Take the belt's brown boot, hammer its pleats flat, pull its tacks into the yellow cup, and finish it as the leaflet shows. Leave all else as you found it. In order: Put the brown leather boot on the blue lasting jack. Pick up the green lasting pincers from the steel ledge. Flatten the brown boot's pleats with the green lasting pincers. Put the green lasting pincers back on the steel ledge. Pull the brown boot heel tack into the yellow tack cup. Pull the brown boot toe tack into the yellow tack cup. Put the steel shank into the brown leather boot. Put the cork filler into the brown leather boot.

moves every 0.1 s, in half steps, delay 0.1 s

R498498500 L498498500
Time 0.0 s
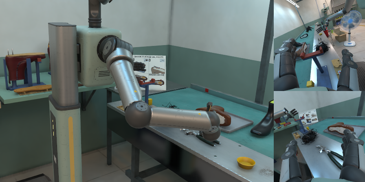C517 R578625579499506600599514500126t500425645i523574647m500574647r477574647e505595497 L500603705554507416422540452126t500576645i523426647m500426647r477426647e388595736

R498492500 L498494500
R498480500e500482500 L498480500e500482500
R498464500e502464500 L498464500e500464500
R498452500e500456500 L498452500e500456500
R498448500e498458500 L498450500e500460500
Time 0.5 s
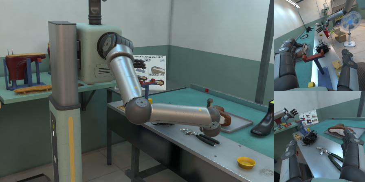C517 R578619579499506600599514500126t500425645i523574647m500574647r477574647e505591497 L500597706554507416422540452126t500576645i523426647m500426647r477426647e388591736

R498454500e500460500 L498454500e500462500
R498460500e502462500 L498458500e500462500
R498462500e502462502 L498462500e500460500
R498474500e504462502 L498476500e500462500
hold
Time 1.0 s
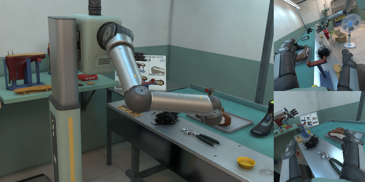C517 R578608579499506600599514500126t500425645i523574647m500574647r477574647e504580497 L500586705554507416422540452126t500576645i523426647m500426647r477426647e388580736

hold
hold
hold
hold
B500499498
B502497492
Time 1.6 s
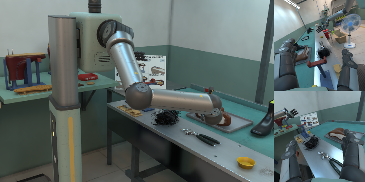C517 R578607579499506600599514500126t500425645i523574647m500574647r477574647e505578497 L500586706554507416422540452126t500576645i523426647m500426647r477426647e388578736

L498498498 B504493482
B506489471
B508485461
B510480451
B512477444
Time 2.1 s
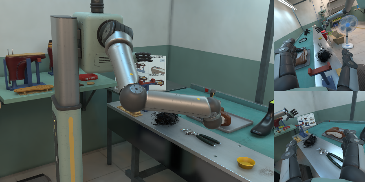C517 R579607561510507599598514489126t500425645i523574647m500574647r477574647e496578485 L514586695545507411417540461126t500576645i523426647m500426647r477426647e410578737

B513475437
B513473431
B514470425
B515469423
B515468421
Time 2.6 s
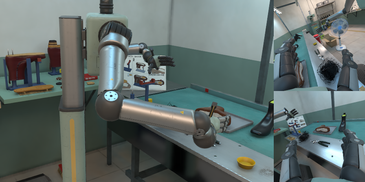C517 R574607516535507594593514465126t500425645i523574647m500574647r477574647e473578463 L546586662521507402410540483126t500576645i523426647m500426647r477426647e457578729

B515469422
B515470423
B514471427
B513472431
B513475437
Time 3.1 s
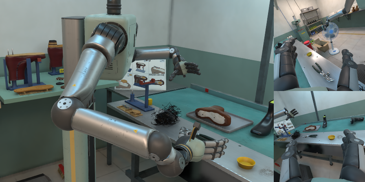C517 R555607469560506580578514439126t500425645i523574647m500574647r477574647e443578447 L570586617492507401409540510126t500576645i523426647m500426647r477426647e503578707

R497498499 B511479446
B510481452
B508485462
B506489471
B503494483
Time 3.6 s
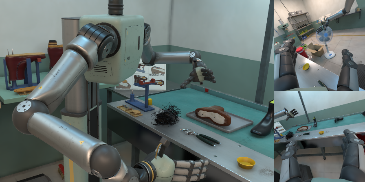C517 R537607443573506568567514427126t500425645i523574647m500574647r477574647e426578443 L577586587475507403412540526126t500576645i523426647m500426647r477426647e524578691

B502497492
hold
hold
hold
hold
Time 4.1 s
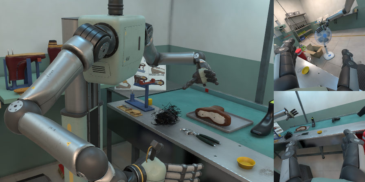C517 R533607440575506565564514425126t500425645i523574647m500574647r477574647e423578442 L578586582472507404413540528126t500576645i523426647m500426647r477426647e528578687

hold
E506500
E522500
E548499
E578499
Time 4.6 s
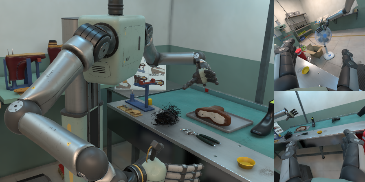C517 R533607440575506565564514425126t500425645i523574647m500574647r477574647e423578442 L578586582472507404413540528126t500576645i523426647m500426647r477426647e528578687

E606498
E631498
E648497
E660497
E666497
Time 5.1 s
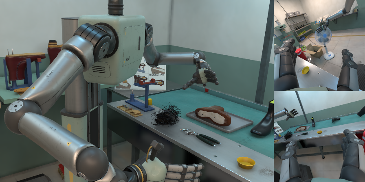C517 R533607440575506566564514425126t500425645i523574647m500574647r477574647e423578442 L578586582472507404413540528126t500576645i523426647m500426647r477426647e528578687

E664497
E654498
E638498
E616498
E588498
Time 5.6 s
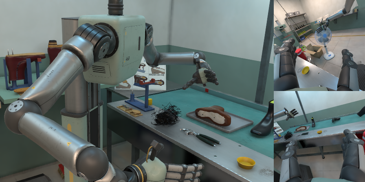C517 R533607440575506566564514425126t500425645i523574647m500574647r477574647e423578442 L578586582472507404413540528126t500576645i523426647m500426647r477426647e528578687

E556499
hold
hold
hold
hold
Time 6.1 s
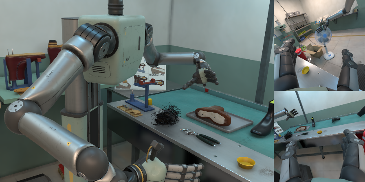C517 R533607440575506566564514425126t500425645i523574647m500574647r477574647e423578442 L578586582472507404413540528126t500576645i523426647m500426647r477426647e528578687

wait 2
R499498503 L499500503
R499498510500498500500t500503500i500496500m500496500r500496500 L501508506502502492500t500496500i500504500m500504500r500504500
R501500521499496498500t500507500i500493500m500493500r500493500 L505516509504504483500t500490504i500505502m500505502r500505502
R503502531499494498500t500510500i500490500m500490500r500490500 L509524511506508475500t500499500i500501500m500501500r500501500
R503502538500492500500t500510500i500490500m500490500r500490500 L511530514508510467500t500498500i500501500m500501500r500501500
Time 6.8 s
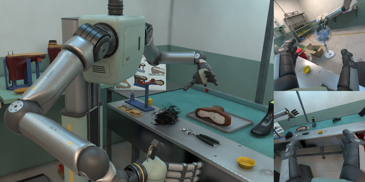C517 R533607442574506567566513426121t500430645i523568647m500568647r477568647e423579443 L579588583471511405417546531124t500571646i523429647m500429647r477429647e532573688

R504500540498492501500t500509499i500490499m500490499r500490499 L510532517508510464500t500485503i500508502m500508502r500508502
R503500538497492499500t500507499i500490499m500490499r500490499 L509532518508512467500t500502498i500500499m500500499r500500499
R502500541499492498500t500506500i500490500m500490500r500490500 L509530518508514467500t500497500i500502500m500502500r500502500
R502502541499492498500t500506500i500489500m500489500r500489500 L509530518508514467500t500507497i500497498m500497498r500497498
R502502541499492498500t500508500i500494500m500494500r500494500 L507528519507516465500i500498499m500498499r500498499
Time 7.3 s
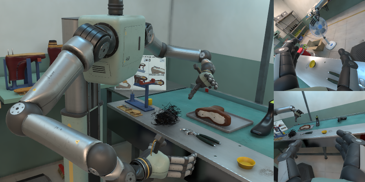C517 R535608453569507572571512431093t500441645i523552647m500552647r477552647e423580444 L582598587466528410440567543117t500567647i523432647m500432647r477432647e540561690

R504500540499492498500t500509500i500495500m500495500r500495500 L504526518508516467500
R504500540499492498500t500509500i500496500m500496500r500496500 L504526518508516467500
R504500540499492498500t500501500i500497500m500497500r500497500 L503524520506518468500
R504500540500492500500t500514500i500490500m500490500r500490500 L503522520506520468500
R502502541498492501500t500500499i500499500m500499500r500499500 L502522518506520468500
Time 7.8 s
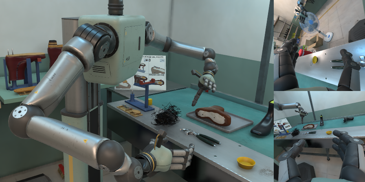C517 R536609464563506577577510437077t500449645i523544646m500544646r477544646e425583445 L584606592464544418471579555123t500571645i523431647m500431647r477431647e546555689

R502502541497492499500t500503499 L500520519507520470500
R504500540499492498500 L496518521507520470500
R504500540499492498500t500501500 L496516521507522470500
R504502540499492498500 L496514521507522472500
R504502540499492498500 L496514521507522472500
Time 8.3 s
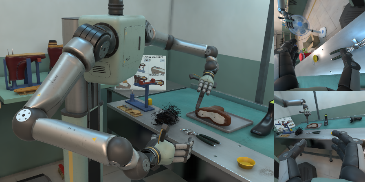C517 R537609475558507581581509442072t500454645i523543646m500543646r477543646e426585445 L584611597463558427502579561123t500571645i523430647m500430647r477430647e548552689

R504500540499492498500 L496514521507524470500
R501500539497492499500 L495514522505524471500
R501502539497492499500 L496512524507524472500
R504500540500492500500 L493510523508524474500
R504500540500492500500 L493510523508524474500
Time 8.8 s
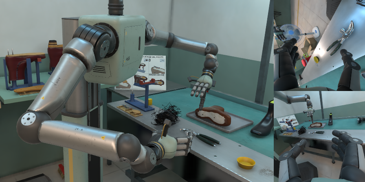C517 R538610486551508585585508448072t500454645i523543646m500543646r477543646e429587446 L584616603466571438536570561123t500571645i523430647m500430647r477430647e549549689

R504502540499490498500 L494510525509526473500
R502502541499492498500 L496508524509526473500
R504500540499492498500 L496508524508526474500
R502500541497492499500 L495508526508526474500
R504502540497492499500 L493508528509528476500
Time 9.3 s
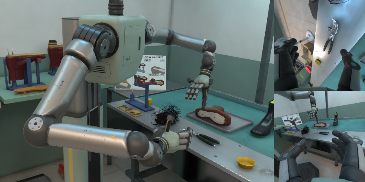C517 R540610497544508589589507455072t500454645i523543646m500543646r477543646e434590447 L583619610472583452566553553123t500571645i523430647m500430647r477430647e548544691

R502502541499492498500 L495506526509528476500
R504500540499492498500 L497506525509526476500
R504500540500492500500 L498506527511526477500
R503500538499492498500 L499506529512528478500
R503502538497492499500 L499506529512528478500
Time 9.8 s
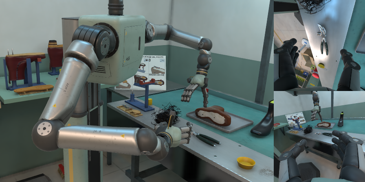C517 R541611508537509592592506462072t500454645i523543646m500543646r477543646e439594448 L583621618481592466587532537123t500571645i523430647m500430647r477430647e546537693

R503502538497492499500 L499506529512528478500
R502502541499492498500 L502506529512528478500
R504500540499492498500 L502506529512528478500
R503500538500492500500 L503504531513528480500
R504500540500492500500 L504504530513528480500
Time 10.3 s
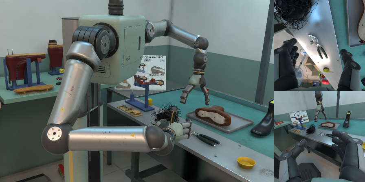C517 R542612519530510595595504469072t500454645i523543646m500543646r477543646e445598450 L584624626494598480599509514123t500571645i523430647m500430647r477430647e544531694

R504502540497492499500 L504506530515526482500
R503500538497492499500 L507506531516526481500
R503500538499492498500 L510506531516528481500
R503502538499492498500 L511506533517528482500
R504502540499492498500 L512506535520528483500
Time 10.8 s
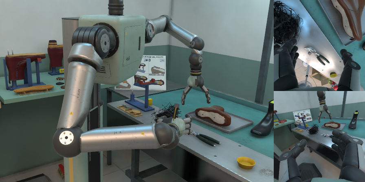C517 R544612531522510597597503477072t500454645i523543646m500543646r477543646e454602454 L588626636510599495598489485123t500571645i523430647m500430647r477430647e542524694

R504502540499492498500 L514506534520526483500
R504500540499492498500 L515508535520526483500
R503500538497492499500 L515508535521526485500
R503500538498492501500 L517506534522526486500
R502502541500492500500 L520508537524526485500
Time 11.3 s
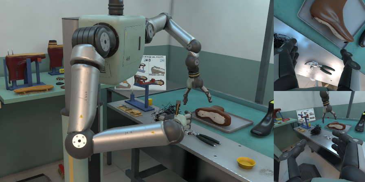C517 R545613541515511598599502484072t500454645i523543646m500543646r477543646e461605457 L592628645524597508590481460123t500571645i523430647m500430647r477430647e542522694

R501502539499492498500 L522508536524524485500
R503500538499492498500 L523508537527524486500
R503500538499492498500 L521510538528524488500
R504500540499492498500e535500507 L523510537526522489500
R504500540499492498500e538494497 L527510540529520489500
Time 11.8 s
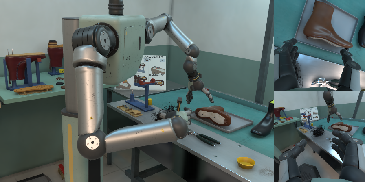C517 R546613554507512599600501493072t500454645i523543646m500543646r477543646e471607462 L600631657541588524573484434123t500571645i523430647m500430647r477430647e542524694

R504500537497492499500e536498506 L529510539530520491500
R503500538497492499500e534504517 L529514539528518492500
R503500538499492498500e531504521 L531522539524514493500
R503500536499494498500 L533532538517512494500
R502500529499494498500 L532538532511508498500
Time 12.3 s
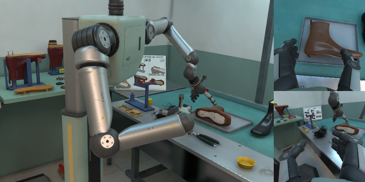C517 R548614565499514599600500501072t500454645i523543646m500543646r477543646e480608466 L609637668552577537561498421123t500571645i523430647m500430647r477430647e543530694

R500500523 L526536524506502499500
R498500513500498500500 L516520511
L504504502499500498500
hold
hold
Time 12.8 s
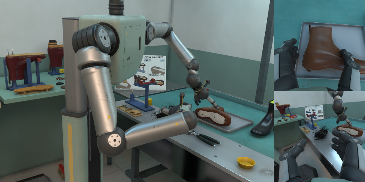C517 R548614569497514599600500503072t500454645i523543646m500543646r477543646e483608468 L615643673553575539559500419123t500571645i523430647m500430647r477430647e543535694

hold
L497498499
R497498499 L496496498
hold
R496498498 L496496498
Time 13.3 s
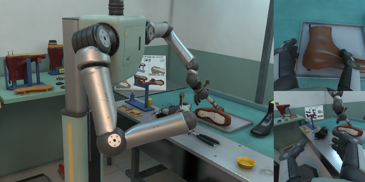C517 R548614569497514599600500503072t500454645i523543646m500543646r477543646e483608467 L614643673553575539559500419123t500571645i523430647m500430647r477430647e543534694

hold
hold
hold
L509512506t500498500i500501500m500501500r500501500
L521526515t500493502i500503501m500503501r500503501
L529538520t500498500i500501500m500501500r500501500
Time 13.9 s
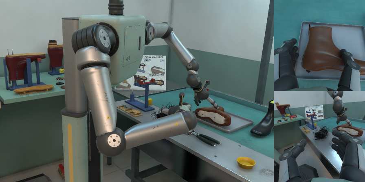C517 R548614569497514599600500503072t500454645i523543646m500543646r477543646e482608467 L617645674553575539559500419120t500570645i523431647m500431647r477431647e543537694

L531542523t500496501i500502500m500502500r500502500
L527540521t500489502i500505501m500505501r500505501
L519532516t500481503i500509502m500509502r500509502
L512526512t500502500i500499500m500499500r500499500
L505518509501502502500t500507499
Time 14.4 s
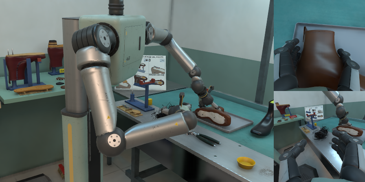C517 R548614569497514599600500503072t500454645i523543646m500543646r477543646e482608467 L625655679553575539559499420105t500561647i523438648m500438648r477438648e543547693

L500510504t500511497r500495498
Lt500507498i500498499m500498499r500498499
hold
L496500498
Lt500496500i500501500m500501500r500502500
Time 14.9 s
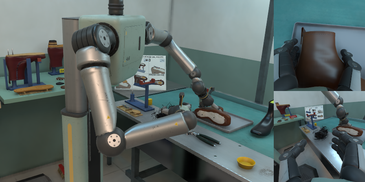C517 R548614569497514599600500503072t500454645i523543646m500543646r477543646e483608467 L625656680553576538559499419121t500572644i523433647m500433647r477433647e543548693

Lt500492501i500504500m500504500r500505500
Li500505500m500505500
Lt500495501i500504500m500504500r500505500
Lt500496501i500504500m500504500r500505500
Lt500497500i500504500m500504500r500505500
Lt500497500i500504500m500504500r500505500
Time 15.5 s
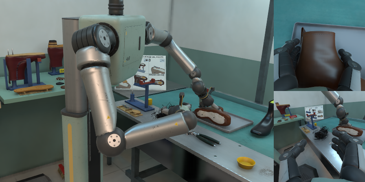C517 R548614569497514599600500503072t500454645i523543646m500543646r477543646e483608467 L625656680553576538559499419108t500565645i523440647m500439647r477441647e543548693

Lt500496500i500504500m500499500r500505500
Lt500496500i500504500r500501500
Li500504500
Lt500499500i500499500
Lt500484502i500508501m500509501r500510501
Lt500466500i500517501m500518502r500519501
Lt500453495i500525500m500525501r500527500
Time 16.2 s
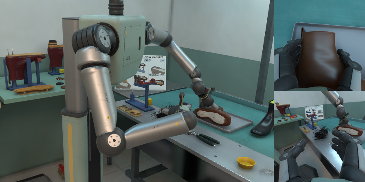C517 R548614569497514599600500503072t500454645i523543646m500543646r477543646e482608467 L625656680553576538559499419102t500560645i523444647m500440647r477444647e543548693

Li500525500m500525501
Li500526499m500526500r500528499
Lt500456494r500529499
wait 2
L496486498
L494472499
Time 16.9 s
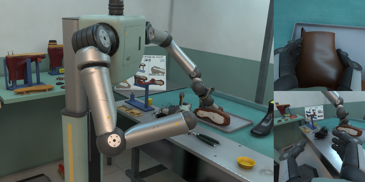C517 R548614569497514599600500503072t500454645i523543646m500543646r477543646e482608467 L625656680553576539559500419099t500557645i523445647m500441647r477444647e543548693

L489454505498502501500
L477446512495502508500
L454444521492502517500
L436450533490504525500
L424456544487504529500
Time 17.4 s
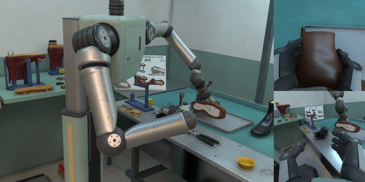C517 R548614569497514599600500503072t500454645i523543646m500543646r477543646e482608467 L616645685545582535557504418099t500557645i523445647m500441647r477444647e543527694

L418458550484504531500
L415456552482502532500
L415456552484502531500
L416454554483502529500
L417454556479500527500
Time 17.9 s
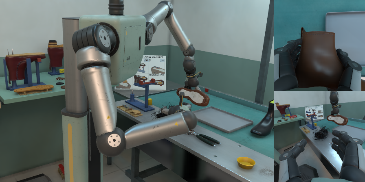C517 R548614569497514599600500503072t500454645i523543646m500543646r477543646e482608467 L595636697524594523553508416099t500557645i523445647m500441647r477444647e541505690

L420454557480498524500
L418454558480498524500
L417454560477498524500
L420456557476498522500
L418458558478498521500
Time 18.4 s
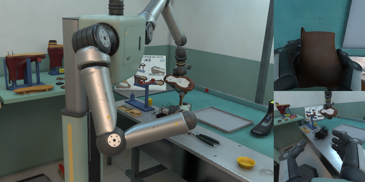C517 R548614569497514599600500503072t500454645i523543646m500543646r477543646e482608467 L571625714500600504553503415099t500557645i523445647m500441647r477444647e534489685

L415458557476498522500
L412462552476498522500
L409468547476500522500
L404474538474500523500
L405478528475502525500
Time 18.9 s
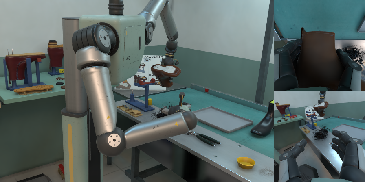C517 R548614569497514599600500503072t500454645i523543646m500543646r477543646e482608467 L550617727482597484553496415099t500557645i523445647m500441647r477444647e534490686

L400486517479502527500
L399492508480504529500
L395498497482504532500
L398500488485504533500
L399504480487504532500
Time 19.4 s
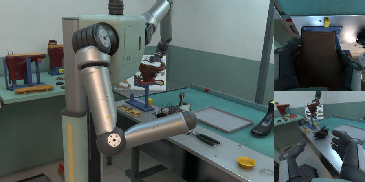C517 R548614569497514599600500503072t500454645i523543646m500543646r477543646e482608467 L522616729457585468552495415099t500557645i523445647m500441647r477444647e540498688

L406506478488506531500e526548508
L421506478491504527500
L440502483492502521500
L465498489496502512500
L488496496
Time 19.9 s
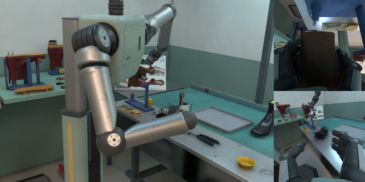C517 R548614569497514599600500503072t500454645i523543646m500543646r477543646e482608467 L501618725437568464550500413099t500557645i523445647m500441647r477444647e547510689

hold
hold
L500500500497500499500
L502506499
L502512499496500498500
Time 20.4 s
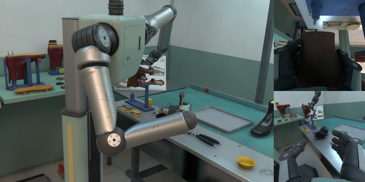C517 R548614569497514599600500503072t500454645i523543646m500543646r477543646e482608467 L501619725436568464550500413099t500557645i523445647m500441647r477444647e547510689

L504516500
L506516499497498495500
L505516497
L503512498496500498500
L502506499
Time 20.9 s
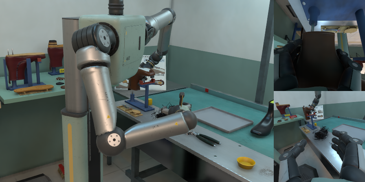C517 R548614569497514599600500503072t500454645i523543646m500543646r477543646e482608467 L503625724438569462550497414099t500557645i523445647m500441647r477444647e546515691

L500502500
hold
L499494498
hold
hold
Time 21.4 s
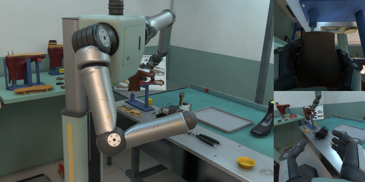C517 R548614569497514599600500503072t500454645i523543646m500543646r477543646e482608467 L503626724438568461550497414099t500557645i523445647m500441647r477444647e546516691

hold
L497498499498500497500
L497502499
L497504499
L499504498
L499504498
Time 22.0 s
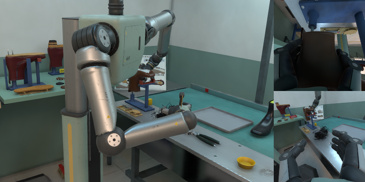C517 R548614569497514599600500503072t500454645i523543646m500543646r477543646e482608467 L503627725439569461550496414099t500557645i523445647m500441647r477444647e545517691

L499504498
L496504498
L496502498
hold
hold
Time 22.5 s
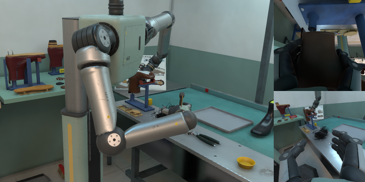C517 R548614569497514599600500503072t500454645i523543646m500543646r477543646e482608467 L503630724439569461550496414099t500557645i523445647m500441647r477444647e545519692

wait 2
L499498498
L499504498
L497510499
L497514499
L497514499
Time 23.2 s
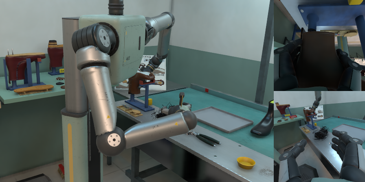C517 R548614569497514599600500503072t500454645i523543646m500543646r477543646e482608467 L503631724439569461550496414099t500557645i523445647m500441647r477444647e545521692

L499514498
L499510498
L497506499
L499502498
hold
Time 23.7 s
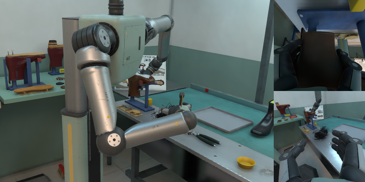C517 R548614569497514599600500503072t500454645i523543646m500543646r477543646e482608467 L503635725439569461550496414099t500557645i523445647m500441647r477444646e544525693

L497500499498500497500
hold
hold
L496504498499500498500t500466498i500519500m500520501r500522500
Lt500489501i500506501m500507501r500507501
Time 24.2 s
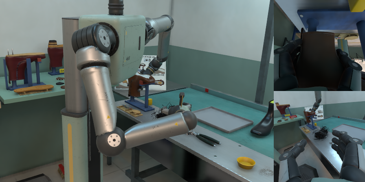C517 R548614569497514599600500503072t500454645i523543646m500543646r477543646e483608467 L503636724439569461550497414099t500557645i523446647m500441647r477444646e544525693

Lt500501500i500499500m500499500r500499500
hold
Li500499500m500499500
Lt500500501r500499500
Lt500502500i500497500m500497500r500497500
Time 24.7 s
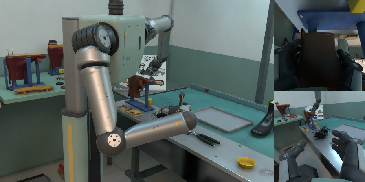C517 R548614569497514599600500503072t500454645i523543646m500543646r477543646e483608467 L503636724439569461550496414104t500560644i523443646m500439647r477442646e544525693

Lt500507500i500492500m500494500r500493500
Lt500511500i500487500m500491500r500491500
Lt500513500i500490500m500492500r500492500
Lt500510499i500495500m500496500r500496500
Lt500505499
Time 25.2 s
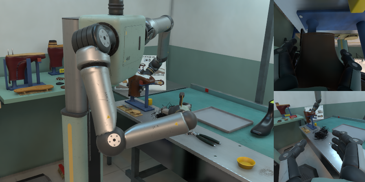C517 R548614569497514599600500503072t500454645i523543646m500543646r477543646e483608467 L503636724439569461550496414126t500573644i523430646m500428647r477431646e544525693

Lt500499500i500501500m500502500
Lm500503500
Lt500498501
Lt500498501
Lt500497501
R497496495 L498496501t500497501
R496492482497506502500 L506486506t500497501
R494486464491512505500 L516476511
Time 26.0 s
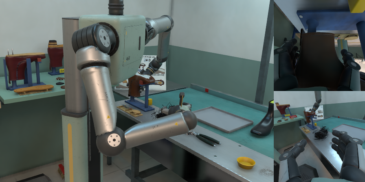C517 R548614568497514599600500503072t500454645i523543646m500543646r477543646e481608466 L503636725439569461550496414123t500572645i523431647m500431647r477431646e544525693

R494478445487518510500 L527464516
R499472426486522511500 L534456521
R504470415487520513500 L540452520500498500500
R509470412487514513500 L543452516502496499500
R513472410488510512500e497454438 L547450504506492499500
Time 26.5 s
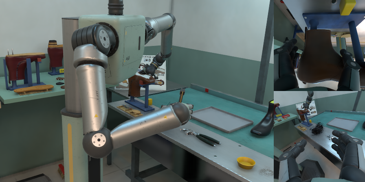C517 R548608550512527596598510485072t500454645i523543646m500543646r477543646e472602454 L513625730440569461551496414122t500570645i523431647m500431647r477431646e548520691

R514472409488508512500e503442432 L556444491508486498500
R516474408490504511500e510440440 L562440476511480498500t500501500
R519474409492500510500e516434443 L565438465513478499500
R522476409492500510500e520424441 L564438456513476499500
R523478411492500510500e522422449 L562440448514474501500
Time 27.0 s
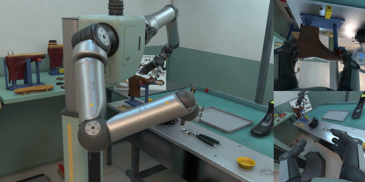C517 R554601525513538592596518479072t500454645i523544646m500544646r477544646e474584436 L530610725447574459564503423122t500571645i523431647m500431647r477431646e549504685

R523476408491498508500e526418454 L557440439515474502500t500499500
R523478408491496508500e528410457 L550444432515474505500
R525480407490496506500e530410465 L541452421514474508500
R526482409491496505500e534416475 L535458415515474509500
R525482412491496505500e536418482 L529464409514474510500
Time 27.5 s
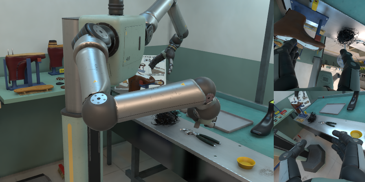C517 R561596500508546588595524479072t500454645i523544646m500544646r477544646e481560426 L544596706454578459580517443121t500570645i523431647m500431647r477431646e541485679

R527484410489498505500e540416489 L524468405512472512500e454468498
R528486408488498503500e543416494 L523472404511472514500e457480506
R525488412487498501500e546420502 L524474405509474515500
R529490409486500499500e546418509 L529472407505472516500
R530496411486504499500e542420514 L536468414499470514500
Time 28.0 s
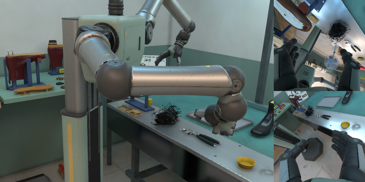C517 R569593474505555583594525478072t500454645i523544646m500544646r477544646e492538425 L552587680455578456588533467121t500570645i523431647m500431647r477431646e530480680

R526500413483508496500e528434511 L544464423497468514500
R525504414481510493500e516448507 L553460430492468514500
R518512423480516491500 L559456440490468514500
R516516434482522490500 L563452449487468513500
R509520445483524487500 L566448455484470512500
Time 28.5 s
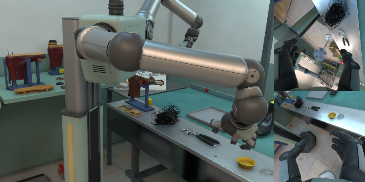C517 R576594453514566574593517467072t500454645i523544646m500544646r477544646e494527426 L565578662459570442589544490121t500570645i523431647m500431647r477431646e529483683

R505522455485524483500 L567450461483470511500e519520507
R502518468489522486500 L555458471486476508500
R499512479491518489500 L541466479488482507500
R499506491 L523482491
hold
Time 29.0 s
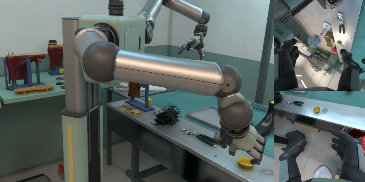C517 R578599442536571561586501448072t500454645i523544646m500544646r477544646e480533421 L581565652468558425585553505121t500570645i523431647m500431647r477431646e533488685

L500498500499498498500
hold
hold
hold
R497498499
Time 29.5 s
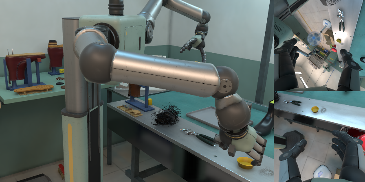C517 R579600442537571560585500447072t500454645i523544646m500544646r477544646e479533421 L582565651470557424585553506121t500570645i523431647m500431647r477431646e532489686

B499501502
B498504509
B496508518
B493513528
B490517537
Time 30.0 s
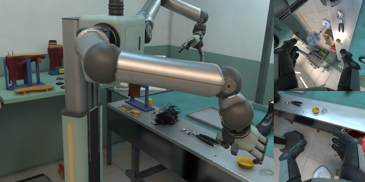C517 R582600446535571561586501450072t500454645i523544646m500544646r477544646e483533423 L580564656472557423585553508121t500570645i523431647m500431647r477431646e529489689

B488521545
B486524553
B484527560
B483529565
B481532570
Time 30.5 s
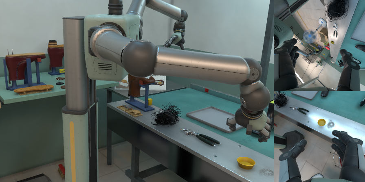C517 R601600488522571567595500469072t500454645i523544646m500544646r477544646e512533448 L556565693488557419581553525121t500570645i523431647m500431647r477431646e495489717

B479534577
L495500503 B479535578
B479535579
B478535580
B478535580
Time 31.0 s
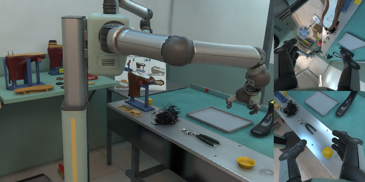C517 R613599545504571570600500494072t500454645i523544646m500544646r477544646e535533479 L516565732510557418572553545121t500570645i523431647m500431647r477431646e455489737

B479534577
B480534575
B481532571
B483529565
B484526558
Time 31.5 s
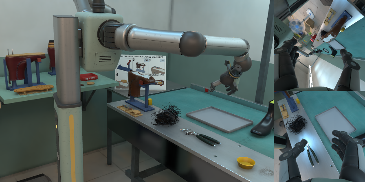C517 R608600609483571568597500523072t500454645i523544646m500544646r477544646e553533523 L461565760533557425556553564121t500570645i523431647m500431647r477431646e402489748

B486523551
B489519544
B492515535
B494512525
B496507515
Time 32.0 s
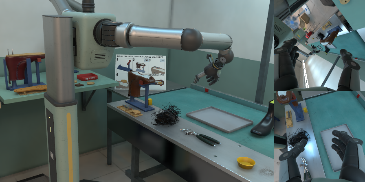C517 R595599647471571564591500541072t500454645i523544646m500544646r477544646e557533554 L423565768546557432543553573121t500570645i523431647m500431647r477431646e367489746

hold
hold
hold
hold
hold
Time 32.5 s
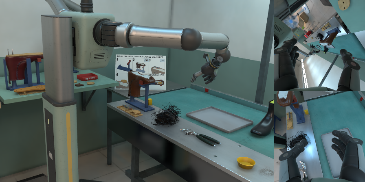C517 R593600652469571563590500543072t500454645i523544646m500544646r477544646e557533558 L418565769548557433541553575121t500570645i523431647m500431647r477431646e362489746

hold
hold
hold
hold
E494500
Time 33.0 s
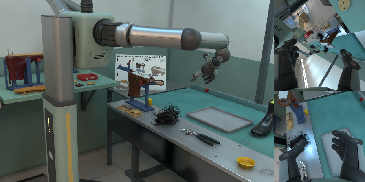C517 R593600653469571563590500543072t500454645i523544646m500544646r477544646e557533558 L418565769548557433541553574121t500570645i523431647m500431647r477431646e363489746

E478501
E452503
E423505
E395506
E370508
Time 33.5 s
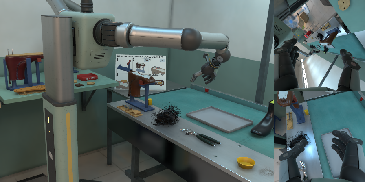C517 R593600653469571563590500543072t500454645i523544646m500544646r477544646e557533558 L418565769548557433541553574121t500570645i523431647m500431647r477431646e363489746

E352509
E339510
E335510
E337509
E348509
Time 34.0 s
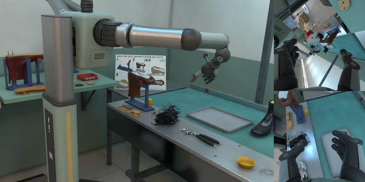C517 R593600653469571563590500543072t500454645i523544646m500544646r477544646e557533558 L418565769548557433541553574121t500570645i523431647m500431647r477431646e363489746

E364508
E386507
E413505
E444503
hold
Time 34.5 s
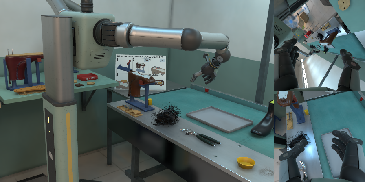C517 R593600653469571563590500543072t500454645i523544646m500544646r477544646e557533558 L418565769548557433541553574121t500570645i523431647m500431647r477431646e363489746

hold
hold
hold
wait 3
Rt500498501i500505501m500502501r500505501
Rt500490502i500518500m500510502r500518500
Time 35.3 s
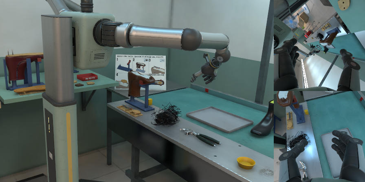C517 R593600653469571563590500543073t500454645i523545647m500544647r477545647e557533558 L418565769548557433541553574121t500570645i523431647m500431647r477431646e363489746

Rt500480502i500541494m500520502r500541494
Rt500477501i500543489m500525500r500543489
Rt500480499i500533488m500520498r500533488
Rt500487498i500518489r500518489
Rt500493498i500511492r500511492
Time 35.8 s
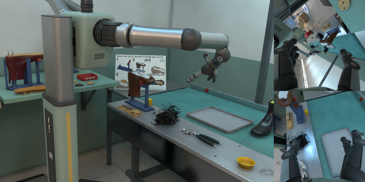C517 R593600653469571563590500543126t500428646i523594636m500572647r477594636e557533558 L418565769548557433541553574121t500570645i523431647m500431647r477431646e363489746

Ri500508493r500508493
hold
R497510489499502496500t500503499m500497500
R493526471494502490500t500507500m500493500
R487542452489504485500t500509500i500501500m500490500r500501500
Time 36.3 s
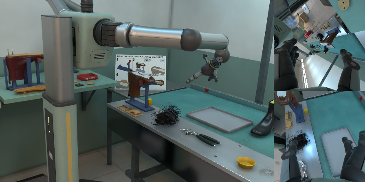C517 R593602650472573562591498542123t500429646i523602629m500570647r477602629e556534555 L418565769548557433541553574121t500570645i523431647m500431647r477431646e363489746

R487556437486504482500t500510499m500490499
R486560429482502479500t500509499m500490499
R486560422478500480500t500508499m500490499
R488558421476500482500t500506500m500489500
R488556421473498483500t500506500m500489500
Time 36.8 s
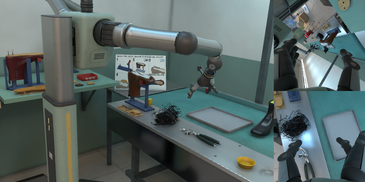C517 R589619631488587548590490542094t500441645i523603629m500553646r477603629e549536542 L418565769548557433541553574121t500570645i523431647m500431647r477431646e363489746

R491556418471496485500t500507500m500489498
R493556418470494487500t500508500m500489493
R495558419468492488500t500509500
R497558419467492490500t500509499m500495494
R500560424469490492500t500509495m500496493e507500512
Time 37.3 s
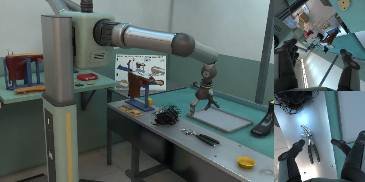C517 R588635608497598521586492550069t500451645i523603629m500538639r477603629e547537539 L418565769548557433541553574121t500570645i523431647m500431647r477431646e363489746

R501560428471488493500t500509492m500496494
R503552439475488494500t500509490
R498544450478490497500t500505493
R499528469486494499500t500503495
R499510487t500502496
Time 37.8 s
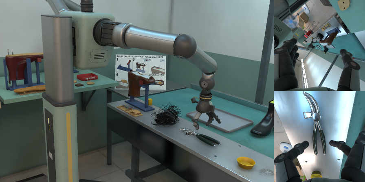C517 R589649593499600500581500559053t500463634i523603629m500534634r477603629e549539543 L418565769548557433541553574121t500570645i523431647m500431647r477431646e362489746

Rt500501501m500496499
Rt500505502i500497502m500489496r500497502
Rt500500499i500500499m500501500r500500499
Ri500501499m500504501r500501499
hold
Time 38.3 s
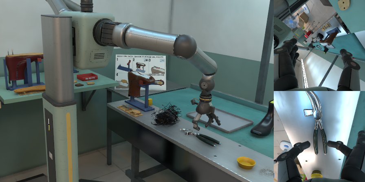C517 R589649593500600500581500559046t500466633i523601630m500530632r477601630e549539543 L418565769548557433541553574121t500570645i523431647m500431647r477431646e362489746

hold
hold
R498514500
R498532500
R496544499
R498546500
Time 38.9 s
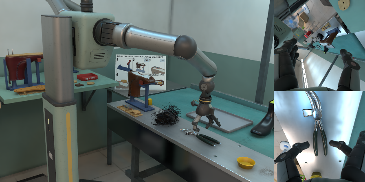C517 R588652593499600500581501559051t500465631i523603629m500534633r477603629e550540544 L418565769548557433541553574121t500570645i523431647m500431647r477431646e362489746

R498540500
R498530500
R498520500
R498512500
hold
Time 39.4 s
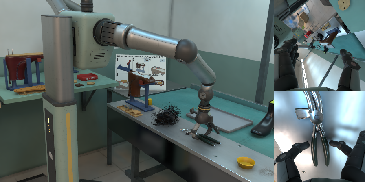C517 R588662593499600500581501559051t500465631i523603629m500534633r477603629e551545548 L418565769548557433541553574121t500570645i523431647m500431647r477431646e362489746

hold
R499502498
R499504498
hold
Rm500501501
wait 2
Rt500504498m500497498
Rt500505498m500495498
hold
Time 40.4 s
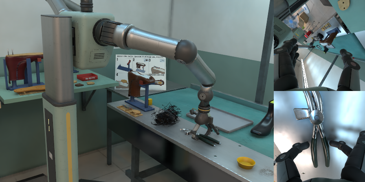C517 R588663593500600500581500559050t500465631i523603629m500533632r477603629e551545548 L418565769548557433541553574121t500570645i523431647m500431647r477431646e362489746

Rm500496499
Rt500501500i500499501m500493497r500499501
Rt500511497i500495504m500478490r500495504
Rt500520492i500494505m500467481r500494505
R500498500t500524490i500494505m500466479r500494505
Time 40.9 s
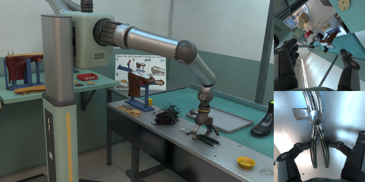C517 R588663593500600500581501559041t500469629i523600631m500527629r477600631e551545548 L418565769548557433541553574121t500570645i523431647m500431647r477431646e362489746

Rt500526487i500494505m500465478r500494505
Rt500526486i500494505r500494505
Ri500494505r500494505
Ri500494505r500494505
Ri500493505r500493505
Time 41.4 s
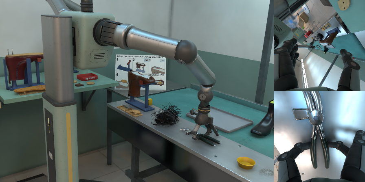C517 R589663593501600501581499559039t500470629i523597634m500527629r477597634e551545547 L418565769548557433541553574121t500570645i523431647m500431647r477431646e362489746

Ri500508493m500464478r500508493
Ri500514487r500514487
Ri500516483r500516484
Rt500524487i500507493r500507493
Ri500498502r500498502
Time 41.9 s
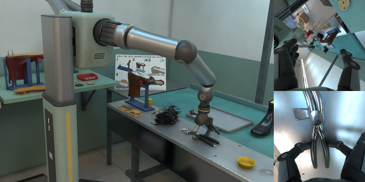C517 R588663593500600500581500559039t500470629i523608623m500527629r477610622e551545548 L418565769548557433541553574121t500570645i523431647m500431647r477431646e362489746

Ri500495505r500494507
hold
hold
hold
hold
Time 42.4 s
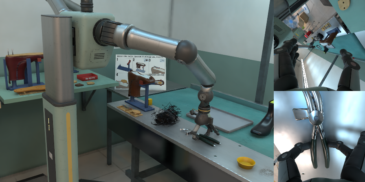C517 R588663593499600500581501559039t500470629i523604628m500527629r477602629e551545548 L418565769548557433541553574121t500570645i523431647m500431647r477431646e362489746

R498492500
R499486498
R499478496500502498500
R498474493500506500500
R497472487500512500500
R497478479500520500500
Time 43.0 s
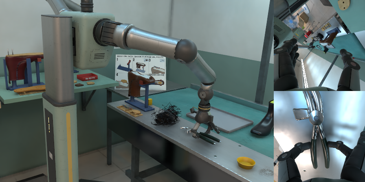C517 R588660592500600500582500557039t500470629i523604628m500527629r477602630e551544546 L418565769548557433541553574121t500570645i523431647m500431647r477431646e362489746

R495488468500528500500
R496494464500532500500
R495496462500534500500
R495496462500536500500
R494498464500536500500
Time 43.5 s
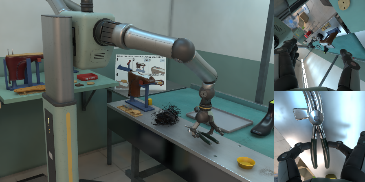C517 R587657584500600500594500534039t500470629i523604628m500527629r477602630e547542540 L418565769548557433541553574121t500570645i523431647m500431647r477431646e362489746

R495498462500534500500
R495496462500534500500
R495496462500536500500
R494496464500536500500
R495496462500534498500
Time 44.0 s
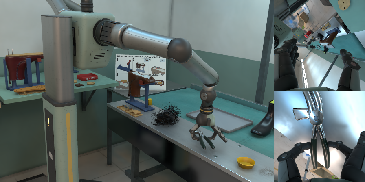C517 R586657574499600500600501501039t500470629i523604628m500527629r477602630e543542534 L418565769548557433541553574121t500570645i523431647m500431647r477431646e363489746

R496496464500534498500
R495496462500536500500
R495496462500534500500
R495498462500534500500
R494498464500536500500
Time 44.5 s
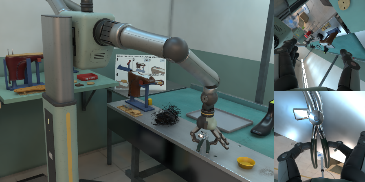C517 R585657564500600500595500468039t500470629i523604628m500527629r477602630e538540529 L418565769548557433541553574121t500570645i523431647m500431647r477431646e363489746

R494496464500534500500
R494496464500534498500
R496498464500534498500
R495504470500528500500
R495512478500520500500
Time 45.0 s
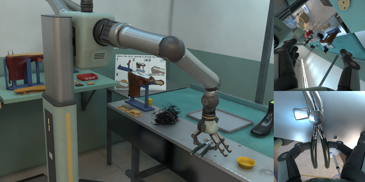C517 R584658554500600500579500439039t500470629i523604628m500527629r477602630e534539525 L418565769548557433541553574121t500570645i523431647m500431647r477431646e363489746

R497518487500510500500
R499518496500504500500
R498512500
R498506500
R499502498
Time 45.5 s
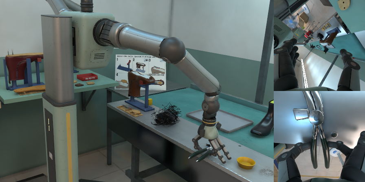C517 R584663551500600500573500431039t500470629i523604628m500527630r477602630e535540526 L419565769548557433541553574121t500570645i523431647m500431647r477431646e363489746

hold
R498496500
hold
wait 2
R498498500
R498500500
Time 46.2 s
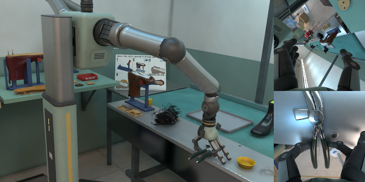C517 R584663551500600500573500431039t500470629i523604628m500527629r477602630e535540526 L418565769548557433541553574121t500570645i523431647m500431647r477431646e363489746

hold
hold
Rt500513495m500479492r500501500
R498496500t500499500m500499501
Rm500499500
Rm500499499r500499501
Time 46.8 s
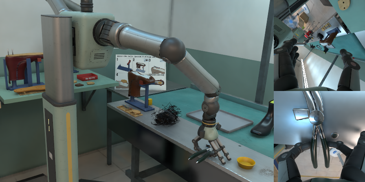C517 R584663551500600500573500431042t500469630i523604628m500529631r477602630e535540526 L418565769548557433541553574121t500570645i523431647m500431647r477431646e363489746

Rt500500499m500499499r500498502
Rt500499499m500499499
Rt500496500m500502499r500499501
Rt500496501m500503500
R498492500
R498486500t500499500r500501499
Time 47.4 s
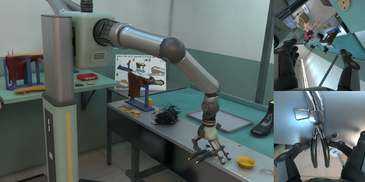C517 R584663551500600500573500431049t500465630i523604628m500532631r477600631e535540526 L418565769548557433541553574121t500570645i523431647m500431647r477431646e363489746

R499480498r500502498
R499476498t500501500i500499501
R495478497
R490482491t500501500
R482486481500502498500
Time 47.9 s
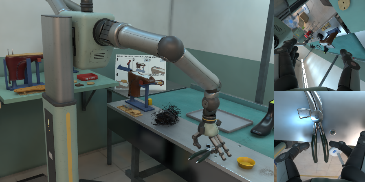C517 R583658550500600500573500431050t500465630i523603629m500532631r477602629e532538523 L418565769548557433541553574121t500570645i523431647m500431647r477431646e363489746

R474492473499502498500
R469496468
R469498468
R472498473499500498500
R478498480
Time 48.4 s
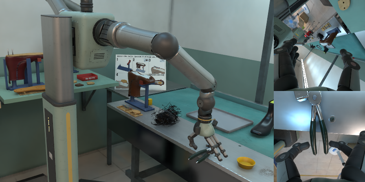C517 R576656543501600499572498430049t500465630i523603629m500532631r477602629e525534517 L418565769548557433541553574121t500570645i523431647m500431647r477431646e363489746

R486498488
hold
hold
hold
Rt500500508i500490508m500494505r500489508
Ri500481514r500479514
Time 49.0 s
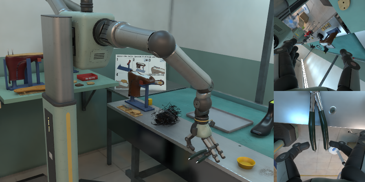C517 R574656541502600498572498431049t500465630i523603629m500532631r477602629e524534517 L418565769548557433541553574121t500570645i523431647m500431647r477431646e363489746

Rm500496505r500480513
Rt500499504i500481511m500501505r500477511
Ri500487507m500504504r500482507
Rt500498502i500490504m500505504r500485505
Rt500498502i500493502m500506504r500488503
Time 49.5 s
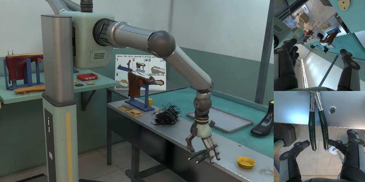C517 R574656541502600498572498430050t500464639i523578646m500531639r477571647e524534517 L418565769548557433541553574121t500570645i523431647m500431647r477431646e363489746

Rt500498502i500494501m500506504r500490501
Rt500497502i500493501m500507503r500492500
Rt500495503i500492501m500507503r500492500
Rt500494503i500492501m500507503r500492499
Rt500494502i500492501m500506502r500492499
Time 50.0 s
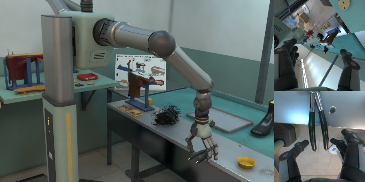C517 R574656541502600498572498430063t500460643i523567648m500540644r477558648e524534517 L418565769548557433541553574121t500570645i523431647m500431647r477431646e363489746

Rt500495501i500492500r500492499
R498504500i500492500r500494499
R498512500i500493499
R500518498i500493499
R500524498i500493499
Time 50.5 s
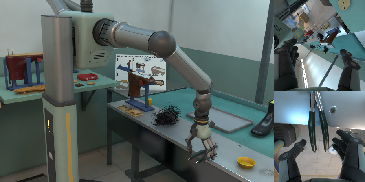C517 R574658541502600498572498430075t500453645i523555648m500546646r477547647e525534517 L418565769548557433541553574121t500570645i523431647m500431647r477431646e363489746

R498530500i500494499
R496534499
R500538500i500496499
R500538500i500496499
R500534502i500496498
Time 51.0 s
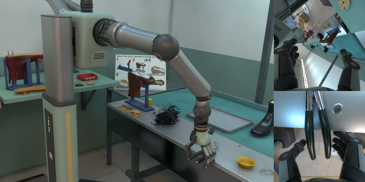C517 R574667541502600498572498430076t500452645i523545647m500546646r477546647e530538521 L418565769548557433541553574121t500570645i523431647m500431647r477431646e363489746

R500526502500498500500i500498499
R500514502i500501500
Ri500505501
Ri500508502
R502498500i500508502
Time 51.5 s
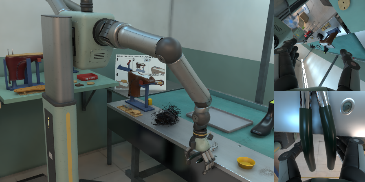C517 R574672541502600498572497431076t500452645i523545646m500546646r477546647e531540522 L418565769548557433541553574121t500570645i523431647m500431647r477431646e363489746

Rt500510500i500504501r500491500
Rt500528500i500502499r500482501
Rt500531498i500500499r500478498
Rt500532494i500487499r500478496
Rt500530491i500481500r500478494
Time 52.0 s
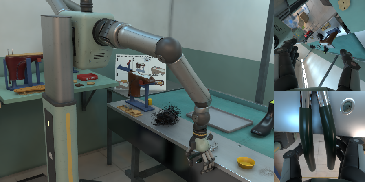C517 R574672541502600498572497431057t500471645i523548647m500546646r477531647e531540522 L418565769548557433541553574121t500570645i523431647m500431647r477431646e363489746

Rt500527491i500477498r500479492
Ri500478496r500480491
Ri500478494r500481489
Rt500511494i500479493r500482488
Rt500511495i500480491r500483487
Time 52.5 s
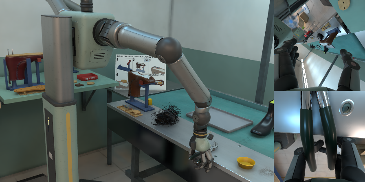C517 R574672541502600498572498431024t500504636i523519644m500546646r477501636e532540523 L418565769548557433541553574121t500570645i523431647m500431647r477431646e363489746

Rt500510496i500481490r500485486
Rt500509498i500482488r500485486
Rt500506500i500483487r500486486
Rt500505501i500485490r500487487
Ri500485486r500488485
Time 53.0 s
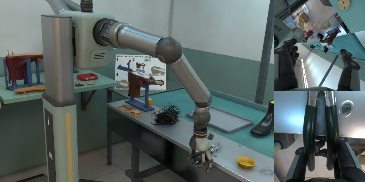C517 R574672541502600498572497431022t500506637i523496631m500546646r477490623e532540523 L418565769548557433541553574121t500570645i523431647m500431647r477431646e363489746

Rt500509496i500486486r500488485
Rt500513492i500486486r500489485
Ri500487485r500490485
Ri500488485r500490485
Ri500488485r500491485
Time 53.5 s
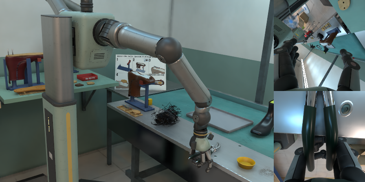C517 R574672541502600499572498431025t500503638i523490619m500546646r477487612e531540522 L418565769548557433541553574121t500570645i523431647m500431647r477431646e363489746

Ri500489485r500491485
hold
hold
R498482500 L510506492497496503500
R498464500 L522514485492494508500e479528503
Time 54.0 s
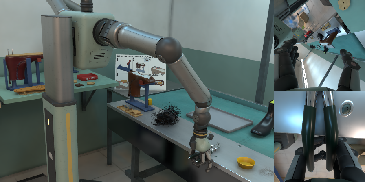C517 R574671541501600499572498431028t500500639i523489614m500546646r477487608e531539522 L420565768548557433539554575121t500570645i523431647m500431647r477431646e361491746

R500448500 L532520479487492511500e477540509
R500438502 L537524476485488513500e475552510
R500430510502496499500 L542526473484486515500e475558510
R503428521505490497500 L542526473484486515500
R507430541507482496500 L541526475482486514500
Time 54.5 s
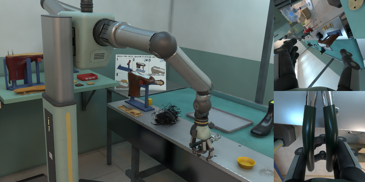C517 R574657543502600499574498433028t500500639i523489613m500546646r477487607e526535518 L429571762548554431526567570121t500570645i523431647m500431647r477431646e356501748

R506436559509474496500 L541526477482488514500
R509436572511470497500 L538524478482488516500
R510436577512468495500 L536522478482488514500
R509436580514466495500 L534520479482488514500
R505438580514466495500 L531518481482488514500
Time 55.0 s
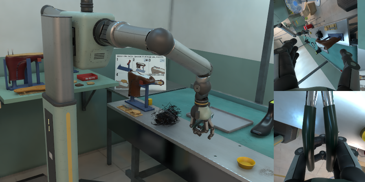C517 R577638563505599510590500457028t500500639i523489613m500546646r477487607e522531515 L442578755548548427506582557121t500570645i523431647m500431647r477431646e354518753

R507438582514466495500 L529516482482488514500
R506438584513466497500 L526516486482488514500
R504440585515466497500 L524514487480488514500
R503440587515466496500 L524512485480488514500
R501442587515466497500 L522510487480488514500
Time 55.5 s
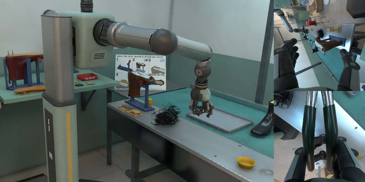C517 R579622587504597523599499488028t500500639i523489613m500546646r477487607e527532519 L450583751550542424488590541121t500570645i523431647m500431647r477431646e356525755

R502444587517468498500 L517510488480488514500
R501446589517468498500 L517508490481488512500
R497448588517468498500 L516508492481490512500
R497450590517468498500 L514508493480490514500
R496450592519468498500 L514506493480490516500
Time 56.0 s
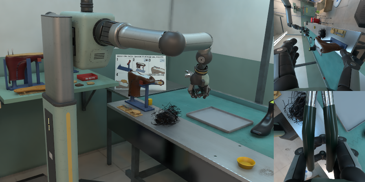C517 R579609609497593536599497516028t500500639i523489613m500546646r477487607e535534525 L455585749552534422474594524121t500570645i523431647m500431647r477431646e357527756

R494452593521470499500e539496542 L514504495480490514500e505508503
R492456593520470501500 L512504495480490514500e506514501
R489456594521470499500 L510502494478490513500e504512501
R486462593521472499500 L510500494478492513500
R486464591523474499500 L507504496480492514500
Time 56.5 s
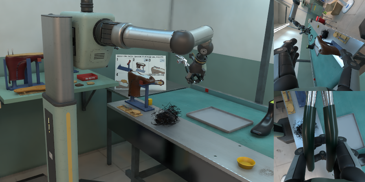C517 R577598635486586549590491543028t500500639i523489613m500546646r477486607e545534537 L458586748555526421460591502121t500570645i523431647m500431647r477431646e358530757

R481464594525472500500 L509502496480490514500
R479466594525474500500 L509500496480492514500
R477468595525474498500 L507500496478492513500
R475470593527476498500 L507500498478492513500
R471472592527478498500e521506548 L507500498480492514500
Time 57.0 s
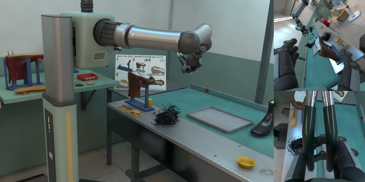C517 R572588664471572563575477562028t500500639i523489613m500546646r477487607e555537553 L462587747558517421447582479121t500570645i523431647m500431647r477431646e359532757

R467474593527478498500 L507500496480492514500
R465474592530478497500 L507500498478492513500
R461478591530478497500 L507498498478492515500
R462480589530480497500 L507498498480492516500
R458480589530482497500 L507498496480492514500
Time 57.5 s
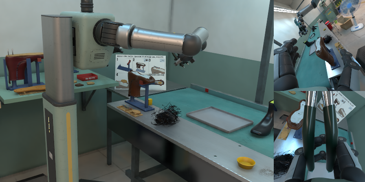C517 R562582691459556572560457568028t500500639i523489613m500546646r477487607e560541568 L464587747562511422438568460121t500570645i523431647m500431647r477431646e359533757

R454482588532482495500 L507500496478492513500
R451482585532484495500e508526560 L507500496478494513500
R449484584532484495500e504524561 L507500498480494514500
R447484584532486495500 L507500498480492516500
R444484585532486495500 L509498496480492516500
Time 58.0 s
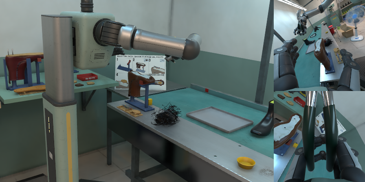C517 R548578716448535578547436560028t500500639i523489613m500546646r477487607e561549584 L466587747566504425433549444121t500570645i523431647m500431647r477431646e359535758

R443484583532486493500 L508498494478494515500
R441486580532486493500 L508498494478494515500
R437488579532488493500 L510500494480494516500
R438486578532490493500 L510500494480494516500
R436486575532490493500e477522579 L510498494480494514500
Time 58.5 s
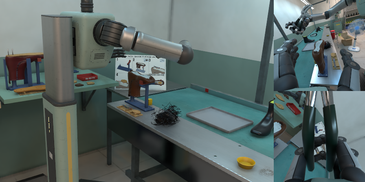C517 R534575737440517578536418545028t500500639i523489613m500546646r477487607e559556601 L469587746569500428431529434121t500570645i523431647m500431647r477431646e360536758

R434486575532490493500e471520584 L510498494480494514500
R434488575532490493500e465518586 L510500494480494516500
R433488570532490493500 L509500496480494516500
R443488558526492494500 L507498496485496513500
R457490541519496496500 L505498495489496510500
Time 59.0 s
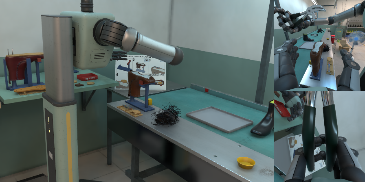C517 R515571759432496573526405518028t500500639i523489613m500546646r477487607e548562627 L472587746573497432432504427121t500570645i523431647m500431647r477431646e361537759

R479492518511498498500 L503498495495498505500
L499498494498500501500
R501496496
R499498496
hold
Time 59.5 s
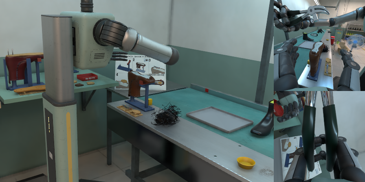C517 R512570762431492572525404513028t500500639i523488613m500546646r477487607e546563630 L472587746574496433433500426121t500570645i523431647m500431647r477431646e361537759

R499496498496500501500
R499496496
hold
hold
hold
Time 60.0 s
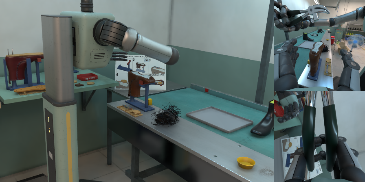C517 R512570762431493572526404515028t500500639i523488613m500546646r477487607e546563630 L472587746574496433433500426121t500570645i523431647m500431647r477431646e361537759

L499498498
hold
R501498496
R503502497
R503504497
R503506495
R503558497508500483500
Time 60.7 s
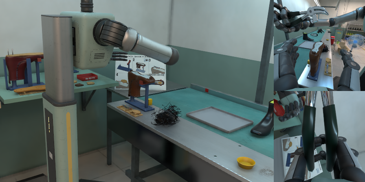C517 R513572762431493572526404515028t500500639i523488613m500546646r477487607e546564630 L472587746574496433433500426121t500570645i523431647m500431647r477431646e361537759

R500652498525500455500
R499710498536500439500
R499586496514500475500
R499388496480502530500
R499312494469502550500i500487488e546460462
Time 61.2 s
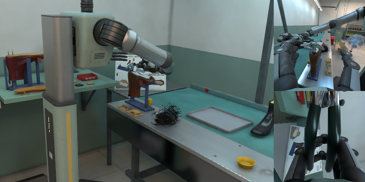C517 R513598762430500572502400501029t500500639i523491614m500546646r477485607e539570636 L472588746574496433433500426121t500570645i523431647m500431647r477431646e361537759

R500448492493500511500i500488489r500493490e511484497
R499638496524500459500e462524536
R498670500528500451500r500492490
R498496500500500500500
R501334496472500549500
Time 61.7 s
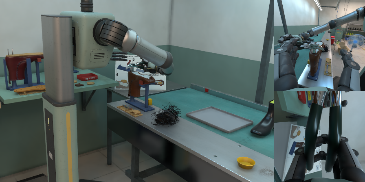C517 R513602762430501572497400499029t500500639i523492614m500546646r477485607e539570636 L472587746574496433433500426121t500570645i523431647m500431647r477431646e361537759

R502350490478500540500
R498538489508500485500
R499686498530500445500
R498616501518500467500
R500414502486500523500e522478487
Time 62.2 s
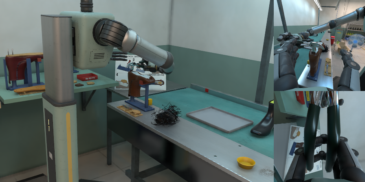C517 R513603761430501572497400498029t500499639i523492614m500546646r477485607e539569635 L472587746574497433433500426121t500570645i523431647m500431647r477431646e361537759

R501310494469500552500e546458462
R500414490489500520500e519480488
R498608491521500466500e471522528
R499692498532500446500e445544548
R500538502507500489500e486508515
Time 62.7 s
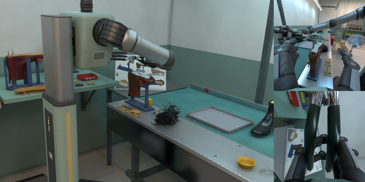C517 R513602761430501572497400497029t500499639i523492614m500546646r477485607e539570636 L472587746574497433433500426121t500570645i523431647m500431647r477431646e361537759

R500358498476500539500e538468472
R500328492475500545500e539466466
R498494489500500498500e499498504
R499658496525500455500e455532541
R498652500525500457500e453536542
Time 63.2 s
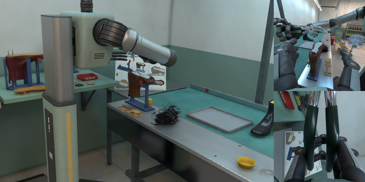C517 R513591761430498572508400505029t500499639i523489613m500546646r477485608e544566632 L472587745574497433433500426121t500570645i523431647m500431647r477431646e361537759

R500472502496500507500e504494499
R501328496470502548500i500488488e546462464
R500364492481502535500e533472475
R498550491511500482500e486508515
R499692498532500446500e444544552
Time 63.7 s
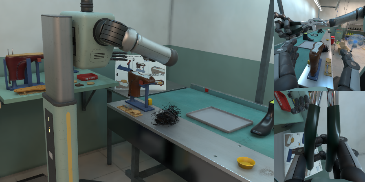C517 R514588761431498572510401507029t500499639i523490612m500546646r477485608e543567632 L472587745574497433433500426121t500570645i523431647m500431647r477431646e361537759

R500606500520500470500e465528533
R498418500487500521500e520480484
R499306494469502552500i500487488e549462460
R498328489475500543500r500492488e535466474
R498422489489500520500e514484493
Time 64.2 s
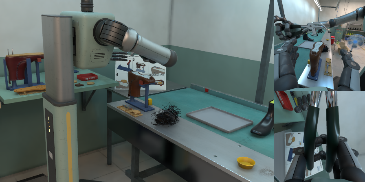C517 R514578762431494572521403512029t500499639i523490612m500546646r477485608e544566631 L472587746574496433433500426121t500570645i523431647m500431647r477431646e361537759

R499488498e501496506
hold
Ri500490490
R504494493502504499500
R510492486503510495500
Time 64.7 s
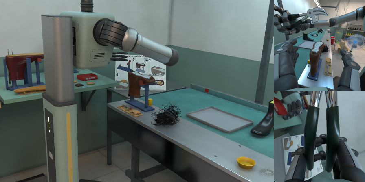C517 R514574761432493573525404513029t500499639i523490612m500546646r477485608e546565629 L472587746574496433433500426121t500570645i523431647m500431647r477431646e361537759

R512494484501512494500
R514498485502514492500
R508584492514510468500
R503702497528504435500
R499660498520500451500
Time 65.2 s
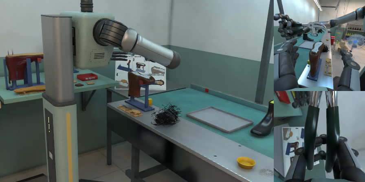C517 R517587759439498579506400503029t500499639i523490612m500546646r477485608e547567624 L472587746574496433433500426121t500570645i523431647m500431647r477431646e361537759

R500438498491500520500e512484493
R501336494476502548500
R498488491501500496500
R498674493523498446500
R500570498508498483500
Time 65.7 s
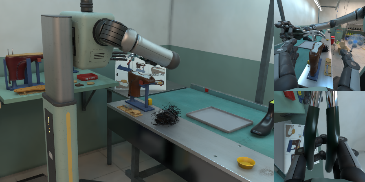C517 R517594759438501579499400501029t500499639i523490612m500546646r477485608e547568625 L472587745574497433433500426121t500570645i523431647m500431647r477431646e361537759

R501344502478502548500e528468476
R499380496486502532500i500489489e526472479
R496588491514498466500r500492489e480514522
R499664494522498452500e463534534
R500472500498500510500e502496499
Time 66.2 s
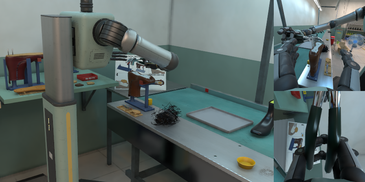C517 R517600758438503578495400499029t500499639i523491612m500546646r477485608e545569626 L472587745574496433433500426121t500570645i523431647m500431647r477431646e361537759

R500326498475502552500e534464471
R499450494496502509500e510488494
R498666491523500446500e464532539
R499606496513498470500
R500382500483500537500
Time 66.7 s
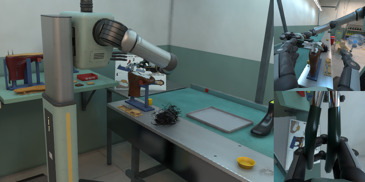C517 R517601759438502578494400498029t500499639i523492612m500546646r477484608e543571628 L472587746574496433433500426121t500570645i523431647m500431647r477431646e361537759

R501354496482502541500
R498542491509500480500i500489490
R498674493523498446500r500492488
R500520500503500497500e493502511
R501326502475502554500e533462473
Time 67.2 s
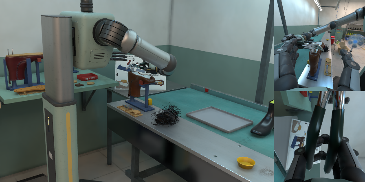C517 R517602759438502578493400497029t500499639i523493613m500546646r477484608e543572628 L472587746574496433433500426121t500570645i523431647m500431647r477431646e361537759

R499414494490500522500i500490490e517482488
R496622491519498457500e473524528
R497650495519500455500e465532533
R500446500494502517500e508492492
R503302497473502559500e539462466 L499498498
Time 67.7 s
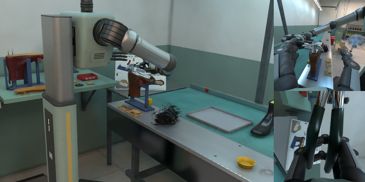C517 R517601759438502579495400498029t500499639i523492612m500546646r477484608e543572628 L472587746574496433433500426121t500570645i523431647m500431647r477431646e361537759

R500336492481500545500i500490489e528468480
R496444491
hold
R500498500500500500500
hold
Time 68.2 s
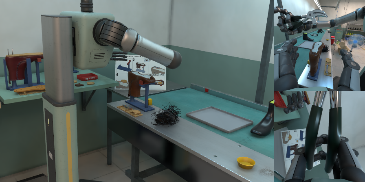C517 R517575759439495579521403509029t500499639i523492612m500546646r477484608e548567623 L472587746574496433433500426121t500570645i523431647m500431647r477431646e361537759

R499496496499500498500
R499494494499500494500
R499492494499500494500
R499524496503500486500
R498638500520500453500
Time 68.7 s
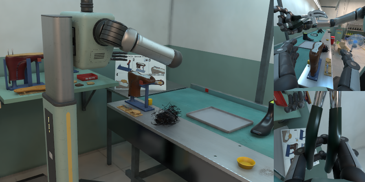C517 R517577759439498579514401508029t500499639i523492612m500546646r477484608e549565623 L472587746574496433433500426121t500570645i523431647m500431647r477431646e361537759

R498724500529498431500
R499566496507498481500e486510515
R499340496478502548500e531464475
R499394494489502526500i500489489e520476484
R498614493518498459500i500490488r500492489e474522529
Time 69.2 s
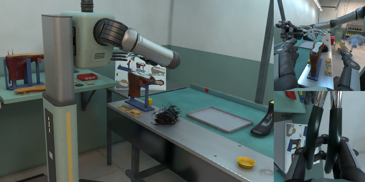C517 R517582759439498579508400504029t500500639i523492612m500546646r477484608e547567624 L472587746574496433433500426121t500570645i523431647m500431647r477431646e361537759

R499640498516498459500e470530530
R500418502489502526500i500491487e513486489
R501350496479504544500i500489487e529470472
R498520491505500487500i500491488e496502509
R498666491523496448500e462534538
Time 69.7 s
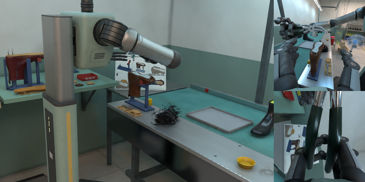C517 R517585759439500579504400504029t500500639i523492611m500546646r477484608e548567624 L472587746574496433433500426121t500570645i523431647m500431647r477431646e361537759

R499522498503498495500e491506510
R502332500478504550500e531466473
R501428496494502517500i500491489e513486489
R496650491520498451500r500491488e467532533
R497616495517498465500e474526529
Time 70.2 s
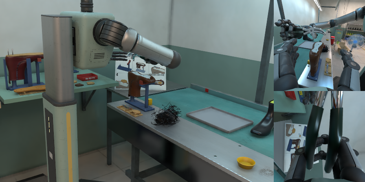C517 R517600758439505579489401498029t500500639i523493610m500546646r477484609e545570626 L472587745574496433433500426121t500570645i523431647m500431647r477431646e361537759

R500384502486502534500i500492488e520476484
R500354498482504541500r500492488e528470476
R500534492508500483500r500491487e493504513
R498672491523496448500e461536540
R500520498503498495500e491506510
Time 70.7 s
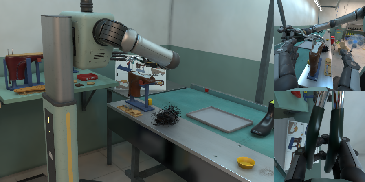C517 R517603758438505579487401496029t500500639i523495611m500546646r477483608e544570627 L472587745574497433433500426121t500570645i523431647m500431647r477431646e361537759

R500320502475504554500e533464475
R501308496477504552500i500491489e532464471
R497420489491500520500e510486492
Re500498502
Ri500492488
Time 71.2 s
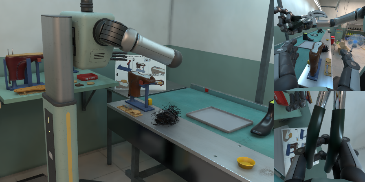C517 R517575758439497579516402509029t500500639i523494610m500546646r477484609e549565622 L472587745574496433433500426121t500570645i523431647m500431647r477431646e361537759

R500498498
R511498482
R524496463498502500500
R538496443499504498500
R550496432500504498500
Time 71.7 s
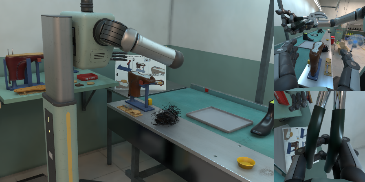C517 R520575754440498580515402509029t500500639i523494610m500546646r477484609e550565619 L472587746574496433433500426121t500570645i523431647m500431647r477431646e361537759

R555498427500504498500
R557496425e520488433
R557496425498502500500e518486434
R555496425500504500500e514488435
R556498423500504498500
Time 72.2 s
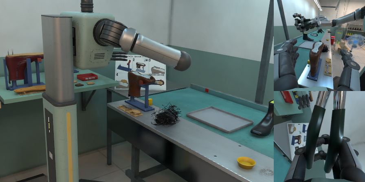C517 R536575735443498582514401507029t500500639i523494610m500546646r477484609e556564600 L472587746574496433433500426121t500570645i523431647m500431647r477431646e361537759

R553496424
R542496436498502500500
R529496449
R516496469500500500500
hold
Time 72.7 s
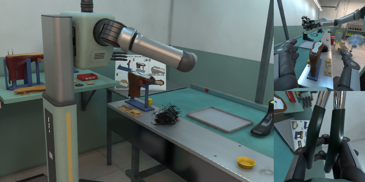C517 R548575718445499584513401507029t500500639i523494610m500546646r477484609e557562583 L472587746574496433433500426121t500570645i523431647m500431647r477431646e361537759

hold
R500496498498500500500
R501516496500500492500
R501620496512498460500
R500724498523494430500e488536557
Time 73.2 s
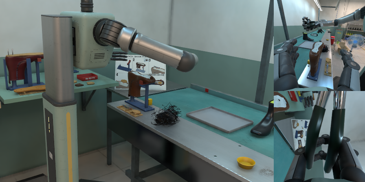C517 R548579718445500584506400504029t500500639i523494610m500546646r477484609e558561582 L472587746574496433433500426121t500570645i523431647m500431647r477431646e361537759

R500608498510496467500e494516532
R500380498485502537500e508476475
R498352493484504541500i500490487r500492488e510470465
R494548492507500479500e499506514
R497668497519496447500e489534547
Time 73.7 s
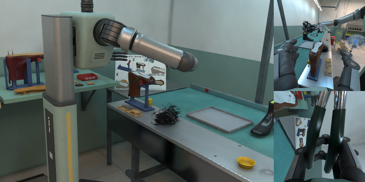C517 R548585717444503583499400503029t500500639i523495609m500546646r477484609e558562584 L472587746574496433432500426121t500570645i523431647m500431647r477431646e361537759

R500522502501498496500i500492487e496510509
R504330501481504553500e511468464
R499414496493502521500e506480483
R494634492516496452500e491524537
R497638497514496458500e489530536
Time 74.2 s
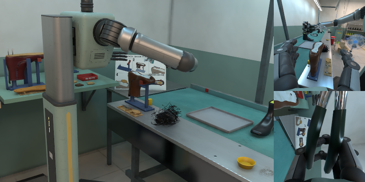C517 R548590718444504583494400502028t500500639i523495609m500546646r477484609e558562584 L472587745574496433433500426121t500570645i523431647m500431647r477431646e361537759

R502426500492502525500e504488484
R500336498482506549500e511470464
R496500493501500494500e501498504
R495676495520496445500e488534549
R498568500507498481500i500492488e495514519
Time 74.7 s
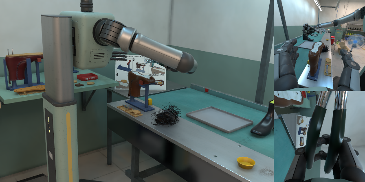C517 R548596717444506583489401500028t500500639i523495609m500546646r477484609e557563585 L472587745574496433433500426121t500570645i523431647m500431647r477431646e361537759

R502344500482504549500i500491487e510472467
R499380496488504532500e509476473
R494590492512498466500e496516526
R495662495518496451500e489534545
R502476500498500510500e500498498
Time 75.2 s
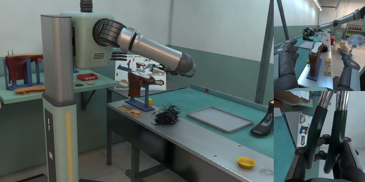C517 R547602717444507583484401498028t500500639i523496609m500546646r477484609e557564587 L471587745574496433433500426121t500570645i523431647m500431647r477431646e361537759

R502326499479504553500e511468464
R498454493496500507500e504490493
R496664493520496445500e489530545
R499610498511498470500e493522529
R501376502486502540500i500492487e508478475
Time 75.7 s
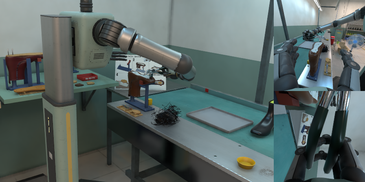C517 R548603718444507583484401497028t500500639i523497609m500546646r477483608e556566589 L472587746574496433433500426121t500570645i523431647m500431647r477431646e361537759

R499354496486504542500e510474467
R496546493507498479500e497506514
R497670495520496445500e487534546
R500520498501500496500e498506508
R502320499478506556500e512468460
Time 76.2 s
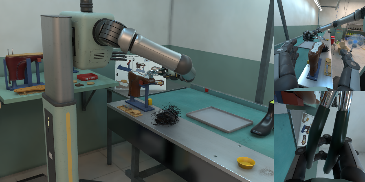C517 R547604718444507582483402497028t500500639i523498609m500546646r477483609e556566589 L472587746574496433433500426121t500570645i523431647m500431647r477431646e361537759

R499312494481504553500e511468464
R494422490493500521500i500492488e505486489
Re501498502
R502500500
hold
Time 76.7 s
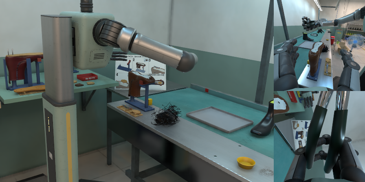C517 R548576718445499583512401507028t500500639i523496608m500546646r477484609e558562583 L472587746574496433433500426121t500570645i523431647m500431647r477431646e361537759

R499496496
hold
R495496497498500500500
R494498499497500497500
R494498501
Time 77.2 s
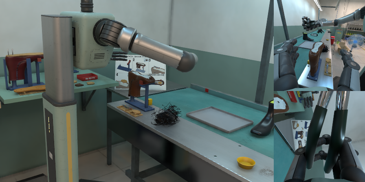C517 R547576718445500583511401507028t500500639i523496608m500546646r477484609e558562583 L472587746574496433433500426121t500570645i523431647m500431647r477431646e361537759

R496542499504500483500
R496656499517496448500
R499714498522494433500
R499546498503498486500e497506514
R500332498479506551500e513464464
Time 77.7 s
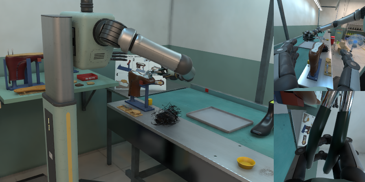C517 R546605719444509582481402497028t500500639i523499609m500546646r477483608e556567589 L472587746574497433433500426121t500570645i523431647m500431647r477431646e361537759

R497396495491504527500e508478477
R496612493514496460500i500492488e492520531
R499652498515496454500e491530539
R502452500494502517500e504492493
R503330497481506551500e511468462
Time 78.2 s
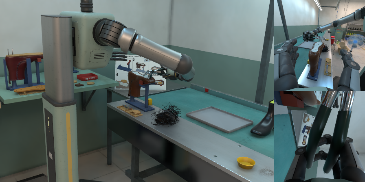C517 R546602719445509583483401499028t500501639i523497608m500546646r477484609e556566589 L472587746574496433433500426121t500570645i523431647m500431647r477431646e361537759

R498474493501500502500e502494499
R495670495520494445500e487534546
R500584498508498475500e494520525
R502356500483504545500e510474469
R499366496487504538500e509476471
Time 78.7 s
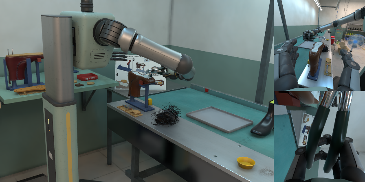C517 R547591719445505583496400503028t500501639i523497607m500546646r477484609e557564586 L473588746574496433433500426121t500570645i523431647m500431647r477431646e361537759

R494570492511498472500e497510522
R497666495519496447500i500492488
R502496500500500502500
R502330499479504553500i500491487
R497434495496502516500e507486489
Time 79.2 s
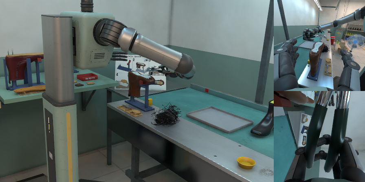C517 R547593719445506583492400502028t500501639i523497607m500546646r477484609e556565588 L473587746574496433433500426121t500570645i523431647m500431647r477431646e361537759

R494646492518496451500e491526539
R499622496513496464500e492524533
R502408500489502530500e506484483
R501346496483506545500e510474465
R496524493505498487500i500493489e498504510
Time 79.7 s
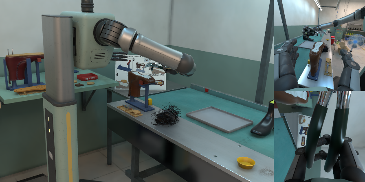C517 R547588720445504583497400503028t500501639i523497607m500546646r477484609e557564587 L473588746574496433433500426121t500570645i523431647m500431647r477431646e361537759

R495676495520494445500i500493488e486534548
R500548500505498489500e496510516
R502338500481506551500e511470464
R499398496491504527500e508480477
R494612492514496460500e492520531
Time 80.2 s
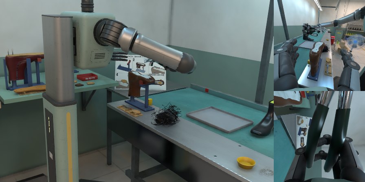C517 R546586719445504584498400504028t500501639i523498606m500546646r477484609e557563585 L472587746574496433432500426121t500570645i523431647m500431647r477431646e361537759

R497652495515494454500
R502456499494500515500
R505334497482506549500
R497472495500502502500e503494497
R495668495520496445500e489528547
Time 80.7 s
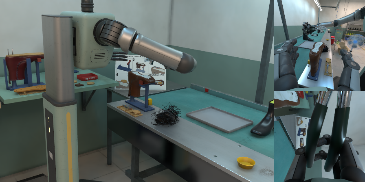C517 R546590719445506583494400503027t500501639i523498606m500546646r477485609e557564586 L472587746574496433432500426121t500570645i523431647m500431647r477431646e361537759

R499588498510498476500i500493488e494518525
R502362500483504543500e509476471
R499300494479506559500i500491487r500491488e513466456
R494388490489502530500
R496474493
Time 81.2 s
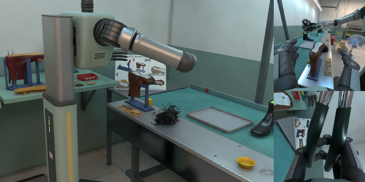C517 R546578719445502584509401508028t500501639i523498605m500546646r477485609e558562583 L472587746574496433433500426121t500570645i523431647m500431647r477431646e361537759

hold
R502498500502500500500
hold
hold
hold
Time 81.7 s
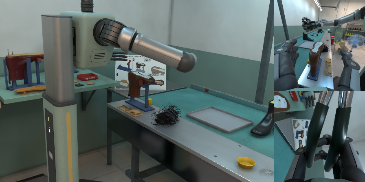C517 R546578719445501584509401507028t500501639i523498605m500546646r477485609e557562583 L472587746574496433433500426121t500570645i523431647m500431647r477431646e361537759

hold
R499498494
hold
hold
hold
R501504478493506504500
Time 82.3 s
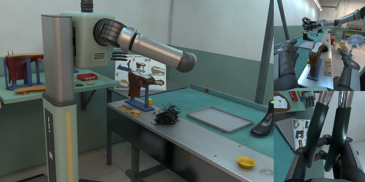C517 R546578719445501584509401507028t500501639i523498605m500546646r477485609e557562583 L472587746574496433433500426121t500570645i523431647m500431647r477431646e361537759

R507514456489512512500
R513524437486518515500
R516528428483522519500
R516532419481526520500
R514532419480526522500
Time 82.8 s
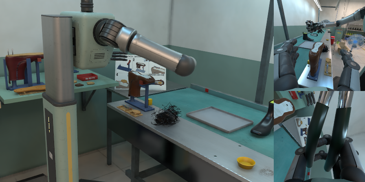C517 R549583707456504590521403515028t500501639i523498605m500546646r477485609e554564568 L472587746574496433433500426121t500570645i523431647m500431647r477431646e361537759

R512530418482524522500
R512530418481522520500e473474424
R512530416481524520500e473462425
R513528415480524522500
R509528412480524522500
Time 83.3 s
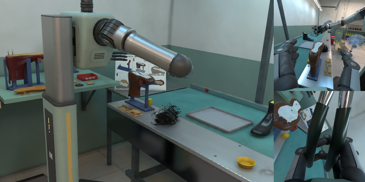C517 R553593683479516597546415524028t500501639i523498605m500546646r477485609e544556540 L472587746574496433433500426121t500570645i523431647m500431647r477431646e361537759

R509528412481524520500
R508528409479524520500
R508526409478522521500
R506526409478522521500
R506526407479524520500
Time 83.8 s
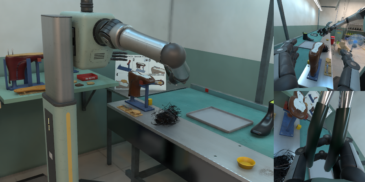C517 R556602658496531595568431526028t500501639i523498605m500546646r477485609e533541524 L472587746574496433433500426121t500570645i523431647m500431647r477431646e361537759

R505524404479524520500
R503526404478522521500
R503526404478522521500
R504526406477524519500
R504526408477524519500
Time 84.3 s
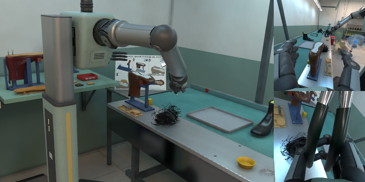C517 R558610632509550586584450520028t500501639i523498605m500546646r477485609e523524516 L472587745574496433433500426121t500570645i523431647m500431647r477431646e361537759

R504528408479522520500
R504528408479522520500
R504528408477524519500e469468490
R506530409477524519500e475472494
R505530413479524520500
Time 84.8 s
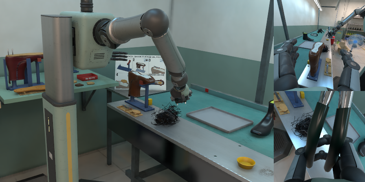C517 R560618609515567572594468510028t500501639i523498605m500546646r477484609e516514514 L472587746574497433433500426121t500570645i523431647m500431647r477431646e361537759

R504532417479524520500
R508532417477524519500
R509534420477522519500
R509536422477522519500
R508538424479524520500
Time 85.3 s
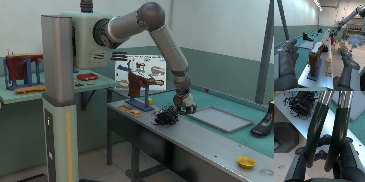C517 R562629584515585551599488491028t500501639i523498605m500546646r477484609e514509514 L472587746574497433433500426121t500570645i523431647m500431647r477431646e361537759

R510538424479524518500
R511538429477524517500
R511540431477524519500
R512542433479524518500
R514544433479524518500
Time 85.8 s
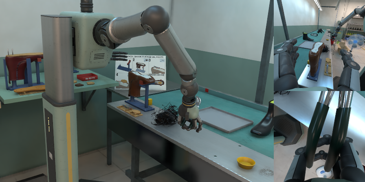C517 R565641564507595530595502469028t500501639i523498605m500546646r477484609e519515516 L472587745574497433433500426121t500570645i523431647m500431647r477431646e361537759

R512544435477524519500
R513544437477524517500
R515546440479524518500
R514546444482522516500
R510544459485516511500
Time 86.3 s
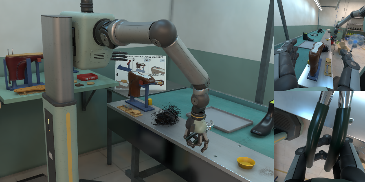C517 R569653548495599511586510449028t500501639i523498605m500546646r477484609e526526518 L472587745574497433433500426121t500570645i523431647m500431647r477431646e361537759

R505544472488510507500
R501542486
R499540494498502500500
R498536500
R498530501
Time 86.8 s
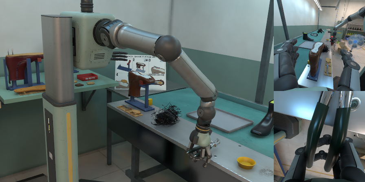C517 R570666540488599503580511441028t500501639i523498605m500546646r477484609e530539521 L472587745574497433433500426121t500570645i523431647m500431647r477431646e361537759

R498520500
R498514500
R500506500
R498504500
hold
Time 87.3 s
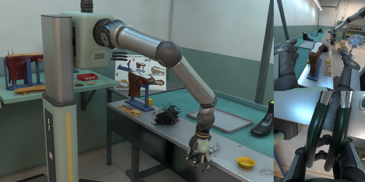C517 R570672541489599504580511441028t500501639i523498605m500546646r477485610e531544523 L472587745574497433433500426121t500570645i523431647m500431647r477431646e361537759

hold
R498498500500500500500t500497503i500502508m500508500r500502507
Rt500469509i500507510r500508512
R498500500t500468509i500511511r500513514
Rt500460507i500513511r500514513
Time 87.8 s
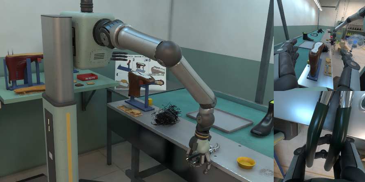C517 R570672541489599504580511441054t500482646i523504614m500553646r477491620e531544523 L472587745574497433433500426121t500570645i523431647m500431647r477431646e361537759

Rt500466502i500514510r500516512
R498500500t500475498i500515509r500517511
Rt500481494i500516508r500518509
Rt500491495i500510506r500519508
Rt500496497i500506506r500520507
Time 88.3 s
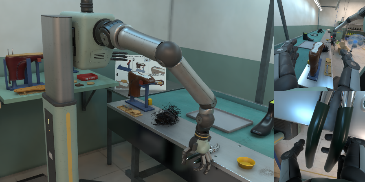C517 R570673541489599504580511441091t500445646i523525628m500554646r477516637e531544523 L472587745574497433433500426121t500570645i523431647m500431647r477431646e361537759

Ri500503505r500521505
Ri500503505r500519504
Ri500504505r500515503
Ri500504505r500511503
Ri500505504r500509502
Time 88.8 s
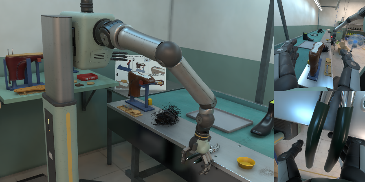C517 R570673541489599504580511441092t500444645i523531636m500554646r477543644e531544523 L472587745574497433433500426121t500570645i523431647m500431647r477431646e361537759

R500498502i500506504r500509502
R499498504i500506504r500508502
Ri500506504r500506501
Ri500506503
Ri500506503
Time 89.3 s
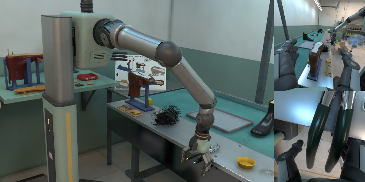C517 R570673541489599504580511441092t500444645i523540642m500554646r477553647e531544523 L472587745574497433433500426121t500570645i523431647m500431647r477431646e361537759

Ri500506503
Ri500506503
Ri500507502
Ri500508502
Ri500509501e493508496
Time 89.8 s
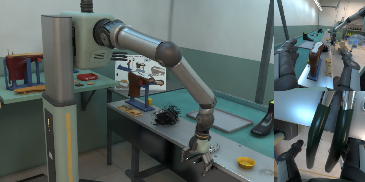C517 R570673541489599504580511441092t500444645i523550646m500554646r477554647e532544523 L472587745574497433433500426121t500570645i523431647m500431647r477431646e361537759

Ri500510500
Ri500509500
R502498500i500502500e494508499
Ri500496500e494512499
Ri500491499
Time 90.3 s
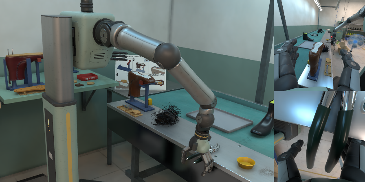C517 R570673541489599504580511441092t500444645i523560647m500554646r477554647e530545522 L472587745574497433433500426121t500570645i523431647m500431647r477431646e361537759

Ri500491499e491512496
Ri500491499
Ri500493499e491516496
Ri500498500e487520495
Ri500505501e485524494
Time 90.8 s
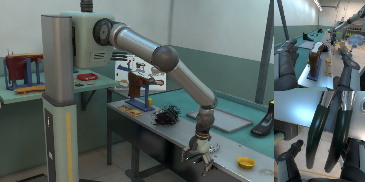C517 R570673541489599504580511441092t500444645i523547646m500554646r477554647e528548521 L472587745574497433433500426121t500570645i523431647m500431647r477431646e361537759

R498498500i500508501e481526493
Ri500509501e479528493
Ri500510500e479532495
Ri500509500e476538496
Ri500504499e476538498
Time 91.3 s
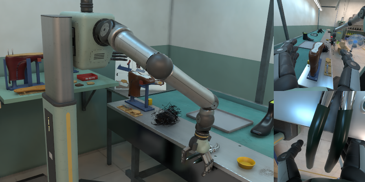C517 R570673541489599504580511441092t500444645i523559647m500554646r477554647e523555519 L472587745574497433433500426121t500570645i523431647m500431647r477431646e361537759

Ri500497499e475546502
R499496498500502498500i500493499e478532499
R500490498497508495500e483510494
R504484501494516492500
R508478500495522488500
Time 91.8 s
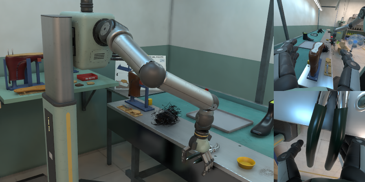C517 R571671541492600503577508437092t500444645i523555646m500554646r477554647e517563519 L472587745574497433433500426121t500570645i523431647m500431647r477431646e361537759

R508472500495522488500
R504468499494520490500
R502464499496514493500
R502460500497508495500
R500458500e494480490
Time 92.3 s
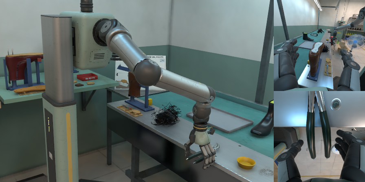C517 R573663541501600499566498425092t500444645i523555646m500554646r477554647e512560515 L472587745574497433433500426121t500570645i523431647m500431647r477431646e361537759

R498464500e498476491
R498476500e505484497
Re504492499
R500496500
hold
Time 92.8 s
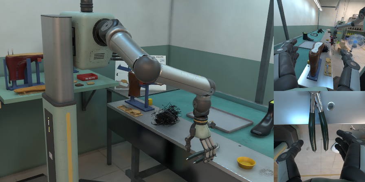C517 R573657541501600498565498424092t500444645i523555646m500554646r477554647e512556513 L472587745574497433433500426121t500570645i523431647m500431647r477431646e361537759

hold
R503498505t500502500i500540489m500496500r500542488
R510498511t500506500i500548483m500493500r500549483
R517498514t500509500m500490499
R519498517502500500500t500510498m500489494
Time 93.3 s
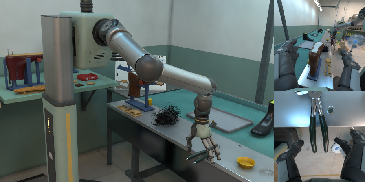C517 R576657543501600498565498424081t500449645i523598633m500547646r477599633e515555514 L472587745574497433433500426121t500570645i523431647m500431647r477431646e361537759

R520498519m500489490
R522498520502500500500m500494493
R522498518t500505495m500496493
R520498517501500502500t500507492m500497495
R515498514
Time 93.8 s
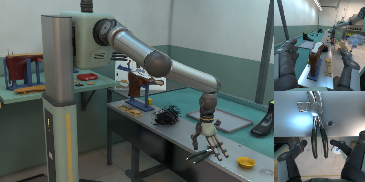C517 R581657548500600499565499424061t500457641i523603629m500536636r477601630e522553518 L472587745574497433433500426121t500570645i523431647m500431647r477431646e361537759

R512496511t500504494
R505498505t500503496
Rm500499500
Rt500502502i500498502m500493498r500500499
Rt500498502i500500499m500501500r500501499
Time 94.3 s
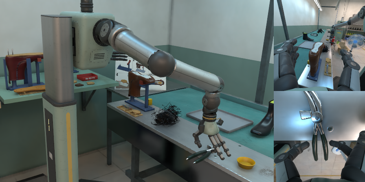C517 R584656550500600500565500424050t500465633i523603629m500532633r477601631e525553520 L472587745574497433433500426121t500570645i523431647m500431647r477431646e361537759

R498500500t500500499i500499500m500499500
R496508499t500500497i500501499m500504501r500504496
R494518501
R494522501
R498520500500502498500r500503498
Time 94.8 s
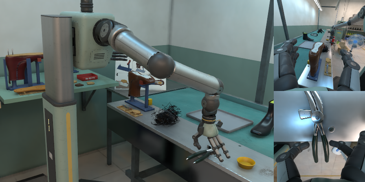C517 R583659550500600500565500424051t500465632i523603629m500534633r477600632e525554520 L472587745574497433433500426121t500570645i523431647m500431647r477431646e361537759

R498516500
R498512500
hold
hold
hold
hold
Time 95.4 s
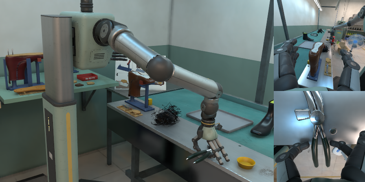C517 R583663550500600500565500424052t500465631i523603629m500534633r477603629e524558521 L472587746574497433433500426121t500570645i523431647m500431647r477431646e361537759

R498502500
R499504498t500499501
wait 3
Rt500504498m500496498
Rt500505498m500495498
Rm500495498
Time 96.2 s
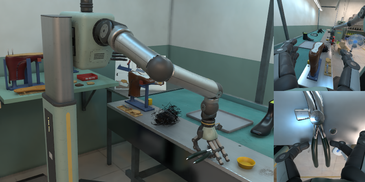C517 R583663550500600500565500424049t500466630i523603629m500532632r477603629e524558521 L472587746574496433433500426121t500570645i523431647m500431647r477431646e361537759

Rm500501500
hold
Ri500499501m500491497r500499501
Rt500511497i500495505m500476489r500495505
Rt500520492i500494505m500465479r500494505
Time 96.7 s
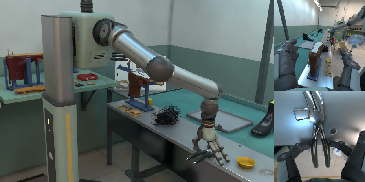C517 R583663550500600500565500424043t500469629i523602629m500529630r477602629e524558521 L472587745574497433433500426121t500570645i523431647m500431647r477431646e361537759

Rt500523490i500494505m500466478r500494505
Rt500525488i500494505m500465479r500494505
Rt500526487i500494505r500494505
Rr500493505
Ri500492506
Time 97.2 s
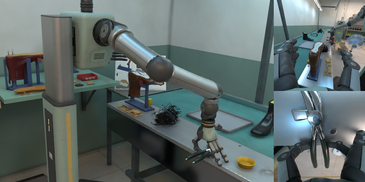C517 R583663550501600500565499424039t500469629i523598633m500526629r477595636e524558521 L472587745574497433433500426121t500570645i523431647m500431647r477431646e361537759

Ri500508493r500512489
Ri500512489r500519483
Ri500514486r500519483
Ri500505495r500504496
Ri500498502r500497503
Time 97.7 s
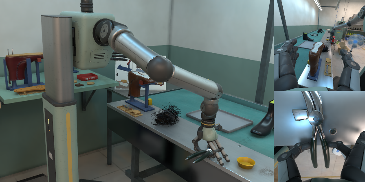C517 R583663550500600500565500424039t500470629i523608624m500527629r477608623e524558521 L472587745574497433433500426121t500570645i523431647m500431647r477431646e361537759

Ri500495505r500495505
hold
hold
hold
hold
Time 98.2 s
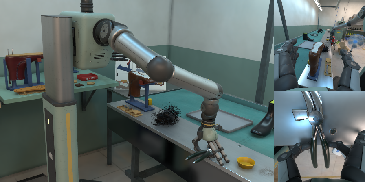C517 R583664550500600500565500424039t500470629i523601630m500527629r477603629e524558521 L472587745574497433433500426121t500570645i523431647m500431647r477431646e361537759

R498492501
R498486501
R500478500500498500500
R500472502500496500500
R500470510500490500500
R500476518500482500500
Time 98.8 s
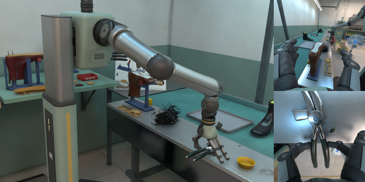C517 R583659550500600500566500425039t500470629i523601630m500526629r477603629e525554520 L472587745574497433433500426121t500570645i523431647m500431647r477431646e361537759

R500484527500474500500
R500492533500468500500
R501496537500464500500
R501496537500464500500
R501496537500466500500
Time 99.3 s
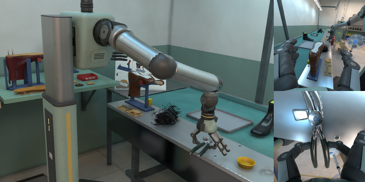C517 R584657559500600500585500447039t500470629i523601630m500526629r477603629e527557523 L472587745574497433433500426121t500570645i523431647m500431647r477431646e361537759

R500496535500466500500
R502496535502466500500e513510515
R501496537502466500500e517504516
R502496535500466500500e517502516
R500496535500466500500e520502519
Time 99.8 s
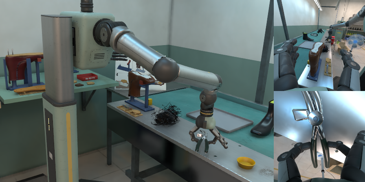C517 R585657569500600500597500477039t500470629i523601630m500526629r477603629e531560528 L472587745574497433433500426121t500570645i523431647m500431647r477431646e361537759

R502496535500466500500e518502519
R501496537500464500500e516504518
R500496535500466500500e518504521
R501496537500466500500e518504521
R502496535500466498500e518504521
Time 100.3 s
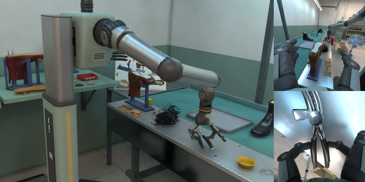C517 R585657578500600500600500507039t500470629i523601630m500526629r477603629e535561532 L472587745574497433433500426121t500570645i523431647m500431647r477431646e361537759

R502496535500466498500e518504521
R502496535500466500500e517506523
R501496537500466500500e518508527
R501498537500464500500e518504527
R500500533500468500500e519500525
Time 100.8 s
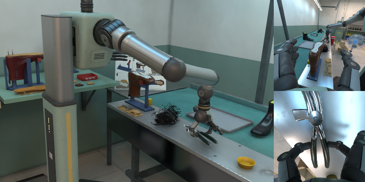C517 R586657588500600500592500539039t500470629i523601630m500526629r477603629e540562538 L472587745574497433433500426121t500570645i523431647m500431647r477431646e361537759

R499506529500474500500e515504522
R500510518500480500500e512506519
R500514510500488500500
R499516504
R498514500
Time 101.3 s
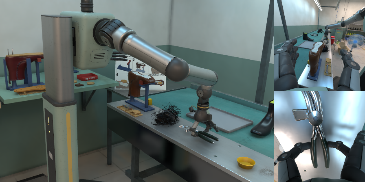C517 R587661595500600500581500559039t500470629i523601630m500526629r477603629e543563543 L472587746574497433433500426121t500570645i523431647m500431647r477431646e361537759

R499508498
R498502500
hold
hold
R498498500
R498500500
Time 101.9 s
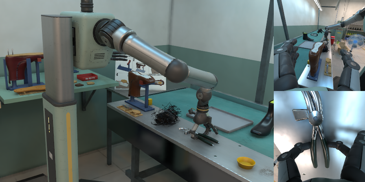C517 R587663595500600500581500559039t500470629i523601630m500526629r477603629e543564543 L472587746574497433433500426121t500570645i523431647m500431647r477431646e361537759

hold
hold
Rt500513495i500501500m500479492
R499496498t500500501m500499501
Rt500499500m500499500
Ri500499501m500499499
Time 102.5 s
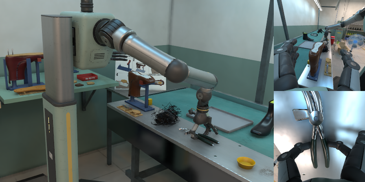C517 R587663595500600500581500559041t500470629i523601630m500528631r477603629e543564543 L472587746574497433433500426121t500570645i523431647m500431647r477431646e361537759

Rt500499499i500501500
Rm500499498
Rt500496501m500503499
R498496500m500504500
R498492500
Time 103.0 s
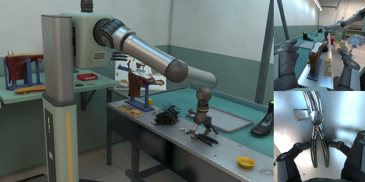C517 R587663595500600500581500559045t500467629i523601631m500530630r477603629e543564543 L472587746574497433433500426121t500570645i523431647m500431647r477431646e361537759

R500486500t500500499i500502498
R500482500t500501499
R499478498i500503497
R499472498
R498466500e505480495
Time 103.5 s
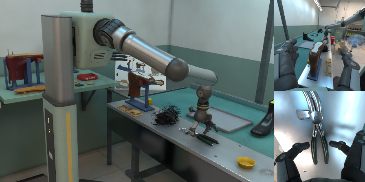C517 R587659595500600500581500559050t500466629i523600632m500533631r477603629e543563542 L472587746574497433433500426121t500570645i523431647m500431647r477431646e361537759

R498464501e507472496
R499468498500498500500i500504497e507474496
R499480498e504486499
Ri500502498
hold
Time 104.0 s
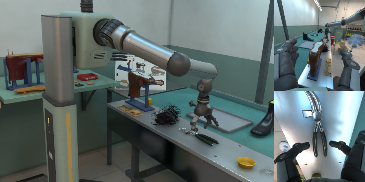C517 R587652595500600500580500559049t500466629i523602630m500533631r477603629e544557541 L472587746574496433433500426121t500570645i523431647m500431647r477431646e361537759

hold
R498494500504494499500t500501500m500498500 L502504499502500500500t500499500i500502500m500502500r500502500
R496490501510484500500t500505500m500494500 L505510497502502500500t500495500i500505500m500505500r500506500
R494484501515476499500t500508500m500491500 L507514496503504503500t500492500i500508500m500508500r500509500
R494480501516472500500t500511500m500489500 L509518496t500490500i500510500m500510500r500510500
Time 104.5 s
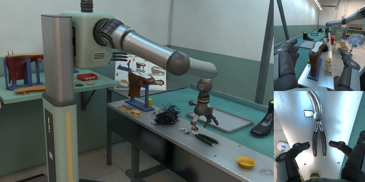C517 R587651595500600503577498564046t500467629i523603629m500531631r477603629e543555539 L473588745573497432432500427118t500569645i523434647m500433647r477434647e362538759

R493478502516470500500t500510500m500488500 L511520497503502503500t500491500i500511500m500511500r500510500
R493476504517468498500t500511500m500489500 L511522497505504505500t500493500i500511500m500511500r500511500
R490474506517468498500t500509500m500495500 L511520497505504503500t500494500i500511500m500511500r500511500
R488472507517466498500t500498499m500496498 L511520497503504503500t500494499i500505500m500505500r500505500
R489470510515466496500t500505495i500496504m500485491r500496504 L512520495503504505500t500493499i500504500m500505500r500504500
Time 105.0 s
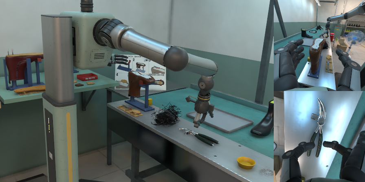C517 R584644597498598520553484583017t500482630i523603629m500516631r477603629e539548531 L477595745571502430430501429087t500556646i523451647m500451647r477451646e366542761

R489466512515468496500t500498499i500499500m500498500r500500501 L511520497505504505500t500494500i500501500m500501500r500501500
R487462518515466496500t500503500i500500499m500502502 L511520497505504503500t500493501i500507500m500507500r500507500
R485460519514466495500t500503500i500501499m500499501 L511520497503504503500t500501500i500501500m500501500r500501500
R484456525513466497500t500503501i500502499m500503502r500501499 L511522497503502503500t500499500
R483454527511466497500 L511522497505502503500t500498499
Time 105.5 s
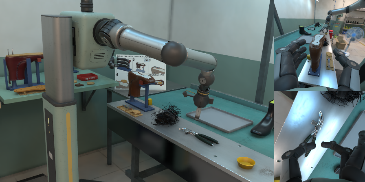C517 R582635601494595531526471592011t500483628i523601630m500511629r477601630e537544528 L480600744568507427427500432076t500549646i523456647m500456647r477456646e370545763

R480450532512466495500 L511522497505504503500i500499500r500499500
R481446536512466495500r500502498 L511520497503504505500
R477442542510464494500m500501500 L511520497503504505500
R477440544510466494500 L511520497505504503500
R474438549509464496500 L511520497505504503500
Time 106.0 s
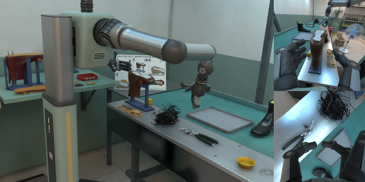C517 R577621611488592538493461592011t500484629i523603629m500513631r477601631e538542529 L483607743566512425425500434076t500547645i523454647m500454647r477454646e375548764

R473438553507464496500 L511520497505504503500
R469436558507466496500e530500536 L511520497
R468434562508466494500e534486539 L511518497503502503500
R467432566508464494500e536480546 L510514492503502503500
R465434566507464496500e539478553 L508510492
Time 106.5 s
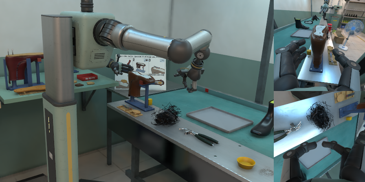C517 R569604626480590539461456581012t500484629i523603629m500514631r477601631e544542536 L487613742563516424423500436075t500547645i523454647m500454647r477454646e380551766

R463436569505464495500e537470558 L508506492
R462440573506466493500e536468562 L507502489
R459440576506464493500e534462570 L507500487
R456444578506464493500e534454572 L507502487
R456448580508466494500e526446570 L507502489
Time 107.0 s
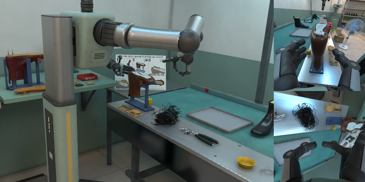C517 R559587646472589536434455560012t500484629i523603629m500514631r477601631e554533552 L490615740562517424423500437075t500547645i523454647m500454647r477454646e382552766

R454454579508464492500e520438571 L507500487
R452460579506464491500e515432574 L507500487
R451466576506466491500e508434576 L507500487
R451476576506466491500e502436577 L507500487
R449482576507466489500e501452582 L507500487
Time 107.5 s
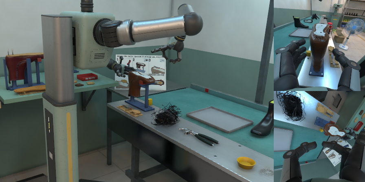C517 R546575670468590531414459529012t500484629i523603629m500514631r477601631e559512576 L492615737562517424423500437075t500547645i523454647m500454647r477454646e384553766

R447490574507466489500e500472584 L507500487
R446500571509466490500e496480583 L507500487
R447510567507466487500e494486583 L509500488
R447516567508466485500 L509500488
R445524565508466485500 L507502487
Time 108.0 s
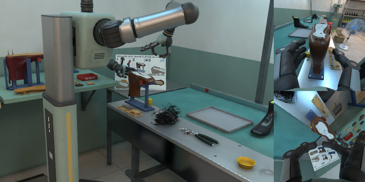C517 R531575690469592525405469497012t500484629i523603629m500514631r477601631e558507599 L495616734562517424423500437075t500547645i523454647m500454647r477454646e385554766

R444532560508468485500 L508502485
R445538559506468485500 L508500485
R445544557506468483500 L508500485
R444550552506470483500 L507500487
R445556548504470483500 L507500487
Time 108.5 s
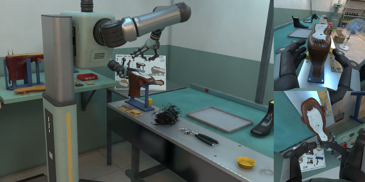C517 R518584706475594521407482469012t500484629i523603629m500514631r477601631e554507618 L497617731562517424423500437075t500547645i523454647m500454647r477454646e386555766

R443560548504468483500 L508500485
R448556543504470483500 L507500487
R455550534504476484500 L507500487
R466536523503482488500 L504500491
R481520510502490492500
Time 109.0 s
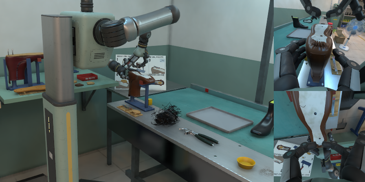C517 R503601720485597518418498442012t500484629i523603629m500514631r477601631e542512641 L499617728562517424423500437075t500547645i523454647m500454647r477454646e388557766

L501498496
hold
hold
hold
hold
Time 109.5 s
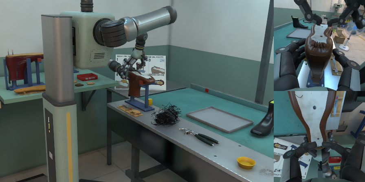C517 R502603721487597518420500440012t500484629i523603629m500514631r477601631e541512642 L499617728562517424423500437075t500547645i523454647m500454647r477454646e388557766

hold
R499498496
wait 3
Lt500497500i500503500m500503500r500504500
Lt500496500i500505500m500505500r500505500
Lt500495500i500505500r500505500
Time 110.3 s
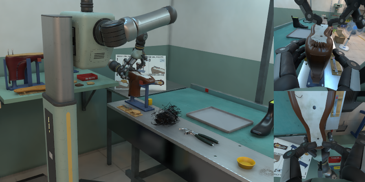C517 R502603721487597518420500440012t500484629i523603629m500514631r477601631e541512642 L499617728562517424423500437072t500546645i523456647m500456647r477457646e388557766

Lt500495500i500505500m500505500r500505500
Lt500495500i500505500m500505500r500505500
Lt500495500i500505500m500505500r500505500
Lt500495500i500505500m500505500r500505500
Lt500495500i500499500m500505500r500505500
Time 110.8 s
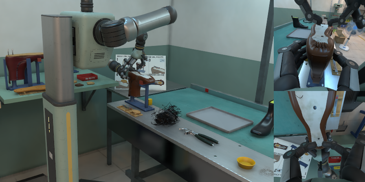C517 R502603721487597518420500440012t500484629i523603629m500514631r477601631e541512642 L499617728562517424423500437060t500540645i523461647m500462647r477464647e388557766

Lt500501500i500499500m500500499r500505500
Lt500499500i500501500m500501500r500501500
Lt500484497i500509499m500509499r500507499
Lt500468491i500518497m500517497r500515497
Lt500458484i500523495m500523495r500522495
Li500523495
L500498498502502500500t500459484i500525495m500525494r500524494
hold
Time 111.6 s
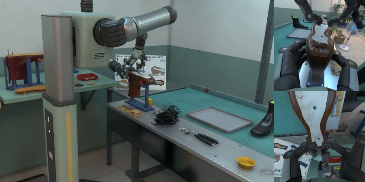C517 R502603721487597518420500440012t500484629i523603629m500514631r477601631e541512642 L499617728562517424423500437055t500536644i523462646m500464646r477466646e388557766

hold
L499500498
hold
L499502498
L499504498
L500508498
L500510498
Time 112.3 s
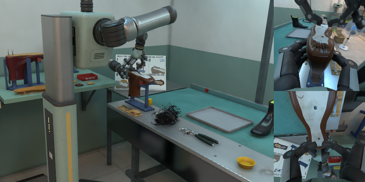C517 R502603721487597518420500440012t500484629i523603629m500514631r477601631e541512642 L499617728562517423422500437054t500536644i523463646m500465646r477466646e388557766

L499512498
hold
hold
R500506500
R498512501
R497518505
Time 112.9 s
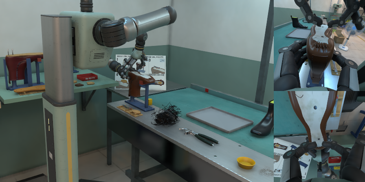C517 R502604721487597518420500440012t500484629i523603629m500514631r477601631e541512642 L499617728562517423422500437054t500536644i523463646m500465646r477466646e389557766

R499520506
R499518506
R497514503
R498512501
R500510500
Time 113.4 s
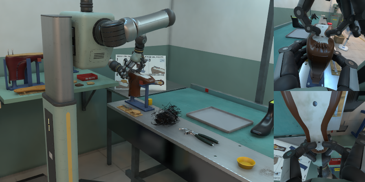C517 R501609723487597518420500440012t500484629i523603629m500514631r477601631e540516645 L499617728562517423422500437054t500536644i523463646m500465646r477466646e389557766

R500508500
R500508498
R499508498t500499501
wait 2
Rt500502501m500498501r500502498
Rt500504501m500496501
hold
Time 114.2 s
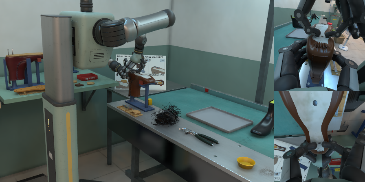C517 R501610723487597519420501440010t500486628i523603629m500513629r477601631e540516645 L499617728562517423422500437054t500536644i523463646m500465646r477466646e389557766

Rt500503501m500496501
Rt500503501m500497501
Rm500497501
Rt500502501m500502501
Rt500505497i500499501m500489494r500501499
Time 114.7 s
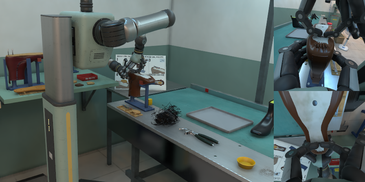C517 R501610723487597519420501440001t500490628i523603629m500509629r477600631e540516645 L499617728562517423422500437054t500536644i523463646m500465646r477466646e389557766

Rt500513491i500496504m500477484r500498502
Rt500518485i500493506m500469473r500495504
Ri500493506m500470474r500493505
Rt500519485i500493505m500470474r500493505
Rt500518488i500493505m500474479r500493505
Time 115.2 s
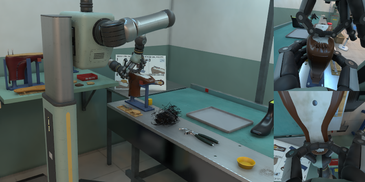C517 R501610723487597518420500440000t500493625i523596635m500504626r477594636e540516645 L499617728562517423422499437054t500536644i523463646m500465646r477466646e389557766

Rr500493504
R500504498i500493504m500473478r500493504
R500504498495500497500t500518488r500495503
R499502498488500491500i500495503r500494503
R498500500481500485500t500518487i500494503m500472476
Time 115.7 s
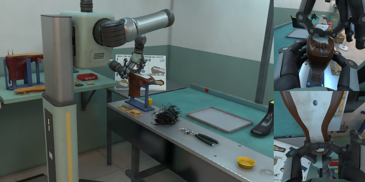C517 R501610723490598514420500440000t500493626i523586642m500504627r477584642e537515648 L499617728562517423422500437054t500536644i523463646m500465646r477466646e389557766

R498502500477500484500
R496502499479500485500r500496502
R496500499484500488500i500496501
R499500498490500491500i500497501
hold
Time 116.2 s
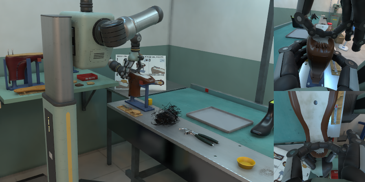C517 R501610723501600499420500440000t500493626i523579644m500504628r477579645e525513658 L499617728562517423422500437054t500536644i523463646m500465646r477466646e389557766

R501502496503500503500
R501502496514500512500
R503502495521500515500
R503500495524500518500
R503496495521500515500
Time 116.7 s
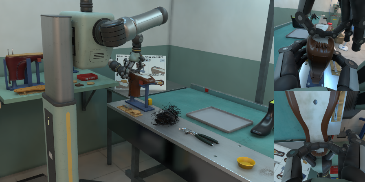C517 R501610723494599509420501440000t500493626i523578645m500504628r477578645e531514653 L499617728562517423422500437054t500536644i523463646m500465646r477466646e389557766

R503494497514500512500
R498490500509500506500t500518486
R498490500m500471475
R500490498
R501488496
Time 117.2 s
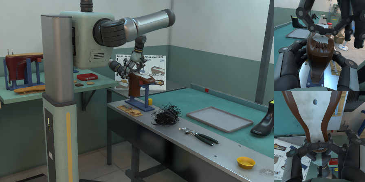C517 R501608723487597518420501440000t500493626i523578645m500504628r477578645e540516645 L499617728562517423422499438054t500536644i523463646m500465646r477466646e389557766

R501486496t500519486
R500482498
R500480498t500516488i500493503m500475479r500496502
R500486498t500512491m500479484r500493503
R500494498t500509493i500493503m500484488r500493503
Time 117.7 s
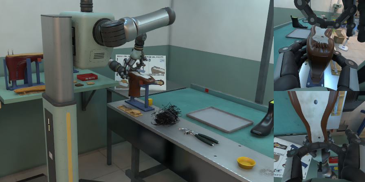C517 R501604723487597518420501440000t500493627i523575646m500504628r477576646e540513644 L499617728562517423422499438054t500536644i523463646m500465646r477466646e389557766

Rt500505496i500493503m500490493r500494502
Rt500501498i500493502m500496497r500495502 L500498498500500500500
Rt500497500m500502500r500497501
Rt500497500i500507497m500503501r500506497 L500500498
Ri500516494r500513494
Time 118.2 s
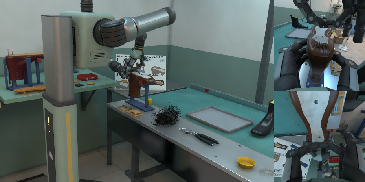C517 R501604723487597518420501440000t500490627i523566649m500506629r477568649e540513644 L499617728561517423422498438054t500536644i523464647m500465646r477466646e389557766

Ri500518493r500516493
Rt500507496i500515493m500489493r500515493
R501496496t500499501i500523485m500502501r500523485
R501494496t500501502m500501503
R499492496t500500502m500502503
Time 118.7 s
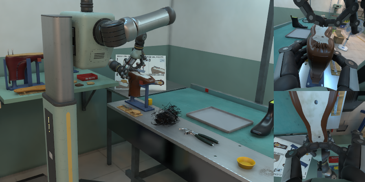C517 R501603723487597518420501440000t500490627i523595636m500506629r477595636e540513644 L499617728561517423422499438054t500536644i523464646m500465646r477466646e389557766

R499492498t500502501
R500492498t500502498i500501499m500494496r500501499
R500494498t500511491i500498502m500481485r500498502
R501496496t500518485i500494505m500472474r500494505
Rt500516487i500494505m500475477r500494505
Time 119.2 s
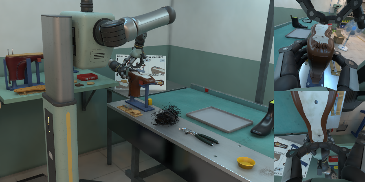C517 R501601723487597518420501440000t500492626i523600632m500504628r477600632e540512644 L499617728561517423422499438054t500536644i523464646m500465646r477466646e389557766

Rt500512490i500493505m500480483r500493505
Rt500508493i500494505m500485488r500494505
Rt500504496i500493505m500491493r500493505
Rt500500499i500493504m500497497r500493504
Rt500497501i500493504m500503501r500493504
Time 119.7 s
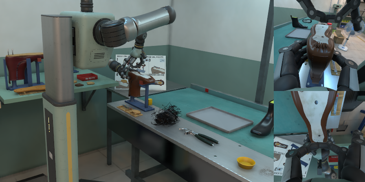C517 R501601723487597518420501440000t500491626i523591639m500504628r477591639e540512644 L499617728561517423422499438054t500536644i523464646m500465646r477466646e389557766

R501500496t500496501i500493504m500505502r500493504
hold
Rt500504497i500500499m500492495r500500499
Rt500514491i500503498m500479483r500503498
Rt500519486i500502499m500473475r500502499
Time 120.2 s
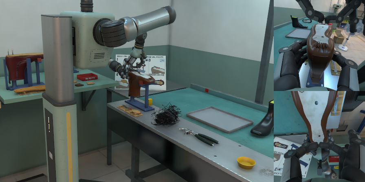C517 R502601722487597518420501440000t500490626i523584642m500504627r477583642e540512643 L499617728561517423422499438054t500536644i523464646m500465646r477466646e389557766

R499502498t500513491i500504498m500482483r500504498
R499508496t500501499i500510494m500496496r500510494
R499514494t500490503i500513491m500511503r500513491
R501516494t500488504i500512491m500515505r500512491
R501514494i500505495r500505495
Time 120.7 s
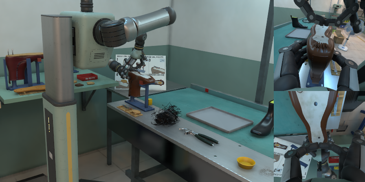C517 R501604722487597518420501440002t500488626i523597634m500508627r477597634e540513644 L499617728561517423422499438054t500536644i523464646m500465646r477466646e389557766

R501512496t500495502i500504497m500507503r500504497
Rt500499501i500504496m500501501r500504496
Ri500503498m500499500r500503498
Rt500501500i500504496r500504496
Rt500502500m500498499
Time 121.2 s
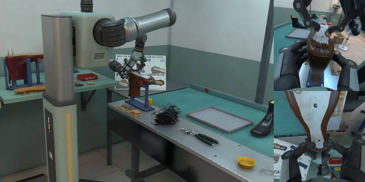C517 R502606722487597518420501440018t500481629i523599633m500517631r477599633e541515644 L499617728561517423422499438054t500536644i523464646m500465646r477466646e389557766

R499500496i500503497r500503497
R499504498
R498508500m500499500
R498510500
R498512500t500501500
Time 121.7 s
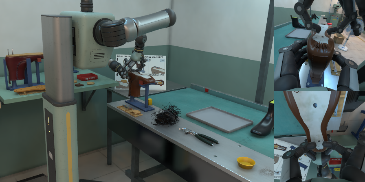C517 R501607722487597518420501440015t500483629i523602629m500515630r477602629e541515644 L499617728561517423422499438054t500536644i523464646m500465646r477466646e389557766

R498510500m500499500
R498508500
R498508500t500501500
R498506500t500499500
Rt500502500i500499501m500496499r500499501
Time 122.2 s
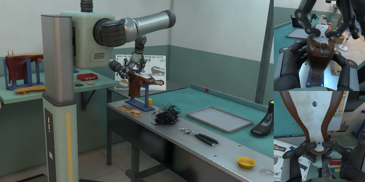C517 R501610723487597518420501440013t500484628i523602629m500514630r477602629e540517645 L499617728561517423422499438054t500536644i523463646m500465646r477466646e389557766

Rt500504498i500495504m500492496r500495504
R499506498t500507497i500494505m500489495r500494505
Rt500505498i500494505m500493497r500494505
Rt500497503i500504497m500506504r500504497
R499504498t500495504m500508504
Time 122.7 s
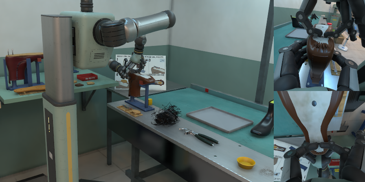C517 R501610723487597518420501440002t500488626i523597634m500508627r477596634e540517645 L499617728561517423422499438054t500536644i523463647m500465646r477466646e389557766

R499506498t500494505m500509505
Ri500502498m500509505r500502498
Rt500494505m500509505
Rt500493505
Rm500508505
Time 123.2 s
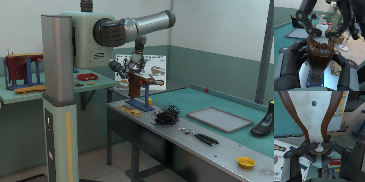C517 R501610723487597519420501440010t500486628i523603629m500514629r477603629e540517645 L499617728561517423422499437054t500536644i523463647m500465646r477466646e389557766

Rt500497504m500505504
Rt500503502m500498502
Rt500504501m500497501
Rm500496501
Rt500503501m500496501
Rm500497501
Rt500497501m500497501
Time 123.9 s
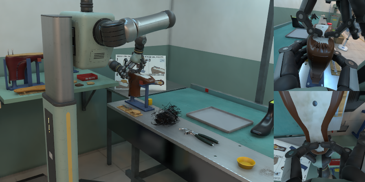C517 R501610723487597519420501440002t500490628i523603629m500509629r477603629e540517645 L499617728561517423422499438054t500536644i523464646m500465646r477466646e389557766

Rt500499500m500497499
Rt500509494i500496504m500485490r500496504
Rt500517489i500494505m500475480r500494505
Rt500520486i500494505m500471475r500494505
Ri500494505r500494505
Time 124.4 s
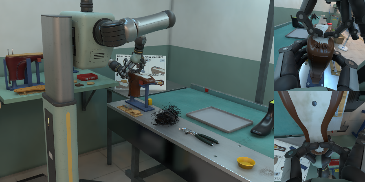C517 R501610723487597519420501440000t500490627i523599633m500508628r477599633e540517645 L499617728561517423422499438054t500536644i523463647m500465646r477466646e389557766

Rt500519486i500494505m500470475r500494505
Ri500493505r500493505
Ri500494504m500470474
hold
R499506498491502496500i500495503r500495503
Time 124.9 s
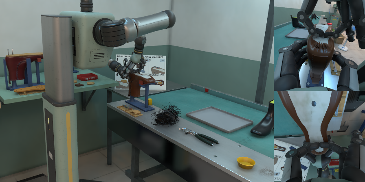C517 R501610723487597519420501440000t500491627i523590639m500508629r477590639e540517645 L499617728561517423422499437054t500536644i523463646m500465646r477466646e389557766

R499502498482502487500
R498502500478500482500i500495503r500495503
R498502500476500482500
R496502499476500482500
R496502499476500482500t500519485i500498501r500498501e415486553
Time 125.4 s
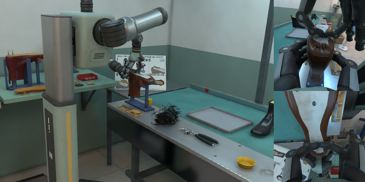C517 R501610723498600503419500441000t500491627i523585642m500507629r477585642e529514655 L499617728561517423422498437054t500536644i523463647m500465646r477466646e389557766

R498500500481500485500t500518487m500472476r500498501
R499500498486500488500
Ri500499500r500498501
hold
R499502496498500500500i500498501
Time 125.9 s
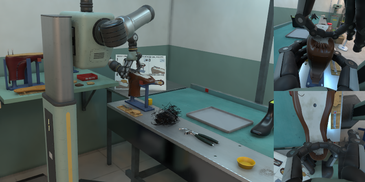C517 R501609723510599488419501441000t500494626i523582644m500505628r477582644e514512664 L499617728561517423422499437053t500536644i523463647m500465646r477466646e389557766

Rt500518486i500497501r500499500
R499502498
Rm500471475r500498500
Ri500498501r500497501
hold
R499498498
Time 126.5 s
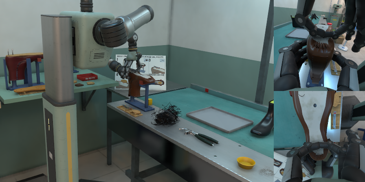C517 R501609723510599487419500441000t500494626i523579645m500505628r477579644e513512665 L499617728561517423422499437053t500536644i523463647m500465646r477466646e389557766

R500498498503500503500e505494495
R501496496507500504500m500472475e515488489
R501494494509500506500t500516489i500498501m500475480r500497501e525488483
R501492496510500509500t500513492i500495502m500479485r500494503
Rt500511493i500496501m500481487r500496502
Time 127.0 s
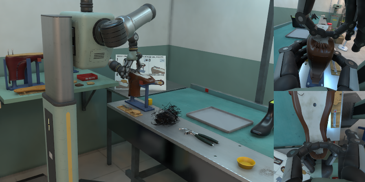C517 R501609723506599492420500441000t500494627i523576646m500504629r477577645e518509661 L499617728561517423422498437053t500536644i523463647m500465646r477466646e389557766

Rt500514490i500499500m500478483r500499500
R499498498502500500500t500516488i500503499m500475479r500502499
Rt500518486m500473476r500503499
Rt500520485i500503499m500471473r500503499
Rt500518486i500498501m500473475r500499501
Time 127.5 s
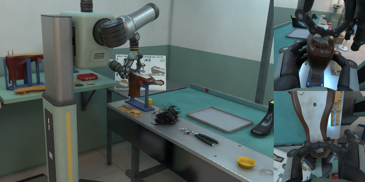C517 R501608723505600495419501441000t500494627i523576646m500505629r477576646e520509660 L499617728561517423422498437053t500536644i523463647m500465646r477466646e389557766

R501498496507500506500t500513489i500503498m500478481r500503499
R501498496516500512500t500501496i500514493m500494493r500514493
R503498495521500515500t500490501i500525485m500509501r500524485
R501496494523500516500t500488502m500513503r500521486
R504496493523500516500i500513490r500514489
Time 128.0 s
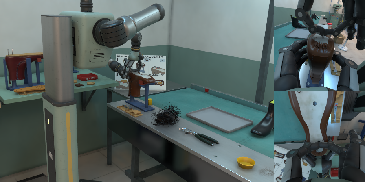C517 R501608723496600506419500441001t500490627i523594636m500508628r477593637e532510651 L499617728561517423422498437053t500536644i523463647m500465646r477466646e389557766

R506498493521500515500m500506502
R503498495512500509500t500498500r500502498
R501498496505500503500m500499500r500502498
hold
Rt500501501
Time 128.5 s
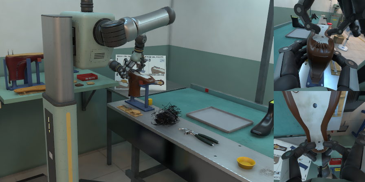C517 R502608722487597519419501441016t500482628i523602630m500516631r477601631e540513644 L499617728561517423422498438053t500536644i523463647m500465646r477466646e389557766

hold
Rm500499500
Rt500501500
R500500498t500501500m500499500
R500504500t500501500
R498508500
R498508500
R500506500
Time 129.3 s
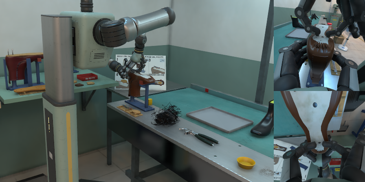C517 R501609723487597518419501441013t500484629i523602630m500514631r477601631e540514645 L499617728561517423422498437053t500536644i523463647m500465646r477466646e389557766

R500506498
R499506498
hold
Rm500500501
Rt500500501
Rr500502498
Rt500503501m500496501
Rt500504501
Rm500496501
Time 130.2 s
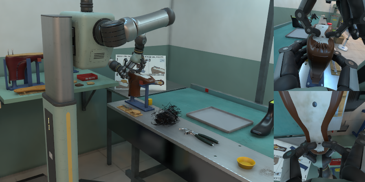C517 R501610723487597519419501441011t500485628i523602630m500513630r477600631e540514645 L499617728561517423422499437053t500536644i523463647m500465646r477466646e389557766

Rt500504501m500496501
Rm500496501
Rt500503501m500501501
Rt500503501
Rt500504500
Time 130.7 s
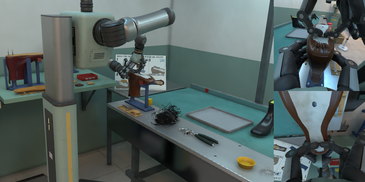C517 R501610723487597519419501441001t500490629i523602630m500509630r477600632e540514645 L499617728561517423422499437053t500536644i523463647m500465646r477466646e389557766

R499506498
Rt500505496i500499501m500489494r500501499
Rt500512490i500497503m500477484r500499501
Rt500519484i500493505m500468472r500496503
Rt500519484i500492506r500494505
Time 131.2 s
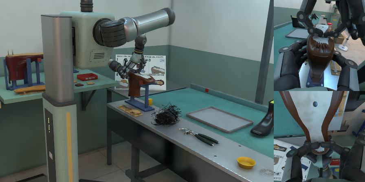C517 R501610723487597519419501441000t500492628i523601630m500509629r477599632e540514645 L499617728561517423422499437053t500536644i523463647m500465646r477466646e389557766

Rt500517487i500494505m500471477r500494505
Rt500515489i500493504m500474481r500494504
Rt500514491i500493504m500479486r500497502
Rt500512493i500496503m500482489r500498501
R499502498t500510494i500496503m500485491r500498501
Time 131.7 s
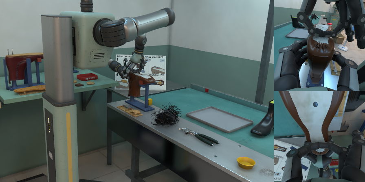C517 R502610723487597519419501441000t500493627i523589639m500505627r477591639e539514645 L499617728561517423422499437053t500536644i523464647m500465646r477466646e389557766

R499500498t500508496i500498501m500488494r500499501
R499498498t500506497i500502499m500492496
R499496498t500503499i500504497m500495499r500501499
R499496498t500502499i500505496m500498500r500506495
R499494498i500507495
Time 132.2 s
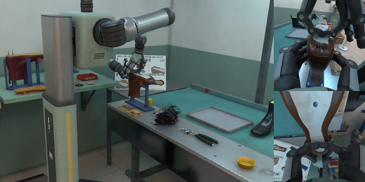C517 R502610723487597518419501441000t500492628i523591639m500505628r477590639e539514645 L499617728561517423422499437053t500536644i523464647m500465646r477466646e389557766

Ri500509493r500505496
Ri500509493
Rr500501499
hold
hold
R498498500i500504497
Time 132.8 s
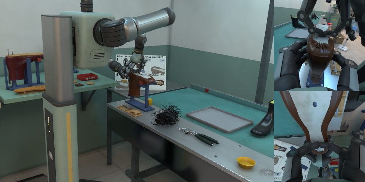C517 R501609723487597518419501441000t500492629i523595635m500506629r477596634e540514645 L499617728561517423422498438053t500536644i523464647m500465646r477466646e389557766

R499502498
R499506498
R499508498
R499506498491500494500
R498506500482498487500
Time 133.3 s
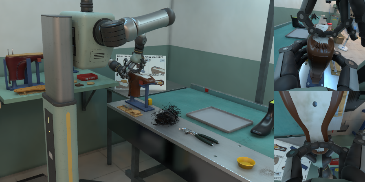C517 R501610723488598518419501441000t500492628i523599633m500506628r477596634e540514645 L499617728561517423422499437053t500536644i523464647m500465646r477466646e389557766

R496506499477498484500
R496506499477500484500t500503499
R497506497477500484500
R497506497477500484500
R497506497479500485500 L501500496
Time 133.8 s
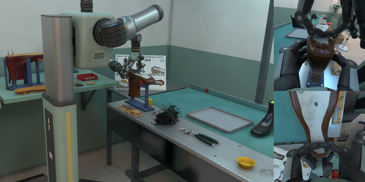C517 R502609723502600498420500440000t500492628i523599633m500506629r477596634e525511657 L499617728561517423422498438053t500536644i523464647m500465646r477466646e389557766

R497506497482500487500m500496499
R497506497490500491500
R497506495495500497500
hold
hold
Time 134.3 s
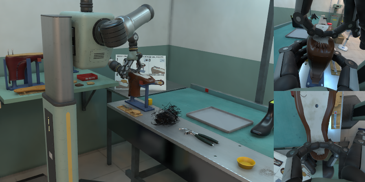C517 R502609723510599488420501441000t500492628i523599633m500506628r477596634e513511664 L499617728561517423422499438053t500536644i523464647m500465646r477466646e389557766

R497504495
R497502495500500500500
R499502496505500503500
R499498496512500509500
R499496496516500512500
R501496494517500514500
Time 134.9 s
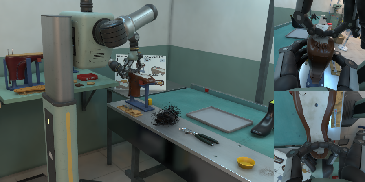C517 R501609723504600496420501441000t500492629i523599633m500506629r477596634e521510660 L499617728561517423422499438053t500536644i523464647m500465646r477466646e389557766

R501494494519500515500
R501492496519500513500
R501492496518500513500
R501492496514500512500
R501488496510500509500
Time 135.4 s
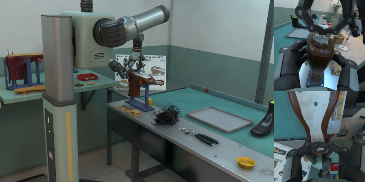C517 R501607723492599511420500441000t500492629i523599633m500506629r477596634e535512649 L499617728561517423422499438053t500536644i523464647m500465646r477466646e389557766

R500486498509500506500
R500486498509500506500
R499482496507500506500
R501478496505500503500
R501478496
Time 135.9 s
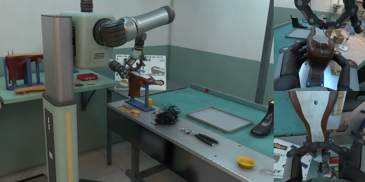C517 R501603723487597518419501441000t500492629i523599633m500506629r477596634e539511644 L499617728561517423422499438053t500536644i523464647m500465646r477466646e389557766

hold
hold
R499498498
hold
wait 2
R512496474505498505500
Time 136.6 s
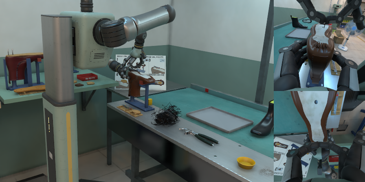C517 R501601723487597518419501441000t500492629i523599633m500506629r477596634e540510644 L499617728561517423422499438053t500536644i523464647m500465646r477466646e389557766

R525494448510494509500
R539492425516494512500
R546492410517494514500
R550494405518494513500
R552496406518494511500
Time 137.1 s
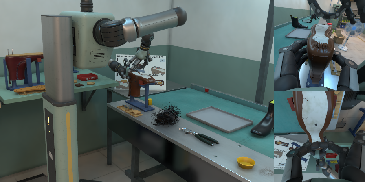C517 R508600709478594528422500437000t500492629i523599633m500506629r477596634e554514622 L499617728561517423422499438053t500536644i523464647m500465646r477466646e389557766

R554500404518496509500
R554504404519498505500e520526350
R555508408518500500500e503522361
R557510411515500497500e494524365
R557516409513500497500e482526370
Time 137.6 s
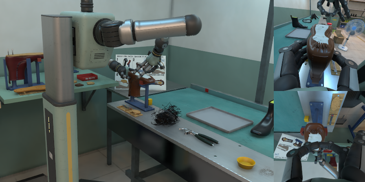C517 R523600684472586543424508436000t500492629i523599633m500506629r477596634e562521582 L499617728561517423422499438053t500536644i523464647m500465646r477466646e388557766

R559520411512500495500
R558526413507500489500
R558528415505500487500
R556532415503498486500
R555534417500498484500
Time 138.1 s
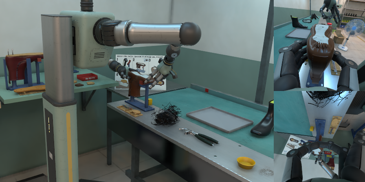C517 R539606660479583552425520437000t500492629i523599633m500506629r477596634e553528550 L499617728561517423422499438053t500536644i523464647m500465646r477466646e389557766

R555536419496498483500
R553538418494496482500
R550538420493496480500
R551538418491496479500
R551538418489494479500
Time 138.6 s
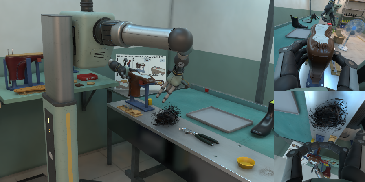C517 R554616638491587549431530434000t500492629i523599633m500506629r477596634e542532533 L499617728561517423422499438053t500536644i523464647m500465646r477466646e389557766

R549536419487494478500
R549534417485494478500
R550534413485494478500
R547532417484492480500
R547530417482492479500
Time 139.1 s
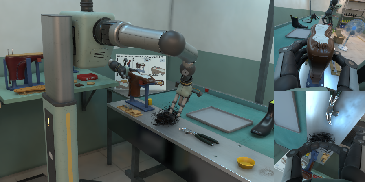C517 R568627615507592538442535426000t500492629i523599633m500506629r477596634e534534524 L499617728561517423422499438053t500536644i523464647m500465646r477466646e389557766

R548530413480492479500e478508482
R546526414480492481500e479510485
R546524412480494481500e481508487
R548524411478494480500e482504489
R548522413478492482500e486502490
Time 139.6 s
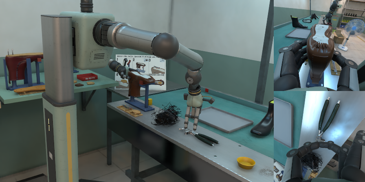C517 R582635591522595523454530416000t500492629i523599633m500506629r477596634e527536519 L499617728561517423422499438053t500536644i523464647m500465646r477466646e388557766

R548520413478492482500e488502491
R548518411478492482500e487502493 Lm500523494r500523494
R547516410475492484500e491502494
R548514413475492484500
R548514411475490486500
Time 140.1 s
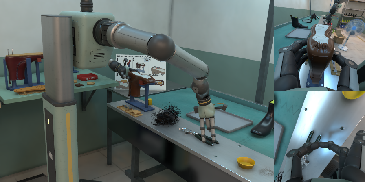C517 R597641564537593503467516407000t500492629i523599633m500506629r477596634e523537516 L499617728561517423422499438053t500536644i523464647m500465646r477466646e389557766

R548512413475490486500
R550510413473492485500
R549508415472492487500
R551508416472492489500
R546514429476492490500
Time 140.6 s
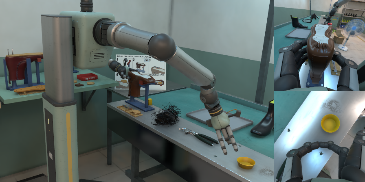C517 R610644542548587486475498403000t500492629i523599633m500506629r477596634e525536517 L499617728561517423422499438053t500536644i523464647m500465646r477466646e389557766

R538524443482494491500
R529534464489496495500
R523540483
R514538493
R509528496
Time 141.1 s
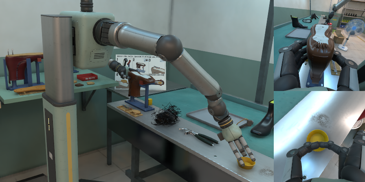C517 R621653528553581476480485403000t500492629i523599633m500506629r477596634e534539525 L499617728561517423422499438053t500536644i523464647m500465646r477466646e389557766

R502514499
R500504500
hold
R498498500500498500500
hold
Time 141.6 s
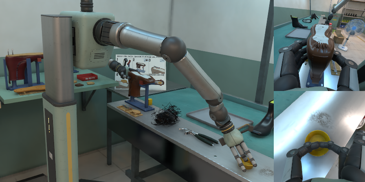C517 R622656528553581476480485403000t500492629i523599633m500506629r477596634e536540527 L499617728561517423422499438053t500536644i523464647m500465646r477466646e389557766

hold
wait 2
R498498501
R497498503
hold
hold
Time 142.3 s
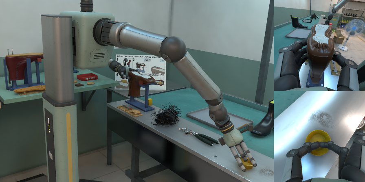C517 R622656528553581477481485403000t500492629i523599633m500506629r477596634e536540526 L499617728561517423422499438053t500536644i523464647m500465646r477466646e389557766

hold
Rt500502499m500498499r500501499
Rt500497499i500502498m500503500r500503498
Rt500492501i500503497m500509501r500505496
Rt500490501i500504496m500510501r500505496
Rt500492500i500504496
hold
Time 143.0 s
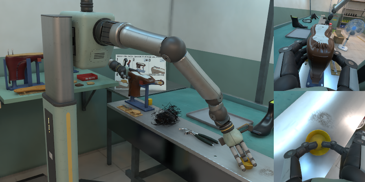C517 R622656528553581477481485403011t500485629i523599632m500514630r477601630e536540526 L499617728561517423422499438053t500536644i523464647m500465646r477466646e389557766

Rr500501499
Rt500499500
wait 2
R493484502t500502500m500498500
R486470509i500504497m500497499
R476462523502498500500t500506497i500501499m500490495r500497503
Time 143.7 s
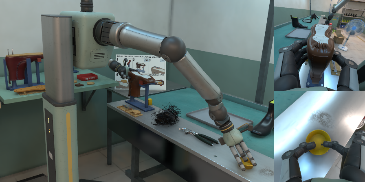C517 R621655529553581477481485403017t500482629i523599633m500516631r477602629e535539525 L499617728561517423422498438053t500536644i523464647m500465646r477466646e389557766

R470462540506496501500t500501500i500503497m500499500r500501500
R464470561509492504500t500504498i500500499m500493497r500497503
R465476578511490505500t500499501i500502498m500504502r500501499
R462480588511488507500t500499501m500503502
R459482591513488507500
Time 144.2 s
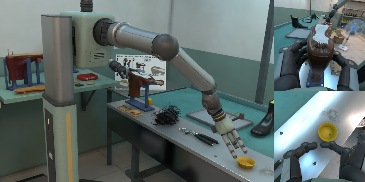C517 R612646544552584486487491401008t500486628i523601630m500511629r477600631e527536519 L499617728561517423422499438053t500536644i523464647m500465646r477466646e389557766

R457482590515488508500r500503497
R457482590514488510500
R455480590512488509500
R455478590513488507500
R456478588513488507500r500504497
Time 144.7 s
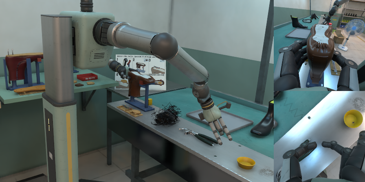C517 R601641570547589502498503400011t500485629i523602629m500514631r477600631e527536519 L499617728561517423422499438053t500536644i523464647m500465646r477466646e389557766

R454478586512488509500
R454474586512490511500r500502498
R452472585512490511500
R453472583512488509500
R453470583512488509500
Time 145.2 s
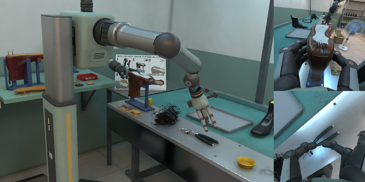C517 R589635592539591515507513401011t500484629i523602629m500514631r477603629e530535521 L499617728561517423422499438053t500536644i523464647m500465646r477466646e389557766

R451468583510490511500
R450468580510490511500
R449464582512488509500
R448462580510488511500
R449462576510490511500e535492535
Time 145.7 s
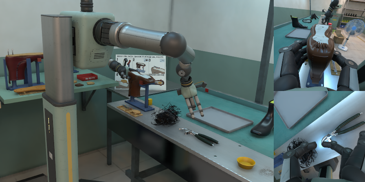C517 R576626615529592528516524404011t500484629i523602629m500514631r477603629e537535527 L499617728561517423422499438053t500536644i523464647m500465646r477466646e389557766

R449460576510490511500e534488539
R449458576508488510500e537488542
R447456576508488510500e538486548
R445456575508488510500
R445456573506488510500
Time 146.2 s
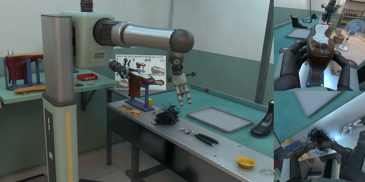C517 R560614638515591538523534409011t500484629i523602629m500514631r477603629e548532540 L499617728561517423422499438053t500536644i523464647m500465646r477466646e389557766

R443454575504486509500
R443456575502486509500
R442458577500486508500
R442462577496486507500e536468599
R442468578492484506500e533466611
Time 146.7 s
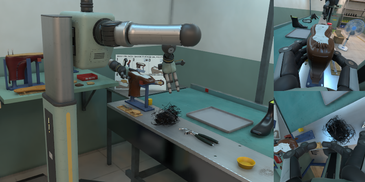C517 R546604657504591541531538413011t500484629i523602629m500514631r477603629e556527556 L499617728561517423422499438053t500536644i523464647m500465646r477466646e389557766

R441472582490482506500e523462625
R440482584487482503500
R440490584484482500500
R442496587480482499500
R444504587476482498500e469462661
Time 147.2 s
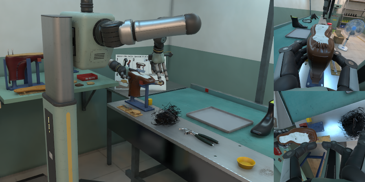C517 R528598682495596528545527415011t500484629i523602629m500514631r477603629e560517600 L499617728561517423422499438053t500536644i523464647m500465646r477466646e388557766

R447512584475482494500e447450660
R450516578475484492500e426446651
R458518564479486493500e427466624
R470514546485488494500
R484508523493494496500
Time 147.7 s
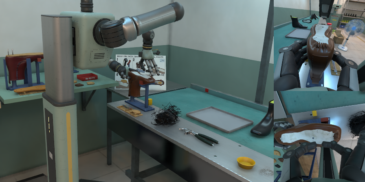C517 R517602701497600506557507418011t500484629i523602629m500514631r477603629e547507632 L499617728561517423422499438053t500536644i523464647m500465646r477466646e389557766

hold
R501498496500500500500
R499498496
hold
hold
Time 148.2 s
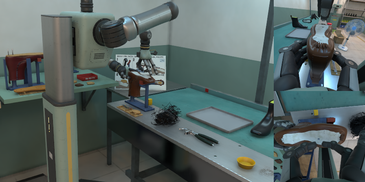C517 R515603705498600502559502420011t500484629i523602629m500514631r477603629e542507638 L499617728561517423422499438053t500536644i523464647m500465646r477466646e388557766

hold
hold
R501498494
hold
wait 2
R499508498
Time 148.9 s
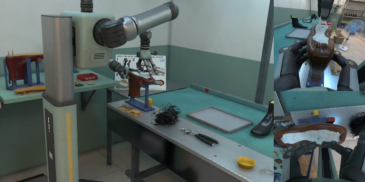C517 R515603704498600502559503420011t500484629i523602629m500514631r477603629e543507638 L499617728561517423422499438053t500536644i523464647m500465646r477466646e388557766

R496516499
R494522499
R494522499500502500500
R497520497
R499516498
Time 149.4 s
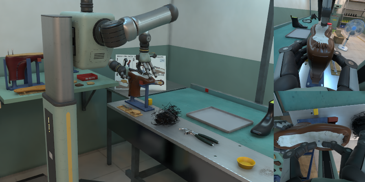C517 R514608705498600502559502419011t500484629i523602629m500514631r477603629e543510640 L499617728561517423422499438053t500536644i523464647m500465646r477466646e389557766

R499512496
R499510498
Rm500501502
hold
Rm500502504
hold
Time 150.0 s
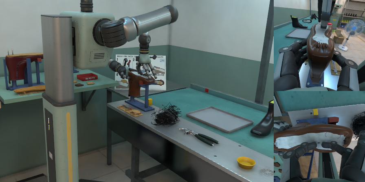C517 R514609704499600502559502419011t500484629i523602629m500513628r477603629e543511640 L499617728561517423422499438053t500536644i523464647m500465646r477466646e389557766

Rt500502500
Rt500505501m500498503
R500508498t500505500
Rt500504500
Rt500504500m500497502
hold
Rt500503501m500498503
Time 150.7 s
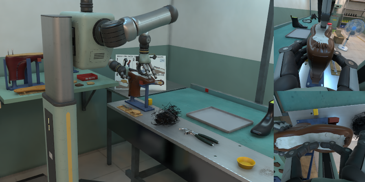C517 R514609705499600502559502419000t500491628i523602629m500508628r477603629e543511640 L499617728561517423422499438053t500536644i523464647m500465646r477466646e389557766

R501506496t500503501m500498503
R501506496t500503501m500498503
Rt500498500m500497502
Rt500502498m500497499r500499501
Ri500498502r500497503
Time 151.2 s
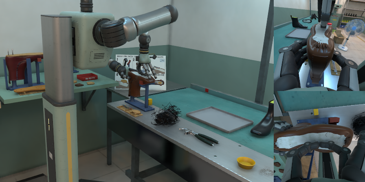C517 R514609705499600502559502419000t500491629i523602629m500507629r477603629e543511640 L499617728561517423422499438053t500536644i523464647m500465646r477466646e389557766

Ri500496503m500497499r500496503
Ri500496504
hold
Ri500498502r500498501
Ri500499500
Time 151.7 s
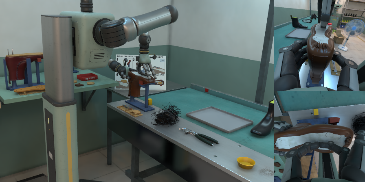C517 R514609705499600502559502419000t500491628i523599633m500506628r477598632e543511640 L499617728561517423422499438053t500536644i523464647m500465646r477466646e389557766

R501506496502500499500
R499506496509500490500i500500499r500500501
R499504496513500482500i500500501
R497504495515500479500
R497504495516500477500m500498500r500500499
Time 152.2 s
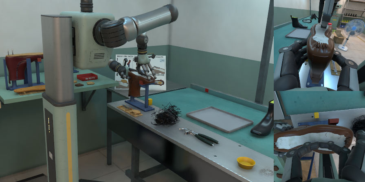C517 R514609705507599509559503419000t500492628i523598633m500506628r477598633e543510640 L499617728561517423422499438053t500536644i523464647m500465646r477466646e389557766

R497504495518500478500
R497504495518502478500i500500499r500501499
R499504494513502481500i500501499r500500501
R499504496510500484500i500500499r500499501
R499506496506500491500
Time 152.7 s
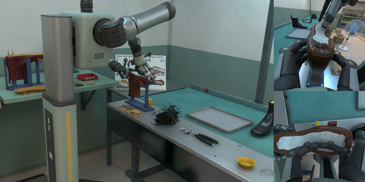C517 R514609705527594522559502419000t500492628i523597633m500506627r477598633e540507642 L499617728561517423422499438053t500536644i523464647m500465646r477466646e389557766

Rt500503499i500499501m500497500
hold
Rt500504499i500499502m500496500r500499501
R499504496t500504498i500498502m500495499r500498501
hold
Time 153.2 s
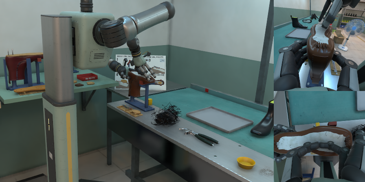C517 R514609705529593524559503419000t500492628i523596634m500506628r477596634e539507643 L499617728561517423422499438053t500536644i523464647m500465646r477466646e389557766

R499502496t500505498i500500499m500494498r500498502
R501498496497500505500t500506497i500501499m500493497r500498502
R501496496491500512500i500499500r500497502
R501496496488500516500t500507496i500497502m500492496r500498501
R500494498487500518500r500498501
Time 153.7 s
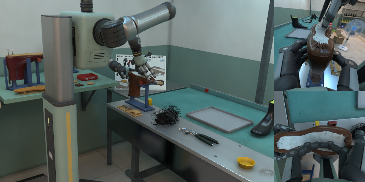C517 R514609705522596518559502419000t500492629i523594635m500505628r477594636e540507641 L499617728561517423422499438053t500536644i523464647m500465646r477466646e388557766

R500492498487498519500t500505497m500496498
R502492499487498519500t500503498i500501500m500498499r500501500
R503492497487500518500i500502499m500497499r500502499
R500492498490500516500t500503498m500496498
R500490498493500511500t500504498m500495498r500501499
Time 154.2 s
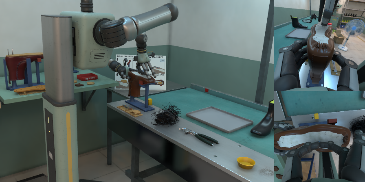C517 R514607705507599508559502419000t500492628i523595636m500506629r477595636e542508639 L499617728561517423422499438053t500536644i523464647m500465646r477466646e388557766

R500488498494500509500m500494497r500500499
R500484498494500507500t500505497m500493497r500499500
R500482498494500507500i500499500m500493496
R500480498t500504498i500496503m500495498r500496503
R501478496t500501499i500493504m500499500r500495504
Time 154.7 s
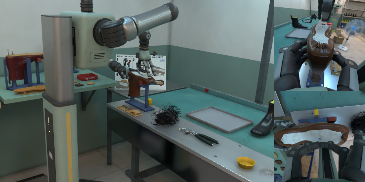C517 R514603705499600502559502419000t500493628i523594636m500506629r477593636e542507639 L499617728561517423422499438053t500536644i523464647m500465646r477466646e389557766

Rt500500499i500494504m500500501
R499494498i500497502m500500499
Ri500501500m500499499r500499500
Rr500501499
R501500496i500501499m500499500
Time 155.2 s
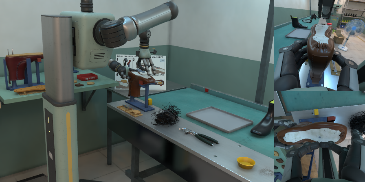C517 R514601705499600502559502419000t500492628i523590639m500507629r477589639e542506638 L499617728561517423422499438053t500536644i523464647m500465646r477466646e389557766

R501502496t500499500i500503497m500501500r500504497
R501506496t500495500i500509493m500505501r500509494
R499512496t500493500i500512491m500507501r500510493
R499514496t500493500m500507501r500509493
R499514496t500496501i500505496m500503501
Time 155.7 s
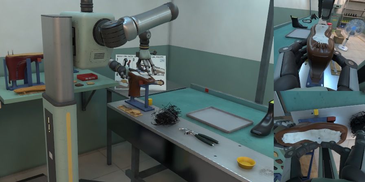C517 R514603704499600502559502419007t500487628i523599632m500512630r477599633e543507638 L499617728561517423422499438053t500536644i523464647m500465646r477466646e389557766

R501514496r500503497
R501512496
R500508498
hold
hold
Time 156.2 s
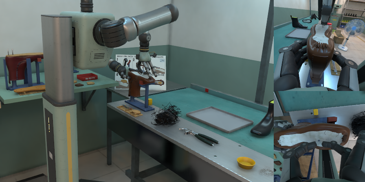C517 R514606704499600502559502419012t500484629i523602630m500514631r477602629e543510639 L499617728561517423422499438053t500536644i523464647m500465646r477466646e389557766

hold
R499504496
R499510498
R499514498
R499514498
R499510498
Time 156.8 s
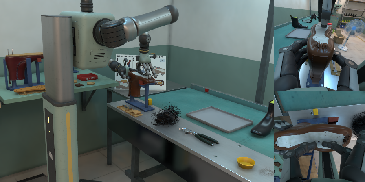C517 R514609704499600502559502419012t500484629i523602630m500513630r477602629e543511639 L499617728561517423422499438053t500536644i523464647m500465646r477466646e389557766

R498508500m500501501
R498508500
Re497498503
Rm500501503
Rm500501504
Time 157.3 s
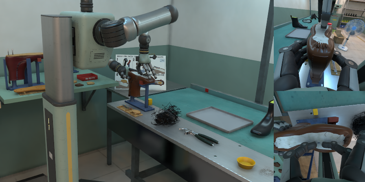C517 R514609704499600502559502419012t500484629i523602630m500514628r477602629e543511640 L499617728561517423422499438053t500536644i523464647m500465646r477466646e389557766

Rt500502500m500501503
R500506500t500505500m500497502
hold
R500506500t500505500
Rm500498502
Rt500503500m500498502
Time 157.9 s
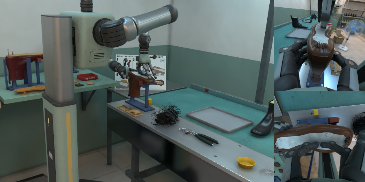C517 R514609705499600502559502419003t500489629i523602630m500510628r477602629e542510640 L499617728561517423422499438053t500536644i523464647m500465646r477466646e389557766

Rt500498500m500502502
Rt500506495i500498502m500490494r500498502
R501502496t500514489i500495504m500478485r500495504
R500498498t500520484i500494505m500471476r500494505
R499494498t500517487i500494505m500473478r500494505
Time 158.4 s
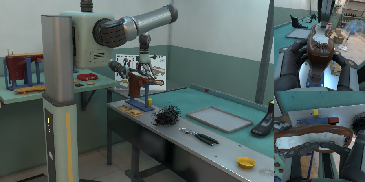C517 R514609705499600502559502419000t500491627i523599632m500508628r477599631e542510640 L499617728561517423422499438053t500536644i523464647m500465646r477466646e389557766

R499492498t500517489i500494505m500474480r500494505
R499488498t500516488i500494505m500474478r500493505
R499488498t500517487m500473477r500493504
R499488498t500519486m500471475r500493504
R501488496t500520485r500493504
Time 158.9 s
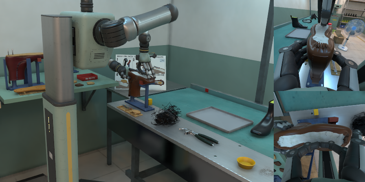C517 R514607705499600502559502419000t500492629i523591638m500507629r477589639e542509640 L499617728561517423422499438053t500536644i523464647m500465646r477466646e389557766

R501484496t500521483i500499501m500472476r500494503
R500482498m500473478r500494503
R500482498m500472476r500495503
R499482498t500519484m500472475
Rm500471474r500497502
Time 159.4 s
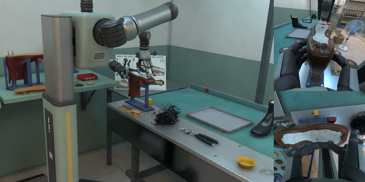C517 R514603705499600502559502419000t500494628i523589640m500505629r477581643e542507639 L499617728561517423422499438053t500536644i523464647m500465646r477466646e389557766

Rt500520484i500499500
Rr500498501
hold
R501498496t500519484i500505497
R501498496500508500500t500512489i500508495m500478482r500506497
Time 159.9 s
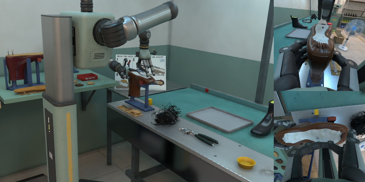C517 R514602705499600502559502419000t500495628i523585643m500506629r477578645e542506639 L499617728561517423422499438053t500536644i523464647m500465646r477466646e389557766

R499496496500518500500t500498497i500514490m500496495r500514492e496492501
R499496494500526500500t500488501i500509494m500510501r500518489e491482502
R499494494500532498500t500487501i500511491m500513502r500516489
R499494494500536498500m500511504r500512491
R499496494502536500500t500495501r500507494
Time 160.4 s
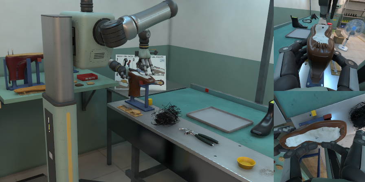C517 R514601704500600502536502407015t500483628i523600631m500515630r477599632e541504638 L499617728561517423422499438053t500536644i523464647m500465646r477466646e389557766

R499496494502536500500m500501501
R499496494500536500500e498494500
R499496494501536502500t500501500m500499500r500501499e492482500
R499496496501536502500
R501496496502536500500
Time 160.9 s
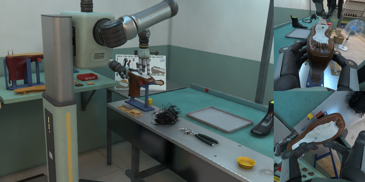C517 R514601703500600503506503400017t500482629i523602630m500516631r477602629e542503637 L499617728561517423422499438053t500536644i523464647m500465646r477466646e389557766

R500498498501536502500
R500498498503536503500m500499500
R500498498503536503500
R500500500501536504500
R500502502501536504500t500501500
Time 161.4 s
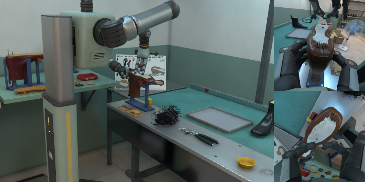C517 R514600703499600505471505404015t500482629i523602630m500515631r477602629e544505636 L499617728561517423422499438053t500536644i523464647m500465646r477466646e389557766

R500502502501536502500
R500502500501534502500e500498500
R500504502501534504500e496488501
R500504502501536504500
R500506502501536504500
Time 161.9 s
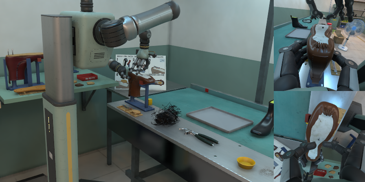C517 R514601705498600506441504420014t500483629i523602630m500515631r477602629e544506636 L499617728561517423422499438053t500536644i523464647m500465646r477466646e389557766

R498506500499536504500
R498506500499536504500
R496506501500534502500
R496506499500528502500
R495506497498520501500
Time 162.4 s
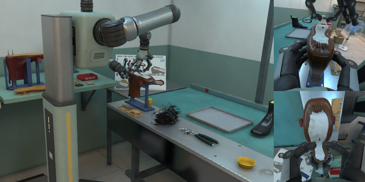C517 R513604706497600507416501445014t500483629i523602630m500515631r477602629e545510637 L499617728561517423422499438053t500536644i523464647m500465646r477466646e389557766

R497504497498510501500
R499500498500504500500
hold
hold
R499504498
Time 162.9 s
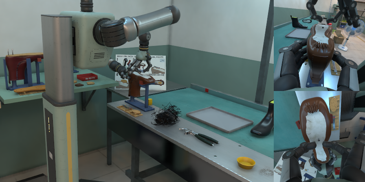C517 R513604706497600506414500450014t500483629i523602630m500515631r477602629e545511637 L499617728561517423422499438053t500536644i523464647m500465646r477466646e389557766

R498510500
R500514502
R500516502
R500516500
R500512498
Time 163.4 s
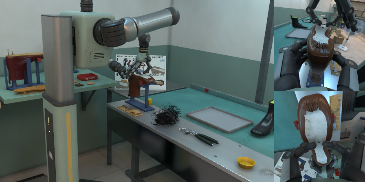C517 R512608707497600506414500450014t500483629i523602630m500515631r477602629e544514639 L499617728561517423422499438053t500536644i523464647m500465646r477466646e389557766

R501506496
R499504496
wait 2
Rt500500501
hold
R500502498t500501501m500499501
Rt500504500m500495500
hold
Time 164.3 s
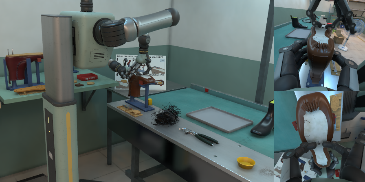C517 R513609707497600506414501450012t500484628i523602630m500514630r477602629e544514639 L499617728561517423422499438053t500536644i523464647m500465646r477466646e389557766

Rt500504500m500495500
Rt500503501m500496501
Rt500503501m500496501
Rt500503501m500496501
Rt500499500m500499499
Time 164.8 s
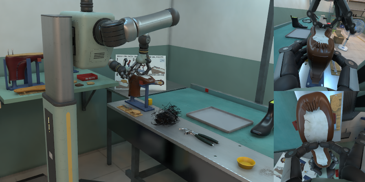C517 R513609707497600506414501450002t500489628i523602630m500508630r477602629e544514639 L499617728561517423422499438053t500536644i523464647m500465646r477466646e389557766

Rt500501498i500497502m500496497r500496504
Ri500494505r500494505
Rt500503499i500494505m500495498r500494505
Ri500494505r500494505
Ri500494505r500494505
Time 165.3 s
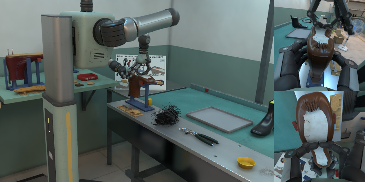C517 R513609707497600506414501450001t500489628i523596635m500507630r477596634e545514639 L499617728561517423422499438053t500536644i523464647m500465646r477466646e389557766

Rt500502499i500493505r500493505
Ri500496503r500497502
hold
R499498496r500498501
R499494496
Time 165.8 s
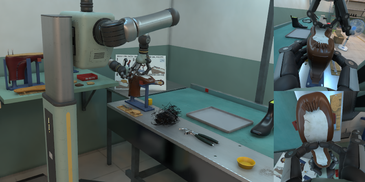C517 R512609707497600506414500450001t500489628i523591639m500507630r477591638e545514639 L499617728561517423422499438053t500536644i523464647m500465646r477466646e389557766

R501488496i500501499m500496498r500496502e496488501
R501484496t500501500i500502498m500498499
R499484496i500504497r500499500
R501484496i500501499r500502499
R501484496t500502499i500499500r500503498
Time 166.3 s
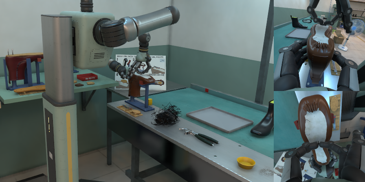C517 R513606706497600506414500450001t500488629i523593637m500507630r477587640e544511638 L499617728561517423422499438053t500536644i523464647m500465646r477466646e389557766

R501484496i500499500
R501486496i500499501m500497499
R499490498r500501499
R499494498
Ri500499500
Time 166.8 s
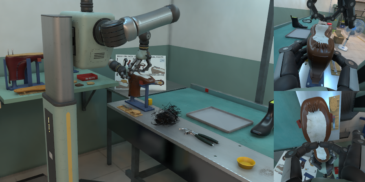C517 R513603706497600506414500450000t500489628i523591638m500507631r477590638e544510637 L499617728561517423422499438053t500536644i523464647m500465646r477466646e389557766

Ri500501499r500501500
hold
R501498494502500500500i500500499
R510494478507496504500
R517486455512492509500
R529480431518488513500
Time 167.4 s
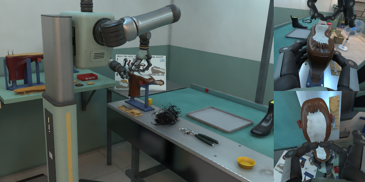C517 R514602703495599509415500448000t500489629i523590638m500507631r477591638e549510629 L499617728561517423422499438053t500536644i523464647m500465646r477466646e389557766

R539478415523486514500
R543482410526488512500e551516342
R546486406525488508500t500502499i500500501m500497498r500499500
R548492405524490504500r500498501
R550500405520492501500t500503499i500498502m500496498r500498501
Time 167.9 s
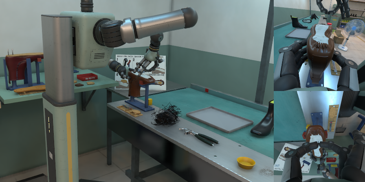C517 R524597681483594529421505439000t500489629i523591638m500507631r477590639e561515587 L499617728561517423422499438053t500536644i523464647m500465646r477466646e389557766

R552508406519494498500i500496503r500498502
R551514409515496496500i500496502r500497502
R550522411510496492500t500503498i500496502r500497502e467530381
R552528412509496490500r500499501e459526391
R552532414507496489500r500498501
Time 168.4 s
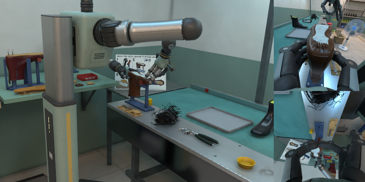C517 R538601657485589542425518436000t500489629i523586641m500507631r477587641e553524550 L499617728561517423422499438053t500536644i523464647m500465646r477466646e389557766

R549534415503496488500t500504498i500498501m500495497r500499500
R549536417499496487500
R549540415497496485500i500497502r500498501
R547540419496494485500r500497501
R547540419494494484500
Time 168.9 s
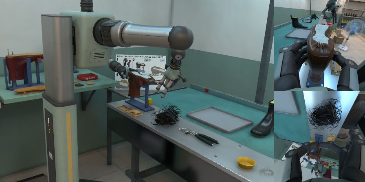C517 R552611634494590544430528434000t500489629i523583642m500507631r477585642e540531530 L499617728561517423422499438053t500536644i523464647m500465646r477466646e389557766

R549540419492496484500
R546540421490496483500
R546540421490494483500
R546538421488492483500
R547538419486492482500e474510481
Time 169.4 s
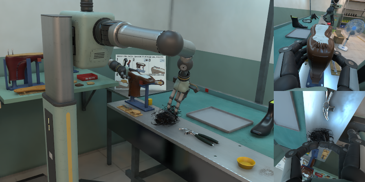C517 R565622612506593536439532428000t500489629i523582643m500507631r477582643e530534521 L499617728561517423422499438053t500536644i523464647m500465646r477466646e389557766

R547536419485494484500e475510484
R547534417483494484500e477508484
R547532419482492481500e482506487
R547532419482492481500
R547530417481492483500
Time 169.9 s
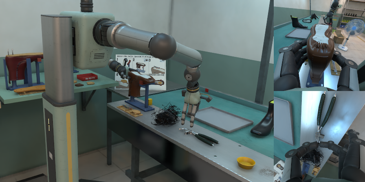C517 R579633589519595523450530419000t500489629i523582643m500507631r477582643e524536517 L499617728561517423422499438053t500536644i523464647m500465646r477466646e389557766

R549526417480492483500
R551524418478490482500
R549522417478490482500 Li500524493m500522495
R549520417478490482500
R549518415475490484500
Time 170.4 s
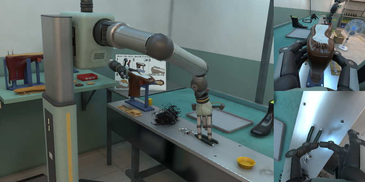C517 R593640567533594507462520410000t500489629i523582643m500507631r477582643e522536515 L499617728561517423422499438053t500536644i523464646m500465646r477466646e389557766

R551516416473490483500e501506504
R553514418473490483500
R554510421473490485500
R552510420470490487500
R551510424472490487500
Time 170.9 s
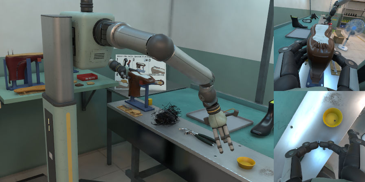C517 R607644545545589490472503404000t500489629i523582643m500507631r477582643e523537516 L499617728561517423422499438053t500536644i523464646m500465646r477466646e389557766

R547514433476490490500
R539522450482492491500
R532534469487496493500
R523540483495498497500
R514536495
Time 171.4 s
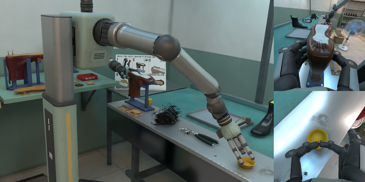C517 R620651529553581476480485403000t500489629i523582643m500507631r477582643e532539523 L499617728561517423422499438053t500536644i523464646m500465646r477466646e389557766

R509528498
R504514499
R500504500
hold
hold
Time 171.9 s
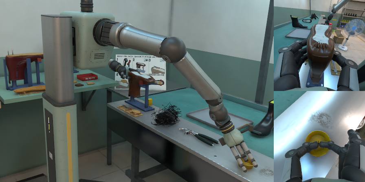C517 R622656528554581476480485403000t500489629i523582643m500507631r477582643e536540526 L499617728561517423422499438053t500536644i523464646m500465646r477466646e389557766

Rt500504497m500496498
hold
R498498501
hold
hold
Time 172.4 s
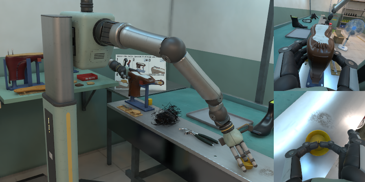C517 R622656528554581476480485403000t500489629i523582643m500507631r477582643e536540526 L499617728561517423422499438053t500536644i523464646m500465646r477466646e389557766

hold
Rt500502499m500498499
Rt500500501m500499500
Rt500499500m500501500
hold
Rt500498500m500502500
Rt500496500i500508496m500505500r500508496
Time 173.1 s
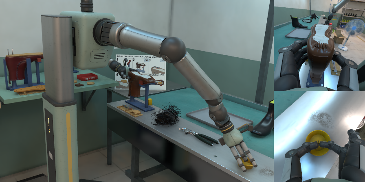C517 R622656528554581476480485403002t500488629i523582643m500508631r477582643e536540526 L499617728561517423422499438053t500536644i523464646m500465646r477466646e389557766

Rt500493500i500513492m500508500r500511493
Ri500512492m500508500r500512492
Rt500497500i500511491m500505500r500511493
Ri500509493r500507495
Rr500506495
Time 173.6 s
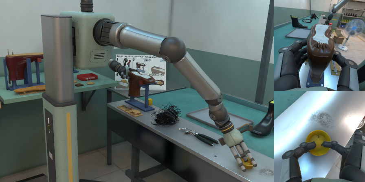C517 R622656528554581476480485403016t500482629i523596635m500516631r477596635e536540526 L499617728561517423422499438053t500536644i523464646m500465646r477466646e389557766

Rr500504496
Ri500501499r500504497
hold
hold
R491484504i500502498
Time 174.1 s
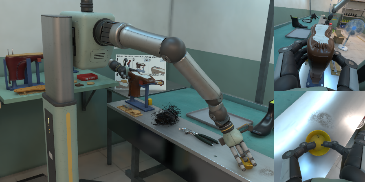C517 R622656528554581476480485403017t500482629i523601631m500516631r477603629e536540526 L499617728561517423422499438053t500536644i523464646m500465646r477466646e389557766

R484470508
R471462520505500503500
R459464535511500507500
R446474553518502511500
R435486562523504516500
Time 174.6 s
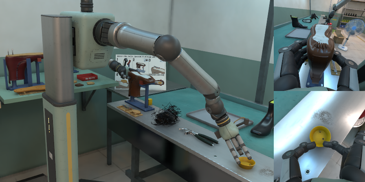C517 R614649534551584481480490403017t500482629i523601631m500516631r477603629e527537519 L499617728561517423422499438053t500536644i523464646m500465646r477466646e389557766

R429490565524506518500
R422492565524508520500 Li500523494
R418494565524510520500
R415494560521510522500
R412494557519510523500
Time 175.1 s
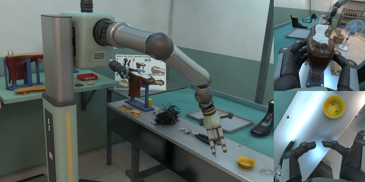C517 R596647551537593496474506404017t500482629i523601631m500516631r477603629e522535515 L499617728561517423422499438053t500536644i523464646m500465646r477466646e389557766

R413494555517512523500
R411496552514514520500
R411498552512514519500
R411498554512514519500
R413500555510514519500
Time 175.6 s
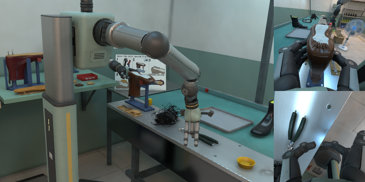C517 R569645568517598507460514410017t500482629i523601631m500516631r477603629e518534513 L499617728561517423422499438053t500536644i523464646m500465646r477466646e389557766

R412500557508514518500e507508506
R417500560504514515500
R418500566503514513500
R419504569503514511500
R427504571503514511500
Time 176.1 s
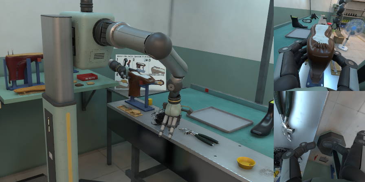C517 R546646585504599511446512417017t500482629i523601631m500516631r477603629e524536517 L499617728561517423422499438053t500536644i523464646m500465646r477466646e389557766

R428504577502512511500
R433504580500512508500
R436504583499512506500e584522586
R439504588499510506500e587524606
R443504589499510504500e582526621
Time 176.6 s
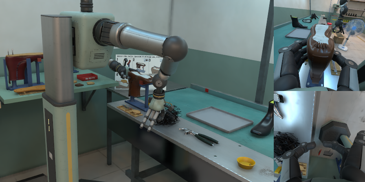C517 R529647604498599511436508423017t500482629i523601631m500516631r477603629e541540531 L499617728561517423422499438053t500536644i523464646m500465646r477466646e389557766

R443504591499510504500e574526637
R449504591497510503500
R452504595497510503500
R452504595498510501500
R454504596496508501500
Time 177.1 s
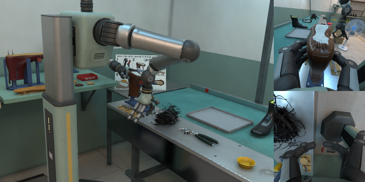C517 R515648629496600509429503429017t500482629i523601631m500516631r477603629e559547569 L499617728561517423422499438053t500536644i523464646m500465646r477466646e389557766

R456504598496508501500e500516654
R458506597496508499500e488512641
R460504597496508499500e477512630
R460504595496508499500e467498626
R460504597496506499500e459484626
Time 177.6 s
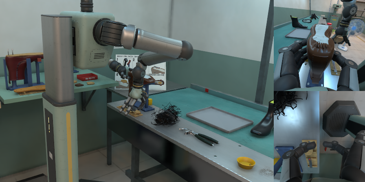C517 R504650656497600505424501435017t500482629i523601631m500516631r477603629e558552609 L499617728561517423422499438053t500536644i523464646m500465646r477466646e389557766

R462504596497506497500e455488610
R463506594497506497500e447496600
R463506594497506497500e439486598
R465504592497506497500e435486591
R471504575497506497500e442496568
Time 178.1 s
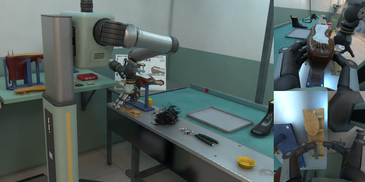C517 R493652683499600500420500440017t500482629i523601631m500516631r477603629e544549640 L499617728561517423422499438053t500536644i523464646m500465646r477466646e389557766

R479502554499504498500
R489500528
hold
hold
hold
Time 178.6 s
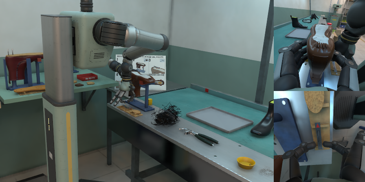C517 R489653696501600498418500442017t500482629i523601631m500516631r477603629e534549651 L499617728561517423422499438053t500536644i523464646m500465646r477466646e389557766

hold
hold
hold
R501500496
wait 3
R500506498
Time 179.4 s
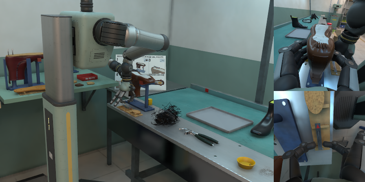C517 R489653696501600499418500442017t500482629i523601631m500516631r477603629e535549651 L499617728561517423422499438053t500536644i523464646m500465646r477466646e389557766

R500514498
R499522498
R499526498500498500500
R500524498
R500518498
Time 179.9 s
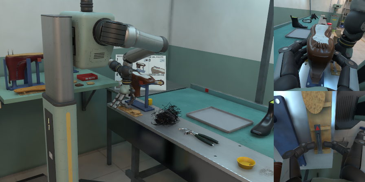C517 R489658696501600498419500441017t500482629i523601631m500516631r477603629e534552651 L499617728561517423422499438053t500536644i523464646m500465646r477466646e389557766

R500514498
R500508498
hold
R499500498
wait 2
Rt500502500i500502498m500498500
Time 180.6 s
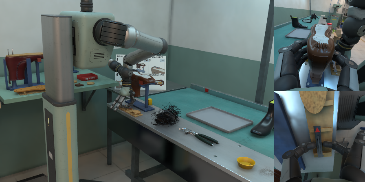C517 R489661696501600498419500441016t500482629i523601631m500516631r477603629e533554651 L499617728561517423422499438053t500536644i523464646m500465646r477466646e389557766

Rt500505500m500495500
Rm500495500
Rt500504500i500502498m500495500
Rt500504500m500495500
Rt500500498i500502498m500497498
R500500498t500502497i500500499m500494496r500498502
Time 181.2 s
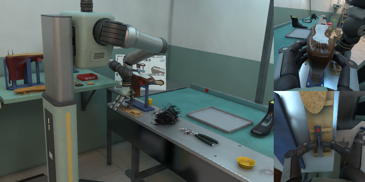C517 R489661696501600498419500441009t500486630i523600631m500512632r477603629e533554651 L499617728561517423422499438053t500536644i523464646m500465646r477466646e389557766

Rt500504496i500496503m500492494r500494505
Rt500504497i500494505m500493496r500492506
Rt500505497i500495504m500492496r500493506
Ri500496502r500494505
Ri500497502r500493505
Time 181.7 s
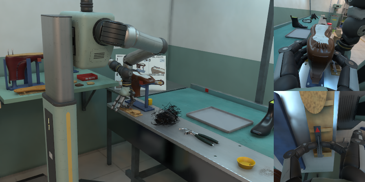C517 R489661696501600498419500441009t500485629i523591638m500512631r477595636e533554651 L499617728561517423422499438053t500536644i523464646m500465646r477466646e389557766

hold
Ri500494503
R500492498i500496503r500496502
R500484498i500496502r500496502
R499478498i500497502r500495502
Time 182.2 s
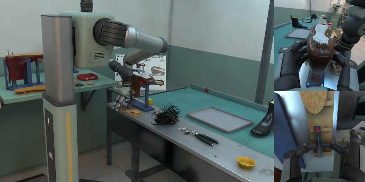C517 R489660696501600498419500441009t500485629i523586642m500512631r477586641e533553651 L499617728561517423422499438053t500536644i523464646m500465646r477466646e389557766

R497470497502500500500i500499500r500495502
R493456494505498503500i500498501r500495502
R488442491507494506500r500495502
R478424488510492509500i500497501
R472410487514490512500
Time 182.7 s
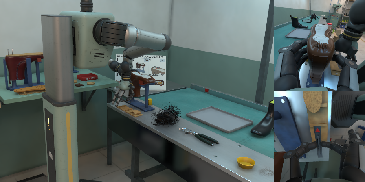C517 R486646695497600504421500438009t500485629i523582643m500512631r477578644e539546647 L499617728561517423422499438053t500536644i523464646m500465646r477466646e389557766

R471400491516492512500e536448470
R476398498514494512500i500497501
R485396511510498509500
R495398521509502504500e506428493
R509406531506506501500e496410499
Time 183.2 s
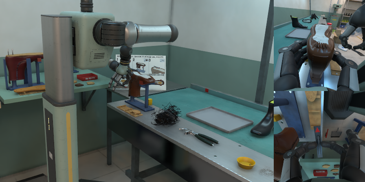C517 R480621696489598515424501435009t500485629i523579644m500512631r477578645e545535642 L499617728561517423422499438053t500536644i523464646m500465646r477466646e389557766

R523416541500508498500e489418503
R541432553495508497500e477422511
R558452559491508494500e471436516
R572476559490506491500e470466523
R576498553487504493500e471488528
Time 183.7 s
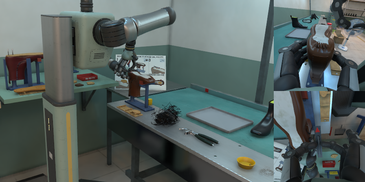C517 R491603710493599513419502441009t500485629i523579645m500512631r477578645e540513644 L499617728561517423422499438053t500536644i523464646m500465646r477466646e389557766

R566510541487502495500e468488529
R551514527491500494500e467482527
R528508513e477486517
hold
R500498498500500500500
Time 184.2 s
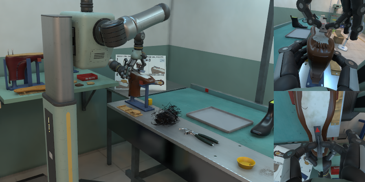C517 R505605718498600504419501442009t500485629i523578645m500512631r477578645e533509650 L499617728561517423422499438053t500536644i523464646m500465646r477466646e389557766

hold
hold
R499504496500500498500
R499510496
R499514498
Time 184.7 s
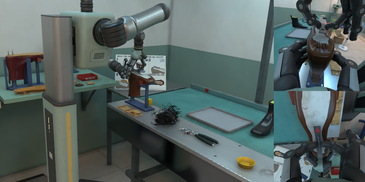C517 R505606718498600504419501441009t500485629i523578645m500512631r477578645e533509650 L499617728561517423422499438053t500536644i523464646m500465646r477466646e389557766

R499514498499498498500
R499510498
R499508498500500500500
R501506496
R501504496
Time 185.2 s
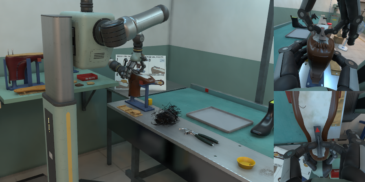C517 R505609718499600503419501441009t500485629i523578645m500512631r477578645e532511651 L499617728561517423422499438053t500536644i523464646m500465646r477466646e389557766

Li500523495m500523495
hold
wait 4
R497498495
hold
hold
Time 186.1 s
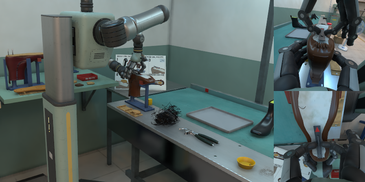C517 R505610718499600504419501441009t500485629i523578645m500511631r477578645e532511651 L499617728561517423422499438053t500536644i523464646m500465646r477466646e389557766

hold
Rt500503498m500496498
Rt500501500m500499500
Rt500499500m500501500
hold
Rt500498500m500502500
Ri500502499m500503500r500502499
Rt500497500m500503500
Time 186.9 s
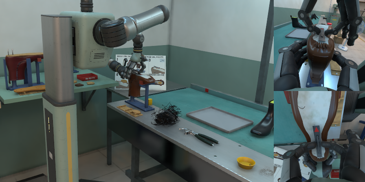C517 R504610718499600504419501441012t500483630i523579645m500512631r477578645e532511651 L499617728561517423422499438053t500536644i523464646m500465646r477466646e389557766

Rt500499500i500510495m500503500r500510495
Ri500516491r500516491
Rt500501500i500516490
Ri500513491r500512492
Ri500508493r500509493
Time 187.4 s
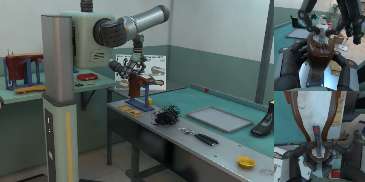C517 R504610718499600503419501441016t500482629i523597634m500515631r477595635e532511651 L499617728561517423422499438053t500536644i523464646m500465646r477466646e389557766

Ri500505495r500507494
Ri500502498r500505496
Ri500502498
R500498498
R500494498
R500490498i500503498
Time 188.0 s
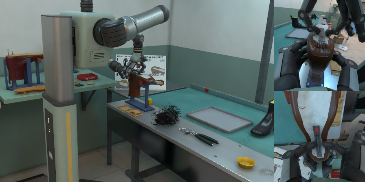C517 R505610718499600504419501441015t500482629i523598633m500516631r477603629e532511651 L499617728561517423422499438053t500536644i523464646m500465646r477466646e389557766

R503488497501500502500
R503488497i500504496
R503488497i500503497
R500492498
hold
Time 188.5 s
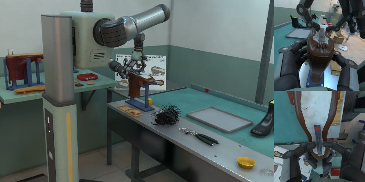C517 R505607718498600504419501441015t500482629i523601630m500516631r477602629e533510650 L499617728561517423422499438053t500536644i523464646m500465646r477466646e389557766

hold
hold
Rt500504500m500496500
Rt500505500m500495500
Rt500505500m500495500
Rt500504500m500495500
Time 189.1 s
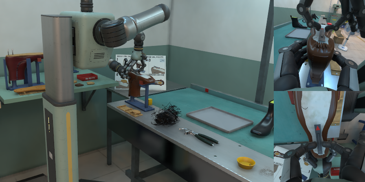C517 R505607718498600504419501441009t500486630i523602629m500512631r477602629e533510650 L499617728561517423422499438053t500536644i523464646m500465646r477466646e389557766

Rt500504500m500495500
Rt500504499m500495499
Rt500504499m500495499
Rt500505499m500497500
Rt500501498m500497498
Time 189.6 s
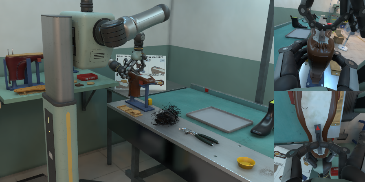C517 R505607718498600504419501441000t500491629i523602629m500506631r477602629e533510650 L499617728561517423422499438053t500536644i523464646m500465646r477466646e389557766

Rt500504497i500494505m500492496r500494505
Rt500501499m500496498
Ri500494505r500494505
R500502498i500494505r500494505
R500504498t500502499i500494505r500494504
R499506496i500496503r500497502
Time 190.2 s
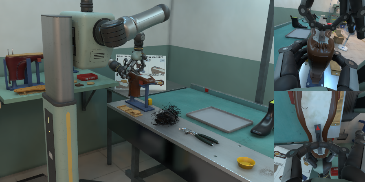C517 R505607718498600504419501441000t500491629i523595636m500505631r477595636e533510650 L499617728561517423422499438053t500536644i523464646m500465646r477466646e389557766

R499508496t500501499i500499500
R501510496i500502498r500499501
R500512498i500500499
R499514498i500499501
R499516496t500503498i500501500m500496498r500501499
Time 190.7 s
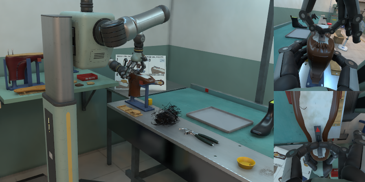C517 R505609718498600504419501441000t500490629i523592637m500505629r477592638e533511651 L499617728561517423422499438053t500536644i523464646m500465646r477466646e389557766

R499520496i500503498r500503497
R501524496t500504499m500495499r500504497
R499524496i500503498m500495500r500504497
hold
hold
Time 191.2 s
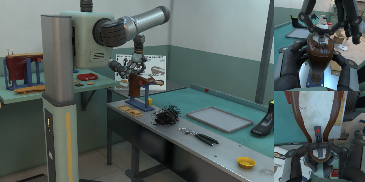C517 R505610718498600505419501441000t500490627i523597634m500505627r477596635e533512651 L499617728561517423422499438053t500536644i523464646m500465646r477466646e389557766

Ri500502498r500501499
hold
hold
R499516496t500503501i500504497m500497501r500501499
R499510496t500499502m500502503r500503498
R499502496t500494502m500509503r500505496
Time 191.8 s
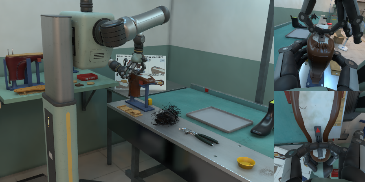C517 R505610718498600505419501441000t500490627i523597634m500505627r477597633e533512651 L499617728561517423422499438053t500536644i523464646m500465646r477466646e389557766

R497494495t500492502i500504497m500511503r500505496
R497488495i500504496m500513504
R499486498t500495501m500508502
R500488498m500502501
Rt500499500
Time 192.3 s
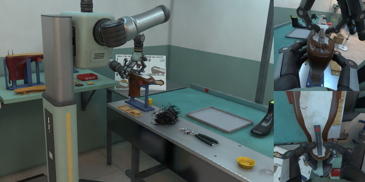C517 R505608718498600504419501441017t500483629i523602630m500517631r477602630e533511650 L499617728561517423422499438053t500536644i523464646m500465646r477466646e389557766

hold
hold
R499502496
R499504496
R500506498
R500506498
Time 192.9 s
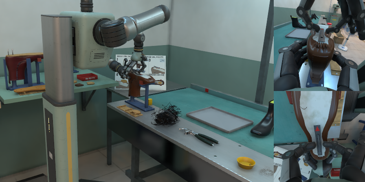C517 R505609718498600504419501441016t500482629i523602629m500516631r477602629e533511651 L499617728561517423422499438053t500536644i523464646m500465646r477466646e389557766

R499506498
R499506496
hold
hold
R500498498
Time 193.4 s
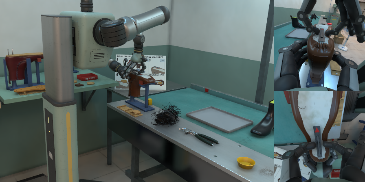C517 R505610718498600504419501441016t500482629i523602629m500516631r477602629e533512651 L499617728561517423422499438053t500536644i523464646m500465646r477466646e389557766

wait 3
Rt500504500m500496500
Rt500505500m500495500
Rm500495500
Rt500501501m500495500
Rt500498500m500498500
Rt500501499i500499501m500497498r500499501
Rt500503497i500496504m500494496r500495504
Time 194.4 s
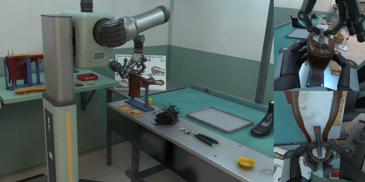C517 R505610718498600504419501441009t500484629i523602629m500511631r477602629e533512651 L499617728561517423422499438053t500536644i523464646m500465646r477466646e389557766

Rt500504498i500494505m500493496r500494505
Rt500505498i500494505m500492496r500494505
Ri500494505r500494505
Ri500494505r500493505
Ri500493505r500493505
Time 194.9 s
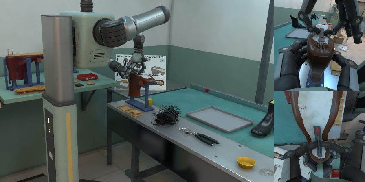C517 R505610718498600504419501441009t500485629i523596635m500511631r477595636e533512651 L499617728561517423422499438053t500536644i523464646m500465646r477466646e389557766

Rr500493504
Rr500493504
R500498498i500496503r500494503
R500496498i500495503r500494503
Ri500497502r500494503
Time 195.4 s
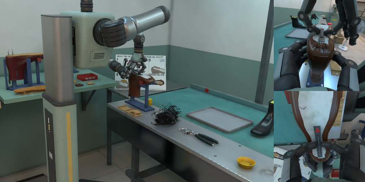C517 R505610718498600504419501441009t500485629i523587641m500511631r477583642e533512651 L499617728561517423422499438053t500536644i523464646m500465646r477466646e389557766

Ri500500499r500495503
Ri500499500r500496502
hold
Ri500495502r500499500
hold
R501496496t500502499i500499501m500496498
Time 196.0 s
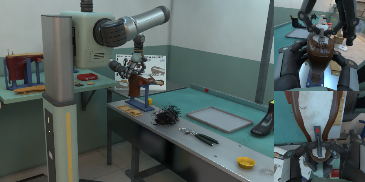C517 R505610718498600504419501441009t500485629i523582643m500511631r477578645e533512651 L499617728561517423422499438053t500536644i523464646m500465646r477466646e389557766

Rt500500499i500504499m500499500
Rt500499500m500501500
R499496498i500501499
Rt500498500i500501499m500502499
Rt500497500i500505496m500504499r500508496
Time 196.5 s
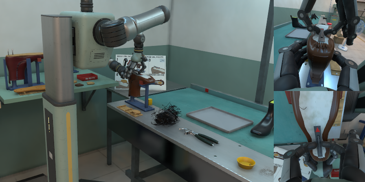C517 R505609718498600504419501441010t500484629i523585642m500512632r477578645e533512651 L499617728561517423422499438053t500536644i523464646m500465646r477466646e389557766

Rt500494500i500511493m500507500r500516491
Rt500491500i500512492m500509500r500517490
Rt500489500i500511492m500511500r500515490
Rt500488500m500512499r500510492
Rt500491501i500505496r500507495
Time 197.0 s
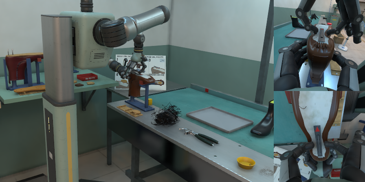C517 R505609718498600504419501441031t500475629i523598633m500523631r477597634e533512651 L499617728561517423422499438053t500536644i523464646m500465646r477466646e389557766

Ri500503497m500506500
Rt500497500
Rt500499499i500503497r500501499
Rr500501499
R501498496i500503497
Ri500504496
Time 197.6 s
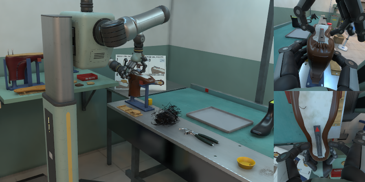C517 R505610718498600504419501441045t500468629i523600632m500530631r477602629e533512651 L499617728561517423422499438053t500536644i523464646m500465646r477466646e389557766

R500496498
R499490498i500504496
R499482496
R493476488
R479472474500496502500
R463472456498490501500
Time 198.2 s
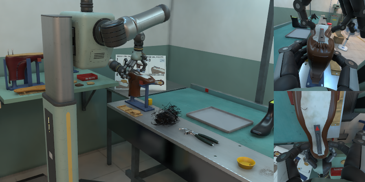C517 R505606717498600504419501441045t500468629i523600632m500530631r477602629e534510650 L499617728561517423422499438053t500536644i523464646m500465646r477466646e389557766

R454480437498488500500e508478483
R449492424498488500500
R451504414498488500500
R464518413500490498500
R474532411503494497500
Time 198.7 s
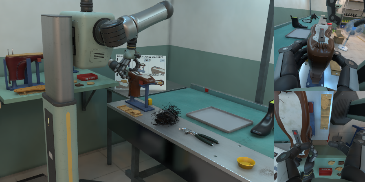C517 R492603700498600502426500433045t500468629i523600632m500530631r477602629e537506644 L499617728561517423422499438053t500536644i523464646m500465646r477466646e389557766

R485546416505498497500
R499560421505500497500
R511570431505504497500e528540480
R519578441505506497500e525548483
R526582453502508499500e525556481
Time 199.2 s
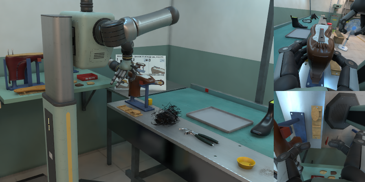C517 R490617679501600507427505432045t500468629i523600632m500531631r477602629e545513638 L499617728561517423422499438053t500536644i523464646m500465646r477466646e389557766

R531586466498508500500e523564483
R536590478496510501500e515566487
R537590492493510502500
R533578500491508502500
R526566502491506502500
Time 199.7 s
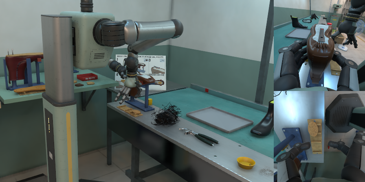C517 R498641672501600504421504438045t500468629i523600632m500531631r477602629e550530634 L499617728561517423422499438053t500536644i523464646m500465646r477466646e389557766

R514540503496504501500
R506518499
hold
hold
hold
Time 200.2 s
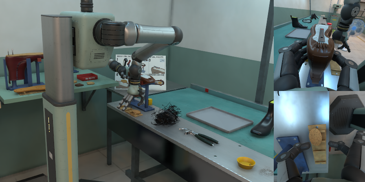C517 R502651672501600500419501441045t500468629i523600632m500531631r477602629e550537635 L499617728561517423422499438053t500536644i523464646m500465646r477466646e389557766

hold
hold
R500498500
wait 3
R502506500
R506512501
R507518504
R509520504
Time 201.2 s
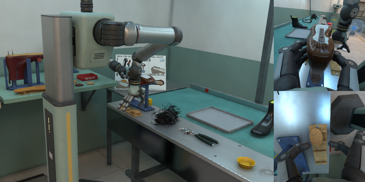C517 R503653673501600500419501441045t500468629i523600632m500531631r477602629e549539635 L499617728561517423422499438053t500536644i523464646m500465646r477466646e389557766

R507522504
R505520503
R504516501
R502512499
R500510498
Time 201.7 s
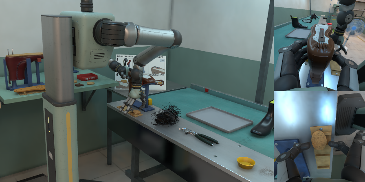C517 R505658674501600500419501441045t500468629i523600632m500531631r477602629e549542635 L499617728561517423422499438053t500536644i523464646m500465646r477466646e389557766

R499506498
R499502498
Li500522495m500523494
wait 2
Rt500505500i500503497m500496500
Rt500507500m500495500
Rm500495500
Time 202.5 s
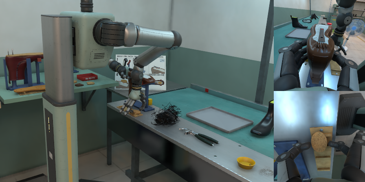C517 R505659674501600500419501441044t500468629i523600632m500530631r477602629e549543635 L499617728561517423422499438053t500536644i523464646m500465646r477466646e389557766

Ri500503497m500495500
Rt500499500m500498499
Rt500501499i500502498m500495498r500498502
Ri500499500m500495498r500495504
Rt500504498i500498502m500494498r500494505
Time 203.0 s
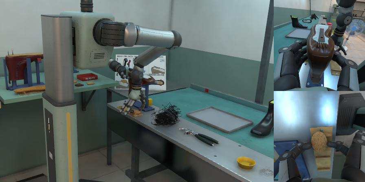C517 R505659674501600500419501441036t500472629i523599633m500526630r477602629e549543635 L499617728561517423422499438053t500536644i523464646m500465646r477466646e389557766

Ri500497502m500493498r500494505
Rt500505498i500497502m500492497r500494505
Rt500506498i500496503m500491497r500493505
Ri500498501r500493505
Rr500493504
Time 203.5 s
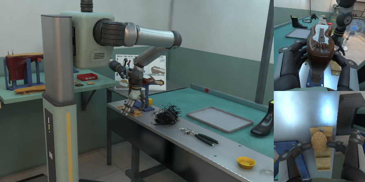C517 R505659674501600500419501441036t500472629i523590639m500526630r477593637e549543635 L499617728561517423422499438053t500536644i523464646m500465646r477466646e389557766

R499496498r500493504
R499492498i500502499r500493504
R497484495r500493504
R495478495
R489470493500504500500e499476506
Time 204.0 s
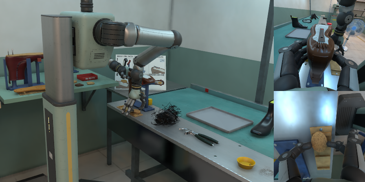C517 R504658674501600500420501441036t500472629i523587641m500526630r477583643e549542635 L499617728561517423422499438053t500536644i523464646m500465646r477466646e389557766

R482458491501506496500e495468513
R474442489501508494500
R466426488503510495500
R466416486503508495500
R476410488500504498500
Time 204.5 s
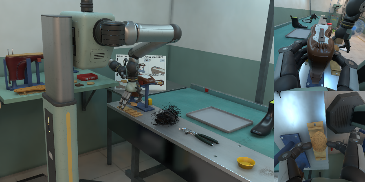C517 R499644672504600502416504446036t500472629i523589640m500526630r477580644e548533637 L499617728561517423422499438053t500536644i523464646m500465646r477466646e389557766

R486406490
R496406493499498504500
R506404499498494508500e509430463
R518408511498492510500
R529416526498492508500
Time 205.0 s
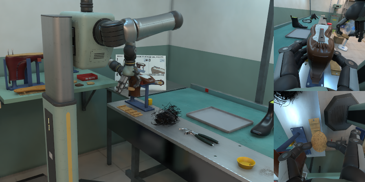C517 R496616671502600502417502445036t500472629i523589640m500526630r477580644e550512630 L499617728561517423422499438053t500536644i523464646m500465646r477466646e389557766

R538430538497492505500
R545446552497494503500
R550466564e485464504
R551484568500500498500e472462522
R552496574501500496500e471480534
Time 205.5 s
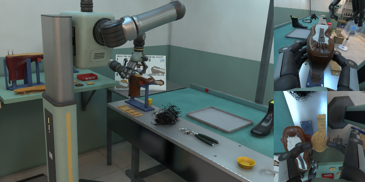C517 R506602682497600500419498441036t500472629i523589640m500526631r477580644e548504627 L499617728561517423422499438053t500536644i523464646m500465646r477466646e389557766

R546504565501500496500
R539508553501500494500
R525506533
R509502513
hold
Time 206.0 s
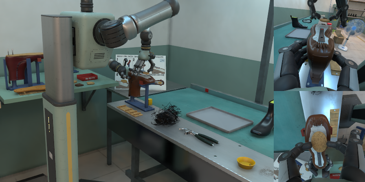C517 R518603699501600500419501441036t500472629i523589640m500526631r477580644e543502635 L499617728561517423422499438053t500536644i523464646m500465646r477466646e389557766

R499500496
hold
hold
R499506498
R499512498
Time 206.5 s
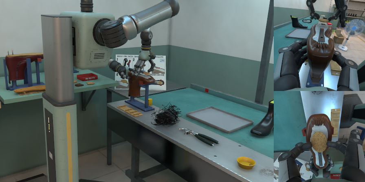C517 R518604699501600500419501441036t500472629i523589640m500526630r477580644e543503635 L499617728561517423422499438053t500536644i523464646m500465646r477466646e389557766

R500516498
R500516498
R499514498
R499510498
R500506498
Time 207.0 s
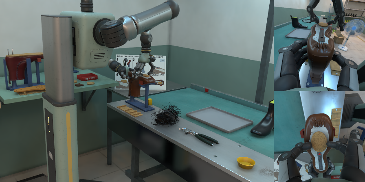C517 R518608699501600500419501441036t500472629i523589640m500526631r477580644e543505636 L499617728561517423422499438053t500536644i523464646m500465646r477466646e389557766

R500504498
hold
R499502496
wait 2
Rt500503499m500496499
Rt500501500m500499500
Rt500499500m500501500
hold
Rt500498500m500502500
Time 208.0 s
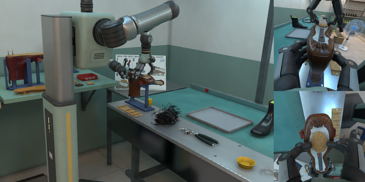C517 R518608699501600500419501441037t500472629i523589640m500526630r477580644e543506637 L499617728561517423422499438053t500536644i523464646m500465646r477466646e389557766

Rt500498500m500502500
Rt500495500m500504500
Rt500496500
Rt500498500i500507495r500511494
Rr500512493
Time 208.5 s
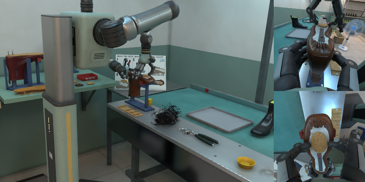C517 R518609699501600500419501441045t500468629i523590639m500530630r477582644e543506637 L499617728561517423422499438053t500536644i523464646m500465646r477466646e389557766

hold
Ri500503497r500505496
Ri500505496r500507495
Rr500509494
Ri500504497r500508494
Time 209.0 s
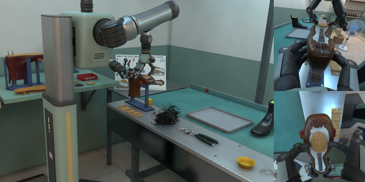C517 R518608699501600500419501441045t500468629i523597634m500530630r477597634e543506637 L499617728561517423422499438053t500536644i523464646m500465646r477466646e389557766

R500494498i500504496r500505496 L500498498t500478495i500511499m500512498r500512498
R500484498i500504496r500503497 L500496498t500501500i500501500m500501500r500501500
R503472495 L500494498i500499500m500499500r500499500
R507462489502500500500i500503498 L501492496
R515456479505500503500r500503497 L499492496t500499500i500499500m500499500r500499500
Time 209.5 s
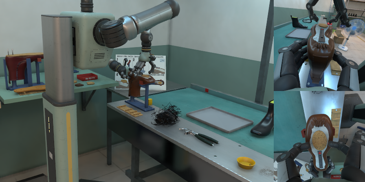C517 R518604699501600500419501441045t500468629i523598633m500530630r477600632e543504636 L499617728561517423422499438057t500539644i523462646m500464647r477465647e388557766

R531452464510500509500i500504496 Lt500500499i500499500m500499500r500499500
R547452450514500512500e543480399 L496496499t500504500i500496500m500495500r500495500
R560450439517502514500 L492494506t500509500i500491500m500491500r500489500
R561452435519502515500 L486494515t500512501i500489500m500489500r500488500
R561452435519500515500 L480494524t500512501i500489500m500489500r500488500
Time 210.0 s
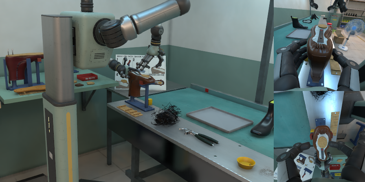C517 R530592688492599513419501442045t500468629i523602629m500530630r477600632e552499613 L498615730562517423422499438069t500544644i523455647m500457647r477457647e387556766

R555456441518500513500 L472492530t500509501m500491500r500492500
R544464453514500512500 L466492537i500497500m500495500
R528478468508500508500 L462492544t500503500
R514490487 L455490557
L454490555
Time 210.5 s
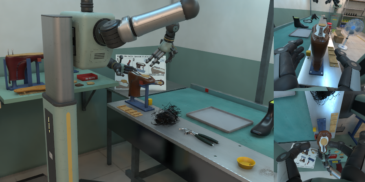C517 R541582676482595526419500442045t500468629i523603629m500530630r477600632e557502583 L488613742562517423422499437089t500554645i523447647m500448647r477448647e381552766

R498500500 L460492548
L474496531
R499498496 L489496512
hold
hold
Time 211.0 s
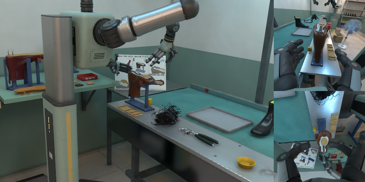C517 R541582676482595525419500442045t500468629i523603629m500530630r477600632e557502583 L482612750562517423422499437089t500554645i523447647m500448647r477448647e379550766

hold
hold
hold
hold
hold
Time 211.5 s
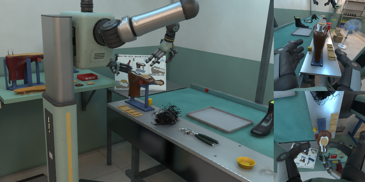C517 R541582676482595525419500442045t500468629i523603629m500530630r477600632e557502583 L482613750562517423422499438089t500554645i523447647m500448647r477448647e380550766

hold
hold
hold
hold
hold
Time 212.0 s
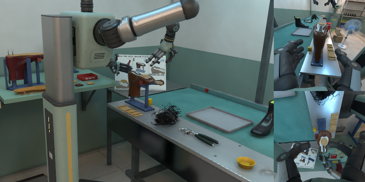C517 R541582676482595525419500442045t500468629i523603629m500530630r477600632e557502583 L483613750562517423422499438089t500554645i523447647m500448647r477448647e380550766

done
